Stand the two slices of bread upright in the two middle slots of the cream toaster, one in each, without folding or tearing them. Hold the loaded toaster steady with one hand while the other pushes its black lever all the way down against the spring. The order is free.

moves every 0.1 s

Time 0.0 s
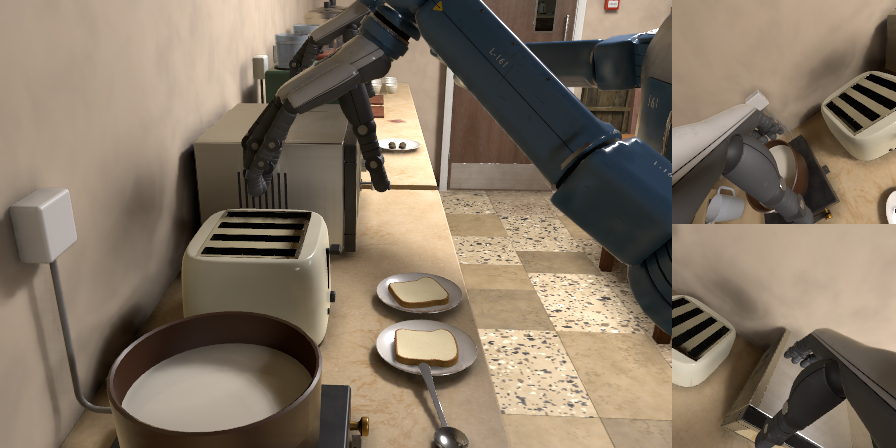C522 R498558602500600501400500507136t521485675i530648677m506649678r482650673l460647646e596553669 L494564450501600500600499494136t521516675i530351677m506351678r482350673l460353646e588561376

R502499500 L502499500
R501497500 L501497500
R501491500e498493498 L501491500e497493503
R501483501e498485498 L501483500e498485503
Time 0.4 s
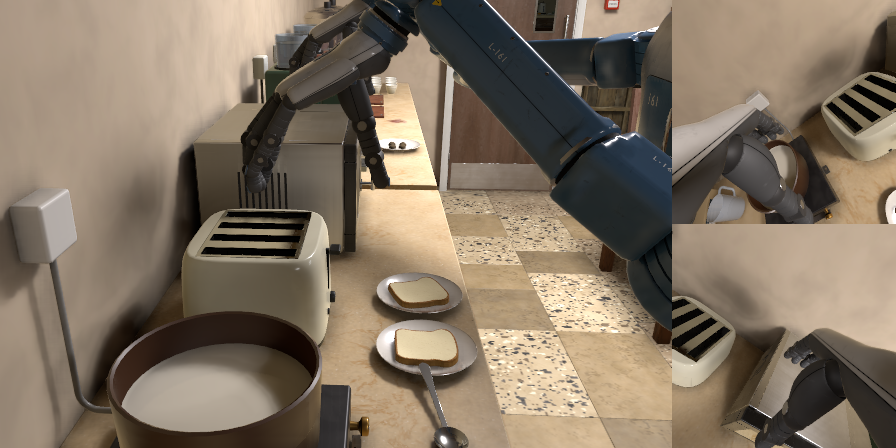C522 R497556602500600501400500507136t521485675i530648677m506649678r482650673l460647646e596552669 L494562450501600500600499494136t521516675i530351677m506351678r482350673l460353646e588560376

R502476501e498480498 L502476500e497479503
R503474500e496479497 L503474501e496479504
R502475500e496480496 L502475501e496480504
R501477500e497480497 L501476500e496480504
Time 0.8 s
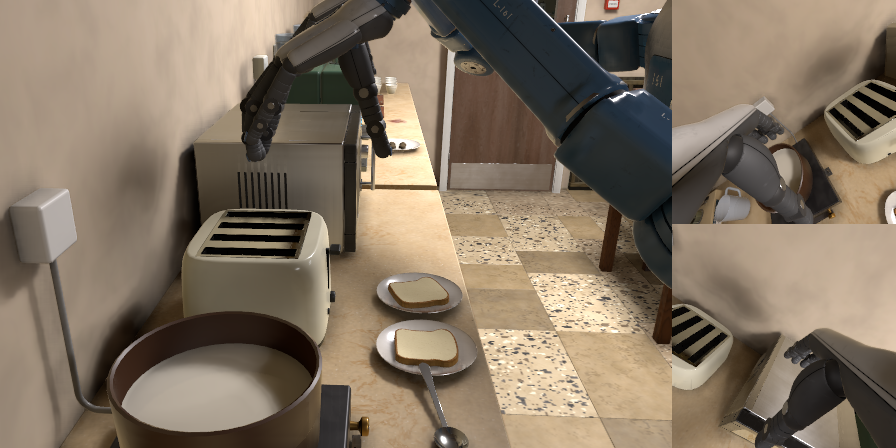C522 R498545602500600501400500507136t521485675i530648677m506649678r482650673l460647646e596542669 L494551450501600500600499494136t521516675i530351677m506351678r482350673l460353646e587550376

R501481500e498482498 L500480500e497482503
R501482500e498484497 L501482500e497483503
R501480500e498483497 L502481501e498483503
R502478500e498480498 L502477501e498480503
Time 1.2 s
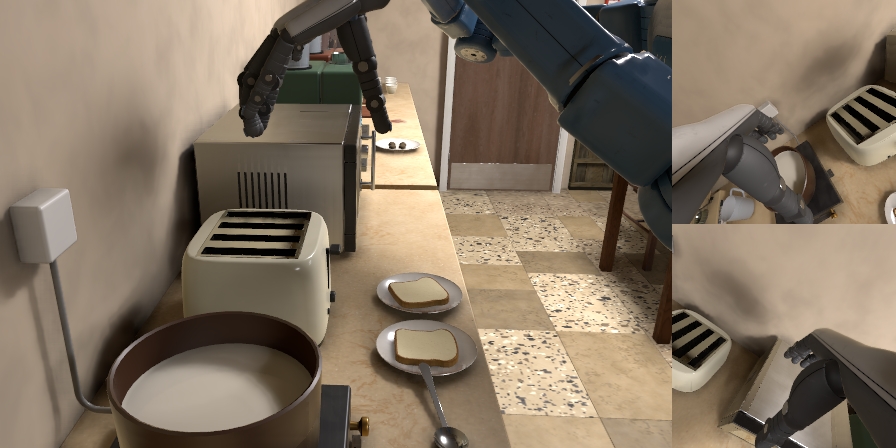C522 R497537602500600501400500507136t521485675i530648677m506649678r482650673l460647646e596534669 L494543450501600500600499494136t521516675i530351677m506351678r482350673l460353646e587542377

R502478500e498479498 L502477500e498479503
R502482501e499481499 L502482500e499481502
R501489501e499488499 L501490500e499488502
L501496500
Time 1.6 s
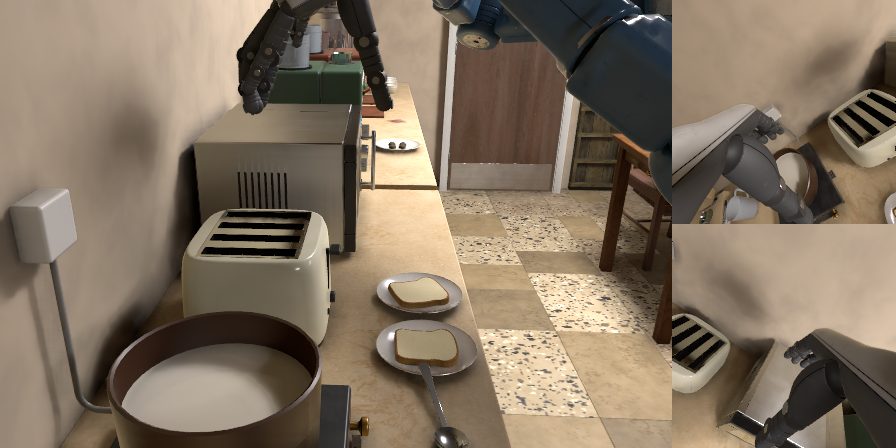C522 R498531602500600501400500507136t521485675i530648677m506649678r482650673l460647646e596525669 L494537450501600500600499494136t521516675i530351677m506351678r482350673l460353646e588533376

hold
R501499500
hold
hold
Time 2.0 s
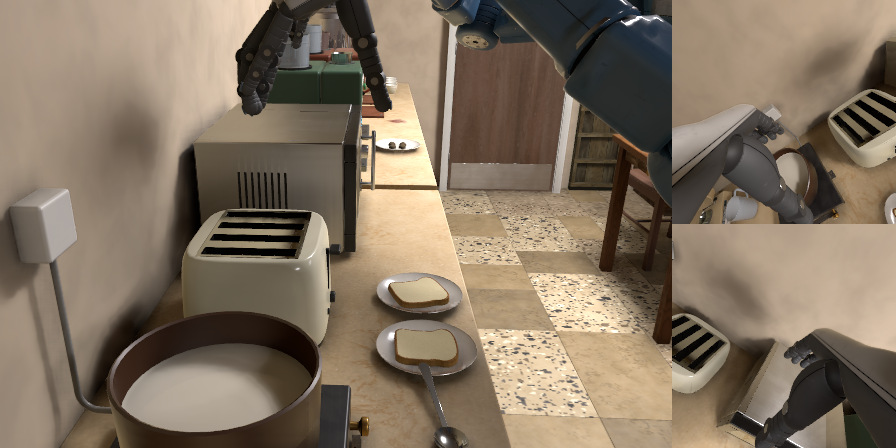C522 R497531602500600501400500507136t521485675i530648677m506649678r482650673l460647646e596526669 L494537450501600500600499494136t521516675i530351677m506351678r482350673l460353646e588533376

Lt500501500i500498500
Lt500509497i500488495m500494497r500498499
Lt500521489i500477486m500482488r500491494l499494496
Lt500530480i500472479m500469479r500479486l498485489
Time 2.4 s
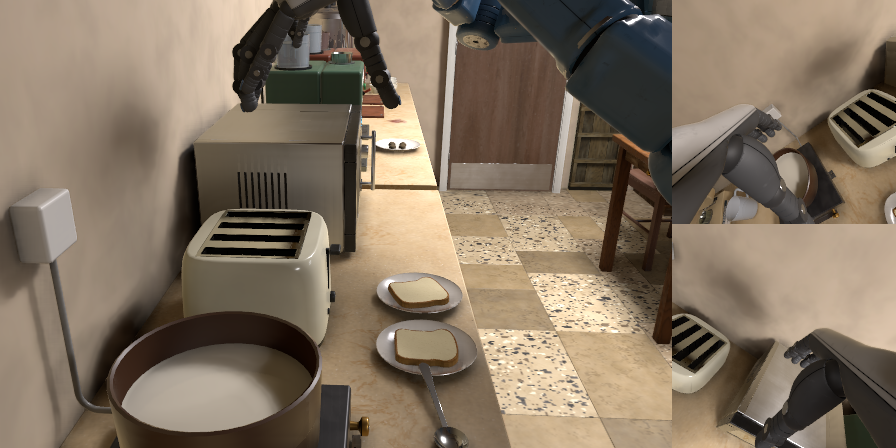C522 R498531602500600501400500507136t521485675i530648677m506649678r482650673l460647646e596526669 L494537450501600500600499494136t521531669i530336669m506339670r482345669l460351645e588533376

Lt501527478i500477478m500473479r500471477l497474478
Lt503517485m500487487r500471476l496473474
Lt498507492i500492490m500494490r500485485
Lt498502497m500496494r500494493
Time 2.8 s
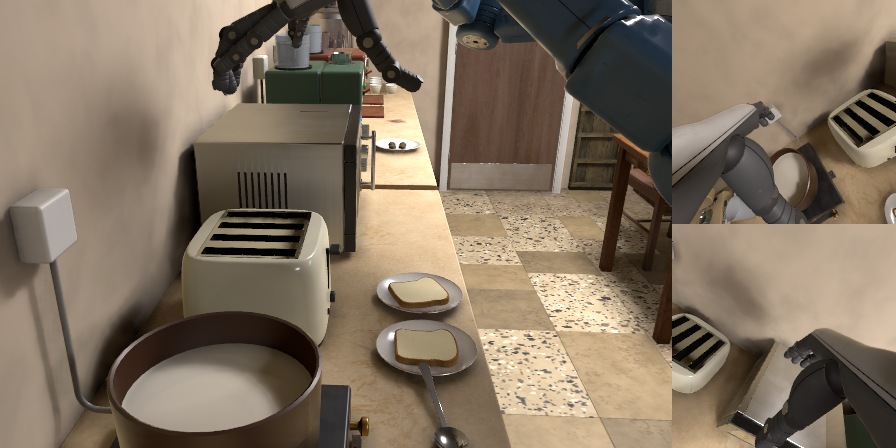C522 R498531602500600501400500507136t521485675i530648677m506649678r482650673l460647646e596526669 L494537450501600500600499494136t523552650i530317650m506319653r482314645l457324621e588533376

Ll499496494
Rt500499500i500502499
Rt500491497i500512495m500506497r500502499
Rt500478489i500522487m500516490r500510494l499506496
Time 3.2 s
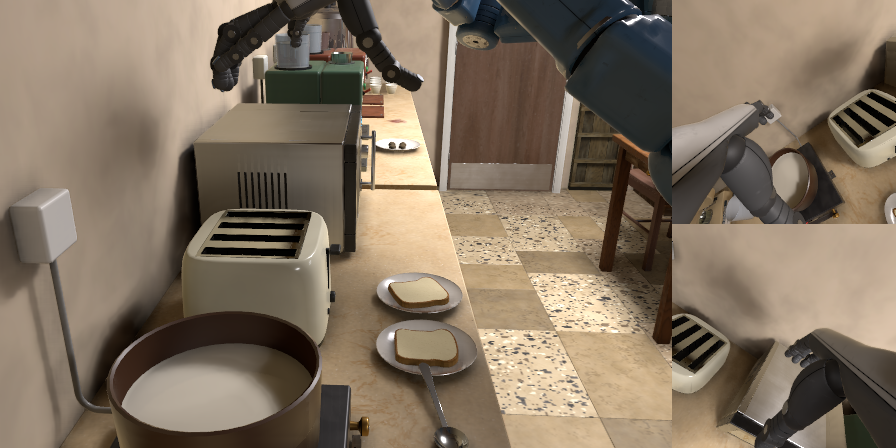C522 R498531602500600501400500507136t521479674i530656674m506652676r482651672l460647646e596526669 L494537450501600500600499494136t521552649i530315647m506315648r482314643l457323619e588533376

Rt503469480i500530476m500526481r500522485l499513491 Ll499497496
Rt504472479i500525476m500527479r500533475l497523481
Rt499485486i500515483m500515485r500523481l497525477
Rt498494493m500509490r500509490
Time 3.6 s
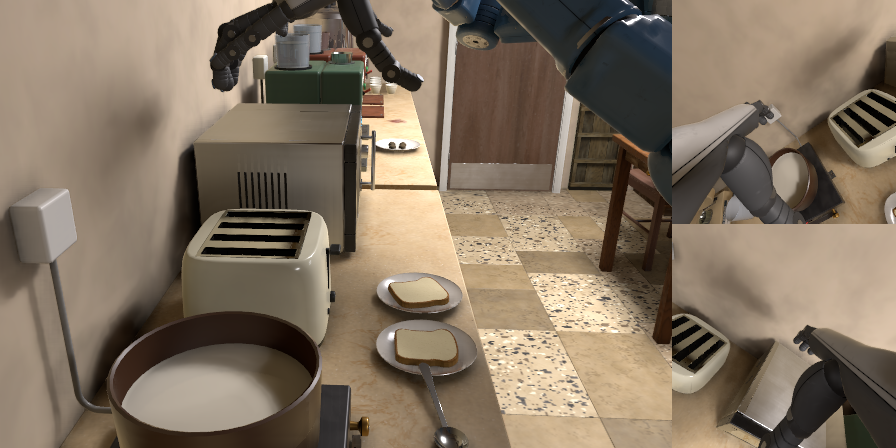C522 R498531602500600501400500507136t523448652i530684649m505680654r482683648l457672625e596526669 L494537450501600500600499494136t521552649i530315647m506315648r482314643l456320615e588533376

Rt494498497m500505494r500504493
Rt499499497m500505495l498506492
R503500498t500503501i500497504m500496505r500496505l502495505 L503501502t500497502i500503503m500503503r500504504l501503504
R507503494500499501500t502507504i500493507m500491509r500490511l503491510 L506505504500500501500t501493505i500507507m500506507r500507507l502506508
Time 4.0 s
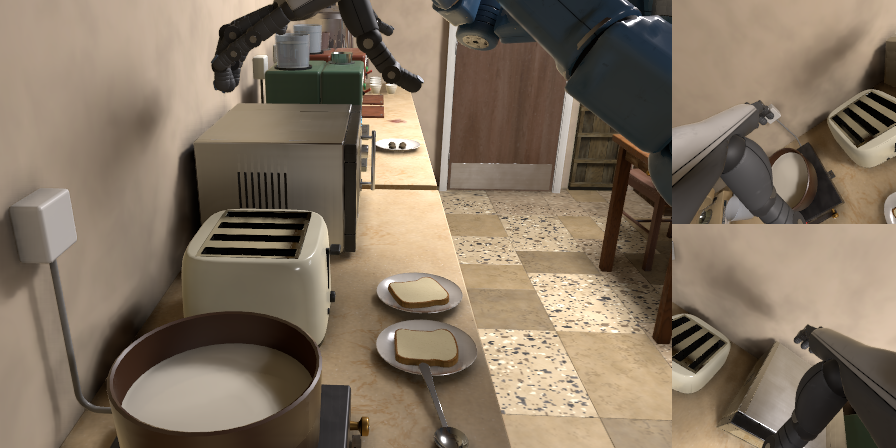C522 R498531601500600501400500506136t521449650i530683650m505682652r482682648l458673624e596526669 L495537450501600500600499494136t521551650i530317649m506317650r482316645l456322617e588534376

R513508488500497502500t501509508i500490510m500488512r500489512l503488513 L512511508t501491509i500510510m500509510r500510510l503509511
R521513481500495502500t500511511i500489511m500488511r500490509l501492508 L519518512500500502500t500489511i500511511m500511511r500510511l503509511
R527518474499494502500t500512510i500489510m500489510r500490508l500493506 L524525517500500503500t500489509i500511510m500511510r500511510l503510510
R531522468499493503500t500510507i500489509m500489509r500489509l500494505 L529531520500500503500t500490506i500511510m500511509r500511510l502510509
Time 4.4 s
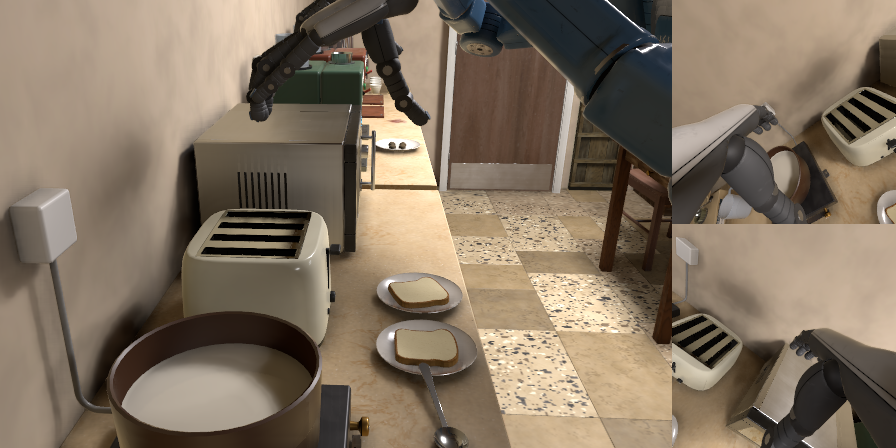C522 R507538592496600500400496499136t521463662i530669663m506667666r482668661l460660637e599530671 L503547456497600500600503494136t521538662i530330662m506330664r482329658l460336633e592538374

R533523466499492503500t500509505i500489508m500489508r500489508l500495504 L531535523501500503500t500491505i500511509m500511509r500511509l500509508
R533524466499492502500i500489508m500494504r500493505l500495504 L530536523501500503500i500511508m500511508r500511508l499506505
R532526466499492502500t500504502i500495503m500494503r500495503l500496503 L529536522500501502500t500497503i500506504m500505504r500506504l499505504
R532528467499493502500t500502501i500495503m500496502r500497502 L529536522500501502500t500498501i500505503m500505503r500506503
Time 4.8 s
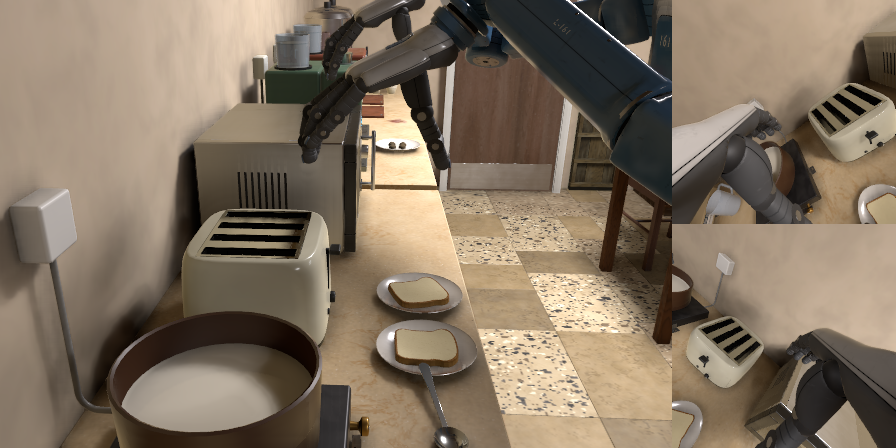C522 R521550577491600499401491487136t521471667i530658671m506658673r482659668l460654641e603538672 L515563466491600500599509494136t521530667i530341671m506341672r482340667l460346641e598547371

R531530469499493502500t500503502i500497502m500497502e505517498 L528538521500500502500t500498501i500504502m500504502
R529533470499493502500t500504503 L527539520500500502500t500496502i500503502r500503502
R527536472499494502500 L526540520501500502500e509519502
R525539474499495501500t500503502 L525541519t500496503
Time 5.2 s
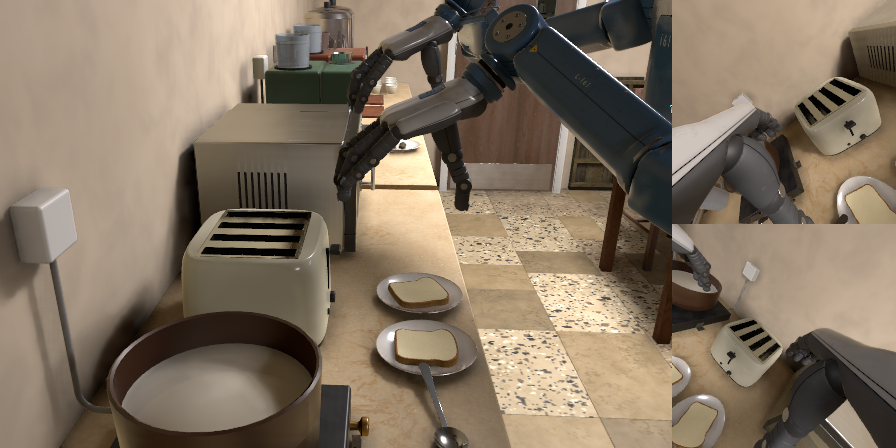C522 R533565563487599498403487478136t521475670i530655673m506656674r482657669l460654641e605547671 L526580475487599501599513495136t521526669i530345673m506345674r482344669l460347642e603555371

R522541477499495501500i500499500m500499500 L523542517500500501500t500499500m500499500
R520544479499496501500t500503501i500498501 L521543516500501501500t500497501i500502501m500501501
R518546482499497501500t500501501i500501500m500501500e511525495 L520544515500501501500t500499500i501500500m500499500
R516548485i500501500m500501500e512524496 L519545513t500496502i500501501m500501500
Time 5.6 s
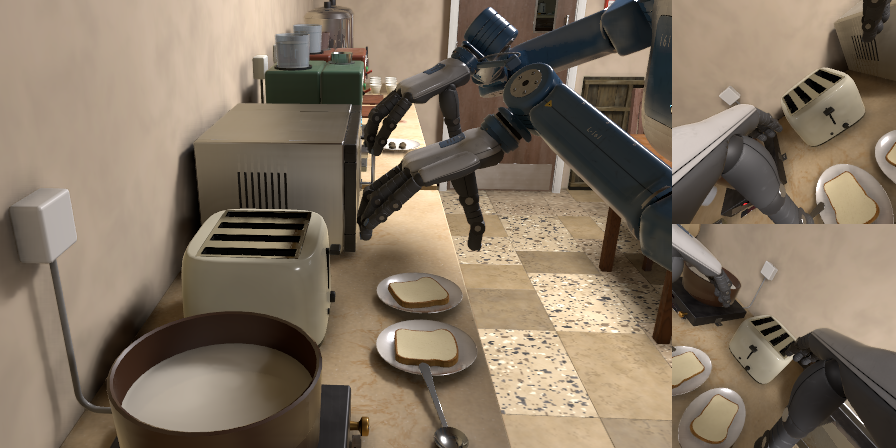C522 R540585555485599496405485473136t521477671i530655673m506656674r482657669l460654642e609558669 L535600482485599501599515494136t521523671i530345673m506344674r482344669l460347642e608566373

R513549487499499500500 L518546513i500501500
R510550489 L516547512
R508550492 L514547511500500501500t500501500i500499499m500499500e513521507
R508551493 L513548510e513519506
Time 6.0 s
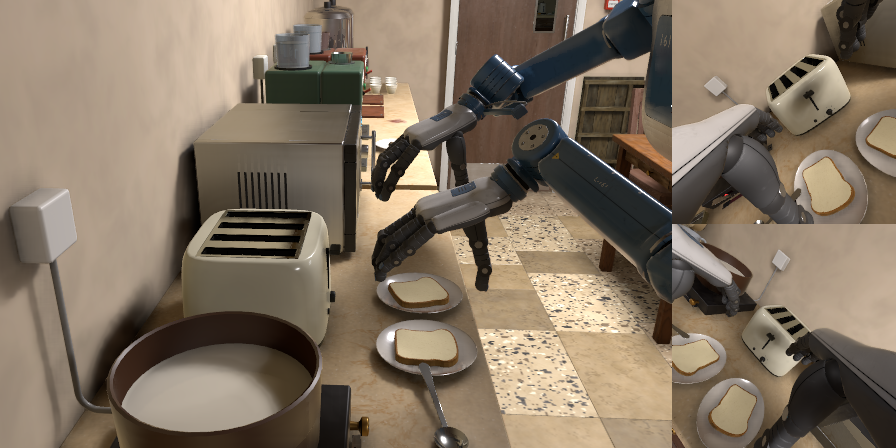C522 R544605550486599496405485472136t521477672i530655673m506656674r482657669l460654642e616570667 L541618486485599500599515494136t521520672i530346674m506345674r482344669l460347642e614576376

R508551492 L512545509e513519507
R507551492 L511540508e512517507
R507549493 L509532506e509513506
R507545494 L507522504e505509504
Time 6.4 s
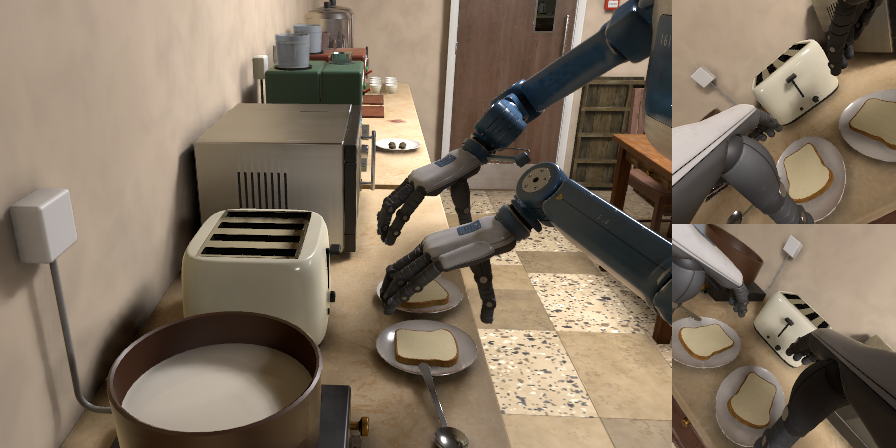C522 R548630546486599496405485472136t521477672i530655673m506656674r482657669l460654642e622579664 L546638490485599500599515494136t521522672i530345673m506344674r482344669l460347642e620583379

R505536496 L505512503
R503524497
R502512498 L501499500
R502504499
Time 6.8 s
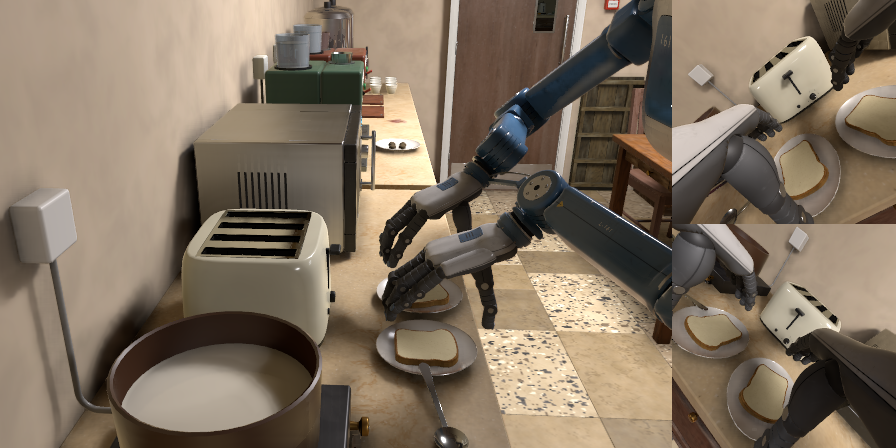C522 R549639545486599496405485472136t521477672i530655673m506656674r482657669l460654642e626585662 L546640490485599501599515494136t521522672i530345673m506344674r482344669l460347642e620584380

hold
R501499501
hold
hold
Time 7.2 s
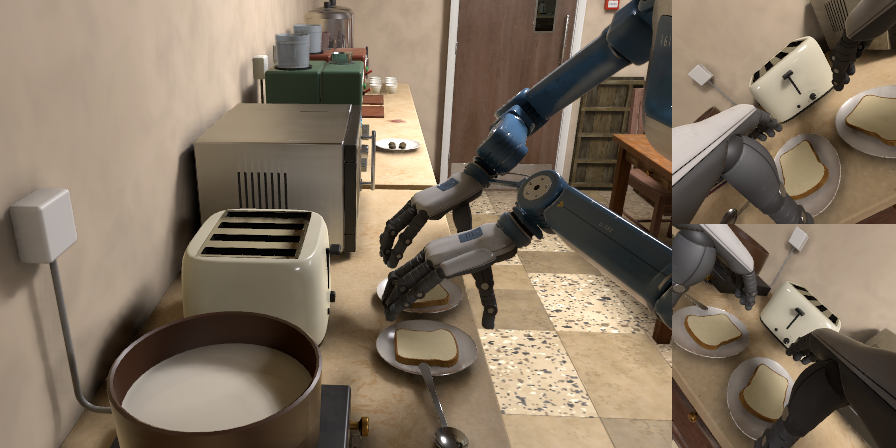C522 R549640545486599496405485472136t521477672i530655673m506656674r482657669l460654642e627585662 L546640490485599501599515494136t521522672i530345673m506344674r482344669l460347642e620584380

hold
R501498500
L502498500
hold
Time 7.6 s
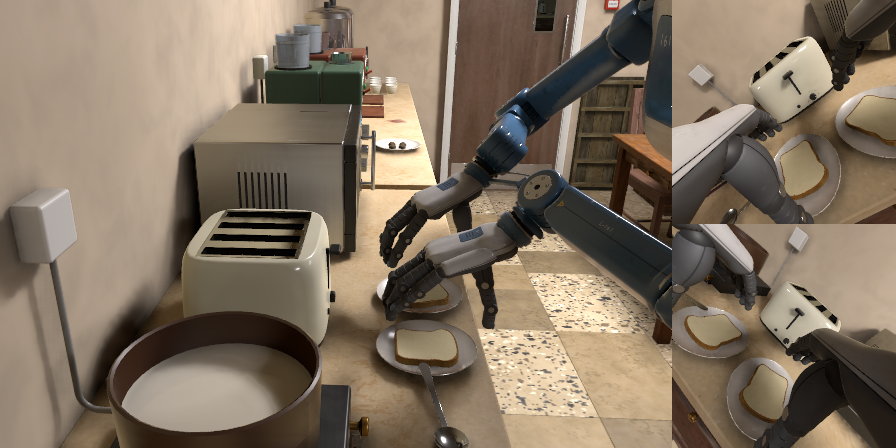C522 R549639545486599496405485472136t521477672i530655673m506656674r482657669l460654642e626585662 L546640490485599501599515494136t521522672i530345673m506344674r482344669l460347642e621584379

hold
hold
R502505500 L501505501
R503512499 L502512501500500499500
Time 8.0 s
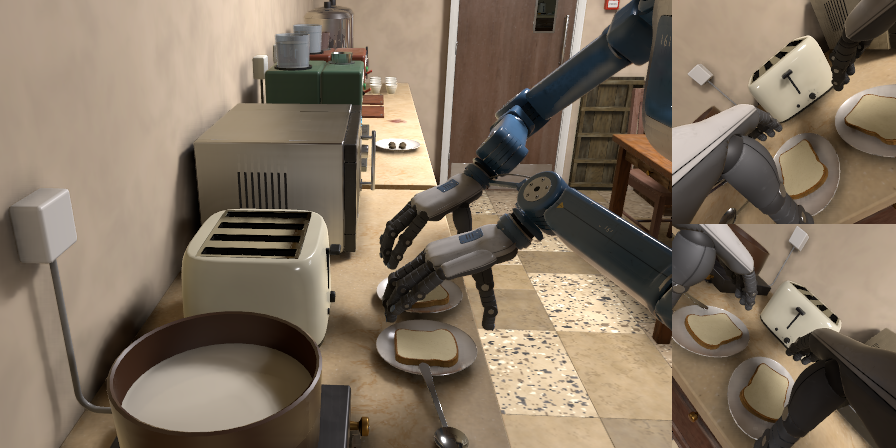C522 R549641545486599496405485472136t521477672i530655673m506656674r482657669l460654642e627585662 L546641490485599501599515494136t521522672i530345673m506344674r482344669l460347642e621585380

R504519498e502504497 L502518500
R503522498 L502522500
R502523500 L501522500
R501520500500500500500 L500519500
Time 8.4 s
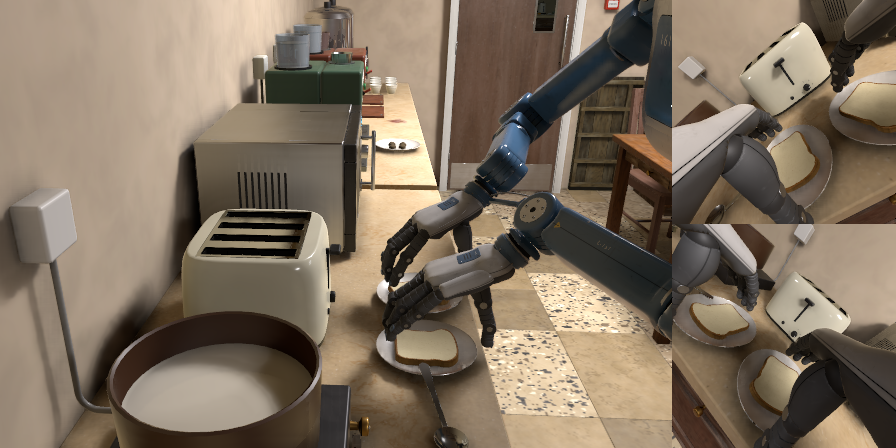C522 R550651545486599496405485472136t521477672i530655673m506656674r482657669l460654642e629588660 L546651490486599500599514494136t521522672i530345673m506344674r482344669l460347642e623587381

R499514500 L499513500
R498509499 L498509501
R497507499 L498506501501499500500
R498505499 L498505501
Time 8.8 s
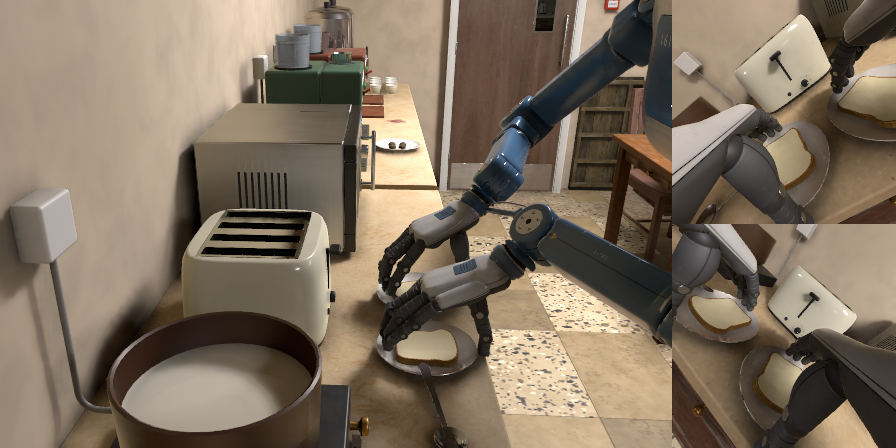C522 R549655544486599496405486472136t521476671i530655673m506656674r482657669l460654642e629590659 L545655490486599501599514495136t521522672i530345673m506344674r482344669l460347642e624589382

R499503500
L500501500t501500500
Rt501503501
Rt501504501
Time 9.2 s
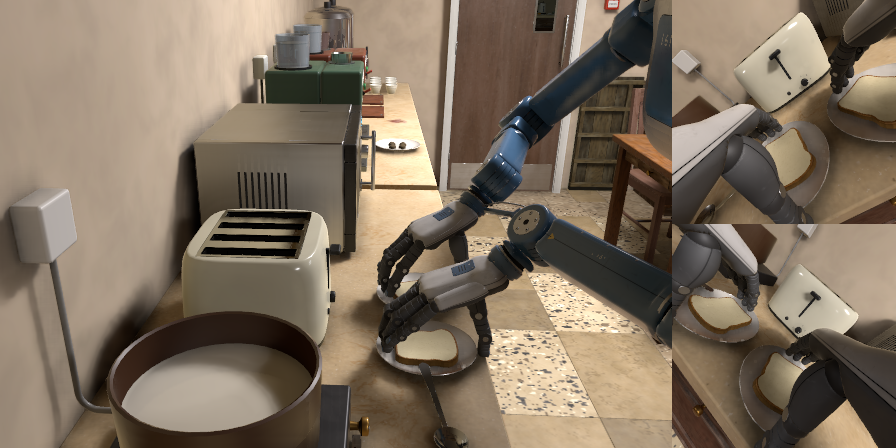C522 R548655544487599496405487472136t521475671i530655673m506656674r482657669l460654642e629590658 L545655491487599501599513495136t521523671i530345673m506344674r482344669l460347642e624589382

hold
Rt501505501 L500502500
L500503500
Rt502505501 Lt502498501e498499500
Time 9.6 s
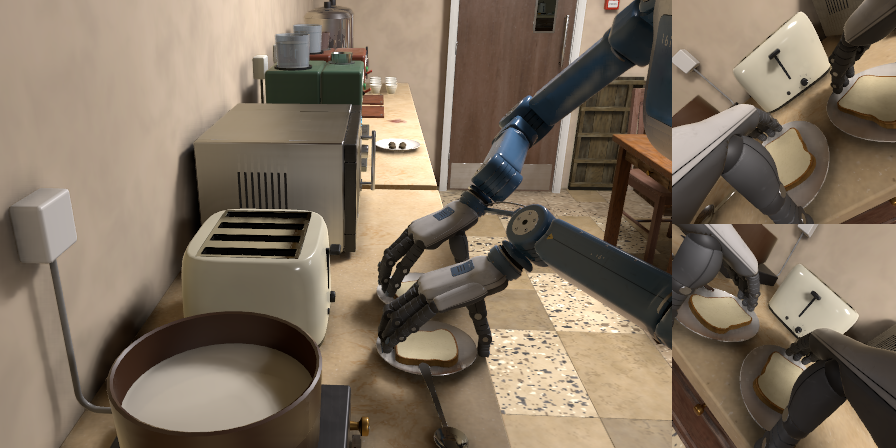C522 R549655544488599496405487472136t521477671i530655673m506656674r482657669l460654642e629590659 L545656491487599501599513495136t521523671i530345673m506344674r482344669l460347642e623589382

R500502500
Rt502504501
Rt502505502
hold
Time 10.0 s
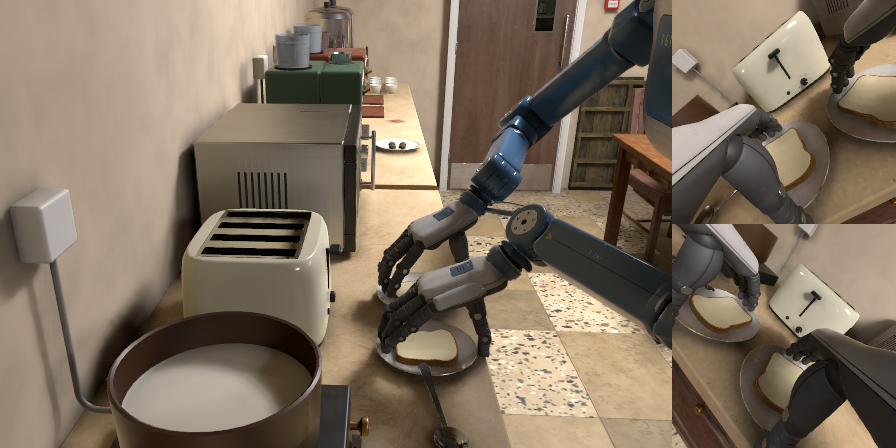C522 R549655544488599496405487472136t521477671i530655673m506656674r482657669l460654642e628590658 L545656491488599501599512495136t521523671i530345673m506344674r482344669l460347642e622588382

R501501501500500501500 L502502500500500501500
R502501501500500500500 L503501500500500500500t503497501
R503500501500501500500 L504500499500500500500
R504499501501501499500 L505500499500500499500
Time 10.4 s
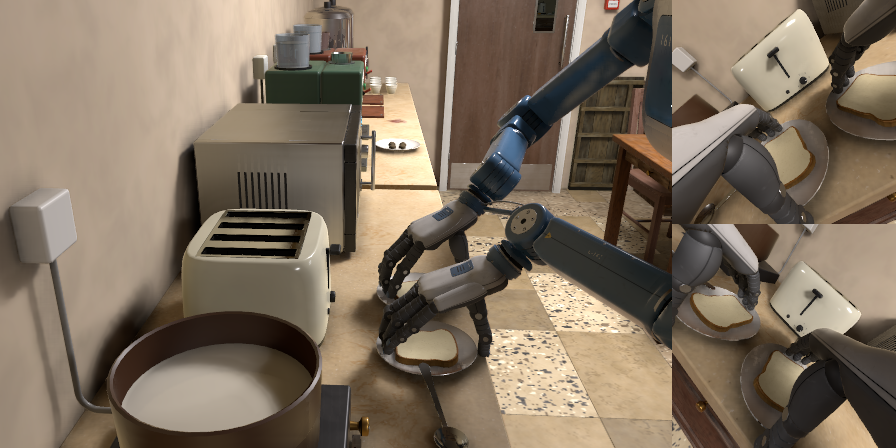C522 R549656544490599497405490472136t522481672i530655673m506656674r482657669l460654642e628589658 L546656490490599501599510494136t522520672i530345673m506343674r482344669l460347642e622588382

R504498501501500498500t501502501 L505499500500500498500m500501500
R504497501501500498500t500499500 L505499500500500497500
R503497501500500498500t499497499 L504498500499500497500t500501500m500501501
R503498501500500498500t499496499 L503498500499500497500t498502500m500501501
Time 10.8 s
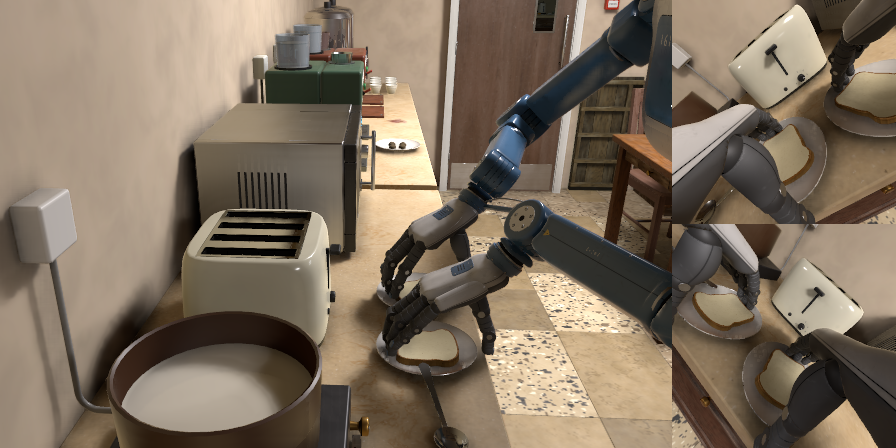C522 R551655545494600498404494472136t522480672i530655673m506656674r482657669l460654642e627589658 L548656490494600500600506494136t523521672i530345673m506344674r482344669l460347642e622588382

R502498501t499497499
R502499500500500499500 L501499500t498501499
hold
R501499500
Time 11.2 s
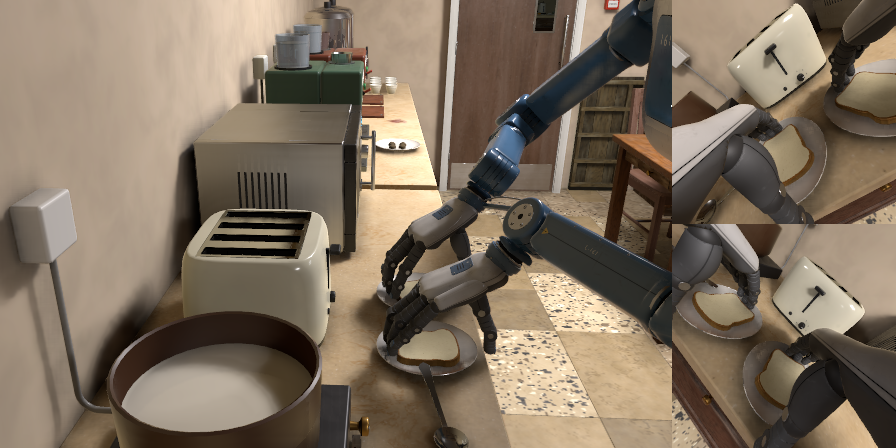C522 R551655545495600498404495472136t522478672i530655673m506656674r482657669l460654642e626588658 L548655490495600500600505494136t521522671i530345673m506345675r482344669l460347642e621587382

hold
hold
hold
L501500500
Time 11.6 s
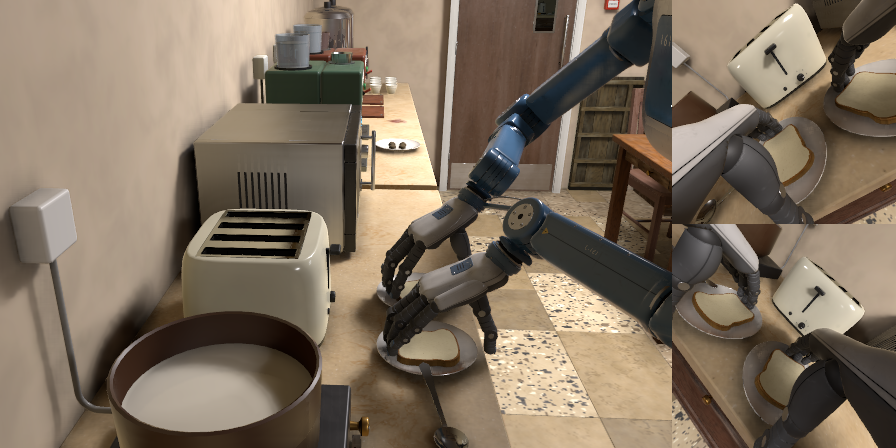C522 R551655545495600498404495472136t522478672i530655673m506656674r482657669l460654642e626588658 L548655490495600500600505494136t521522671i530345673m506345675r482344669l460347642e621587382

hold
Lm499500499
hold
hold
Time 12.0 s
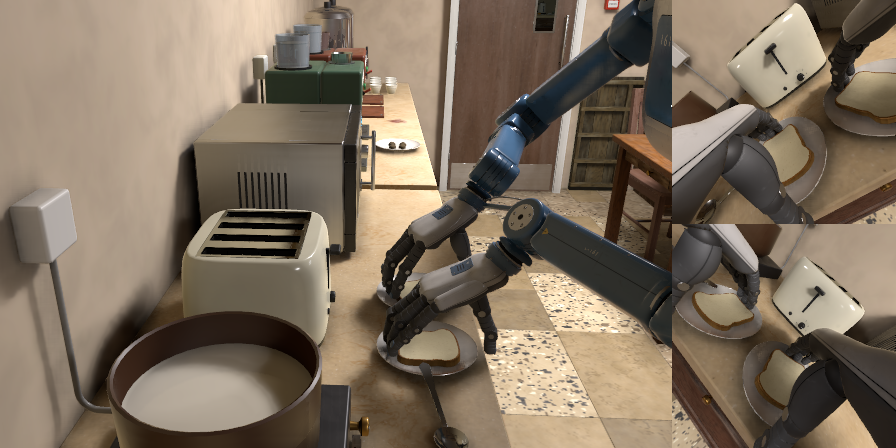C522 R551655545495600498404495472136t522478672i530655673m506656674r482657669l460654642e626588658 L548655490495600500600505494136t521522671i530345673m505345674r482344669l460347642e621587382

hold
hold
R504499501t500501501i500498501m500499501r500499501l500494504 L503500500m501499500r500501501l500506504
R506499502t500505503i500495503m500495503r500496503l500491506 L506500500t500497502i500503502m501503502r500505503l500508505
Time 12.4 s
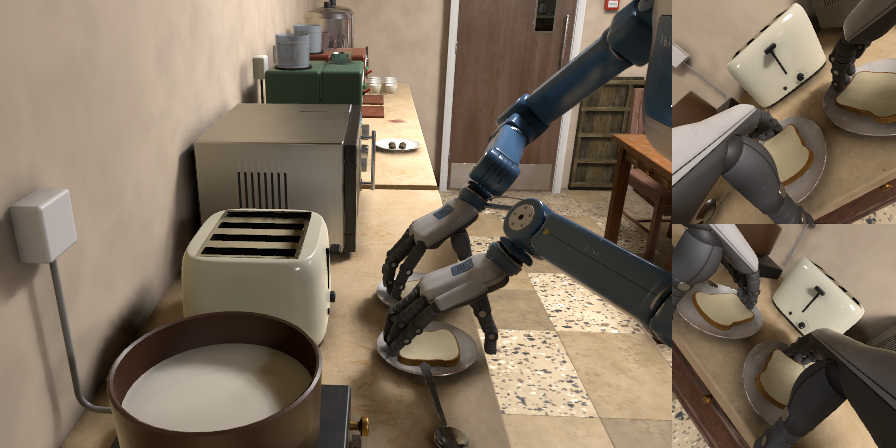C522 R552655545495600498404495472136t522478672i530655674m506656675r482657669l460650644e627588659 L548656490495600500600505494136t521522671i530345673m506344674r482344670l460350644e622587382

R507499502t500508504i500492504m500492504r500492504l500490506 L508499500t500493504i500507504m500507504r500509503l500510506
R507499502t500510504i500490504m500489503r500490503l500491505 L507499500t500490505i500510505m500510504r500511502l500509505
R507499502t500511502i500488502m500489501r500489501e499497502 L507499500t500489503i500511503m500511502r500511501
R507500502t500511501i500490501m500489500r500489500l501495502 L508500500t500489502i500511502m500511501r500510500l500506503
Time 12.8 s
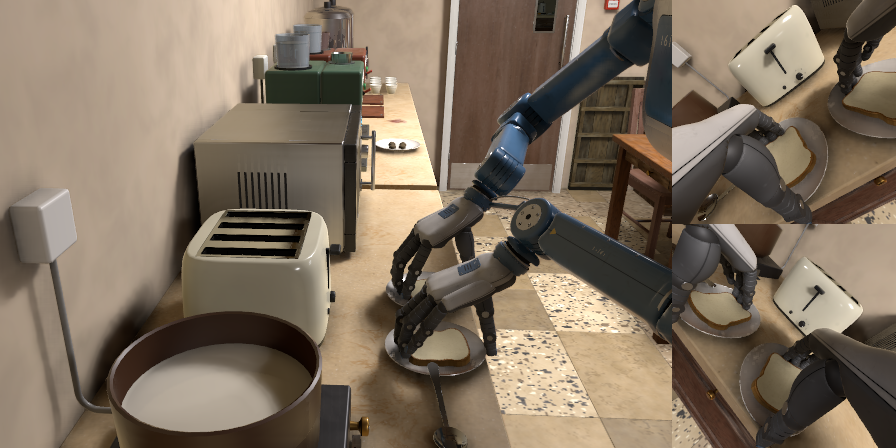C522 R554655546495600498404495472131t522490677i530641678m506643678r482644673l460640650e628588660 L551655490495600500600505494134t521511676i530356678m506356678r482357672l460361650e623588381

R506499502t500506501i500491500m500489500r500489500l501495502 L507500500i500509500m500510500r500510500l501507503
R506499502t500498500i500491500m500489500r500490500l500493503 L507500500t500501500i500509500m500510500r500511500l501508503
R506499502i500490500m500489500r500490500l500502499 L507500500t500503500i500510500m500511500r500511500l500503501
R506499502i500495500m500495500r500495500l500501500 L506499500i500511500m500511500r500506500l500501500
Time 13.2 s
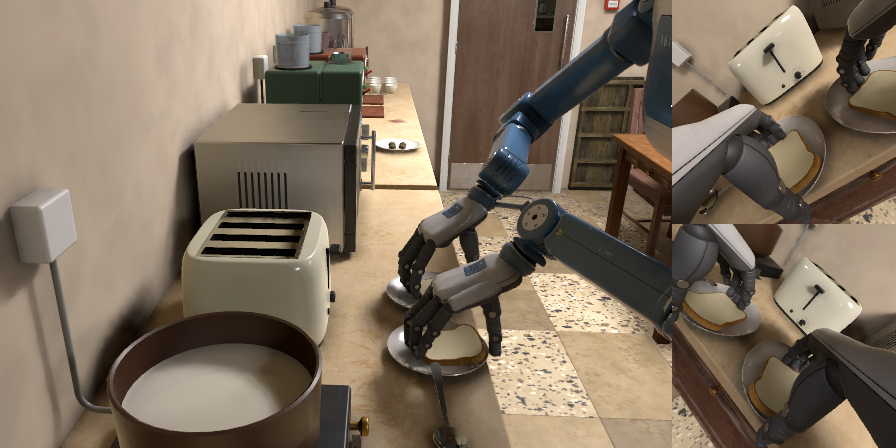C522 R557655547495600498404495472118t522490677i530630678m506630678r482631672l461636651e629588661 L554655490495600500600505494120t521510676i530368678m506368678r483371672l461368653e624588381

R503500501501500498500i500495500m500495500r500494500l500499501 L503500500500500498500i500506500m500505500r500504500l500502501
R500500500502500496500t500504501i500499500m500499500r500495500l500493503 L500500500500500496500t500498500i500501500m500500501r500502500l500504502
R501500499502500495500t500508501i500498500r500495500l500491504 L499501500500500495500t500493501i500501500m500501500r500504500l500505502
R504501501501500496500t500503500i500498500m500498500r500499500l500501500 L501503500500500495500t500492501i500502500
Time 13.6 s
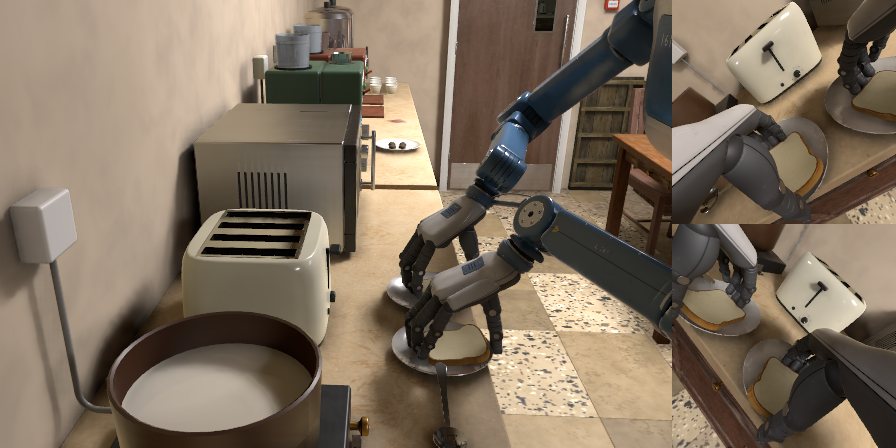C522 R557655547500600500404500472111t522495677i529628678m506628677r482625672l461628654e627587660 L554655490499600500600501494115t521509677i530372678m506371677r483375672l461373655e623587381

R509502502t500504499r500501500l500501500 L506504500500500496500t500492501i500503500r500503500l500503501
R512502503t499505499l500499500 L509504499m500503501
R510502503t499509500l500497501 L508504499i500503501
Rt500506500 Lt500496501r500501500
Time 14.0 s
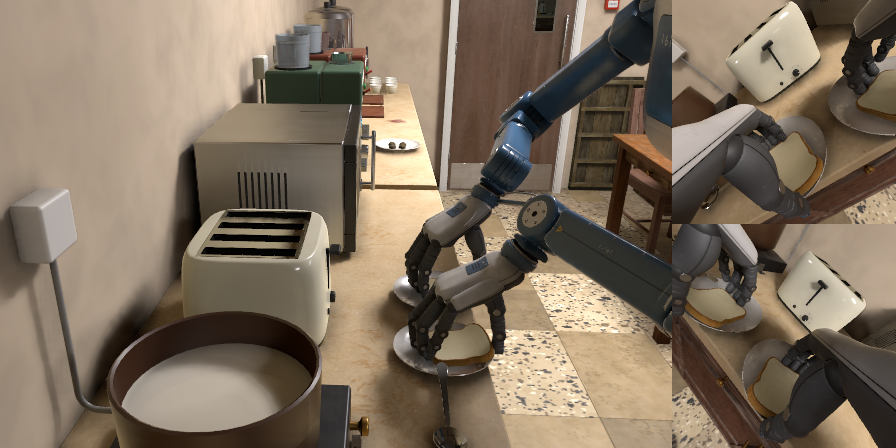C522 R561655548500600500404500472105t521500676i529626678m506627677r482626672l462625655e629587661 L556655490499600500600501494112t522504677i530373678m506369677r483377672l461375656e624587380

Rt500502500i500498500r500499500l499502499 Lm500505501l500500499
Rt500506500i500496500m500497500r500495500l499499500 L502504500i500503500
Rt500507501r500494500l499498499 Lt500495501i500504500m500505501
Ri500496501m500496501r500495500l499500499 Lt500494501
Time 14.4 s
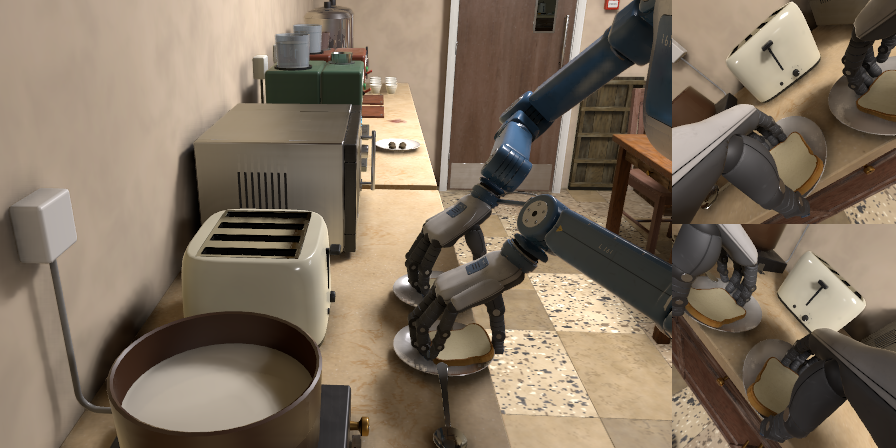C522 R561655548500600500404500472103t521502676i529624678m506627677r482622672l461622656e629587662 L556655490499600501600501494110t522504677i530374678m506370677r483377672l463380657e624587380

Rt500507501r500497500
Ri500496500l500500499 Li500503500
hold
hold
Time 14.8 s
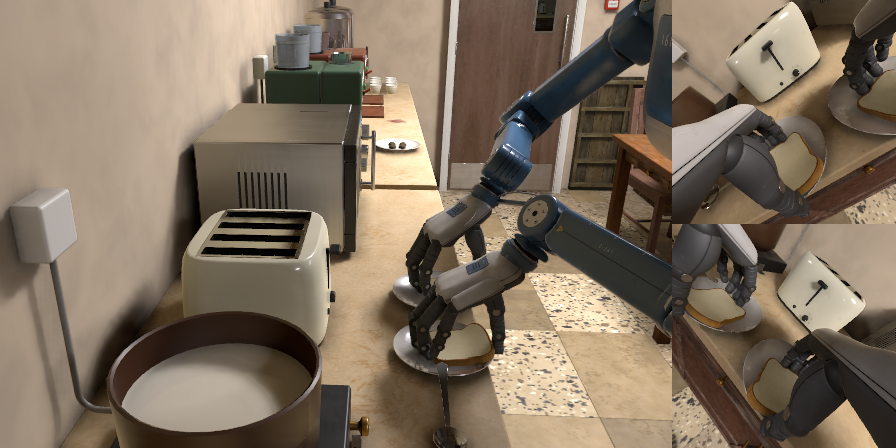C522 R561654548500600500404500472100t521502677i529621678m506626678r483620672l461621655e629587662 L556655490499600500600501494109t521503678i530376678m505370677r483377672l463380657e624587380

hold
Lt500493501i500503500m500506500
L502503500t500491501
hold
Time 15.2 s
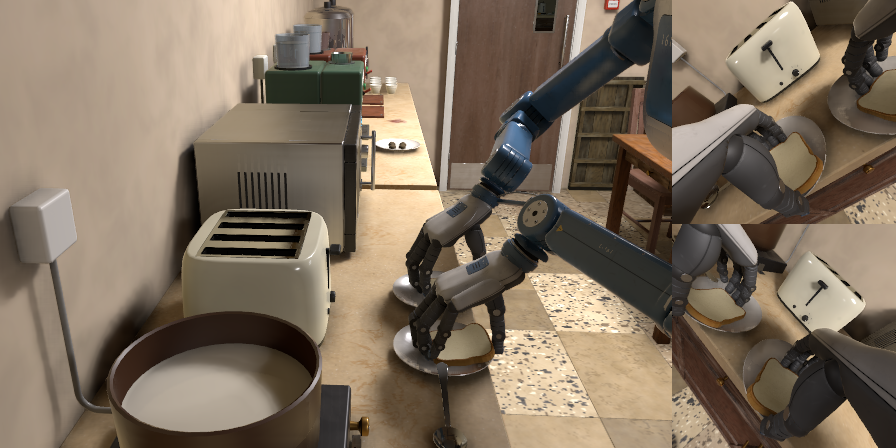C522 R561654548500600500404500472100t521502677i529621678m506626678r483620672l461622655e629587662 L556655490499600501600501494106t521502678i530375678m505372677r483377672l463380657e624587380

Lt500491501i500504501m500504501r500501500
R501502500500500498500 Lm500504501
Ll498495498
Li500505500
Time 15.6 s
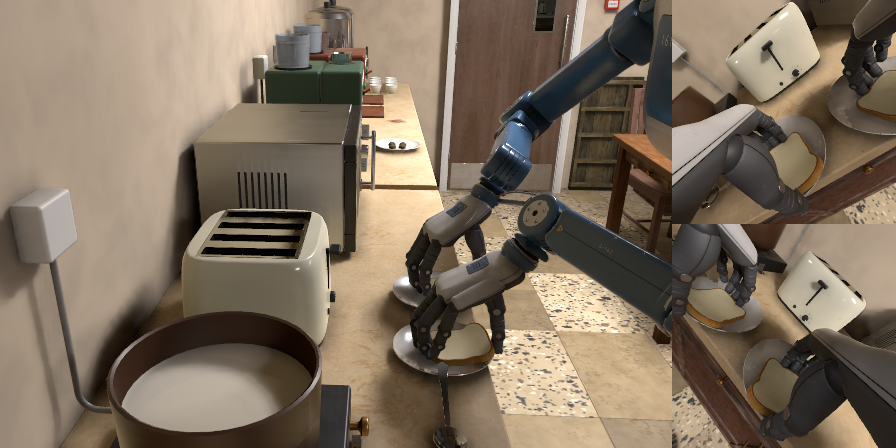C522 R561654548500600500404500472099t522503677i529621678m506626678r483620672l461622655e629587662 L556655490499600501600501494105t521501678i530376679m505373678r483378672l462380657e624587380

L502503499
R503498500m500497500r500499500 L504500499t500496500i500503500m500502500l499495498
R505495501t500505500 L506498499t500497500i500501500r500501500l499496498
R509494503t500504500m500498500r500498500l500499500 L510497499m500502500r500502500l499496498e497496499
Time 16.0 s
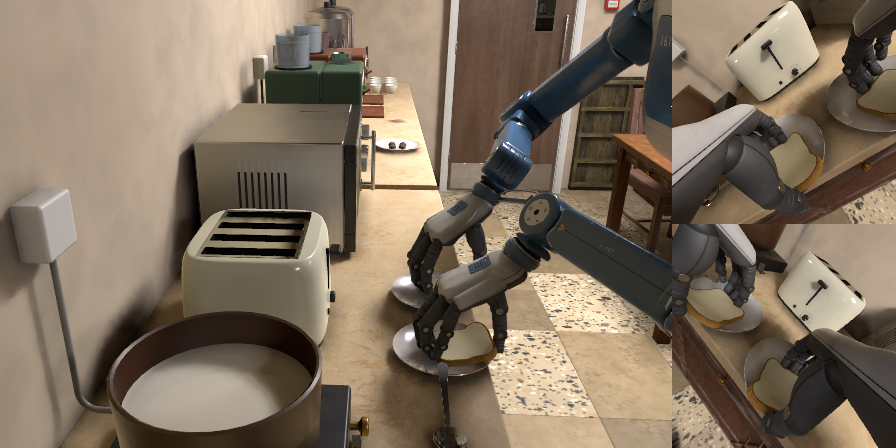C522 R562653548501600500404501472094t522507677i529621678m506623678r483619672l461621655e629587662 L558654490501600500600499494100t522498678i530378678m505375678r483378672l462381657e624587380

R514496504m500498500r500497500l500498500 L514496499i500501500m500502500r500503500l499497498
R515498504t500501500i500498500m500498500r500497500l500497500 L514497499t500502499l499497498
R513499503m500498500r500497500 L512499500l499496498
R507500502 L507499500t500501500l498496498
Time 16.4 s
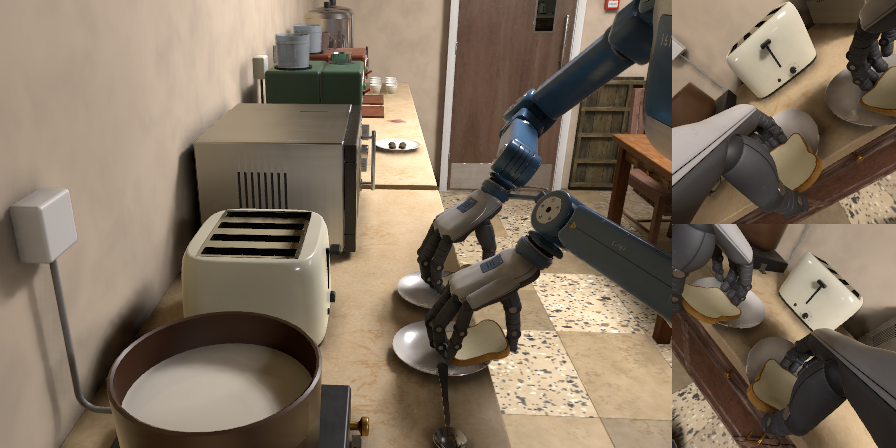C522 R567653550501600500404501472091t522508677i529620678m506621678r483616672l461618655e632586664 L563654489501600501600499494101t522500677i530378678m505376678r483381672l463383658e626586379

Rl500499500 L502499500500500499500t500499500i500502500m500502500r500502500l498496497
R500500500m500499500r500499500 Lt500498500
Ll499498498
Lm500501500r499501500l500500499
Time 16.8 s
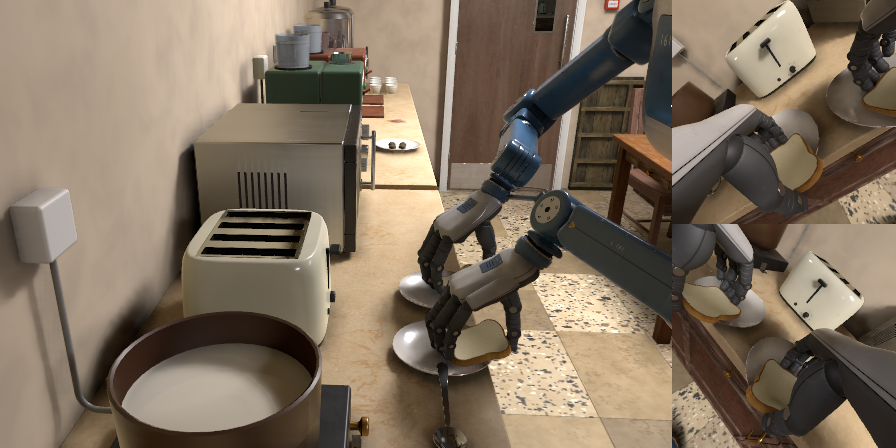C522 R567653550502600500404502472091t522508677i529619678m506620678r483615673l461618655e633586664 L563654489502600501600498494098t522498677i530379678m506378678r483382672l461379655e626586379

Rr500499500 Lt500498500i500502500m500502500r499502500
R502499500
L502499500r500502500l500501500
Lt500498500i500502500m500502500
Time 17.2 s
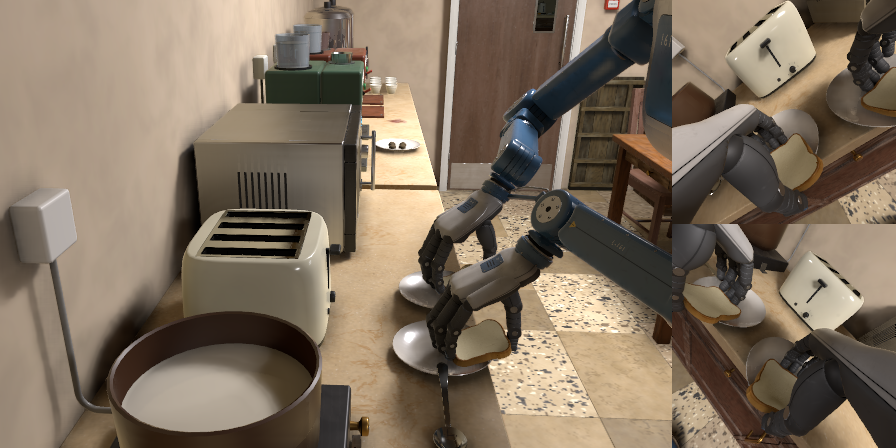C522 R567653550502600500404502472091t522508677i529619678m506620678r483615673l461618655e633586664 L563654489502600501600498494096t522497677i529380678m506379678r482384672l461381655e626586379

Lr500502500l500501500
Ll500501500
Li500502500r500502500l500502500
R500500499 Lm500501500
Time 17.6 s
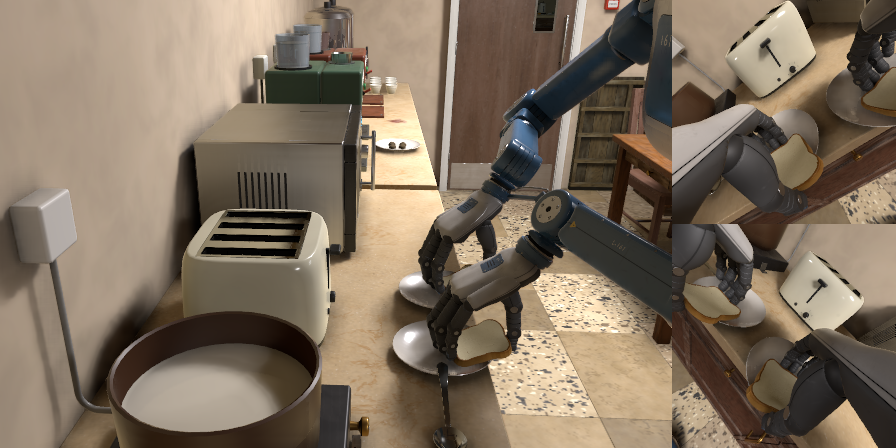C522 R567653550502600500404502472091t522508677i529619678m506620678r483615673l461618655e633586664 L563654489502600501600498494093t522496677i529382678m506381678r482385672l461383655e626586378

R497502499e494499498 Lt499500500
R494503498 Lr500501500
R490502497 Lm500501500l500501500
R490500497 Lr500501500
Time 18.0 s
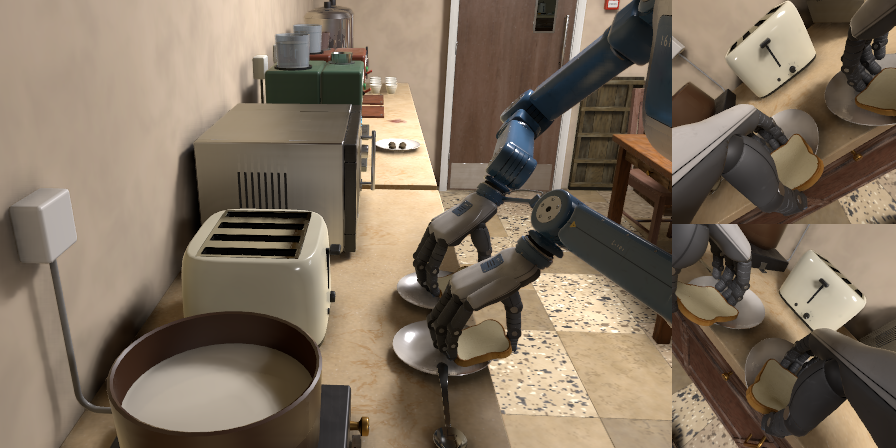C522 R564654548502600500404502472091t522508677i529619678m506620678r483615673l461617655e630586663 L563654489502600501600498494093t521496677i529382678m506382678r482386673l461384655e626586378

R491499498
R494499498 L501499501
R498499499
Lt500501500
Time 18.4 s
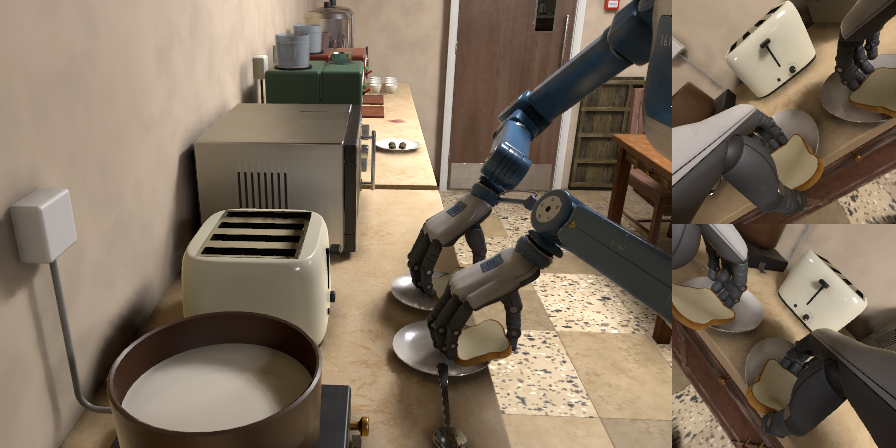C522 R561654548502600501404502472091t522508677i529619678m506620678r483615673l461617655e629587662 L563654489502600501600498494093t521496677i529382678m506382678r482386673l461384655e626587379

L501499500
hold
R501498500t499500500i501500500r500501500l500501500
R501496500t500498500i501504500m500504500r500506500l500507500
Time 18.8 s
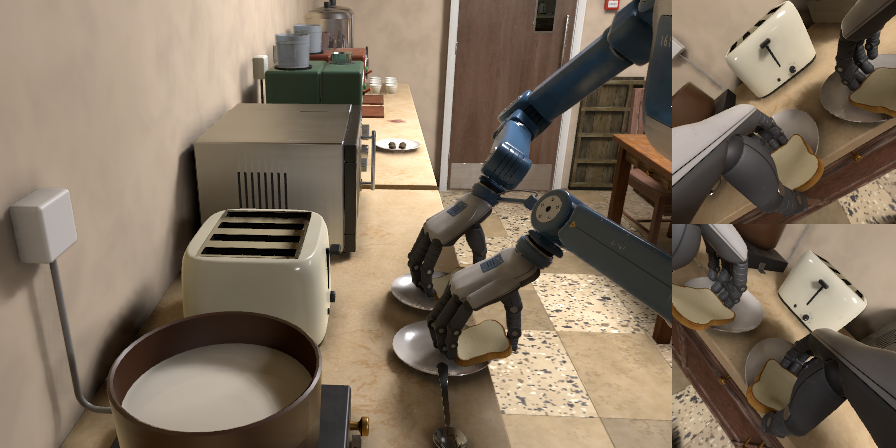C522 R561654548502600500404502472091t521507677i530619678m506620678r483615673l461618655e629587662 L563653489502600501600498494094t521497677i529382678m506382678r482386673l461384655e626587379

R501495500t500497500i500508500m500508500r500513500l500509500
R502495501t500497500i500509500m500508500r500513500l500509499
R504496502
R509498502m500502500
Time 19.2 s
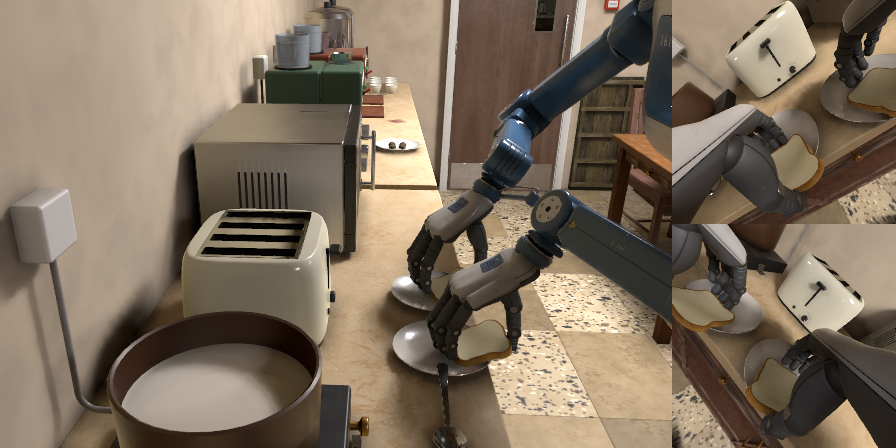C522 R562652548502600500404502472103t521504677i530629678m506628678r483629673l461628654e629586662 L563654489502600501600498494094t521497677i529382678m506382678r482386673l461384655e626587379

R512499503
R513499503
R509500503
R505500502
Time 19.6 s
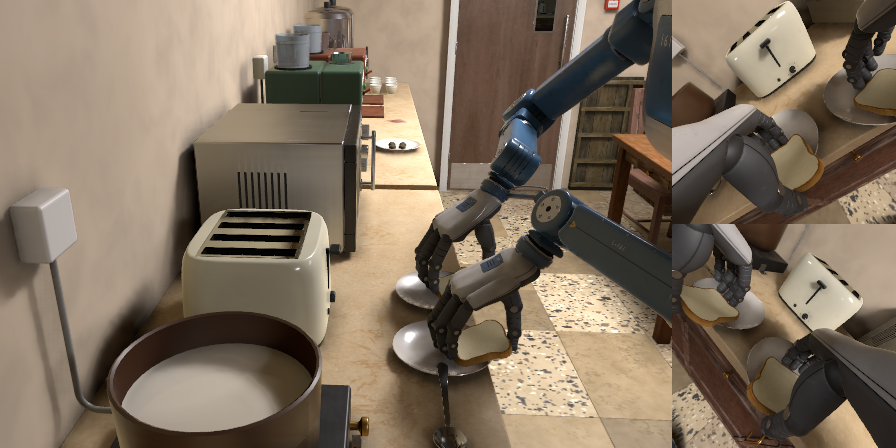C522 R567652549501600500404501472104t521504677i530629678m506629678r483629673l461629654e632586664 L563653489502600501600498494094t521497677i529382678m506382678r482386673l461384655e626586379

hold
hold
R500504499t500498500i500502500m500502500r500503500l500502500
R498508499t500496500i500504500m500504500r500505500l500504499
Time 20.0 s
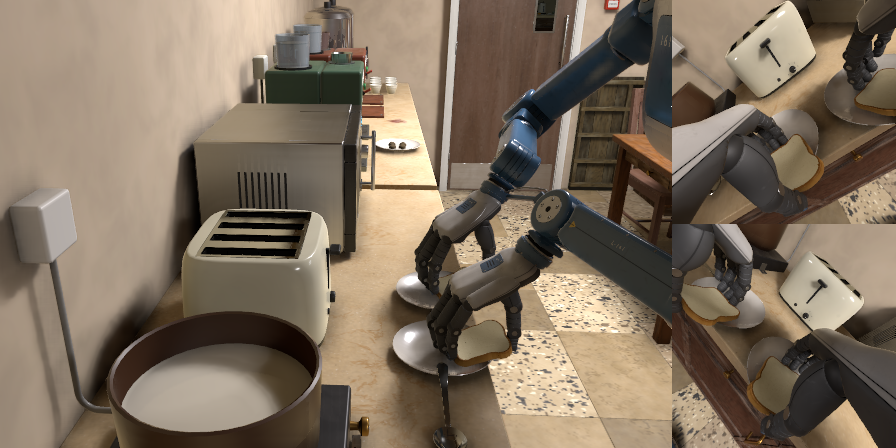C522 R566653549502600500404502472106t521503677i530630678m506630678r482631673l461631654e632586664 L563654489502600501600498494094t521497677i529382678m506382678r482386673l461384655e626587379

R493506498m500504500r500504500l500504499e493500496
R489503497m500503500l500504498
R488502497
R489501497m500502501
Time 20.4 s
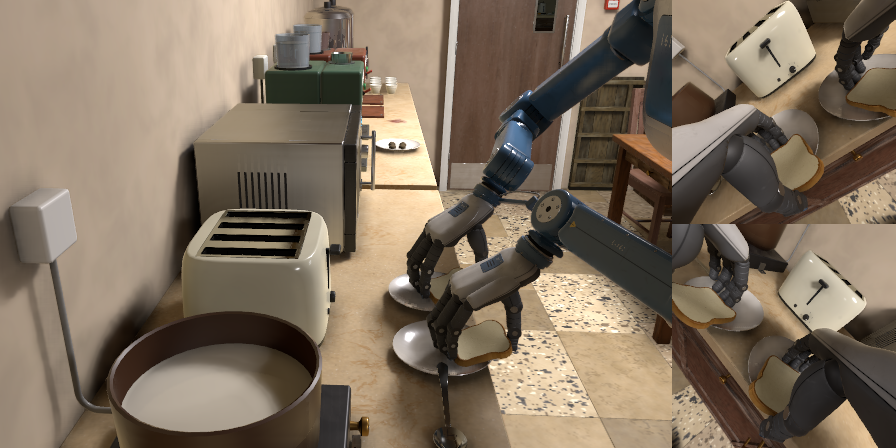C522 R562654548501600500404501472112t521500677i530633678m506632677r482634673l462631653e629587662 L563653489502600501600498494094t521497677i529382678m506382678r482386673l461384655e626587379

R493499498m500502501
R499497500m500502501
R505497502l499505498
R509497503
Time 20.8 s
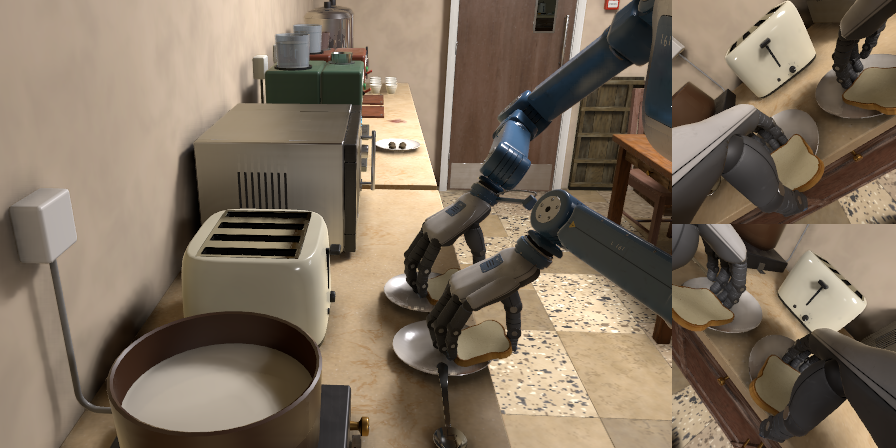C522 R561654548501600500404502472113t521500677i530633678m506635678r482634673l462631653e628587662 L563654489502600501600498494094t521497677i529382678m506382678r482386673l461384655e626587379

R513498503m500499500
R515499504
R513499504
R510499503
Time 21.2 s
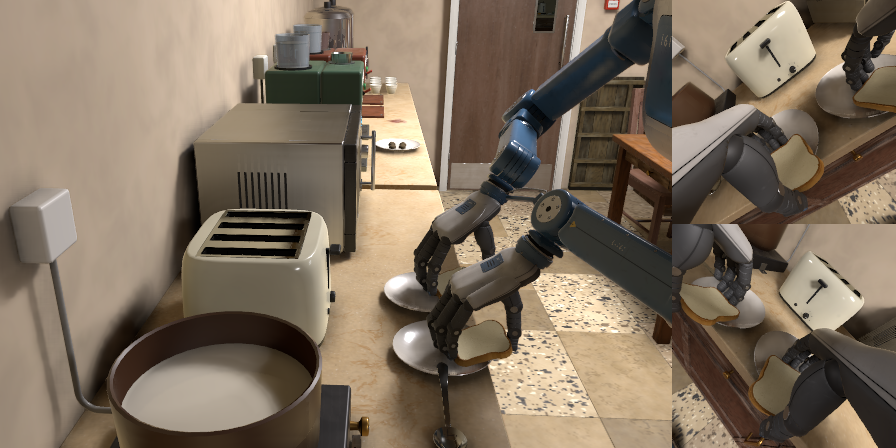C522 R566653549501600500404501472113t521500677i530633678m506634678r482634673l462632653e632586664 L563653489502600501600498494094t521497677i529382678m506382678r482386673l461384655e626587379

R506500502
hold
hold
hold
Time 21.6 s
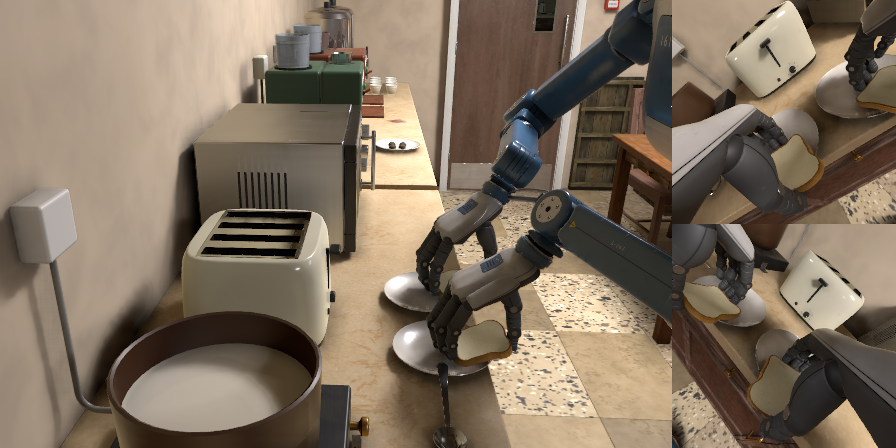C522 R567654550502600500404502472113t521500677i530633678m506634678r482634673l462632653e633586664 L563654489502600501600498494094t521497677i529382678m506382678r482386673l461384655e626587379

hold
R502498500500500502500t500497500i500502500m500502500r500503500l499505498 L507499500500500501500
R503497500499500505500i500503500 L512499500500500503500
R504496501498500508500 L511498499500500507500
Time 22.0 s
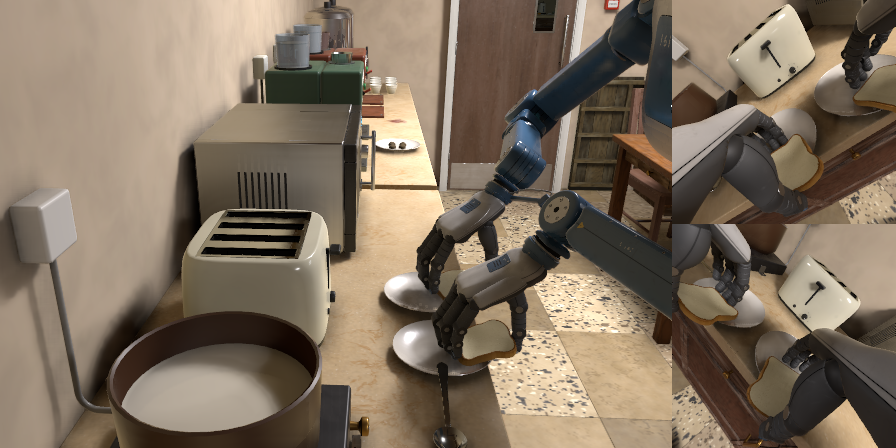C522 R567653550497600499404497472117t521497677i530636678m506635678r482636673l461636651e634587665 L566653489499600501600501494094t521497677i529382678m506382678r482386673l461384655e627587378

R505496502497500511500e518500509 L508498499500500511500
R506497503496500514500e523500510 L507498500501500513500
R507498503495500515500 L508498500501500515500
R508500502495500516500 L508498499501500517500e518505497
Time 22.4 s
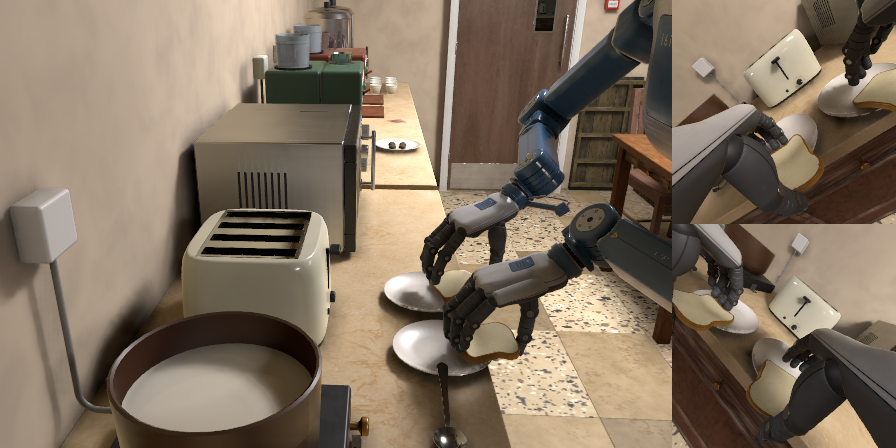C522 R569651550476597493407475472118t521497677i530636678m506636678r482637673l461637651e644587669 L568652489478598502597522494094t521497677i529382678m506382678r482386673l461384655e635589376

R509502503495501517500 L509499499501499518500e519506498
R510503503495501517500 L509500500501499518500
R509504503495500517500 L509500500501500518500
R508503503495500518500 L509501500501500518500t500496500i500492500m500492500r500487500l500487499
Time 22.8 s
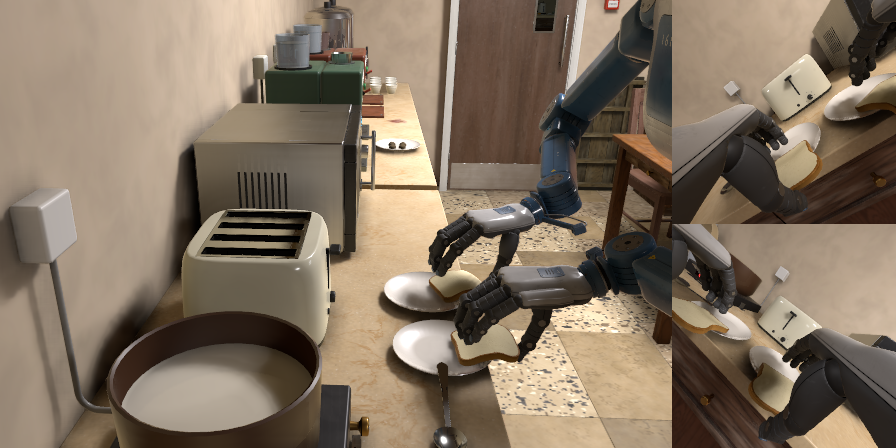C522 R571652551456589487415454475118t521497677i530636678m506636678r482637673l461637651e659590671 L569651489456590502590544495093t521497677i529383678m506382678r482387673l461384655e644591376

R507502503495500518500 L508501499501500518500
R505500502495500517500e521506497 L507501500501500519500m500494500
R504498501495500517500e515507495 L505500500501500519500l500498500
R502496500495500517500e512508493 L504500500501500518500
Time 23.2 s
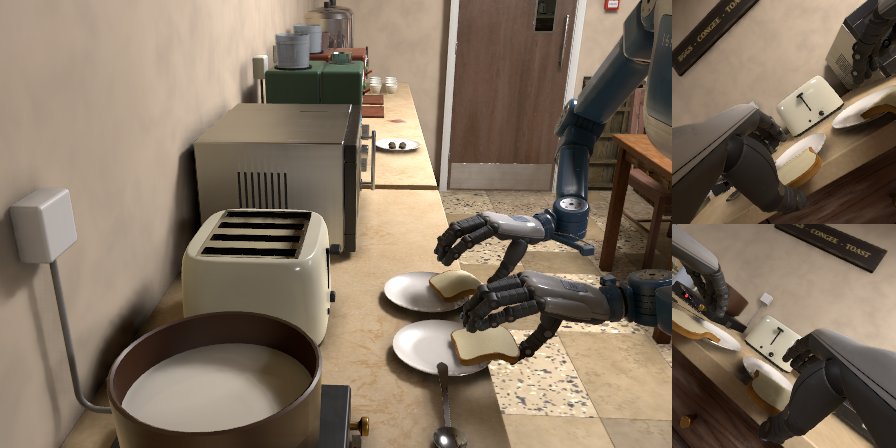C522 R572651551435573481430432479118t521497677i530636678m506636678r482637673l461637651e669593670 L571650489433574504574568496097t521493677i529375678m506375678r482374673l461371654e651595377

R501495499495500517500e508509492 L503500500501500517500
R499493499495500515500e502508492 L501498500501500516500
R497492499496500513500 L499496500501500514500
R496492498497500509500 L498496500501500510500
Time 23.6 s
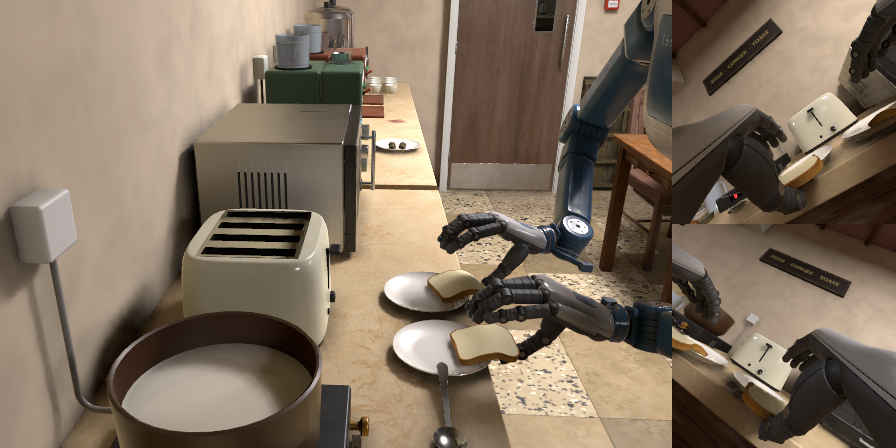C522 R570646550419553476449415484118t521497677i530636678m506636678r482637673l461637651e671596667 L570648489416554505554584497097t521493677i529375678m506375678r482374673l461371654e653599381

R498494499498500506500 L498497500500500506500
L499498500500500503500
hold
hold
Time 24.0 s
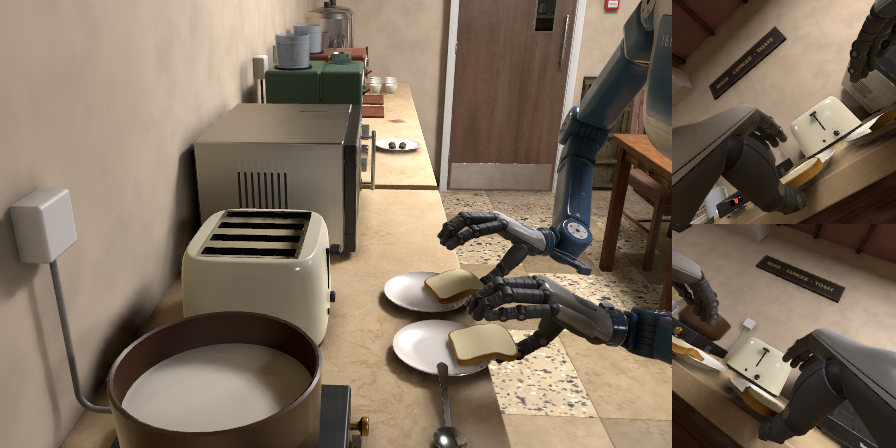C522 R570645550417550475452414485118t521497677i530636678m506636678r482637673l461637651e671597666 L570647489414550505550586497097t521493677i529375678m506375678r482374673l461371654e653599382

hold
hold
R500499500 L500499499
R499499500
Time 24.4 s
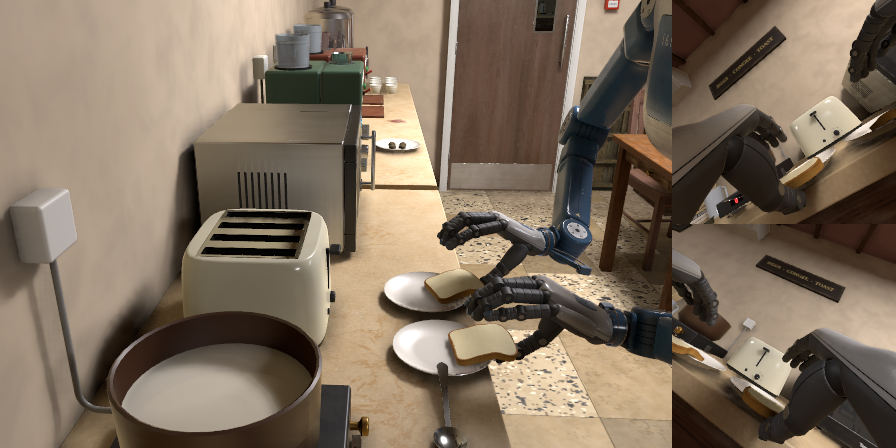C522 R569645550417550475452414485118t521497677i530636678m506636678r482637673l461637651e671597666 L570647489414550505550586497097t521493677i529375678m506375678r482374673l461371654e653599382

hold
hold
hold
R503500501t500503500i500496500m500497500r500496500l500497501 L503499500t500498500i500502500m500504500r500504500l500506501
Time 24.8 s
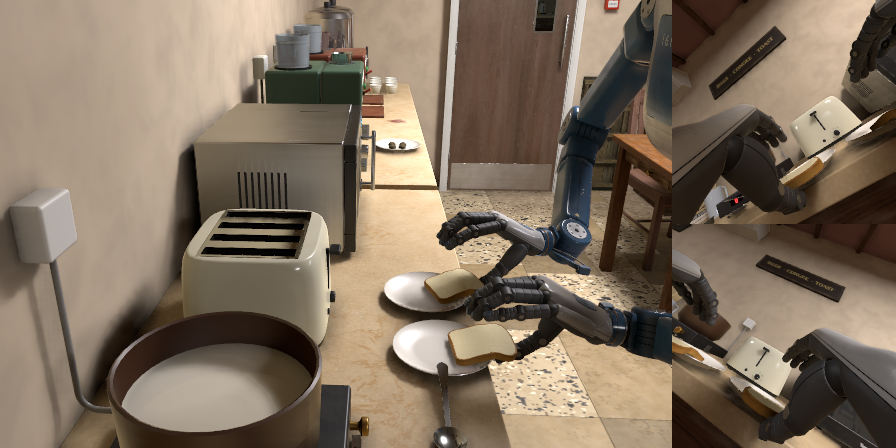C522 R569645550417550475452414485118t521497677i530636678m506636678r482637673l461637651e671597666 L570647489414550505550586497097t521493677i529375678m506375678r482374673l461371654e653599382

R505500501t500506500i500493500m500494500r500493500l500494503 L505498499t500494500i500505500m500507500r500507500l500510501
R505500501t500509500i500490500m500491500r500490500l500492503 L506498499t500491500i500508500m500510500r500510500l500511500
R505500501t500510500i500490500m500489500r500490500l500492502 L506498500t500490500i500510500m500510500r500511500l500510500
R505500501t500510500i500490500m500489500r500489500l500491501 L506498500t500490500i500511500m500511500r500511500l500510500
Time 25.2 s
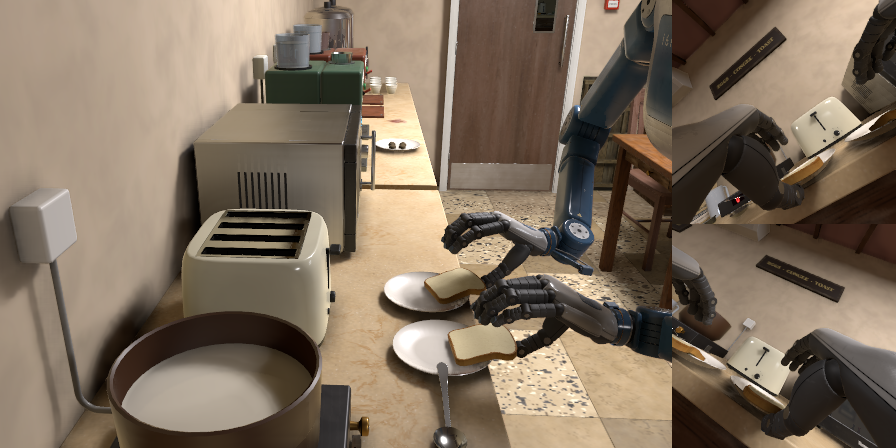C522 R571646551417550475452414485096t521507677i530624678m506624678r482625673l461625655e672596667 L572647489414551505550586497076t521483677i529385678m506386678r482386673l461386655e654599381

R505500501t500510500i500489500m500489500r500489500l500490500 L506498500t500490500i500511500m500511500r500511500l500510500
R505500501t500510500i500489500m500489500r500489500l500490500 L504498499t500490500i500511500m500511500r500511500l500511500
R505500501t500509500i500489500m500489500r500489500l500490500 L502498500t500490500i500511500m500511500r500511500l500511500e496499500
R504500501t500509500i500489500m500489500r500489500l500490500 L501498500t500490500i500511500m500511500r500511500l500511500
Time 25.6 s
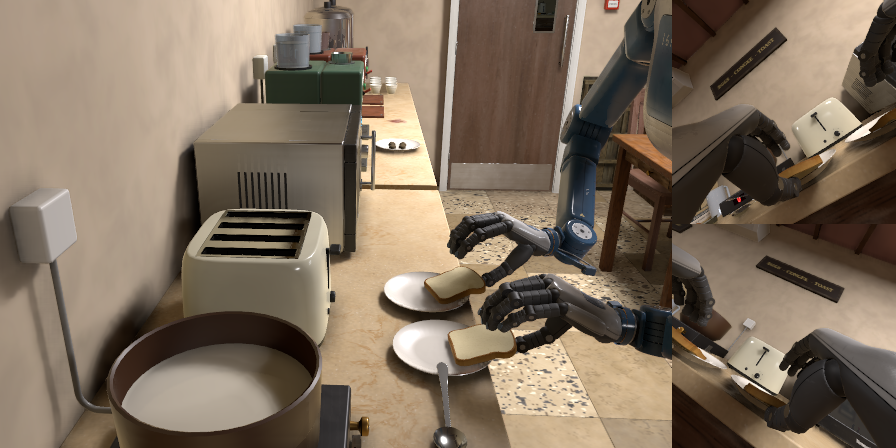C522 R573646551417550475452414485070t521519677i530610678m506610678r483611673l461612655e673596667 L573646489414550505550586497050t522471677i529399678m506401678r482400673l461400655e654599381

Rt500510500i500489500m500489500r500489500l500490500 L500498500t500489500i500510500m500511500r500511500l500510500
R501499500t500510500i500489500m500489500r500490500l500489500 L501498500t500489500i500510500m500511500r500511500l500510500
Rt500510500i500489500m500489500r500490500l500489500 L501497500t500488500i500511500m500511500r500511500l500510500
R501498500t500510500i500489500m500489500r500489500l500489500 Lt500488500m500505500r500505500l500505500
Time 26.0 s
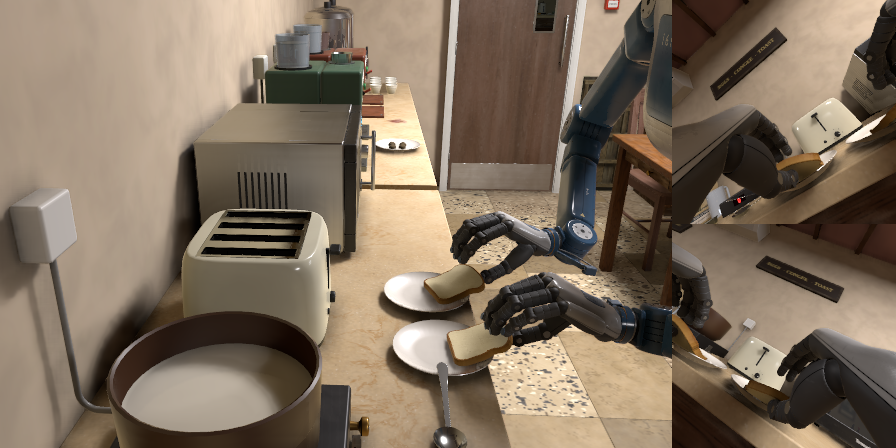C522 R573646551417550475452414485044t521531677i530596678m506596678r483597673l461598655e673596667 L573646489414550505550586497023t522458677i529412679m506415678r482414673l461413655e654598381

R501497500t500511500i500489500m500490500r500489500l500489500 Lt500488499i500507499m500505499r500505500l500504500
Rt500512500i500490500m500490500r500489500l500489500 L501499500t500494499i500505499m500504499r500503500
R501498499t500512500i500494500r500494500l500495500 Lt500498499i500502499m500501500r500504500l500503500
R501498499t500512500i500494500m500494500r500495500l500496500 Lt500499499i500501500r500506500l500505500
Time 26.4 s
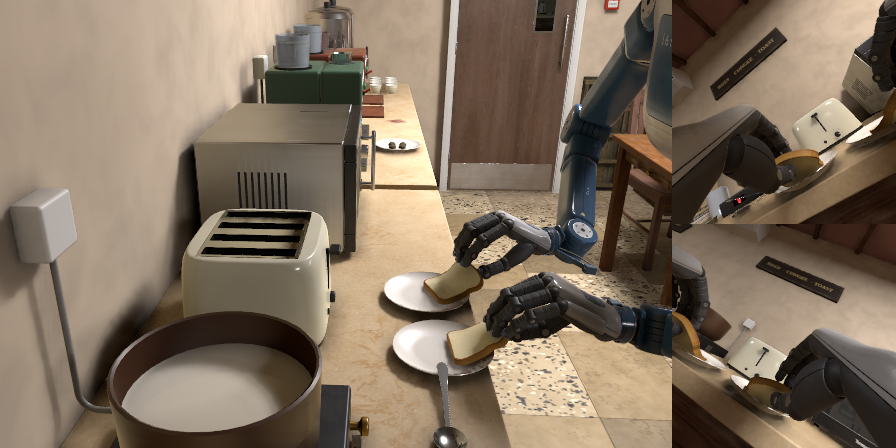C522 R573645551417550475452414485019t522545677i530585678m506585679r483585673l461587655e673596667 L573645489414550505550586497011t522450676i529418678m506418678r482418673l461416655e654598381

R501497500t500502499i500497499m500498499r500494500l500495500 Lm500499500
Rt500501499i500496499m500496499r500491500l500492500 Lt500499500
Rt500503500i500498500m500498500r500499500l500499500
Rt500504500i500500501m500499500r500499500l500499500
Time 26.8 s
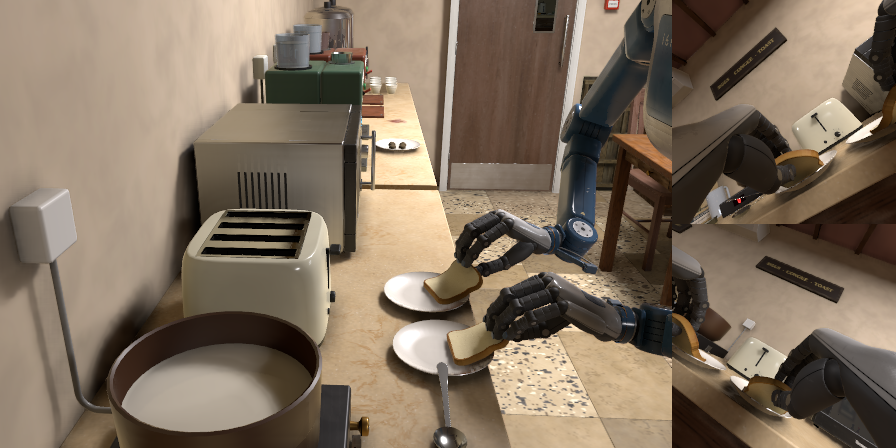C522 R573645551417550475452414485011t522549677i530581678m506581678r482580673l461582655e673595668 L573645489414550505550586497011t522450676i529418678m506417677r482423673l461420655e654598381

Ri500501500m500501500r500499500l500499500
Rt500503499i500499499m500499499r500495500l500496500 Li500501500
hold
Ri500498500
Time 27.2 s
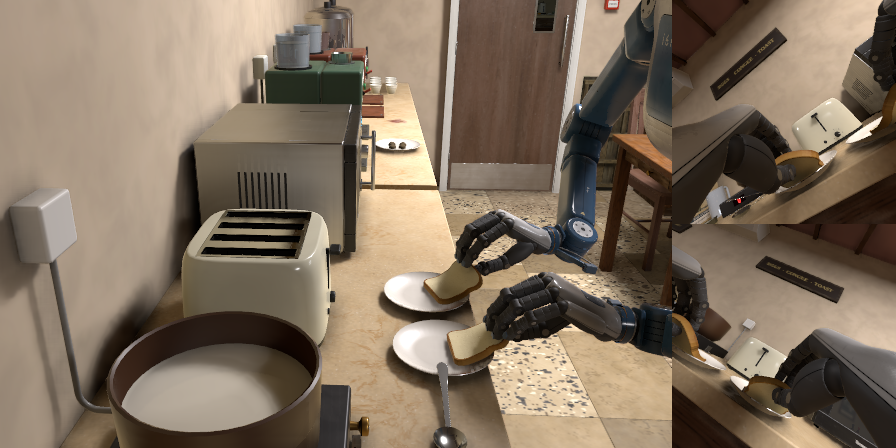C522 R573645551417550475452414485008t522551676i530581677m506581677r482576673l461578655e673595667 L573645489414550505550586497011t522450676i529419678m506417677r482423673l461420655e654598381

Rm500499500 Lt500499500m500501500
hold
hold
Lt500499500i500501500r500501500l500501500
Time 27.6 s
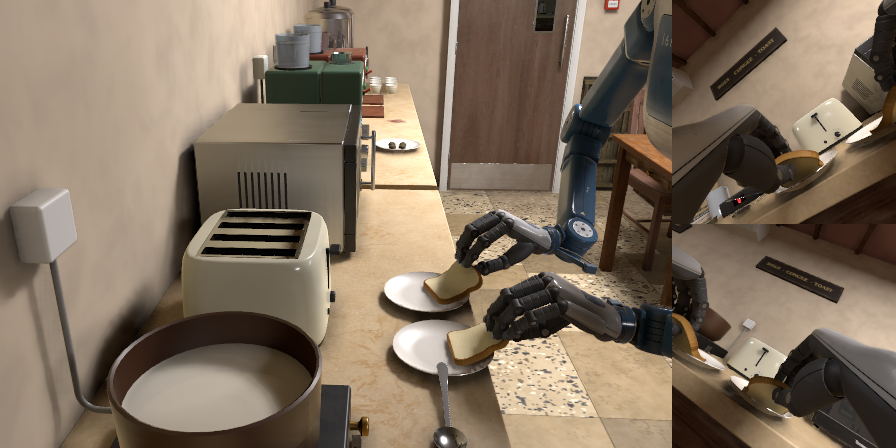C522 R573645551417550475452414485008t522551676i530580678m506580677r482575673l461578655e673595667 L573645489414550505550586497010t522450676i529419678m506418677r482423673l461420655e654598381

hold
L501498500
R500495499501501498500 L499495500500500498500t500498500
R498491499501501496500 L497491500500500495500
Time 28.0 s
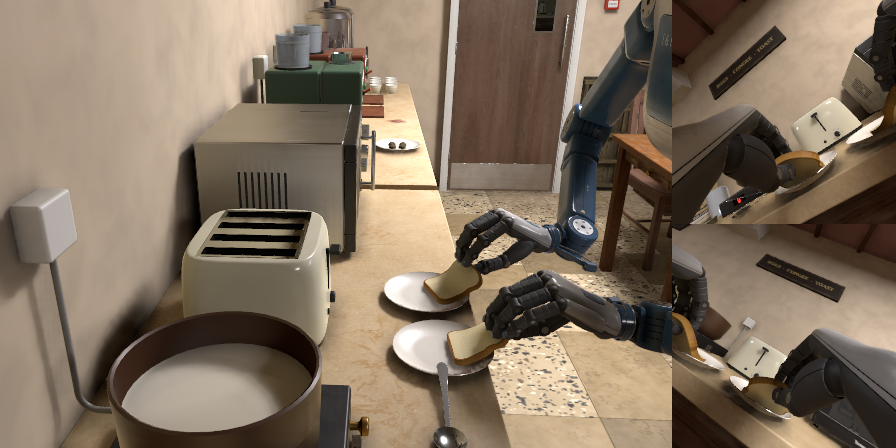C522 R573644551418552476450415485007t522551676i530580678m506580677r482575673l461578655e673595668 L572644489415552505552585497009t522449677i529419678m506418677r482424673l461421655e654598380

R495484499502500493500 L495483500500500492500m500501500r500501500l500501500
R493478499503500489500 L493477500499500489500i500501499
R492474498504500487500 L492474500499500487500
R491473497504499487500e484488510 L490472500499500486500i500501500m500501500
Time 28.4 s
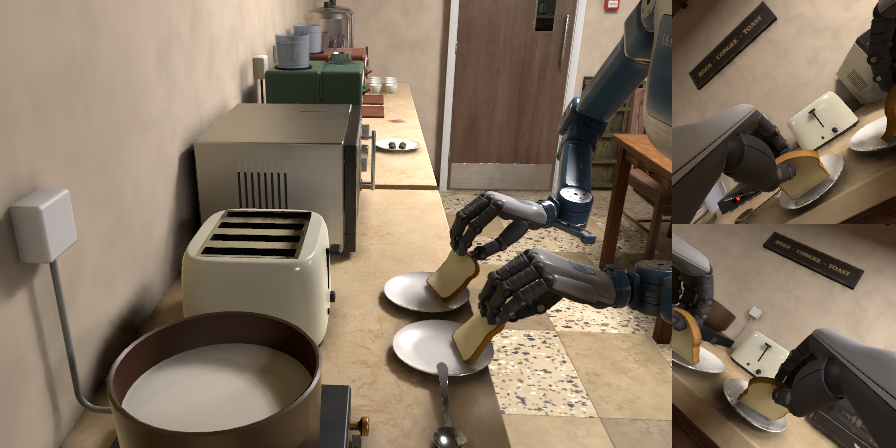C522 R569636551428566479436425481007t522551676i530580678m506580677r482575673l461578655e671592671 L569636489426567504567574497007t522448677i529420677m506419677r482424673l461422655e652594376

R487472498504498487500e475486510 L484470501499501486500
R480471500504498486500 L478470501499503486500t500498499e474483491
R474471501504497486500 L474471502498504486500i500502500r500501500l500501500e468481492
R471472501505496487500 L470471501498504487500e466480494
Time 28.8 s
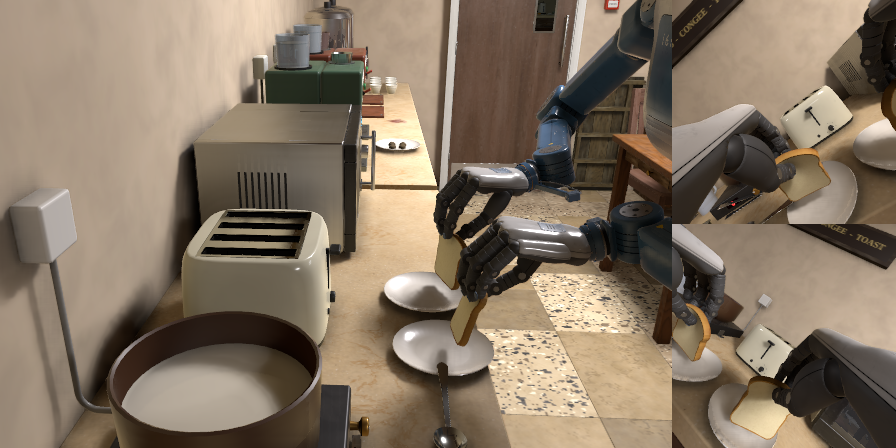C522 R560624551444581482423441474007t522551676i530580678m506580677r482575673l461578655e658585675 L559625489442582505581558492006t522448676i529420678m506419677r482425673l461422655e641587372

R470473502505496488500 L469471502499505488500t500499500e465479495
R469473503504496488500 L469472501499506488500e465476495
R469472502504495489500e463482499 L469473500498506488500e465474497
R468471500505494489500e469491493 L469472500498507489500t500499500e465471497
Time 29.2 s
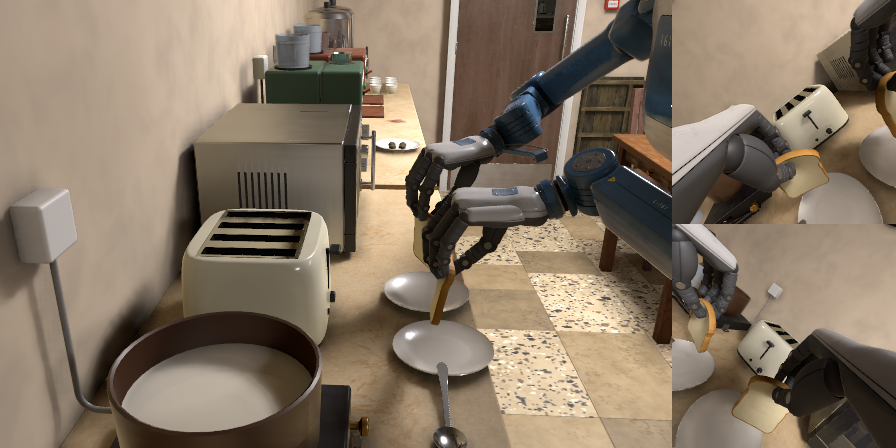C522 R548615552458590485417455467007t522551676i530580678m506580677r482575673l461578655e639576676 L547615490457590506589543484006t522448677i529421678m506420677r482425673l461423655e626577371

R468472498505493489500e467496488 L469472500498508489500
R466470495505492490500e463498483 L468471499497510490500
R464468491505489490500e460501476 L466470498497512490500
R465466487505487491500e455496473 L468470497497514491500
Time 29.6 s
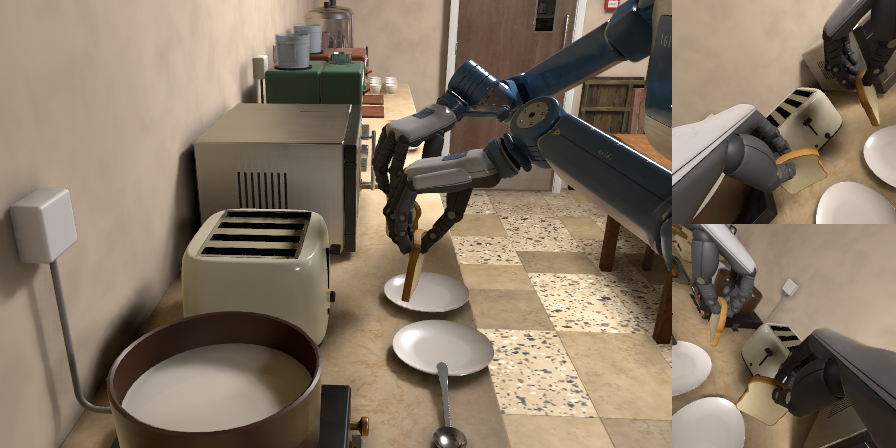C522 R533603550475596488416473453007t522551676i530580678m506580677r482575673l461578655e623575669 L534604490474596507591527469006t522448677i529421678m506420677r482425673l461423655e612563369

R467466484505486492500e451484476 L471471496497515493500
R469467482505485493500 L474473495498516494500
R470468481504485494500 L474473495498516495500
R470471482504485495500 L474474495498515495500
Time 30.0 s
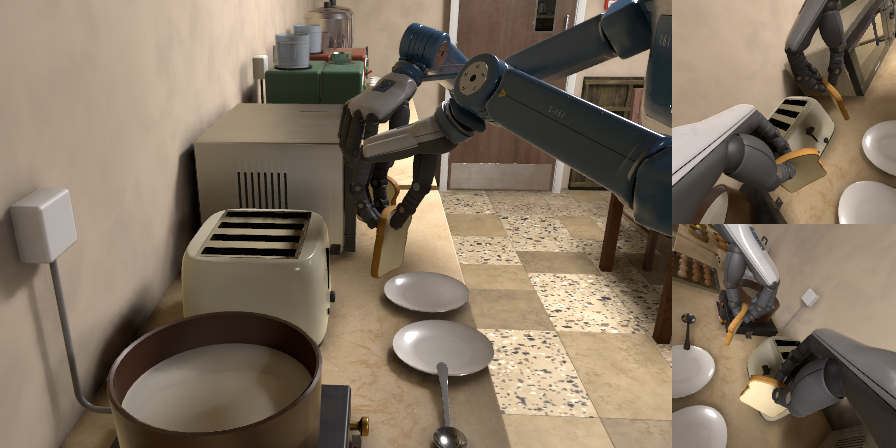C522 R517587541491599493429488431007t522552676i530580678m506580677r482575673l461578655e602565658 L520591488487599506581515444006t522448677i529421678m506420677r482425673l461423655e604549368

R468475485504485496500 L474475496497515495500
R466480487503484497500 L473477497497516495500
R466486489502484498500 L472481498498516495500
R465492491502484499500 L471486499498516497500
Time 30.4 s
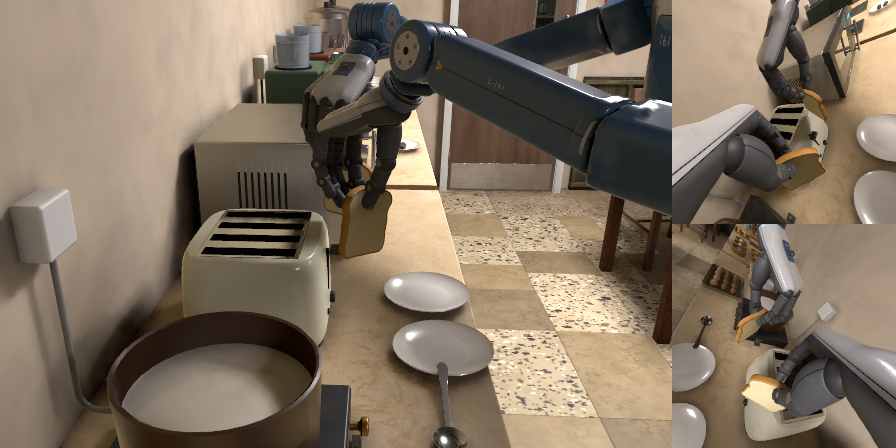C522 R501580536497600497448496415007t522552676i530580678m506580677r482575673l461578655e586555645 L508582487496600504566506425006t522448677i529421678m506420677r482425673l461423655e595541372

R464497493501484501500 L471490500499517499500
R463500494501483501500 L472494500499517499500
R463500495501483501500 L471498500499517500500
R463500494501484502500 L470499501499516501500
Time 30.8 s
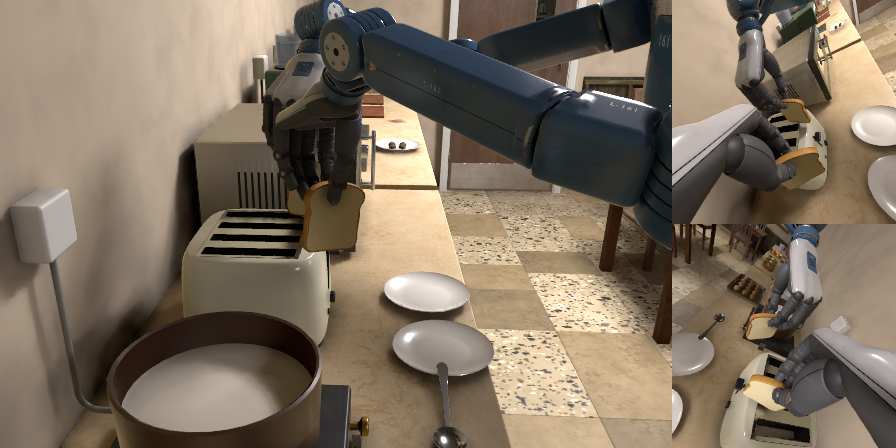C522 R484580533499600498472498404007t522552676i530580678m506580677r482575673l461578655e575549630 L495580486499600504543504410006t522448677i529421678m506420677r482425673l461423655e586541380

R463501494501484502500 L471499501499516501500
R466501495502485502500 L471499501498517500500
R470500495502486502500e480470453 L470499500498517501500
R477499497501489502500 L470499501498517501500
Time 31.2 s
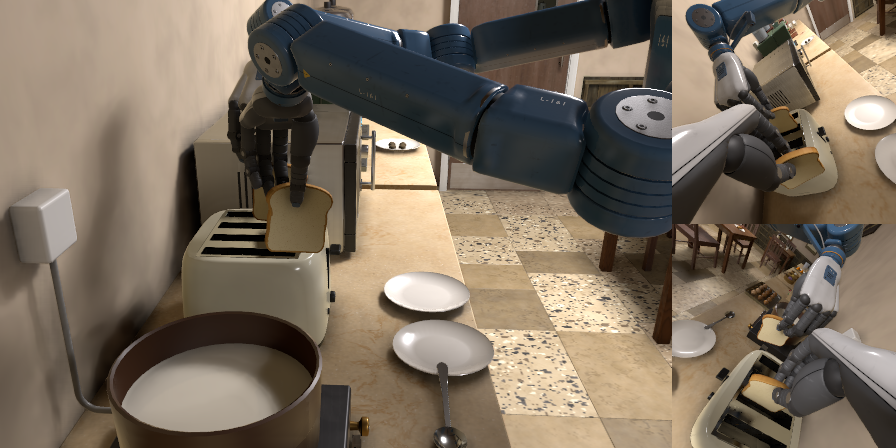C522 R469581530498600499494499400007t522552676i530580678m506580677r482575673l461578655e566539611 L481581486500600503518503402006t522448677i529421678m506420677r482425673l461423655e575540394

R485498499501493502500 L471498501498517501500
R494499500501496502500 L473498502498516500500
L476498502498514501500
R502498502 L482499502498511501500
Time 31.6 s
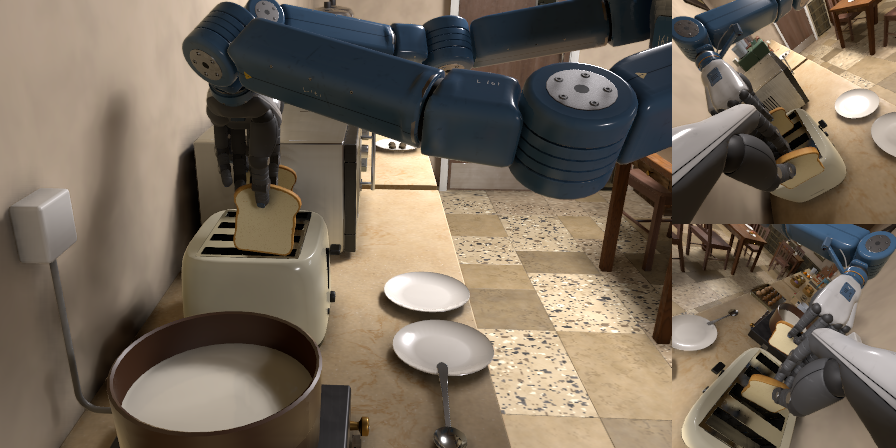C522 R466581530497600500500500400007t522552676i530580678m506580677r482575673l461578655e563535603 L469581486501600502495502400006t522448677i529421678m506420677r482425673l461423655e564536411

L489498501498507501500
L495499500498504501500
L499498500
hold
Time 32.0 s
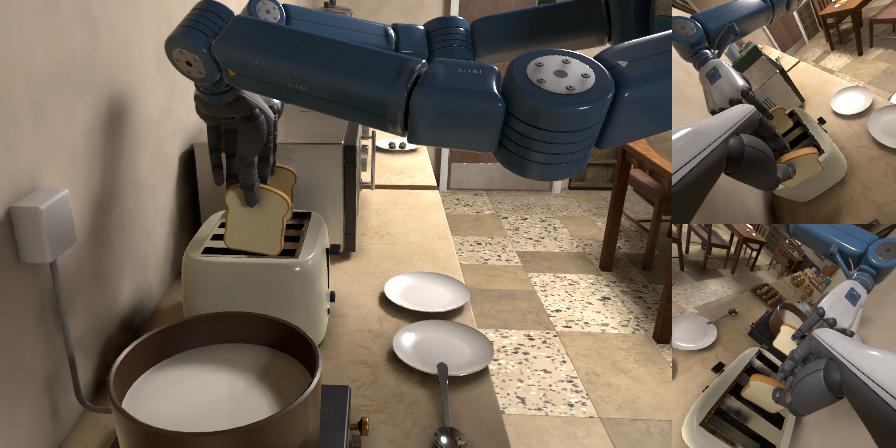C522 R466580530497600500500500400007t522552676i530580678m506580677r482575673l461578655e563535603 L466581486500600501489501401006t522448677i529421678m506420677r482425673l461423655e561534418

hold
hold
hold
hold
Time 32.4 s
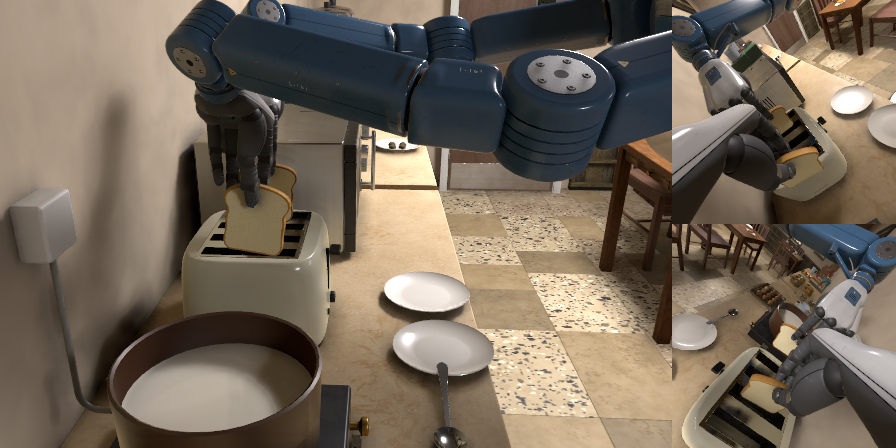C522 R465581530497600500499500400007t522552676i530580678m506580677r482575673l461578655e563535603 L466581486500600500489500401006t522448677i529421678m506420677r482425673l461423655e561534418

R503497502 L503498503
R504497502
hold
hold
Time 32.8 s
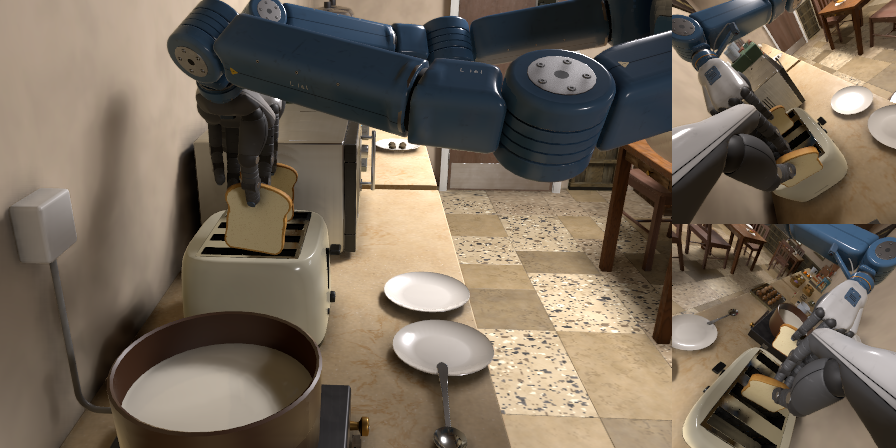C522 R466580530496600500499500400007t522552676i530580678m506580677r482575673l461578655e563535604 L467581487500600500489500401006t522448677i529421678m506420677r482425673l461423655e561534418

hold
hold
hold
hold
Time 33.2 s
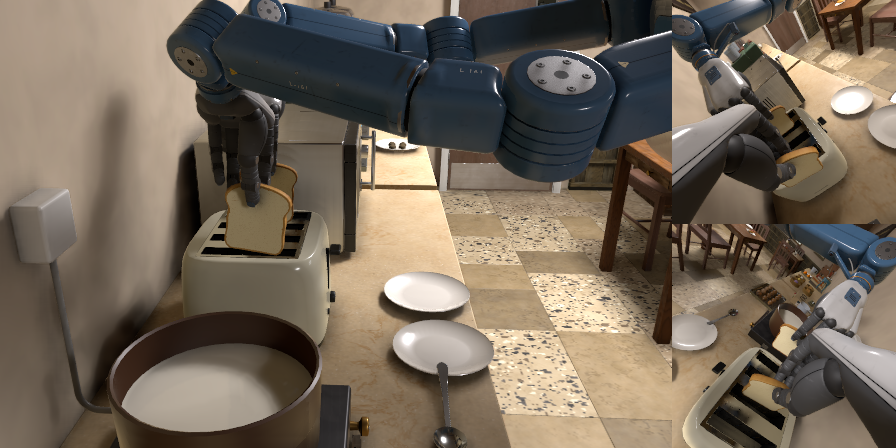C522 R466580530497600500500500400007t522552676i530580678m506580677r482575673l461578655e563535604 L467581486500600500489500401006t522448677i529421678m506420677r482425673l461423655e561534418

R500499502500502500500
R498501503500504500500
R497503505500505500500
R497506505500506500500
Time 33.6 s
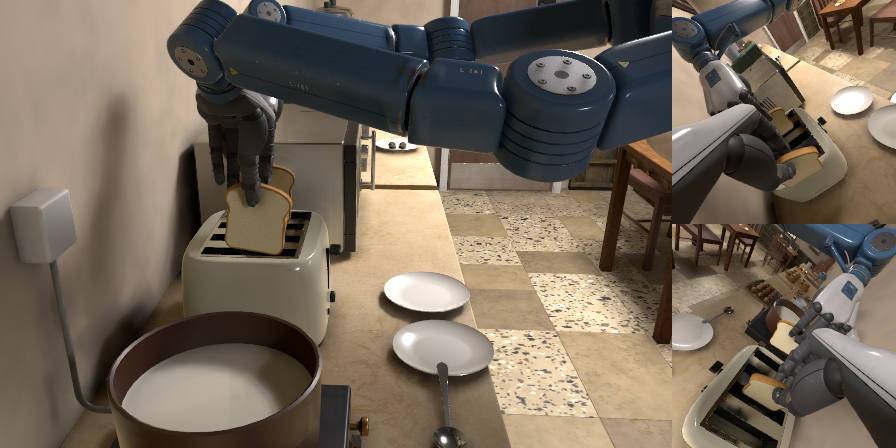C522 R464582531497600501493500400007t522552676i530580678m506580677r482575673l461578655e563535604 L467581486500600500489500401006t522448677i529421678m506420677r482425673l461423655e561534418

R499512504
R501518502
R502521501500501501500
R502520501
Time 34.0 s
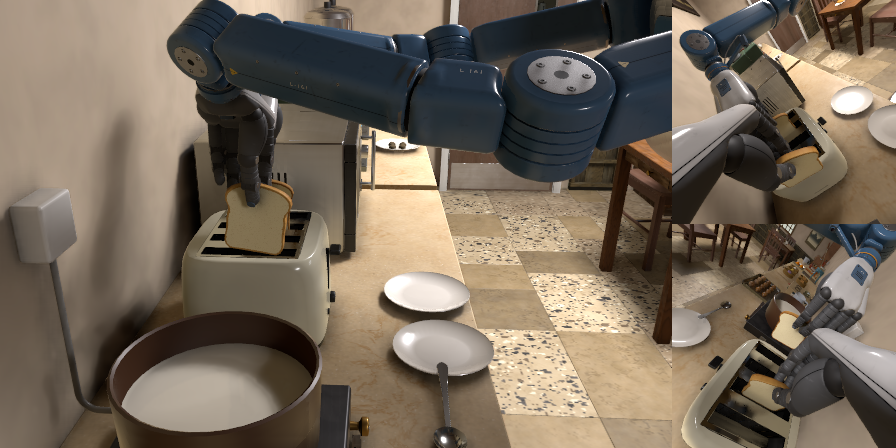C522 R464590531497600501491501400007t522552676i530580678m506580677r482575673l461578655e564539605 L467581486500600500489500401006t522448677i529421678m506420677r482425673l461423655e561534418

R502520502
R502520501
R502518501
R502516501
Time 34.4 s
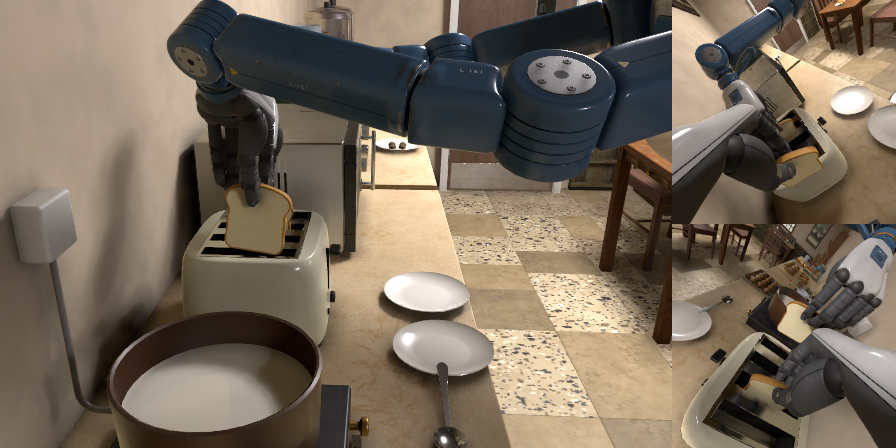C522 R463599532497600501491501400007t522552676i530580678m506580677r482575673l461578655e565544604 L467581486500600500489500401006t522448677i529421678m506420677r482425673l461423655e561534418

R502512501
R502508500e498498489
R502503501e497495490
hold
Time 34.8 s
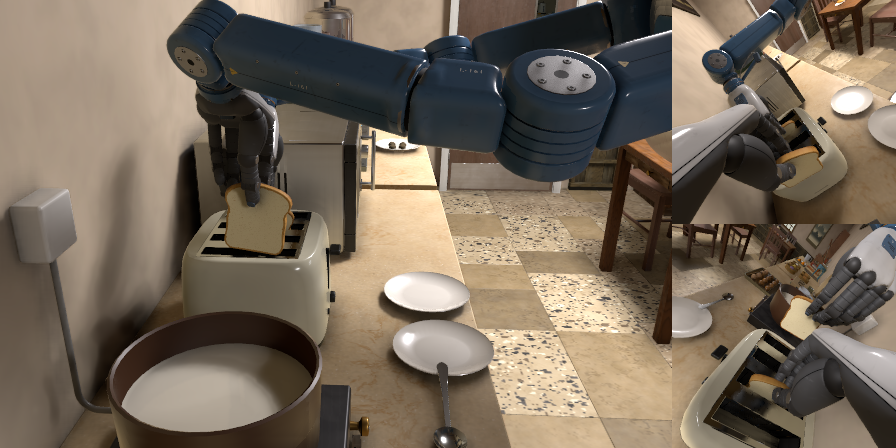C522 R463603531497600501491501400007t522552676i530580678m506580677r482575673l461578655e566545603 L467581486500600500489500401006t522448677i529421678m506420677r482425673l461423655e561534418

hold
R503499501
hold
hold
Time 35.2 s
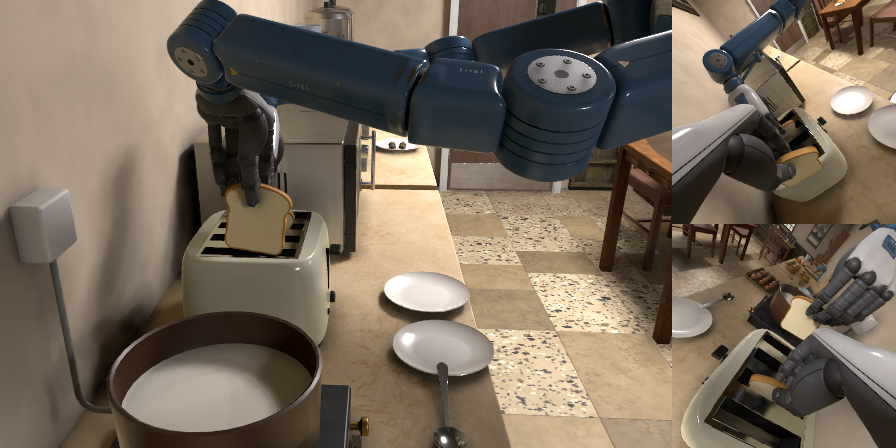C522 R464603531496600501491501400007t522552676i530580678m506580677r482575673l461578655e566545604 L467581486500600500489500401006t522448677i529421678m506420677r482425673l461423655e561534418

hold
Rt500499500i500503500m500503500r500504500l500504500
R502498501t500494500i500508500m500507500r500511500l500509500
Rt500491500i500510500m500510500r500509499l500515500
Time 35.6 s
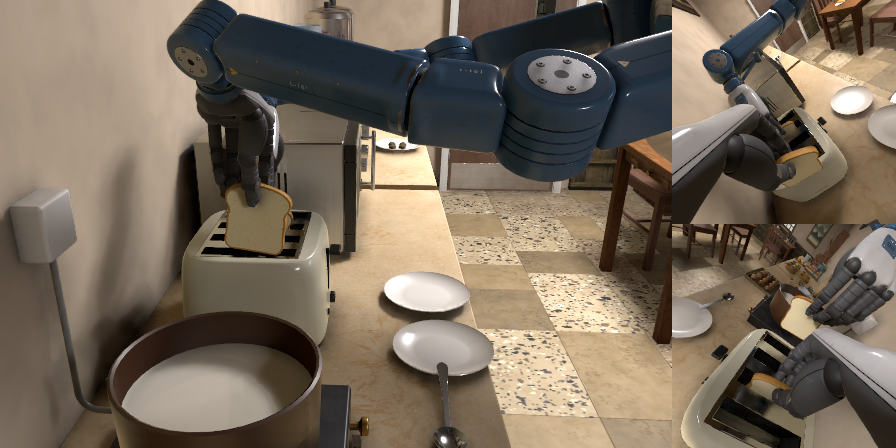C522 R464603531496600501491501400015t522548676i530585678m506585677r482582673l461584655e566545604 L467581486500600500489500401006t522448677i529421678m506420677r482425673l461423655e561534418

Rt500492500i500508500r500511500l499512500
Rr500508500l500508500
hold
hold
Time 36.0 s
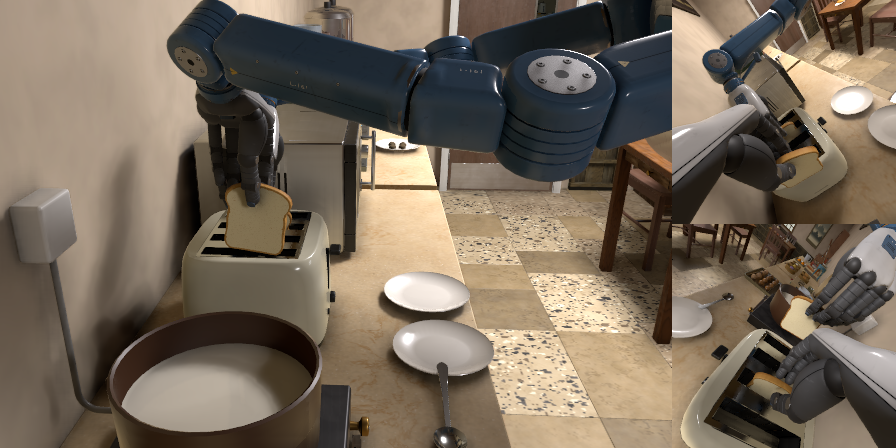C522 R464603531496600501491501400027t522542676i530591678m506591677r482591672l461595655e566545603 L467581486500600500489500401006t522448677i529421678m506420677r482425673l461423655e561534418

hold
hold
R502497501
R502492501
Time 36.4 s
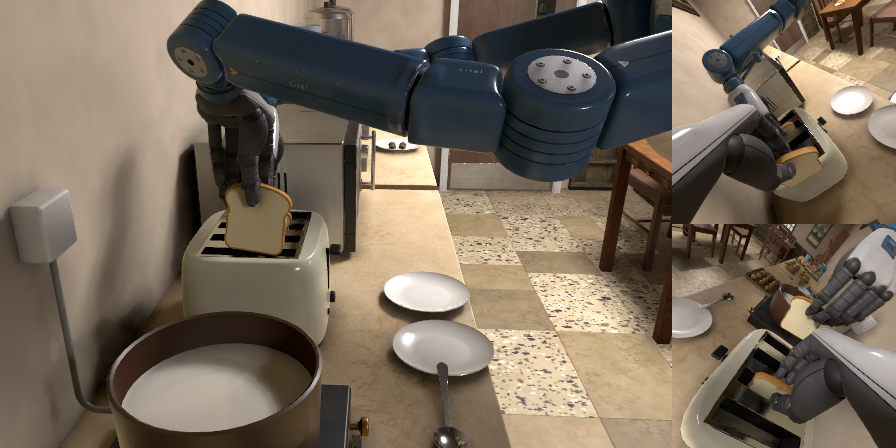C522 R464602531496600501491501400027t522542676i530591678m506591677r482592672l461595655e566545603 L467581486500600500489500401006t522448677i529421678m506420677r482425673l461423655e561534418

R502484501
R504472502499501500500
R507465503499502501500
R514473505498506502500
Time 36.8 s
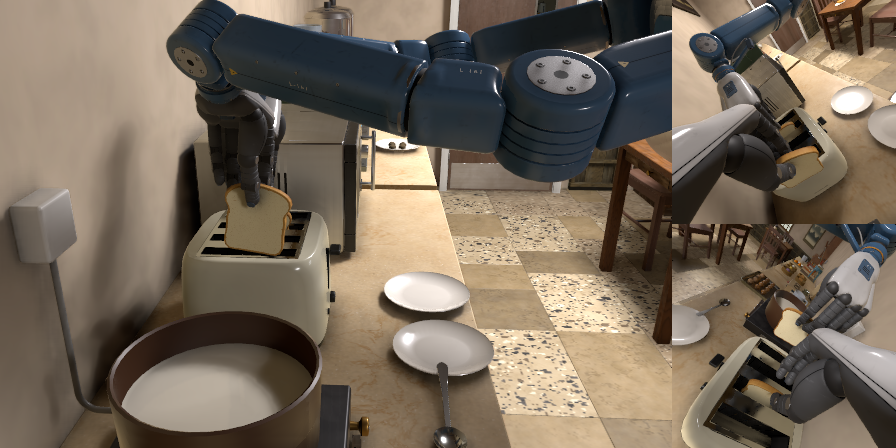C522 R465591532495600500488500401027t522542676i530591678m506591677r482592672l461595655e566542607 L467581486500600500489500401006t522448677i529421678m506420677r482425673l461423655e561534418

R521486505496510503500
R526495507495512504500e519520542
R529496507494513505500
R532498507493514505500 L502498503
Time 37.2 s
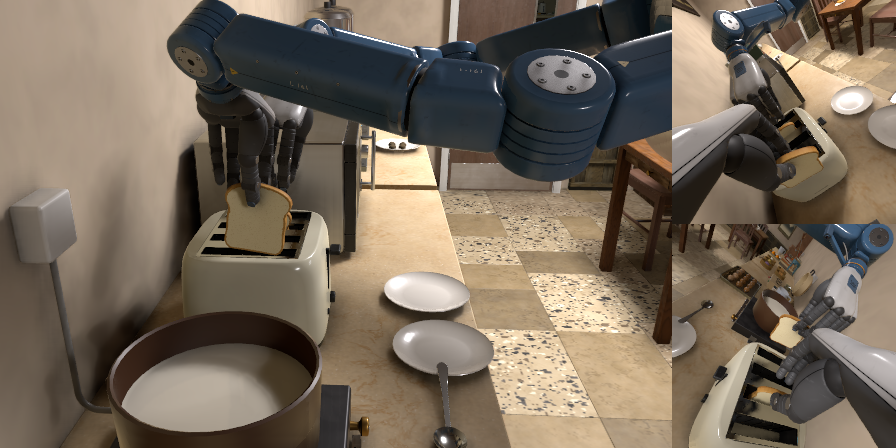C522 R476588534487599495470491405027t522542676i530591678m506591677r482592673l461595655e574550628 L467581487500600500489500401006t522448677i529421678m506420677r482425673l461423655e561534418

R534499507493515505500 L501498507
R534499506493516506500 L500499512500501500500e493494518
R534500506493516506500 L500499520
R534500506494515505500 L499498527
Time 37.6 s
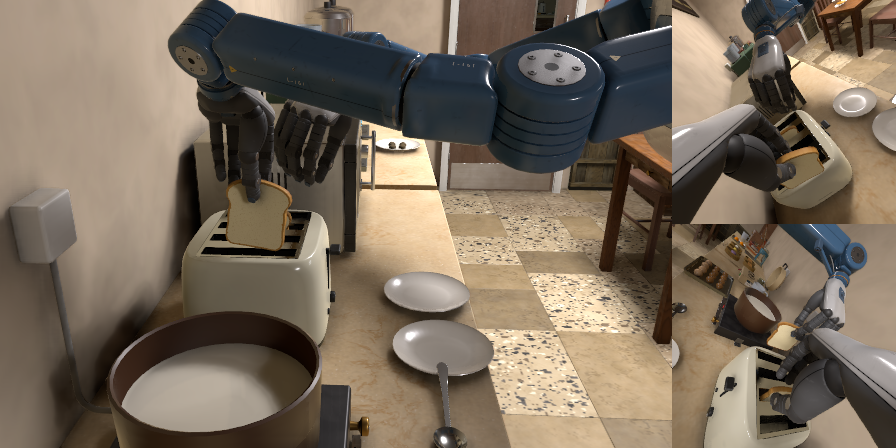C522 R490588536475596489449478417027t522542676i530591678m506591677r482592672l461595655e588559646 L466581493501600500488500401006t522448677i529421678m506420677r482425673l461423655e559533421

R531500505494513504500 L498498529
R526500504495511504500 L498497529
R518501503497508503500 L498498528
R511500501499505501500 L499498528
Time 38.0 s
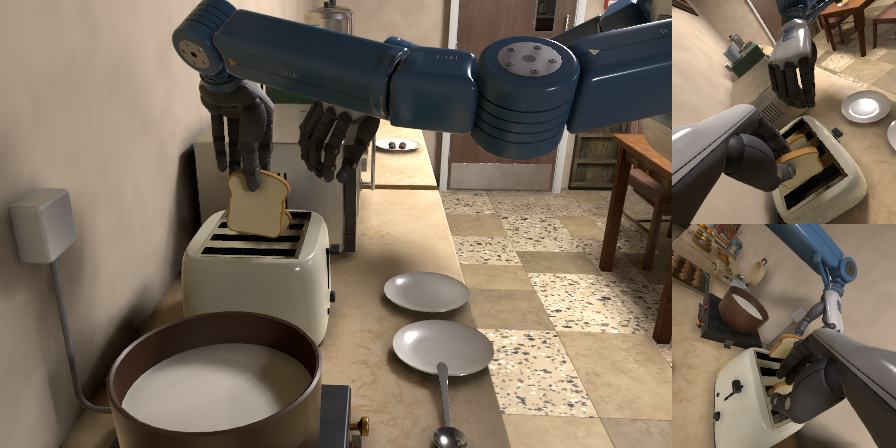C522 R499588537468594487439469427027t522542676i530591678m506591677r482592672l461595655e599567653 L465581506501600500488500401006t522448677i529421678m506420677r482425673l461423655e556532431

L499499527
R502499499500500500500 L499498524
L500498518
L501498512
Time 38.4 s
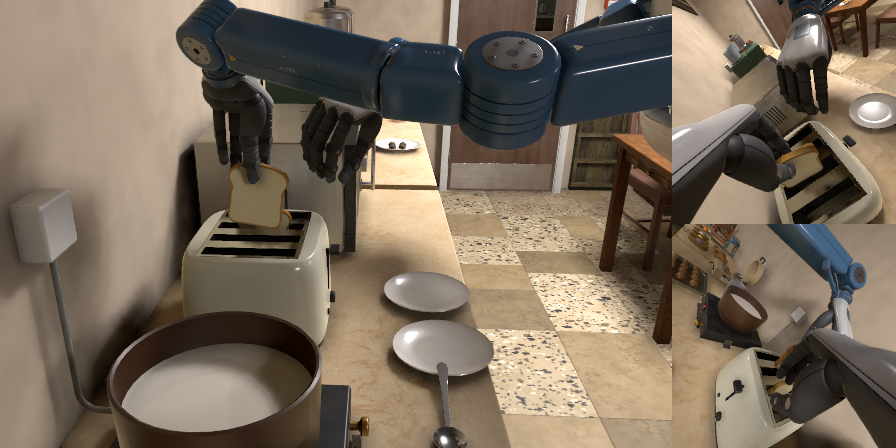C522 R499588537468594487438469428027t522542676i530591678m506591677r482592672l461595655e600568653 L463581516501600500488500401006t522448677i529421678m506420677r482425673l461423655e554531440

L501498505
hold
hold
hold
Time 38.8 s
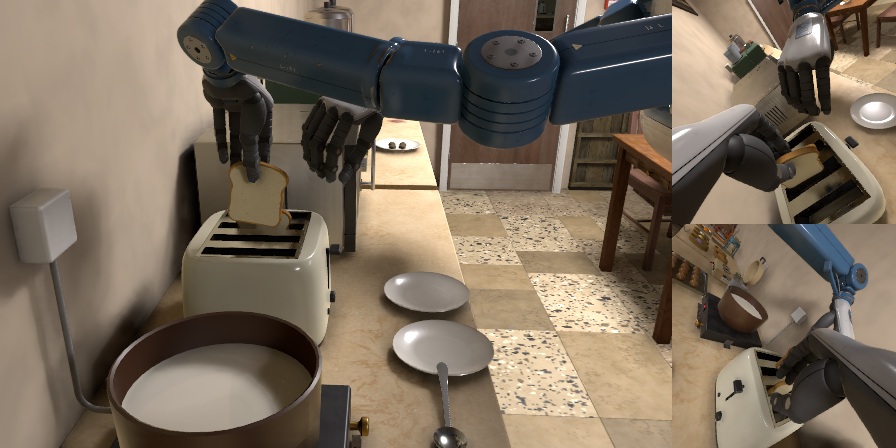C522 R499588537468594487438469428027t522542676i530591678m506591677r482592672l461595655e600568653 L463581517500600500488500401006t522448677i529421678m506420677r482425673l461423655e554531441

hold
hold
R501499498 L503499498
R501499497
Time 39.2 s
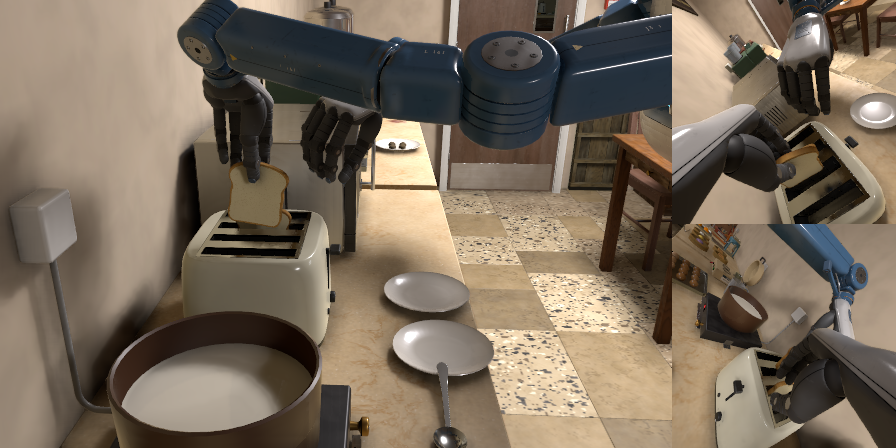C522 R499588537468594487438469428027t522542676i530591678m506591677r482592672l461595655e599568653 L463581516500600500489500401006t522448677i529421678m506420677r482425673l461423655e554531440

L502498498
hold
hold
hold
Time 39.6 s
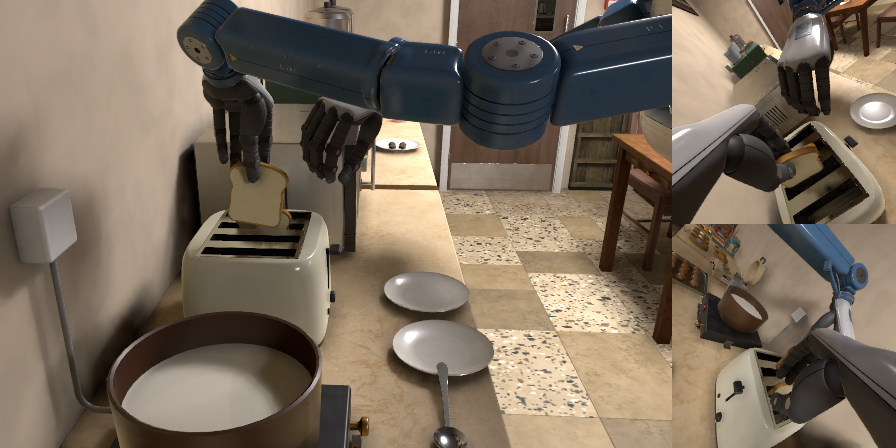C522 R499588537468594487438469428027t522542676i530591678m506591677r482592672l461595655e599568653 L463580516500600500488500401006t522448677i529421678m506420677r482425673l461423655e554531440

R502500499499502501500 L502505499500499500500e498498508
R504502498498504501500 L502511499500498500500
R506505497498506502500 L502517499500498500500
R507507496497509504500 L502520499
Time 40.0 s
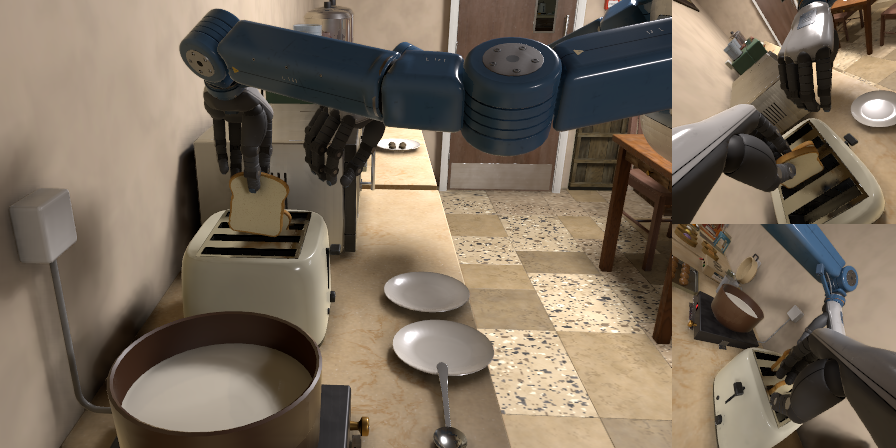C522 R500589536465593487434465433027t522542676i530591678m506591677r482592672l461595655e601571652 L463587516501600500491500400006t522448677i529421678m506420677r482425673l461423655e555533439

R509510495496512505500 L502523499
R510512495495514505500 L502522499
R510512494495515506500 L502523500
R510511493495515506500 L502522500
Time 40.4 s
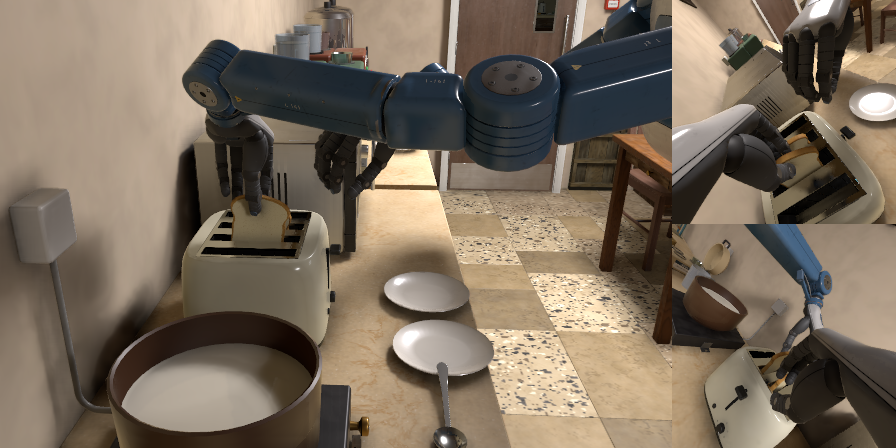C522 R503594534456589487426457449027t522542676i530591678m506591677r482592672l461595655e609586647 L463596516501600500491500400006t522448677i529421678m506420677r482425673l461423655e556538440

R510512494495515506500e520535476 L502521500
R510512494495515506500 L502519499
R511512493495515506500 L502515499
R510513494495515506500 L502509499
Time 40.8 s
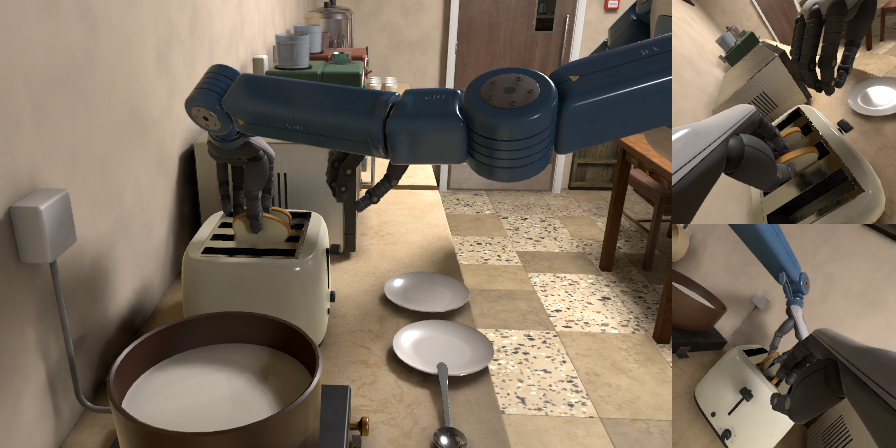C522 R507599531446583491421445473027t522542676i530591678m506591677r482592672l461595655e620601636 L464605516501600500491500400006t522448677i529421678m506420677r482425673l461423655e556542442

R510513494496515506500 L502504500
R510512494496515506500 L502501500
R509510494496513505500
R508509495497511504500e515516473
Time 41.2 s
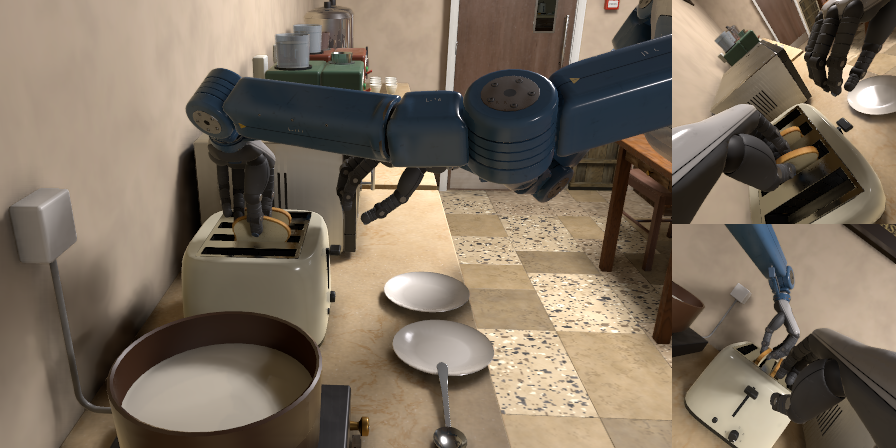C522 R511604529438578496422438493027t522542676i530591678m506591677r482592672l461595655e631614622 L464606516501600500491500400006t522448677i529421678m506420677r482425673l461423655e557543442

R505507497498509503500e509510480
R504505498499506502500
hold
hold
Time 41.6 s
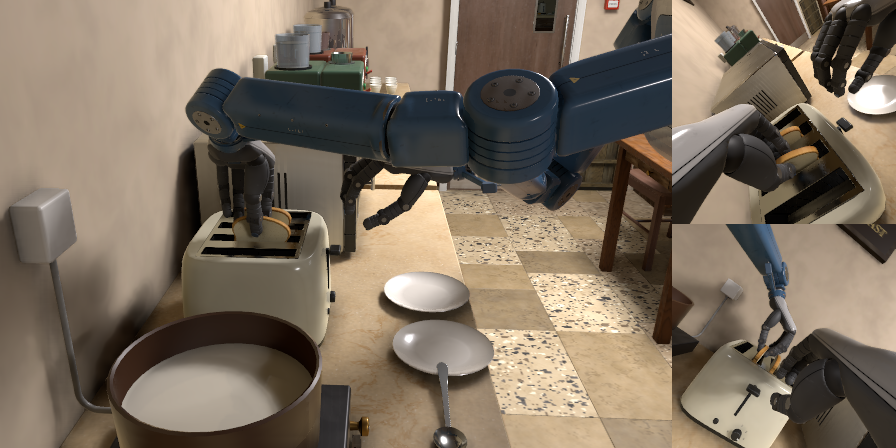C522 R512606528436577499423436500027t522542676i530591678m506591677r482592672l461595655e635617616 L464607516501600500491500400006t522448677i529421678m506420677r482425673l461423655e557543443

hold
hold
hold
hold
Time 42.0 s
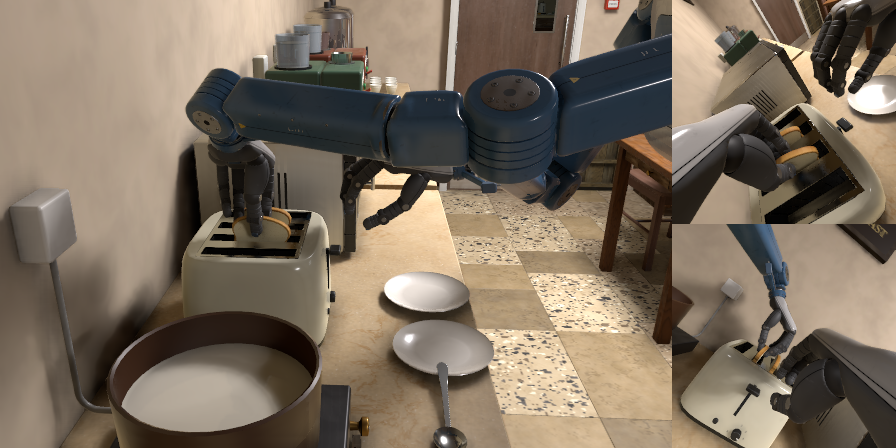C522 R511606528436577500423436499027t522542676i530591678m506591677r482592672l461595655e635617616 L464607516500600500491500400006t522448677i529421678m506420677r482425673l461423655e557543442

R501499501
hold
hold
hold
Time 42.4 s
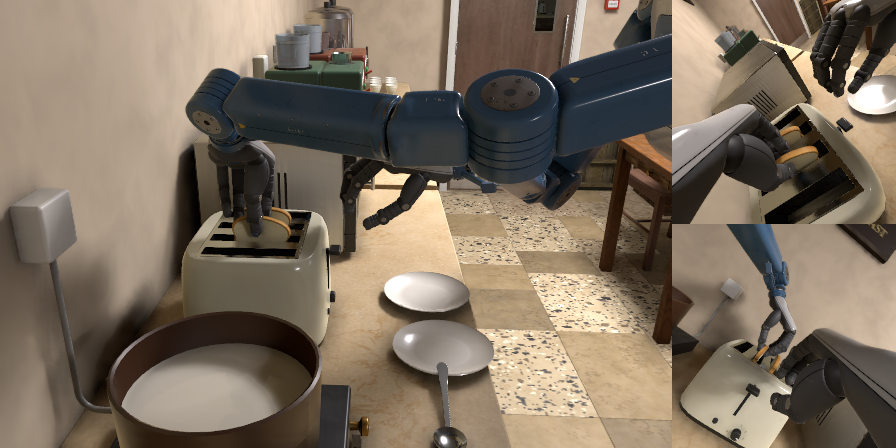C522 R511606528436577500423436499027t522542676i530591678m506591677r482592672l461595655e635617616 L464607516500600500491500400006t522448677i529421678m506420677r482425673l461423655e557543442

Rt506502501i500507501m500502501
Rt538518496i502531502m499519506r499508502l500501500
Rt565544479i505572490m499565505r497539504l495516500
Rt564568456i506588472m500603482r494581491l488542493
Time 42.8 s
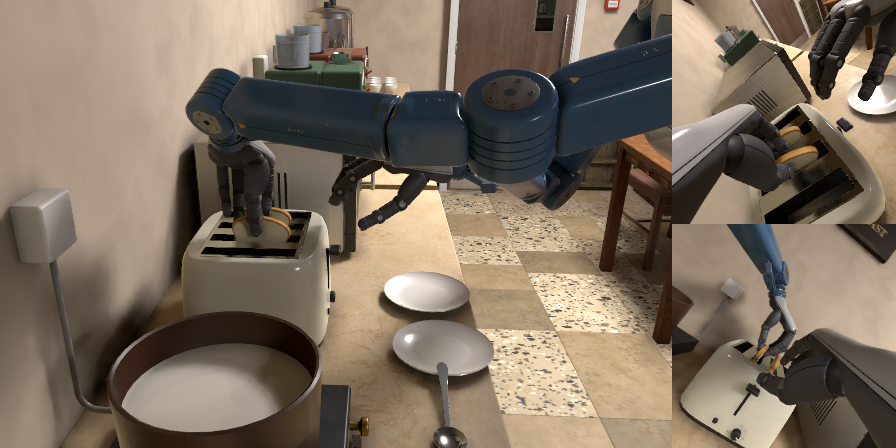C522 R511606528436577500423436499048t576570666i533644676m505635686r480617677l458605656e635617616 L464607516500600500491500400006t522448677i529421678m506420677r482425673l461423655e557543442

R501499500t529578440i506576460m501597465r494594470l485562479
Rt494563449i503539472m501560464l487558469
Rt481538468i501516485m501523480l494535475
Rt489513490i498499502m500504495
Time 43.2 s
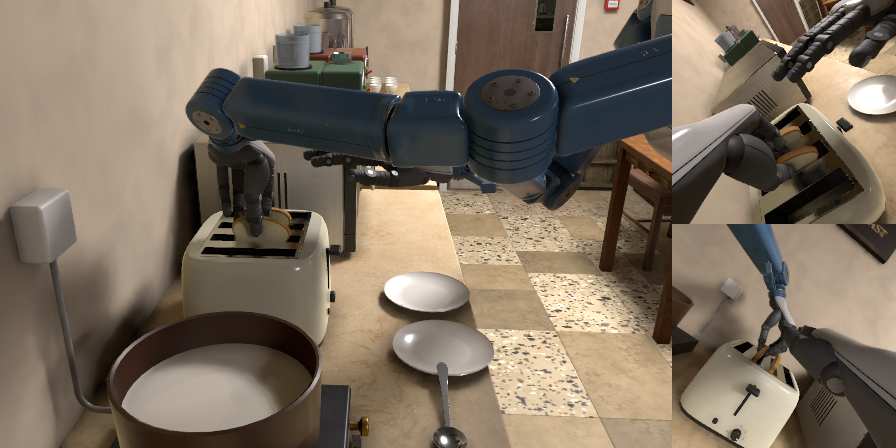C522 R511606528436577500423436499042t583645606i537701641m506716647r475698646l443671625e635617616 L464607516500600500491500400006t522448677i529421678m506420677r482425673l461423655e557543442

Rt497492507i491468526m499472520r501490508l501501498
Rt494469518i487422541m499397527r503435526l504470520
Rt479450518i489386530m502358480r508376498l515412516
Rt460438503i497403509m504386437r509379445l522391475
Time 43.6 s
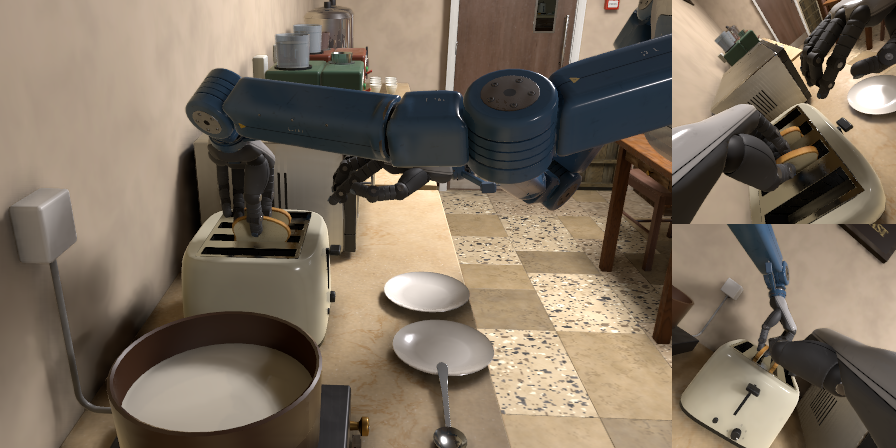C522 R511606528436577500423436499000t573617624i523625682m505610672r479627671l450633646e635617616 L464607516500600500491500400006t522448677i529421678m506420677r482425673l461423655e557543442

Rt460447495i502442495m504451435r507430430l518422442
Rt471466490i501480495r503482455l512472451
Rt486486494i500494498m500499492l504497481
Rt494497495i500498499m500500497r500500492l501500492
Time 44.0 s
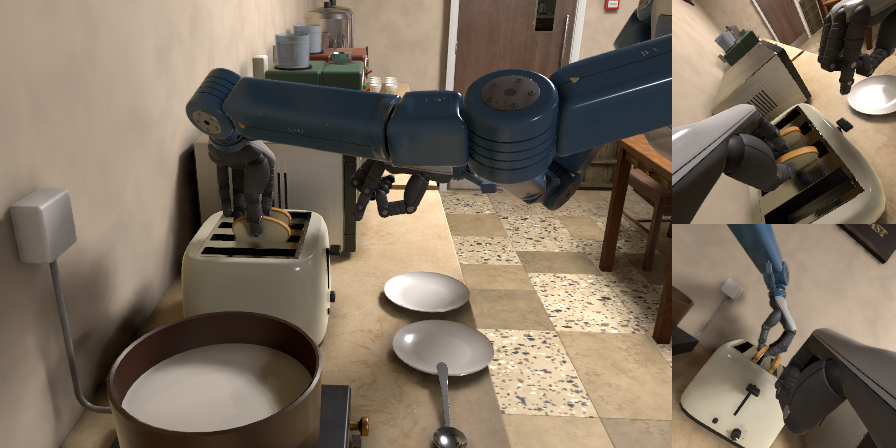C522 R511606528436577500423436499000t532564616i525568677m509562607r486556600l468554590e635617616 L464606516500600500491500400006t522448677i529421678m506420677r482425673l461423655e557543442

Rt498498498i500499500r500501493 Lt499500500i500499500r500499500l500499500
Lt500504500i501495500m500496501r500492500l499492500
Rt499499499 Lt500509500i501490500m500491501r500486500l501491500
Lt500510500i500489500m500490500r500486500l501490500
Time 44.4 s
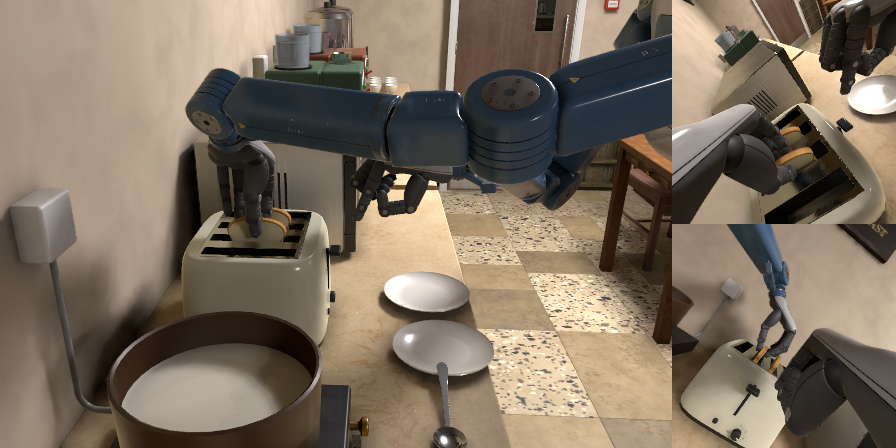C522 R511606528436577500423436499000t530563614i524568677m509562605r486557594l468555585e635617616 L464607516500600500491500400018t521454677i530414678m506413678r482415673l461415655e557543442

Lt500507500r500490500l500490500
Ll499492500
hold
hold
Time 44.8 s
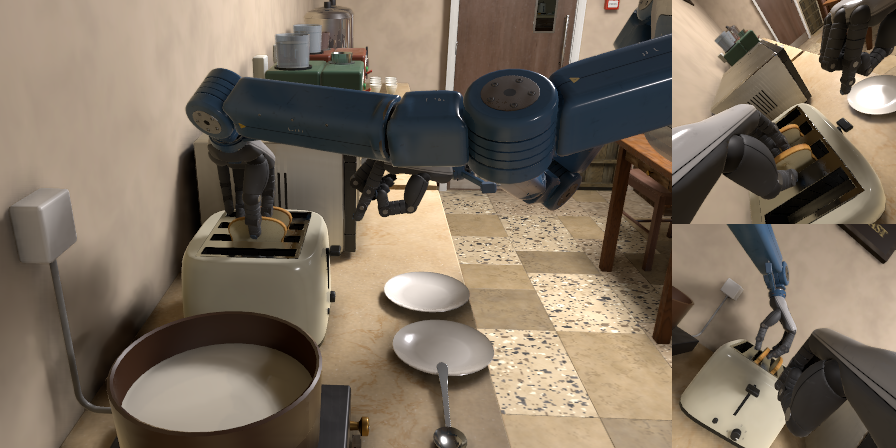C522 R511606528436577500423436499000t530563614i524568677m509562605r486557594l468555585e635617616 L464607516500600500491500400028t521458677i530409678m506409678r482408673l461406655e557543442

hold
hold
L502495500
L502489500
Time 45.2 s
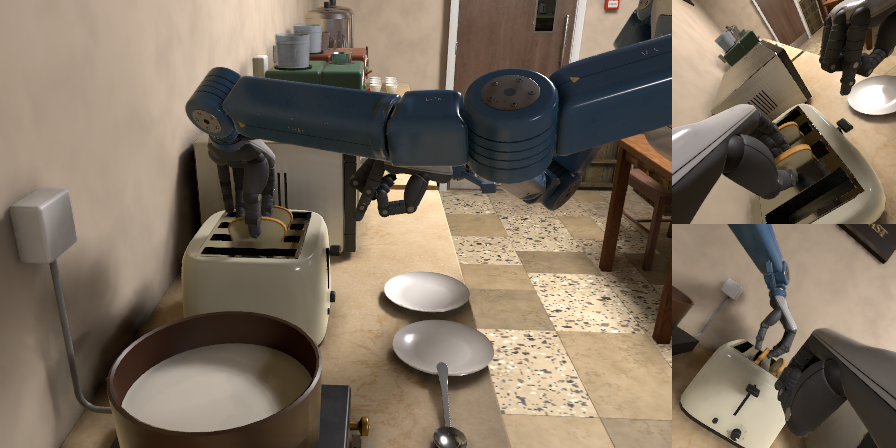C522 R511606528436577500423436499000t530563614i524568677m509562605r486557594l468555585e635617616 L464606516501600500491500400028t521458677i530409678m506409678r482408673l461406655e557543442

L502479498e497487501
L503468494500499500500
R500499499 L503469482500499501500
R496500496 L505483466
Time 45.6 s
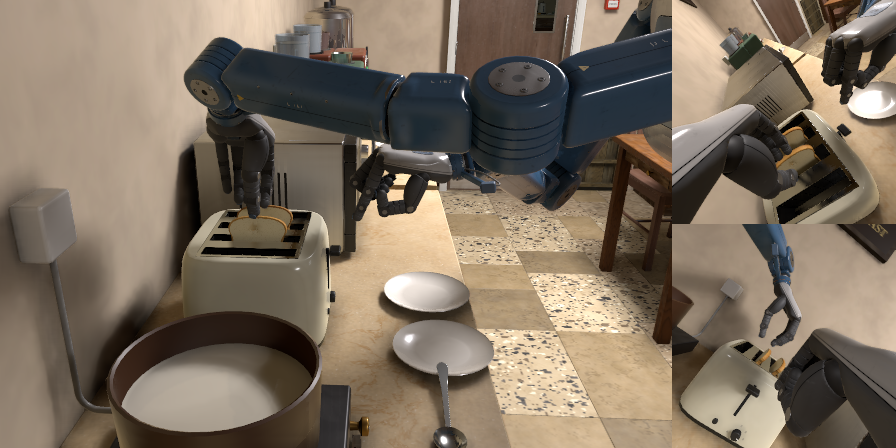C522 R511606528436577499423436499000t530563614i524568677m509562605r486557594l468555585e635617616 L464594510499600500491499400028t521458677i530409678m506409678r482408673l461406655e556538436

R493501493 L506496453500499501500
R491502490 L505502450501499501500
R491502490 L505508454501499501500e509505474
R492503492 L505517463e508505482
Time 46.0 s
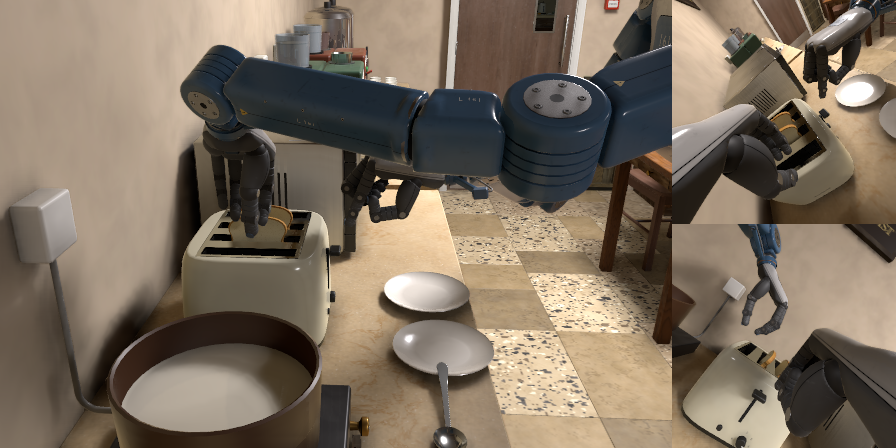C522 R507607524436577500423436499000t530563614i524568677m509562605r486557594l468555585e632617612 L465596492497600501493500400028t521458677i530409678m506409678r482408673l461406655e562541420

R492504494 L504524476499499500500
R493506494 L502528491
R494507495499500501500 L501523500
R496509496 L502516502
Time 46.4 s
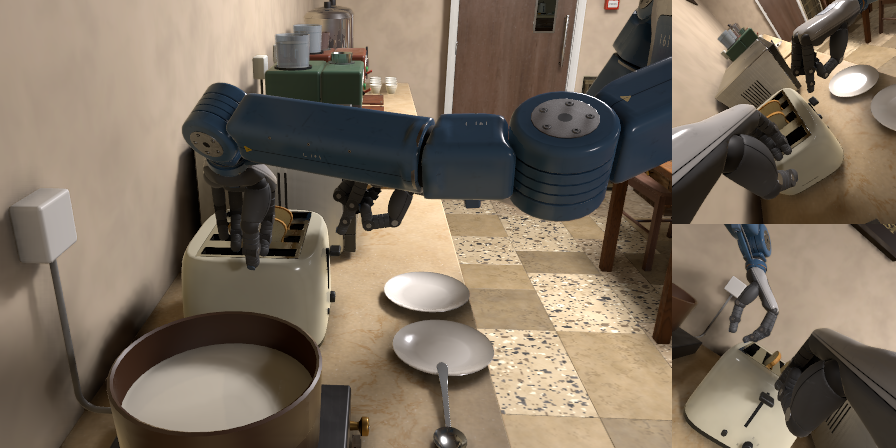C522 R503610521436577500423436500000t530563614i524568677m509562605r486557594l468555585e630617608 L466607485497600500494500400028t521458677i530409678m506409678r482408673l461406655e564545417

R498509498 L502507501
R500508499
R501506500
R501503500
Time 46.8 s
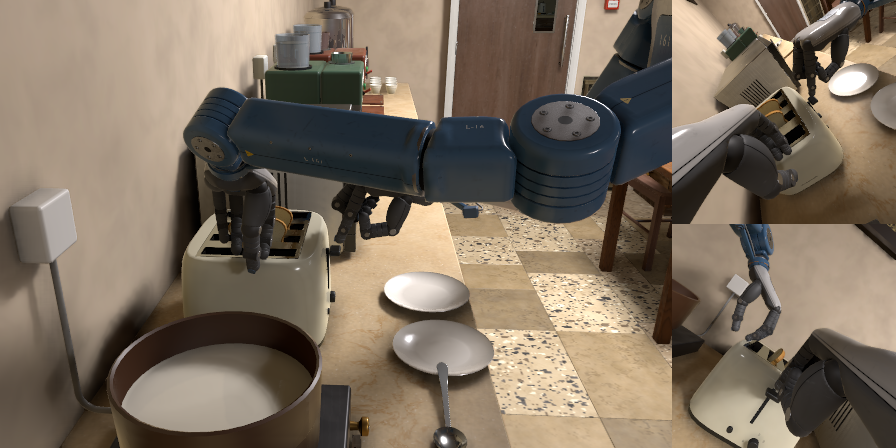C522 R502614520436576499424436500000t530563614i524568677m509562605r486557594l468555585e632618607 L466609485497600500494500400028t521458677i529409678m506409678r482408673l461406655e564546417

hold
hold
Li501499500
hold
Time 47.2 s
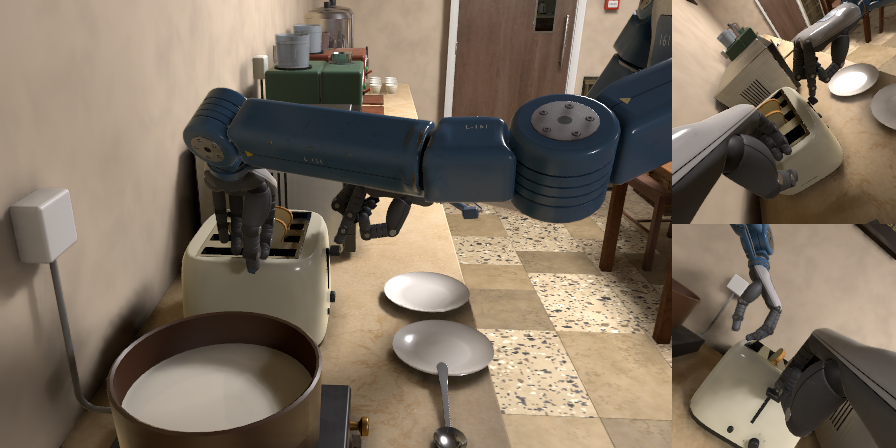C522 R502614520436576499424436500000t530563614i524568677m509562605r486557594l468555585e632618607 L466609486497600500494500400028t521458677i530409678m506409678r482408673l461406655e564546417

hold
R501498502 Li500499501
hold
hold
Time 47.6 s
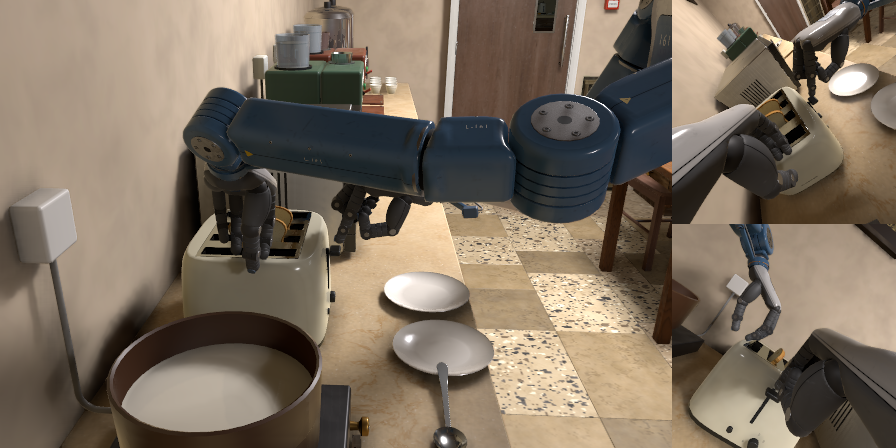C522 R502614520436576499424436500000t530563614i524568677m509562605r486557594l468555585e632618607 L466609486497600500494500400028t521459677i530409678m506409678r482408673l461406655e564546417

hold
R501503504e496498504
R502507506
R502512505
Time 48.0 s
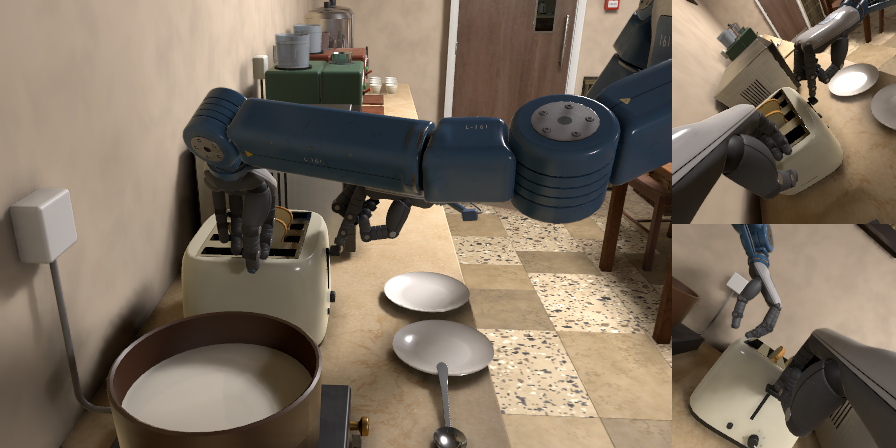C522 R503617522436576499424436500000t530563614i524568677m509562605r486557594l468555585e632618609 L466609486497600500494500400028t521459677i530410678m506409678r482408673l461406655e564546417

R501515502501500500500
R501516501 Li500498500
R501518501
R501520501
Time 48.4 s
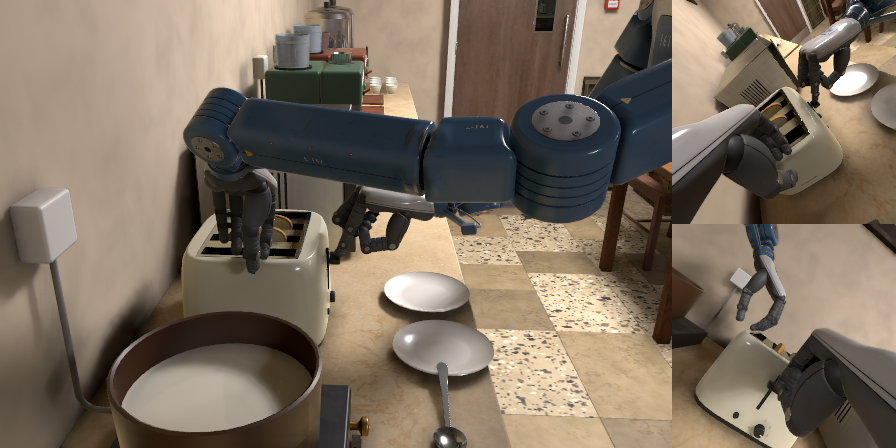C522 R503622522435576500424435499000t530563614i524568677m509562605r486557594l468555585e634619609 L466609485497600500494500400028t521459677i530409678m506409678r482408673l461406655e564546417

R500520501
R500520501e501500500
R501520501
R500518501
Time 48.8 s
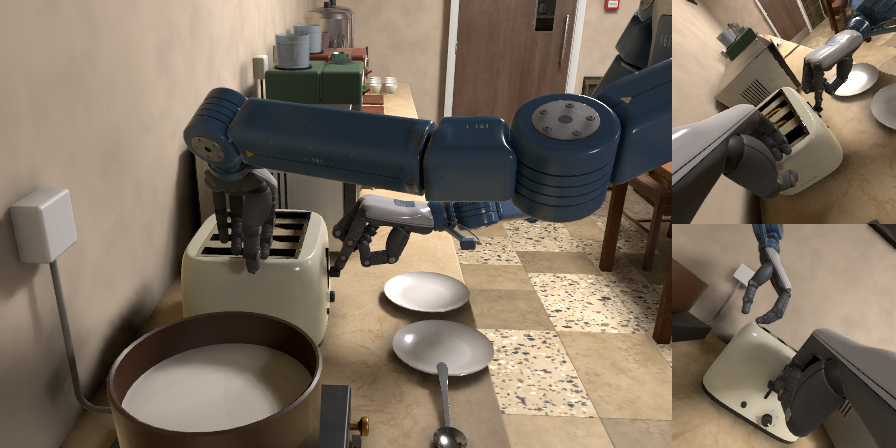C522 R503629522435576500424435499000t530563614i524569677m509562605r486557594l468555585e636620609 L466609485497600500494500400028t521459677i530409678m506409678r482408673l461406655e564546418

R500517501500500499500
R500516502
R500515502i500497499
R500512501 Li501498501
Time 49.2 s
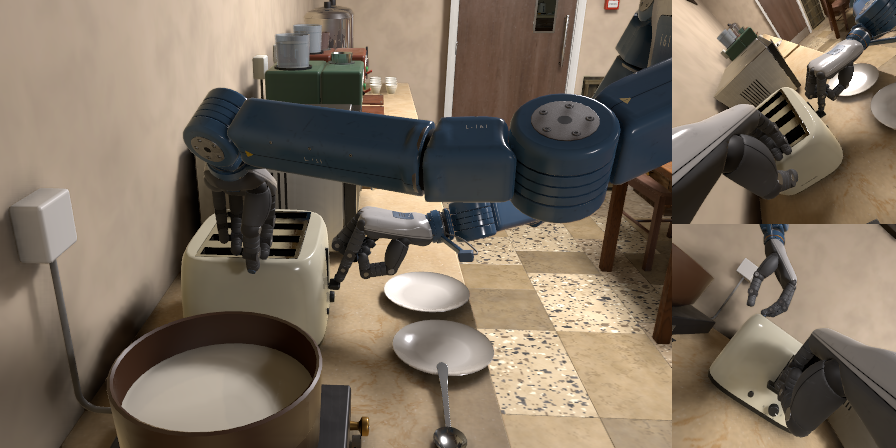C522 R503636522436577500423436499000t530563614i524568677m509562605r486557594l468555585e638620608 L466609486497600500494500400028t521459677i530409678m506409678r482408673l461406655e564546418

R501507501i500499500
R502507501
hold
hold
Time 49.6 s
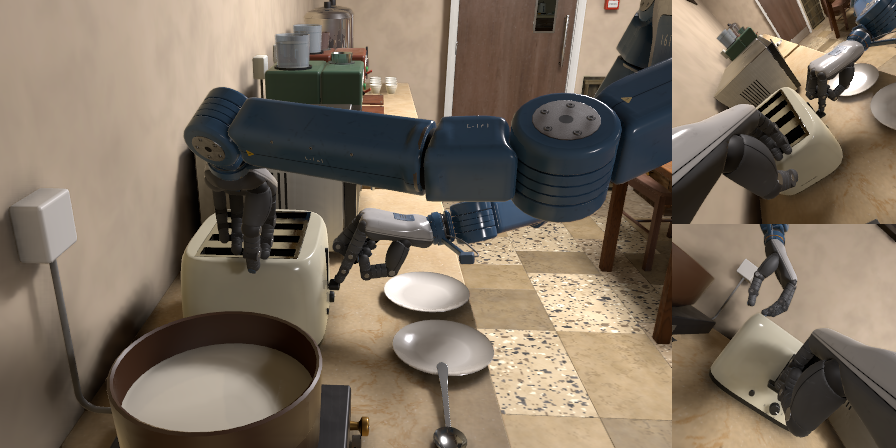C522 R503636522435576500424435499000t530563614i524570677m509562605r486557594l468555585e639621608 L466609485497600500494500400029t521459677i530408678m506409678r482408673l461406655e564546418

Ri501497499 Li500499500
R500504501 L501500501t500501500i499497500m500498500r500498500l500498500
R502500501i501496499 L501495500t500505500i499493500m500495500r500495500l500495500
R504493502e496498503 L502488500t500508500i499488500m500492500r500492500l500491500
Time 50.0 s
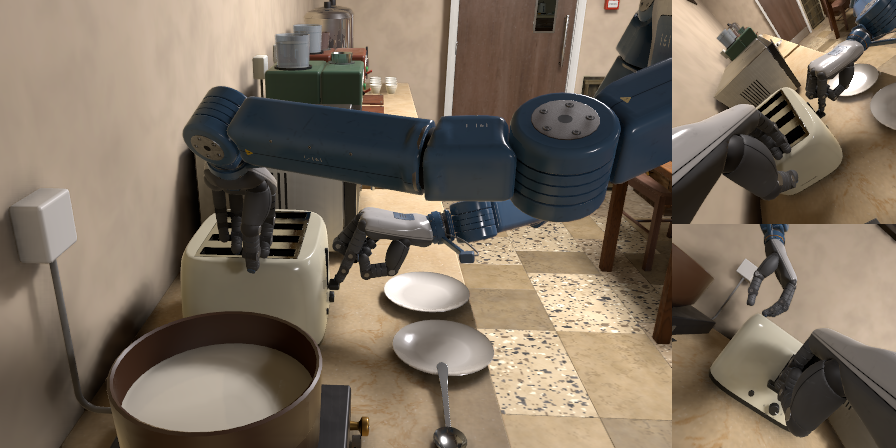C522 R503636522436577500423436499000t530563614i525570678m509562605r486557594l468555585e639621608 L466608485497600500494500400035t521461677i530404678m506406678r482405673l461402655e564546418

R509483503e497497506 L505477500t500510500i500489500m500490500r500490500l500490500
R515471504i500496499e499497507 L509468498t500511500i500491500m500489500r500489500l500489500
R522464508i499501500e502498511 L519464494t500511500i500492500m500489500r500489500l500489500
R526463512e504498514 L528466489t500512500i500491500m500489500r500489500l500490500
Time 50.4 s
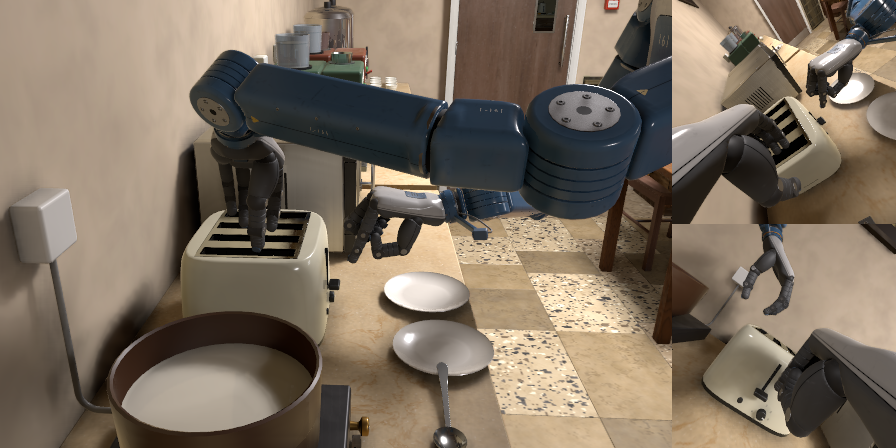C522 R508626523436577500423436499000t530562614i525565676m509562605r486557594l468555585e640620612 L470597484496600499494499400059t521473677i529393678m506393678r482393673l461390655e566542411

R529463515e506498517 L534471485t500511500i500490500m500489500r500490500l501492500
R530465516e507497517 L537475483m500493500l500493500
R528469516 L535480485
R523474514 L529483488
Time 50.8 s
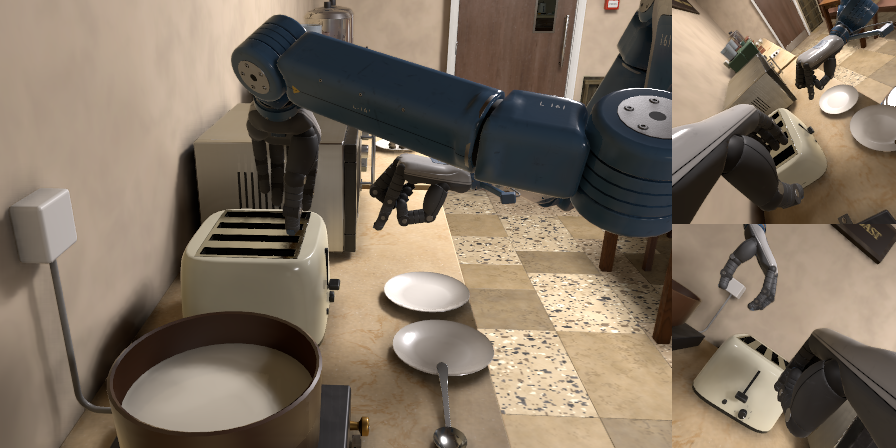C522 R522610530436576499424436499000t530562614i525565676m509562605r486557594l468555585e644619619 L486585476495600500494499400079t521484677i530383678m506383678r482383673l461379655e575541394

R517481511 L521488492
R511488507 L513492495
R505494504 L507496498
R502498502
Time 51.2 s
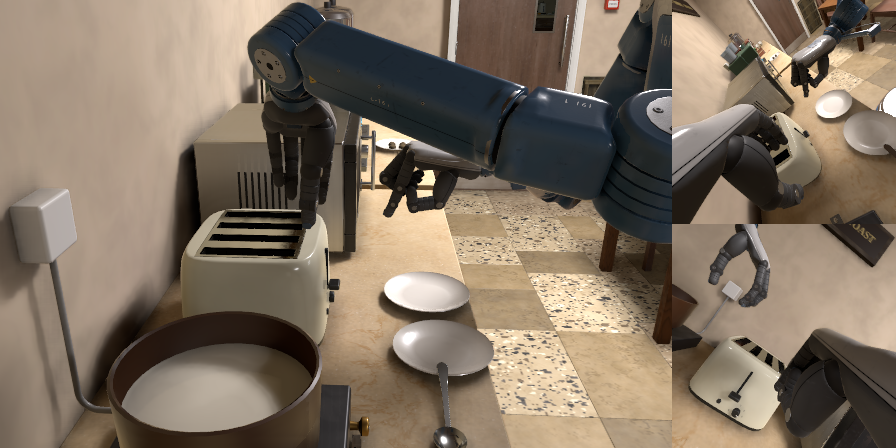C522 R526605533436577500423436499000t530562614i525565676m509562605r486557594l468555585e646619622 L491582474496600500494500400079t521484677i530383678m506383678r482383673l461379655e578540389

L501500501
hold
hold
hold
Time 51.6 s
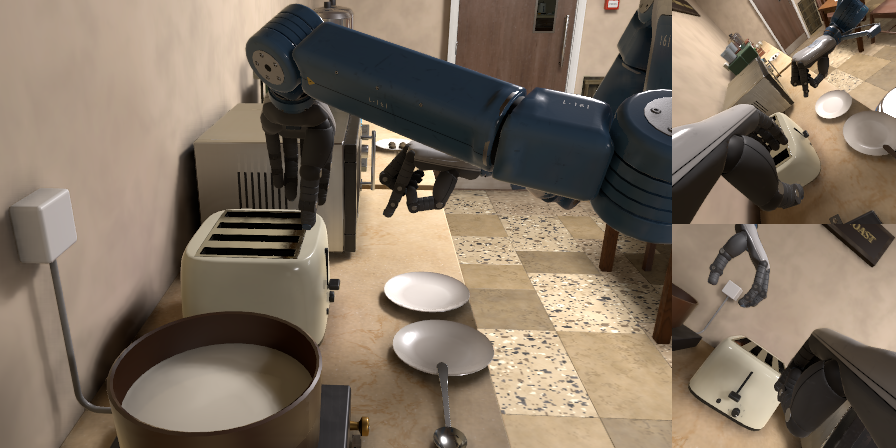C522 R526606533436577500423436499000t530562614i525565676m509562605r486557594l468555585e646619622 L490582474497600500494500400079t521484677i530383678m506383678r482383673l461379655e578540389

L501498502
L501498503
hold
hold
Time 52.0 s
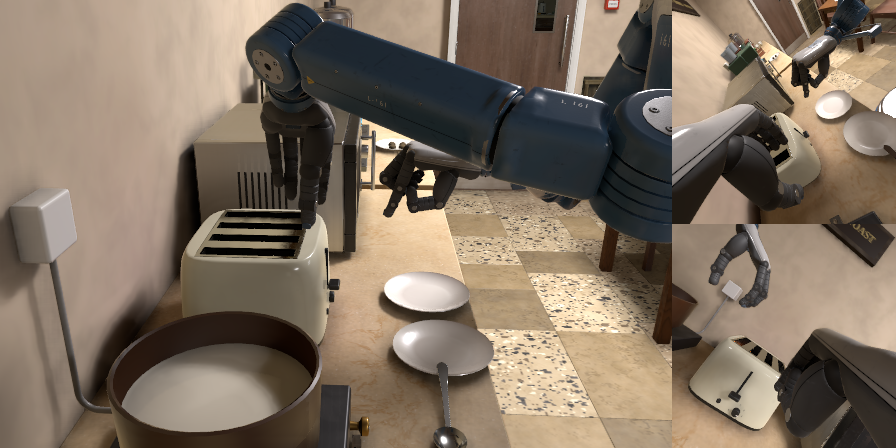C522 R526606533436577500423436499000t530562614i525565676m509562605r486557594l468555585e646619622 L490582474497600500494500400079t521484677i530383678m506383678r482383673l461379655e578540389

hold
R502499500t500501503i499507502m500500501
Rt499498525i498521506m499501516r500498507l500499502
Rt495475554i499554507m498515545r499503537l501496520
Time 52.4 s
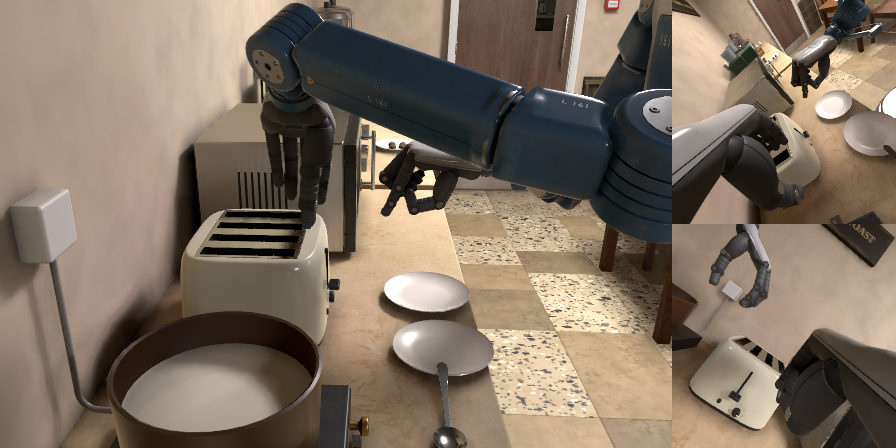C522 R526605533436577500423436499000t530563621i524571678m509561610r486557595l468555585e646619621 L490582474497600500494500400079t521484677i530383678m506383678r482383673l461379655e578540389

Rt492442558i502564503m497555566r497531568l498514554
Rt493428534i504554497m498582552r495579568l493561565
Rt497451509i504527496m499570524r496580540l491592538
Rt500477498i504519495m500534504r500553510l494570508
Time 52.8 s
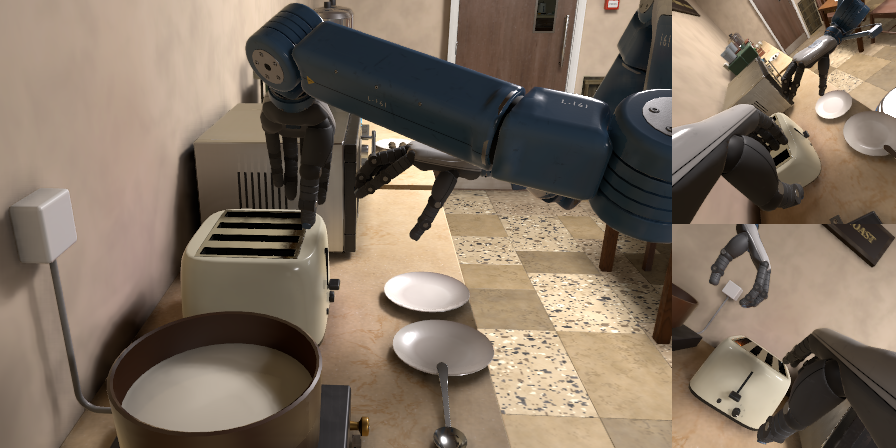C522 R526606533436577500423436499128t522491677i527636680m506643678r481633675l461627654e646619622 L490582474497600500494500400079t521484677i530383678m506383678r482383673l461379655e578540389

Rt500491498i503514496m500511500r501521498l498535491
Rr501513498l500511494
hold
hold
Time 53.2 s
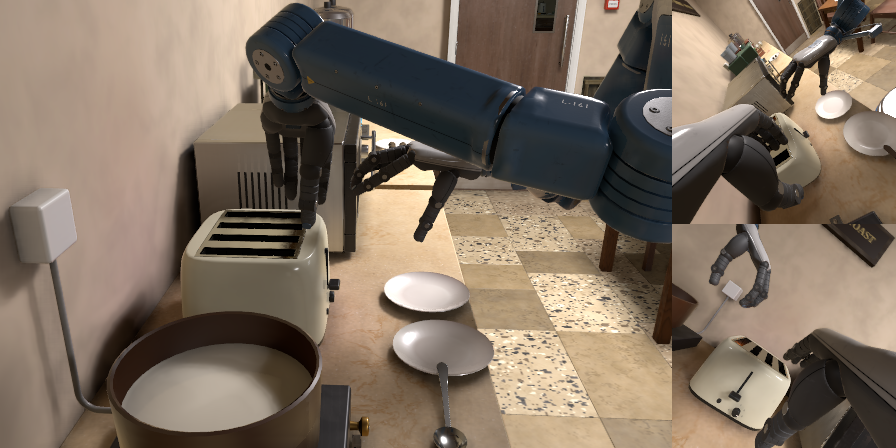C522 R526606533436577500423436499136t521485675i529643679m505649678r482649673l461643648e646619622 L490582474497600500494500400079t521484677i530383678m506383678r482383673l461379655e578540389

Rr500501500
hold
hold
hold
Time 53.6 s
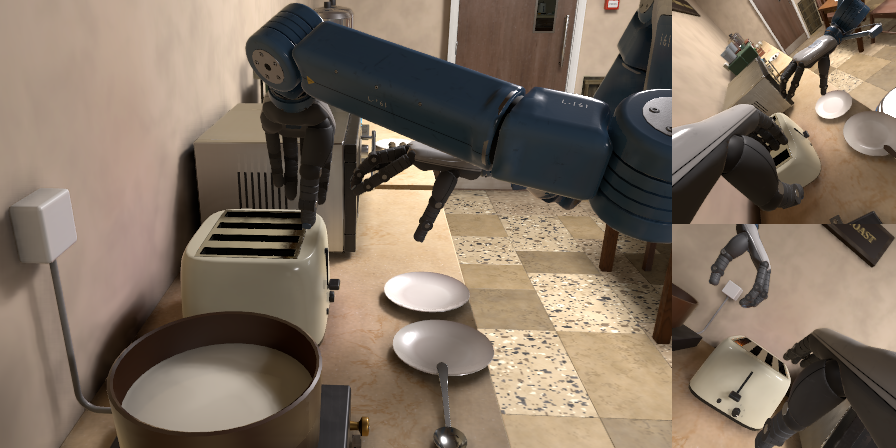C522 R526606533436577500423436499136t521484675i529643679m505649678r482650673l461642648e646619621 L490582474497600500494500400079t521484677i530383678m506383678r482383673l461379655e578540389

hold
hold
hold
hold
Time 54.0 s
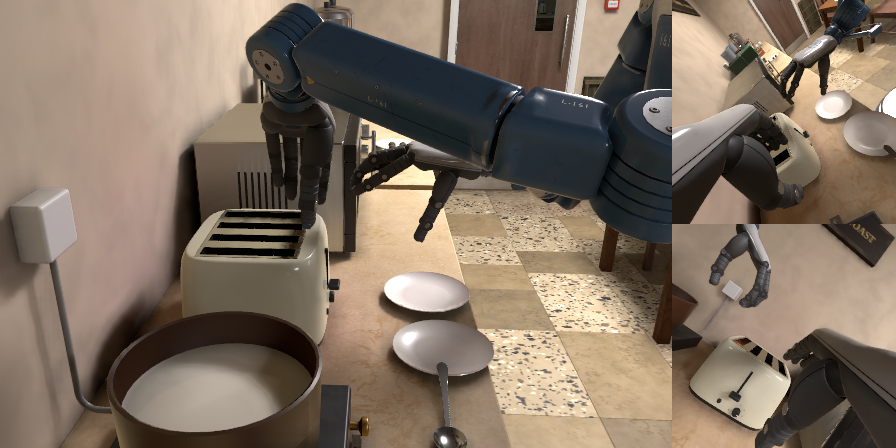C522 R526606533436577500423436499136t521484675i529643679m505649678r482650673l461642648e646619621 L490582474497600500494500400079t521484677i530383678m506383678r482383673l461379655e578540389

hold
hold
hold
hold
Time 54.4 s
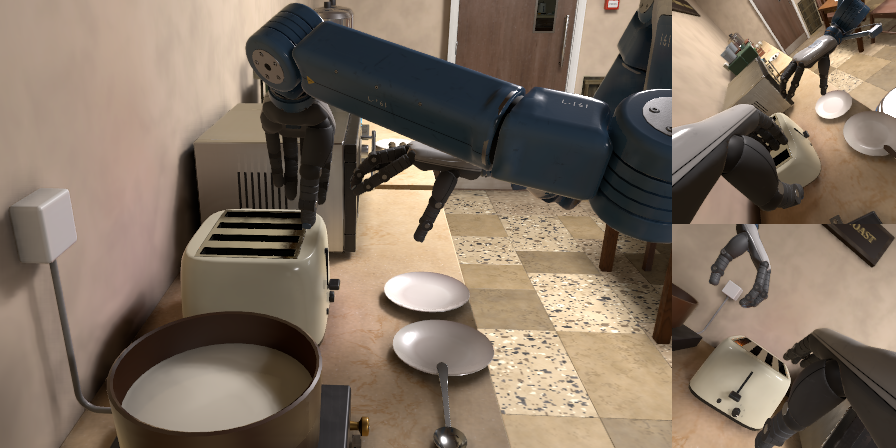C522 R526606533436577500423436499136t521484675i529643679m505649678r482650673l461642648e646619621 L490582474497600500494500400079t521484677i530383678m506383678r482383673l461379655e578540389

done
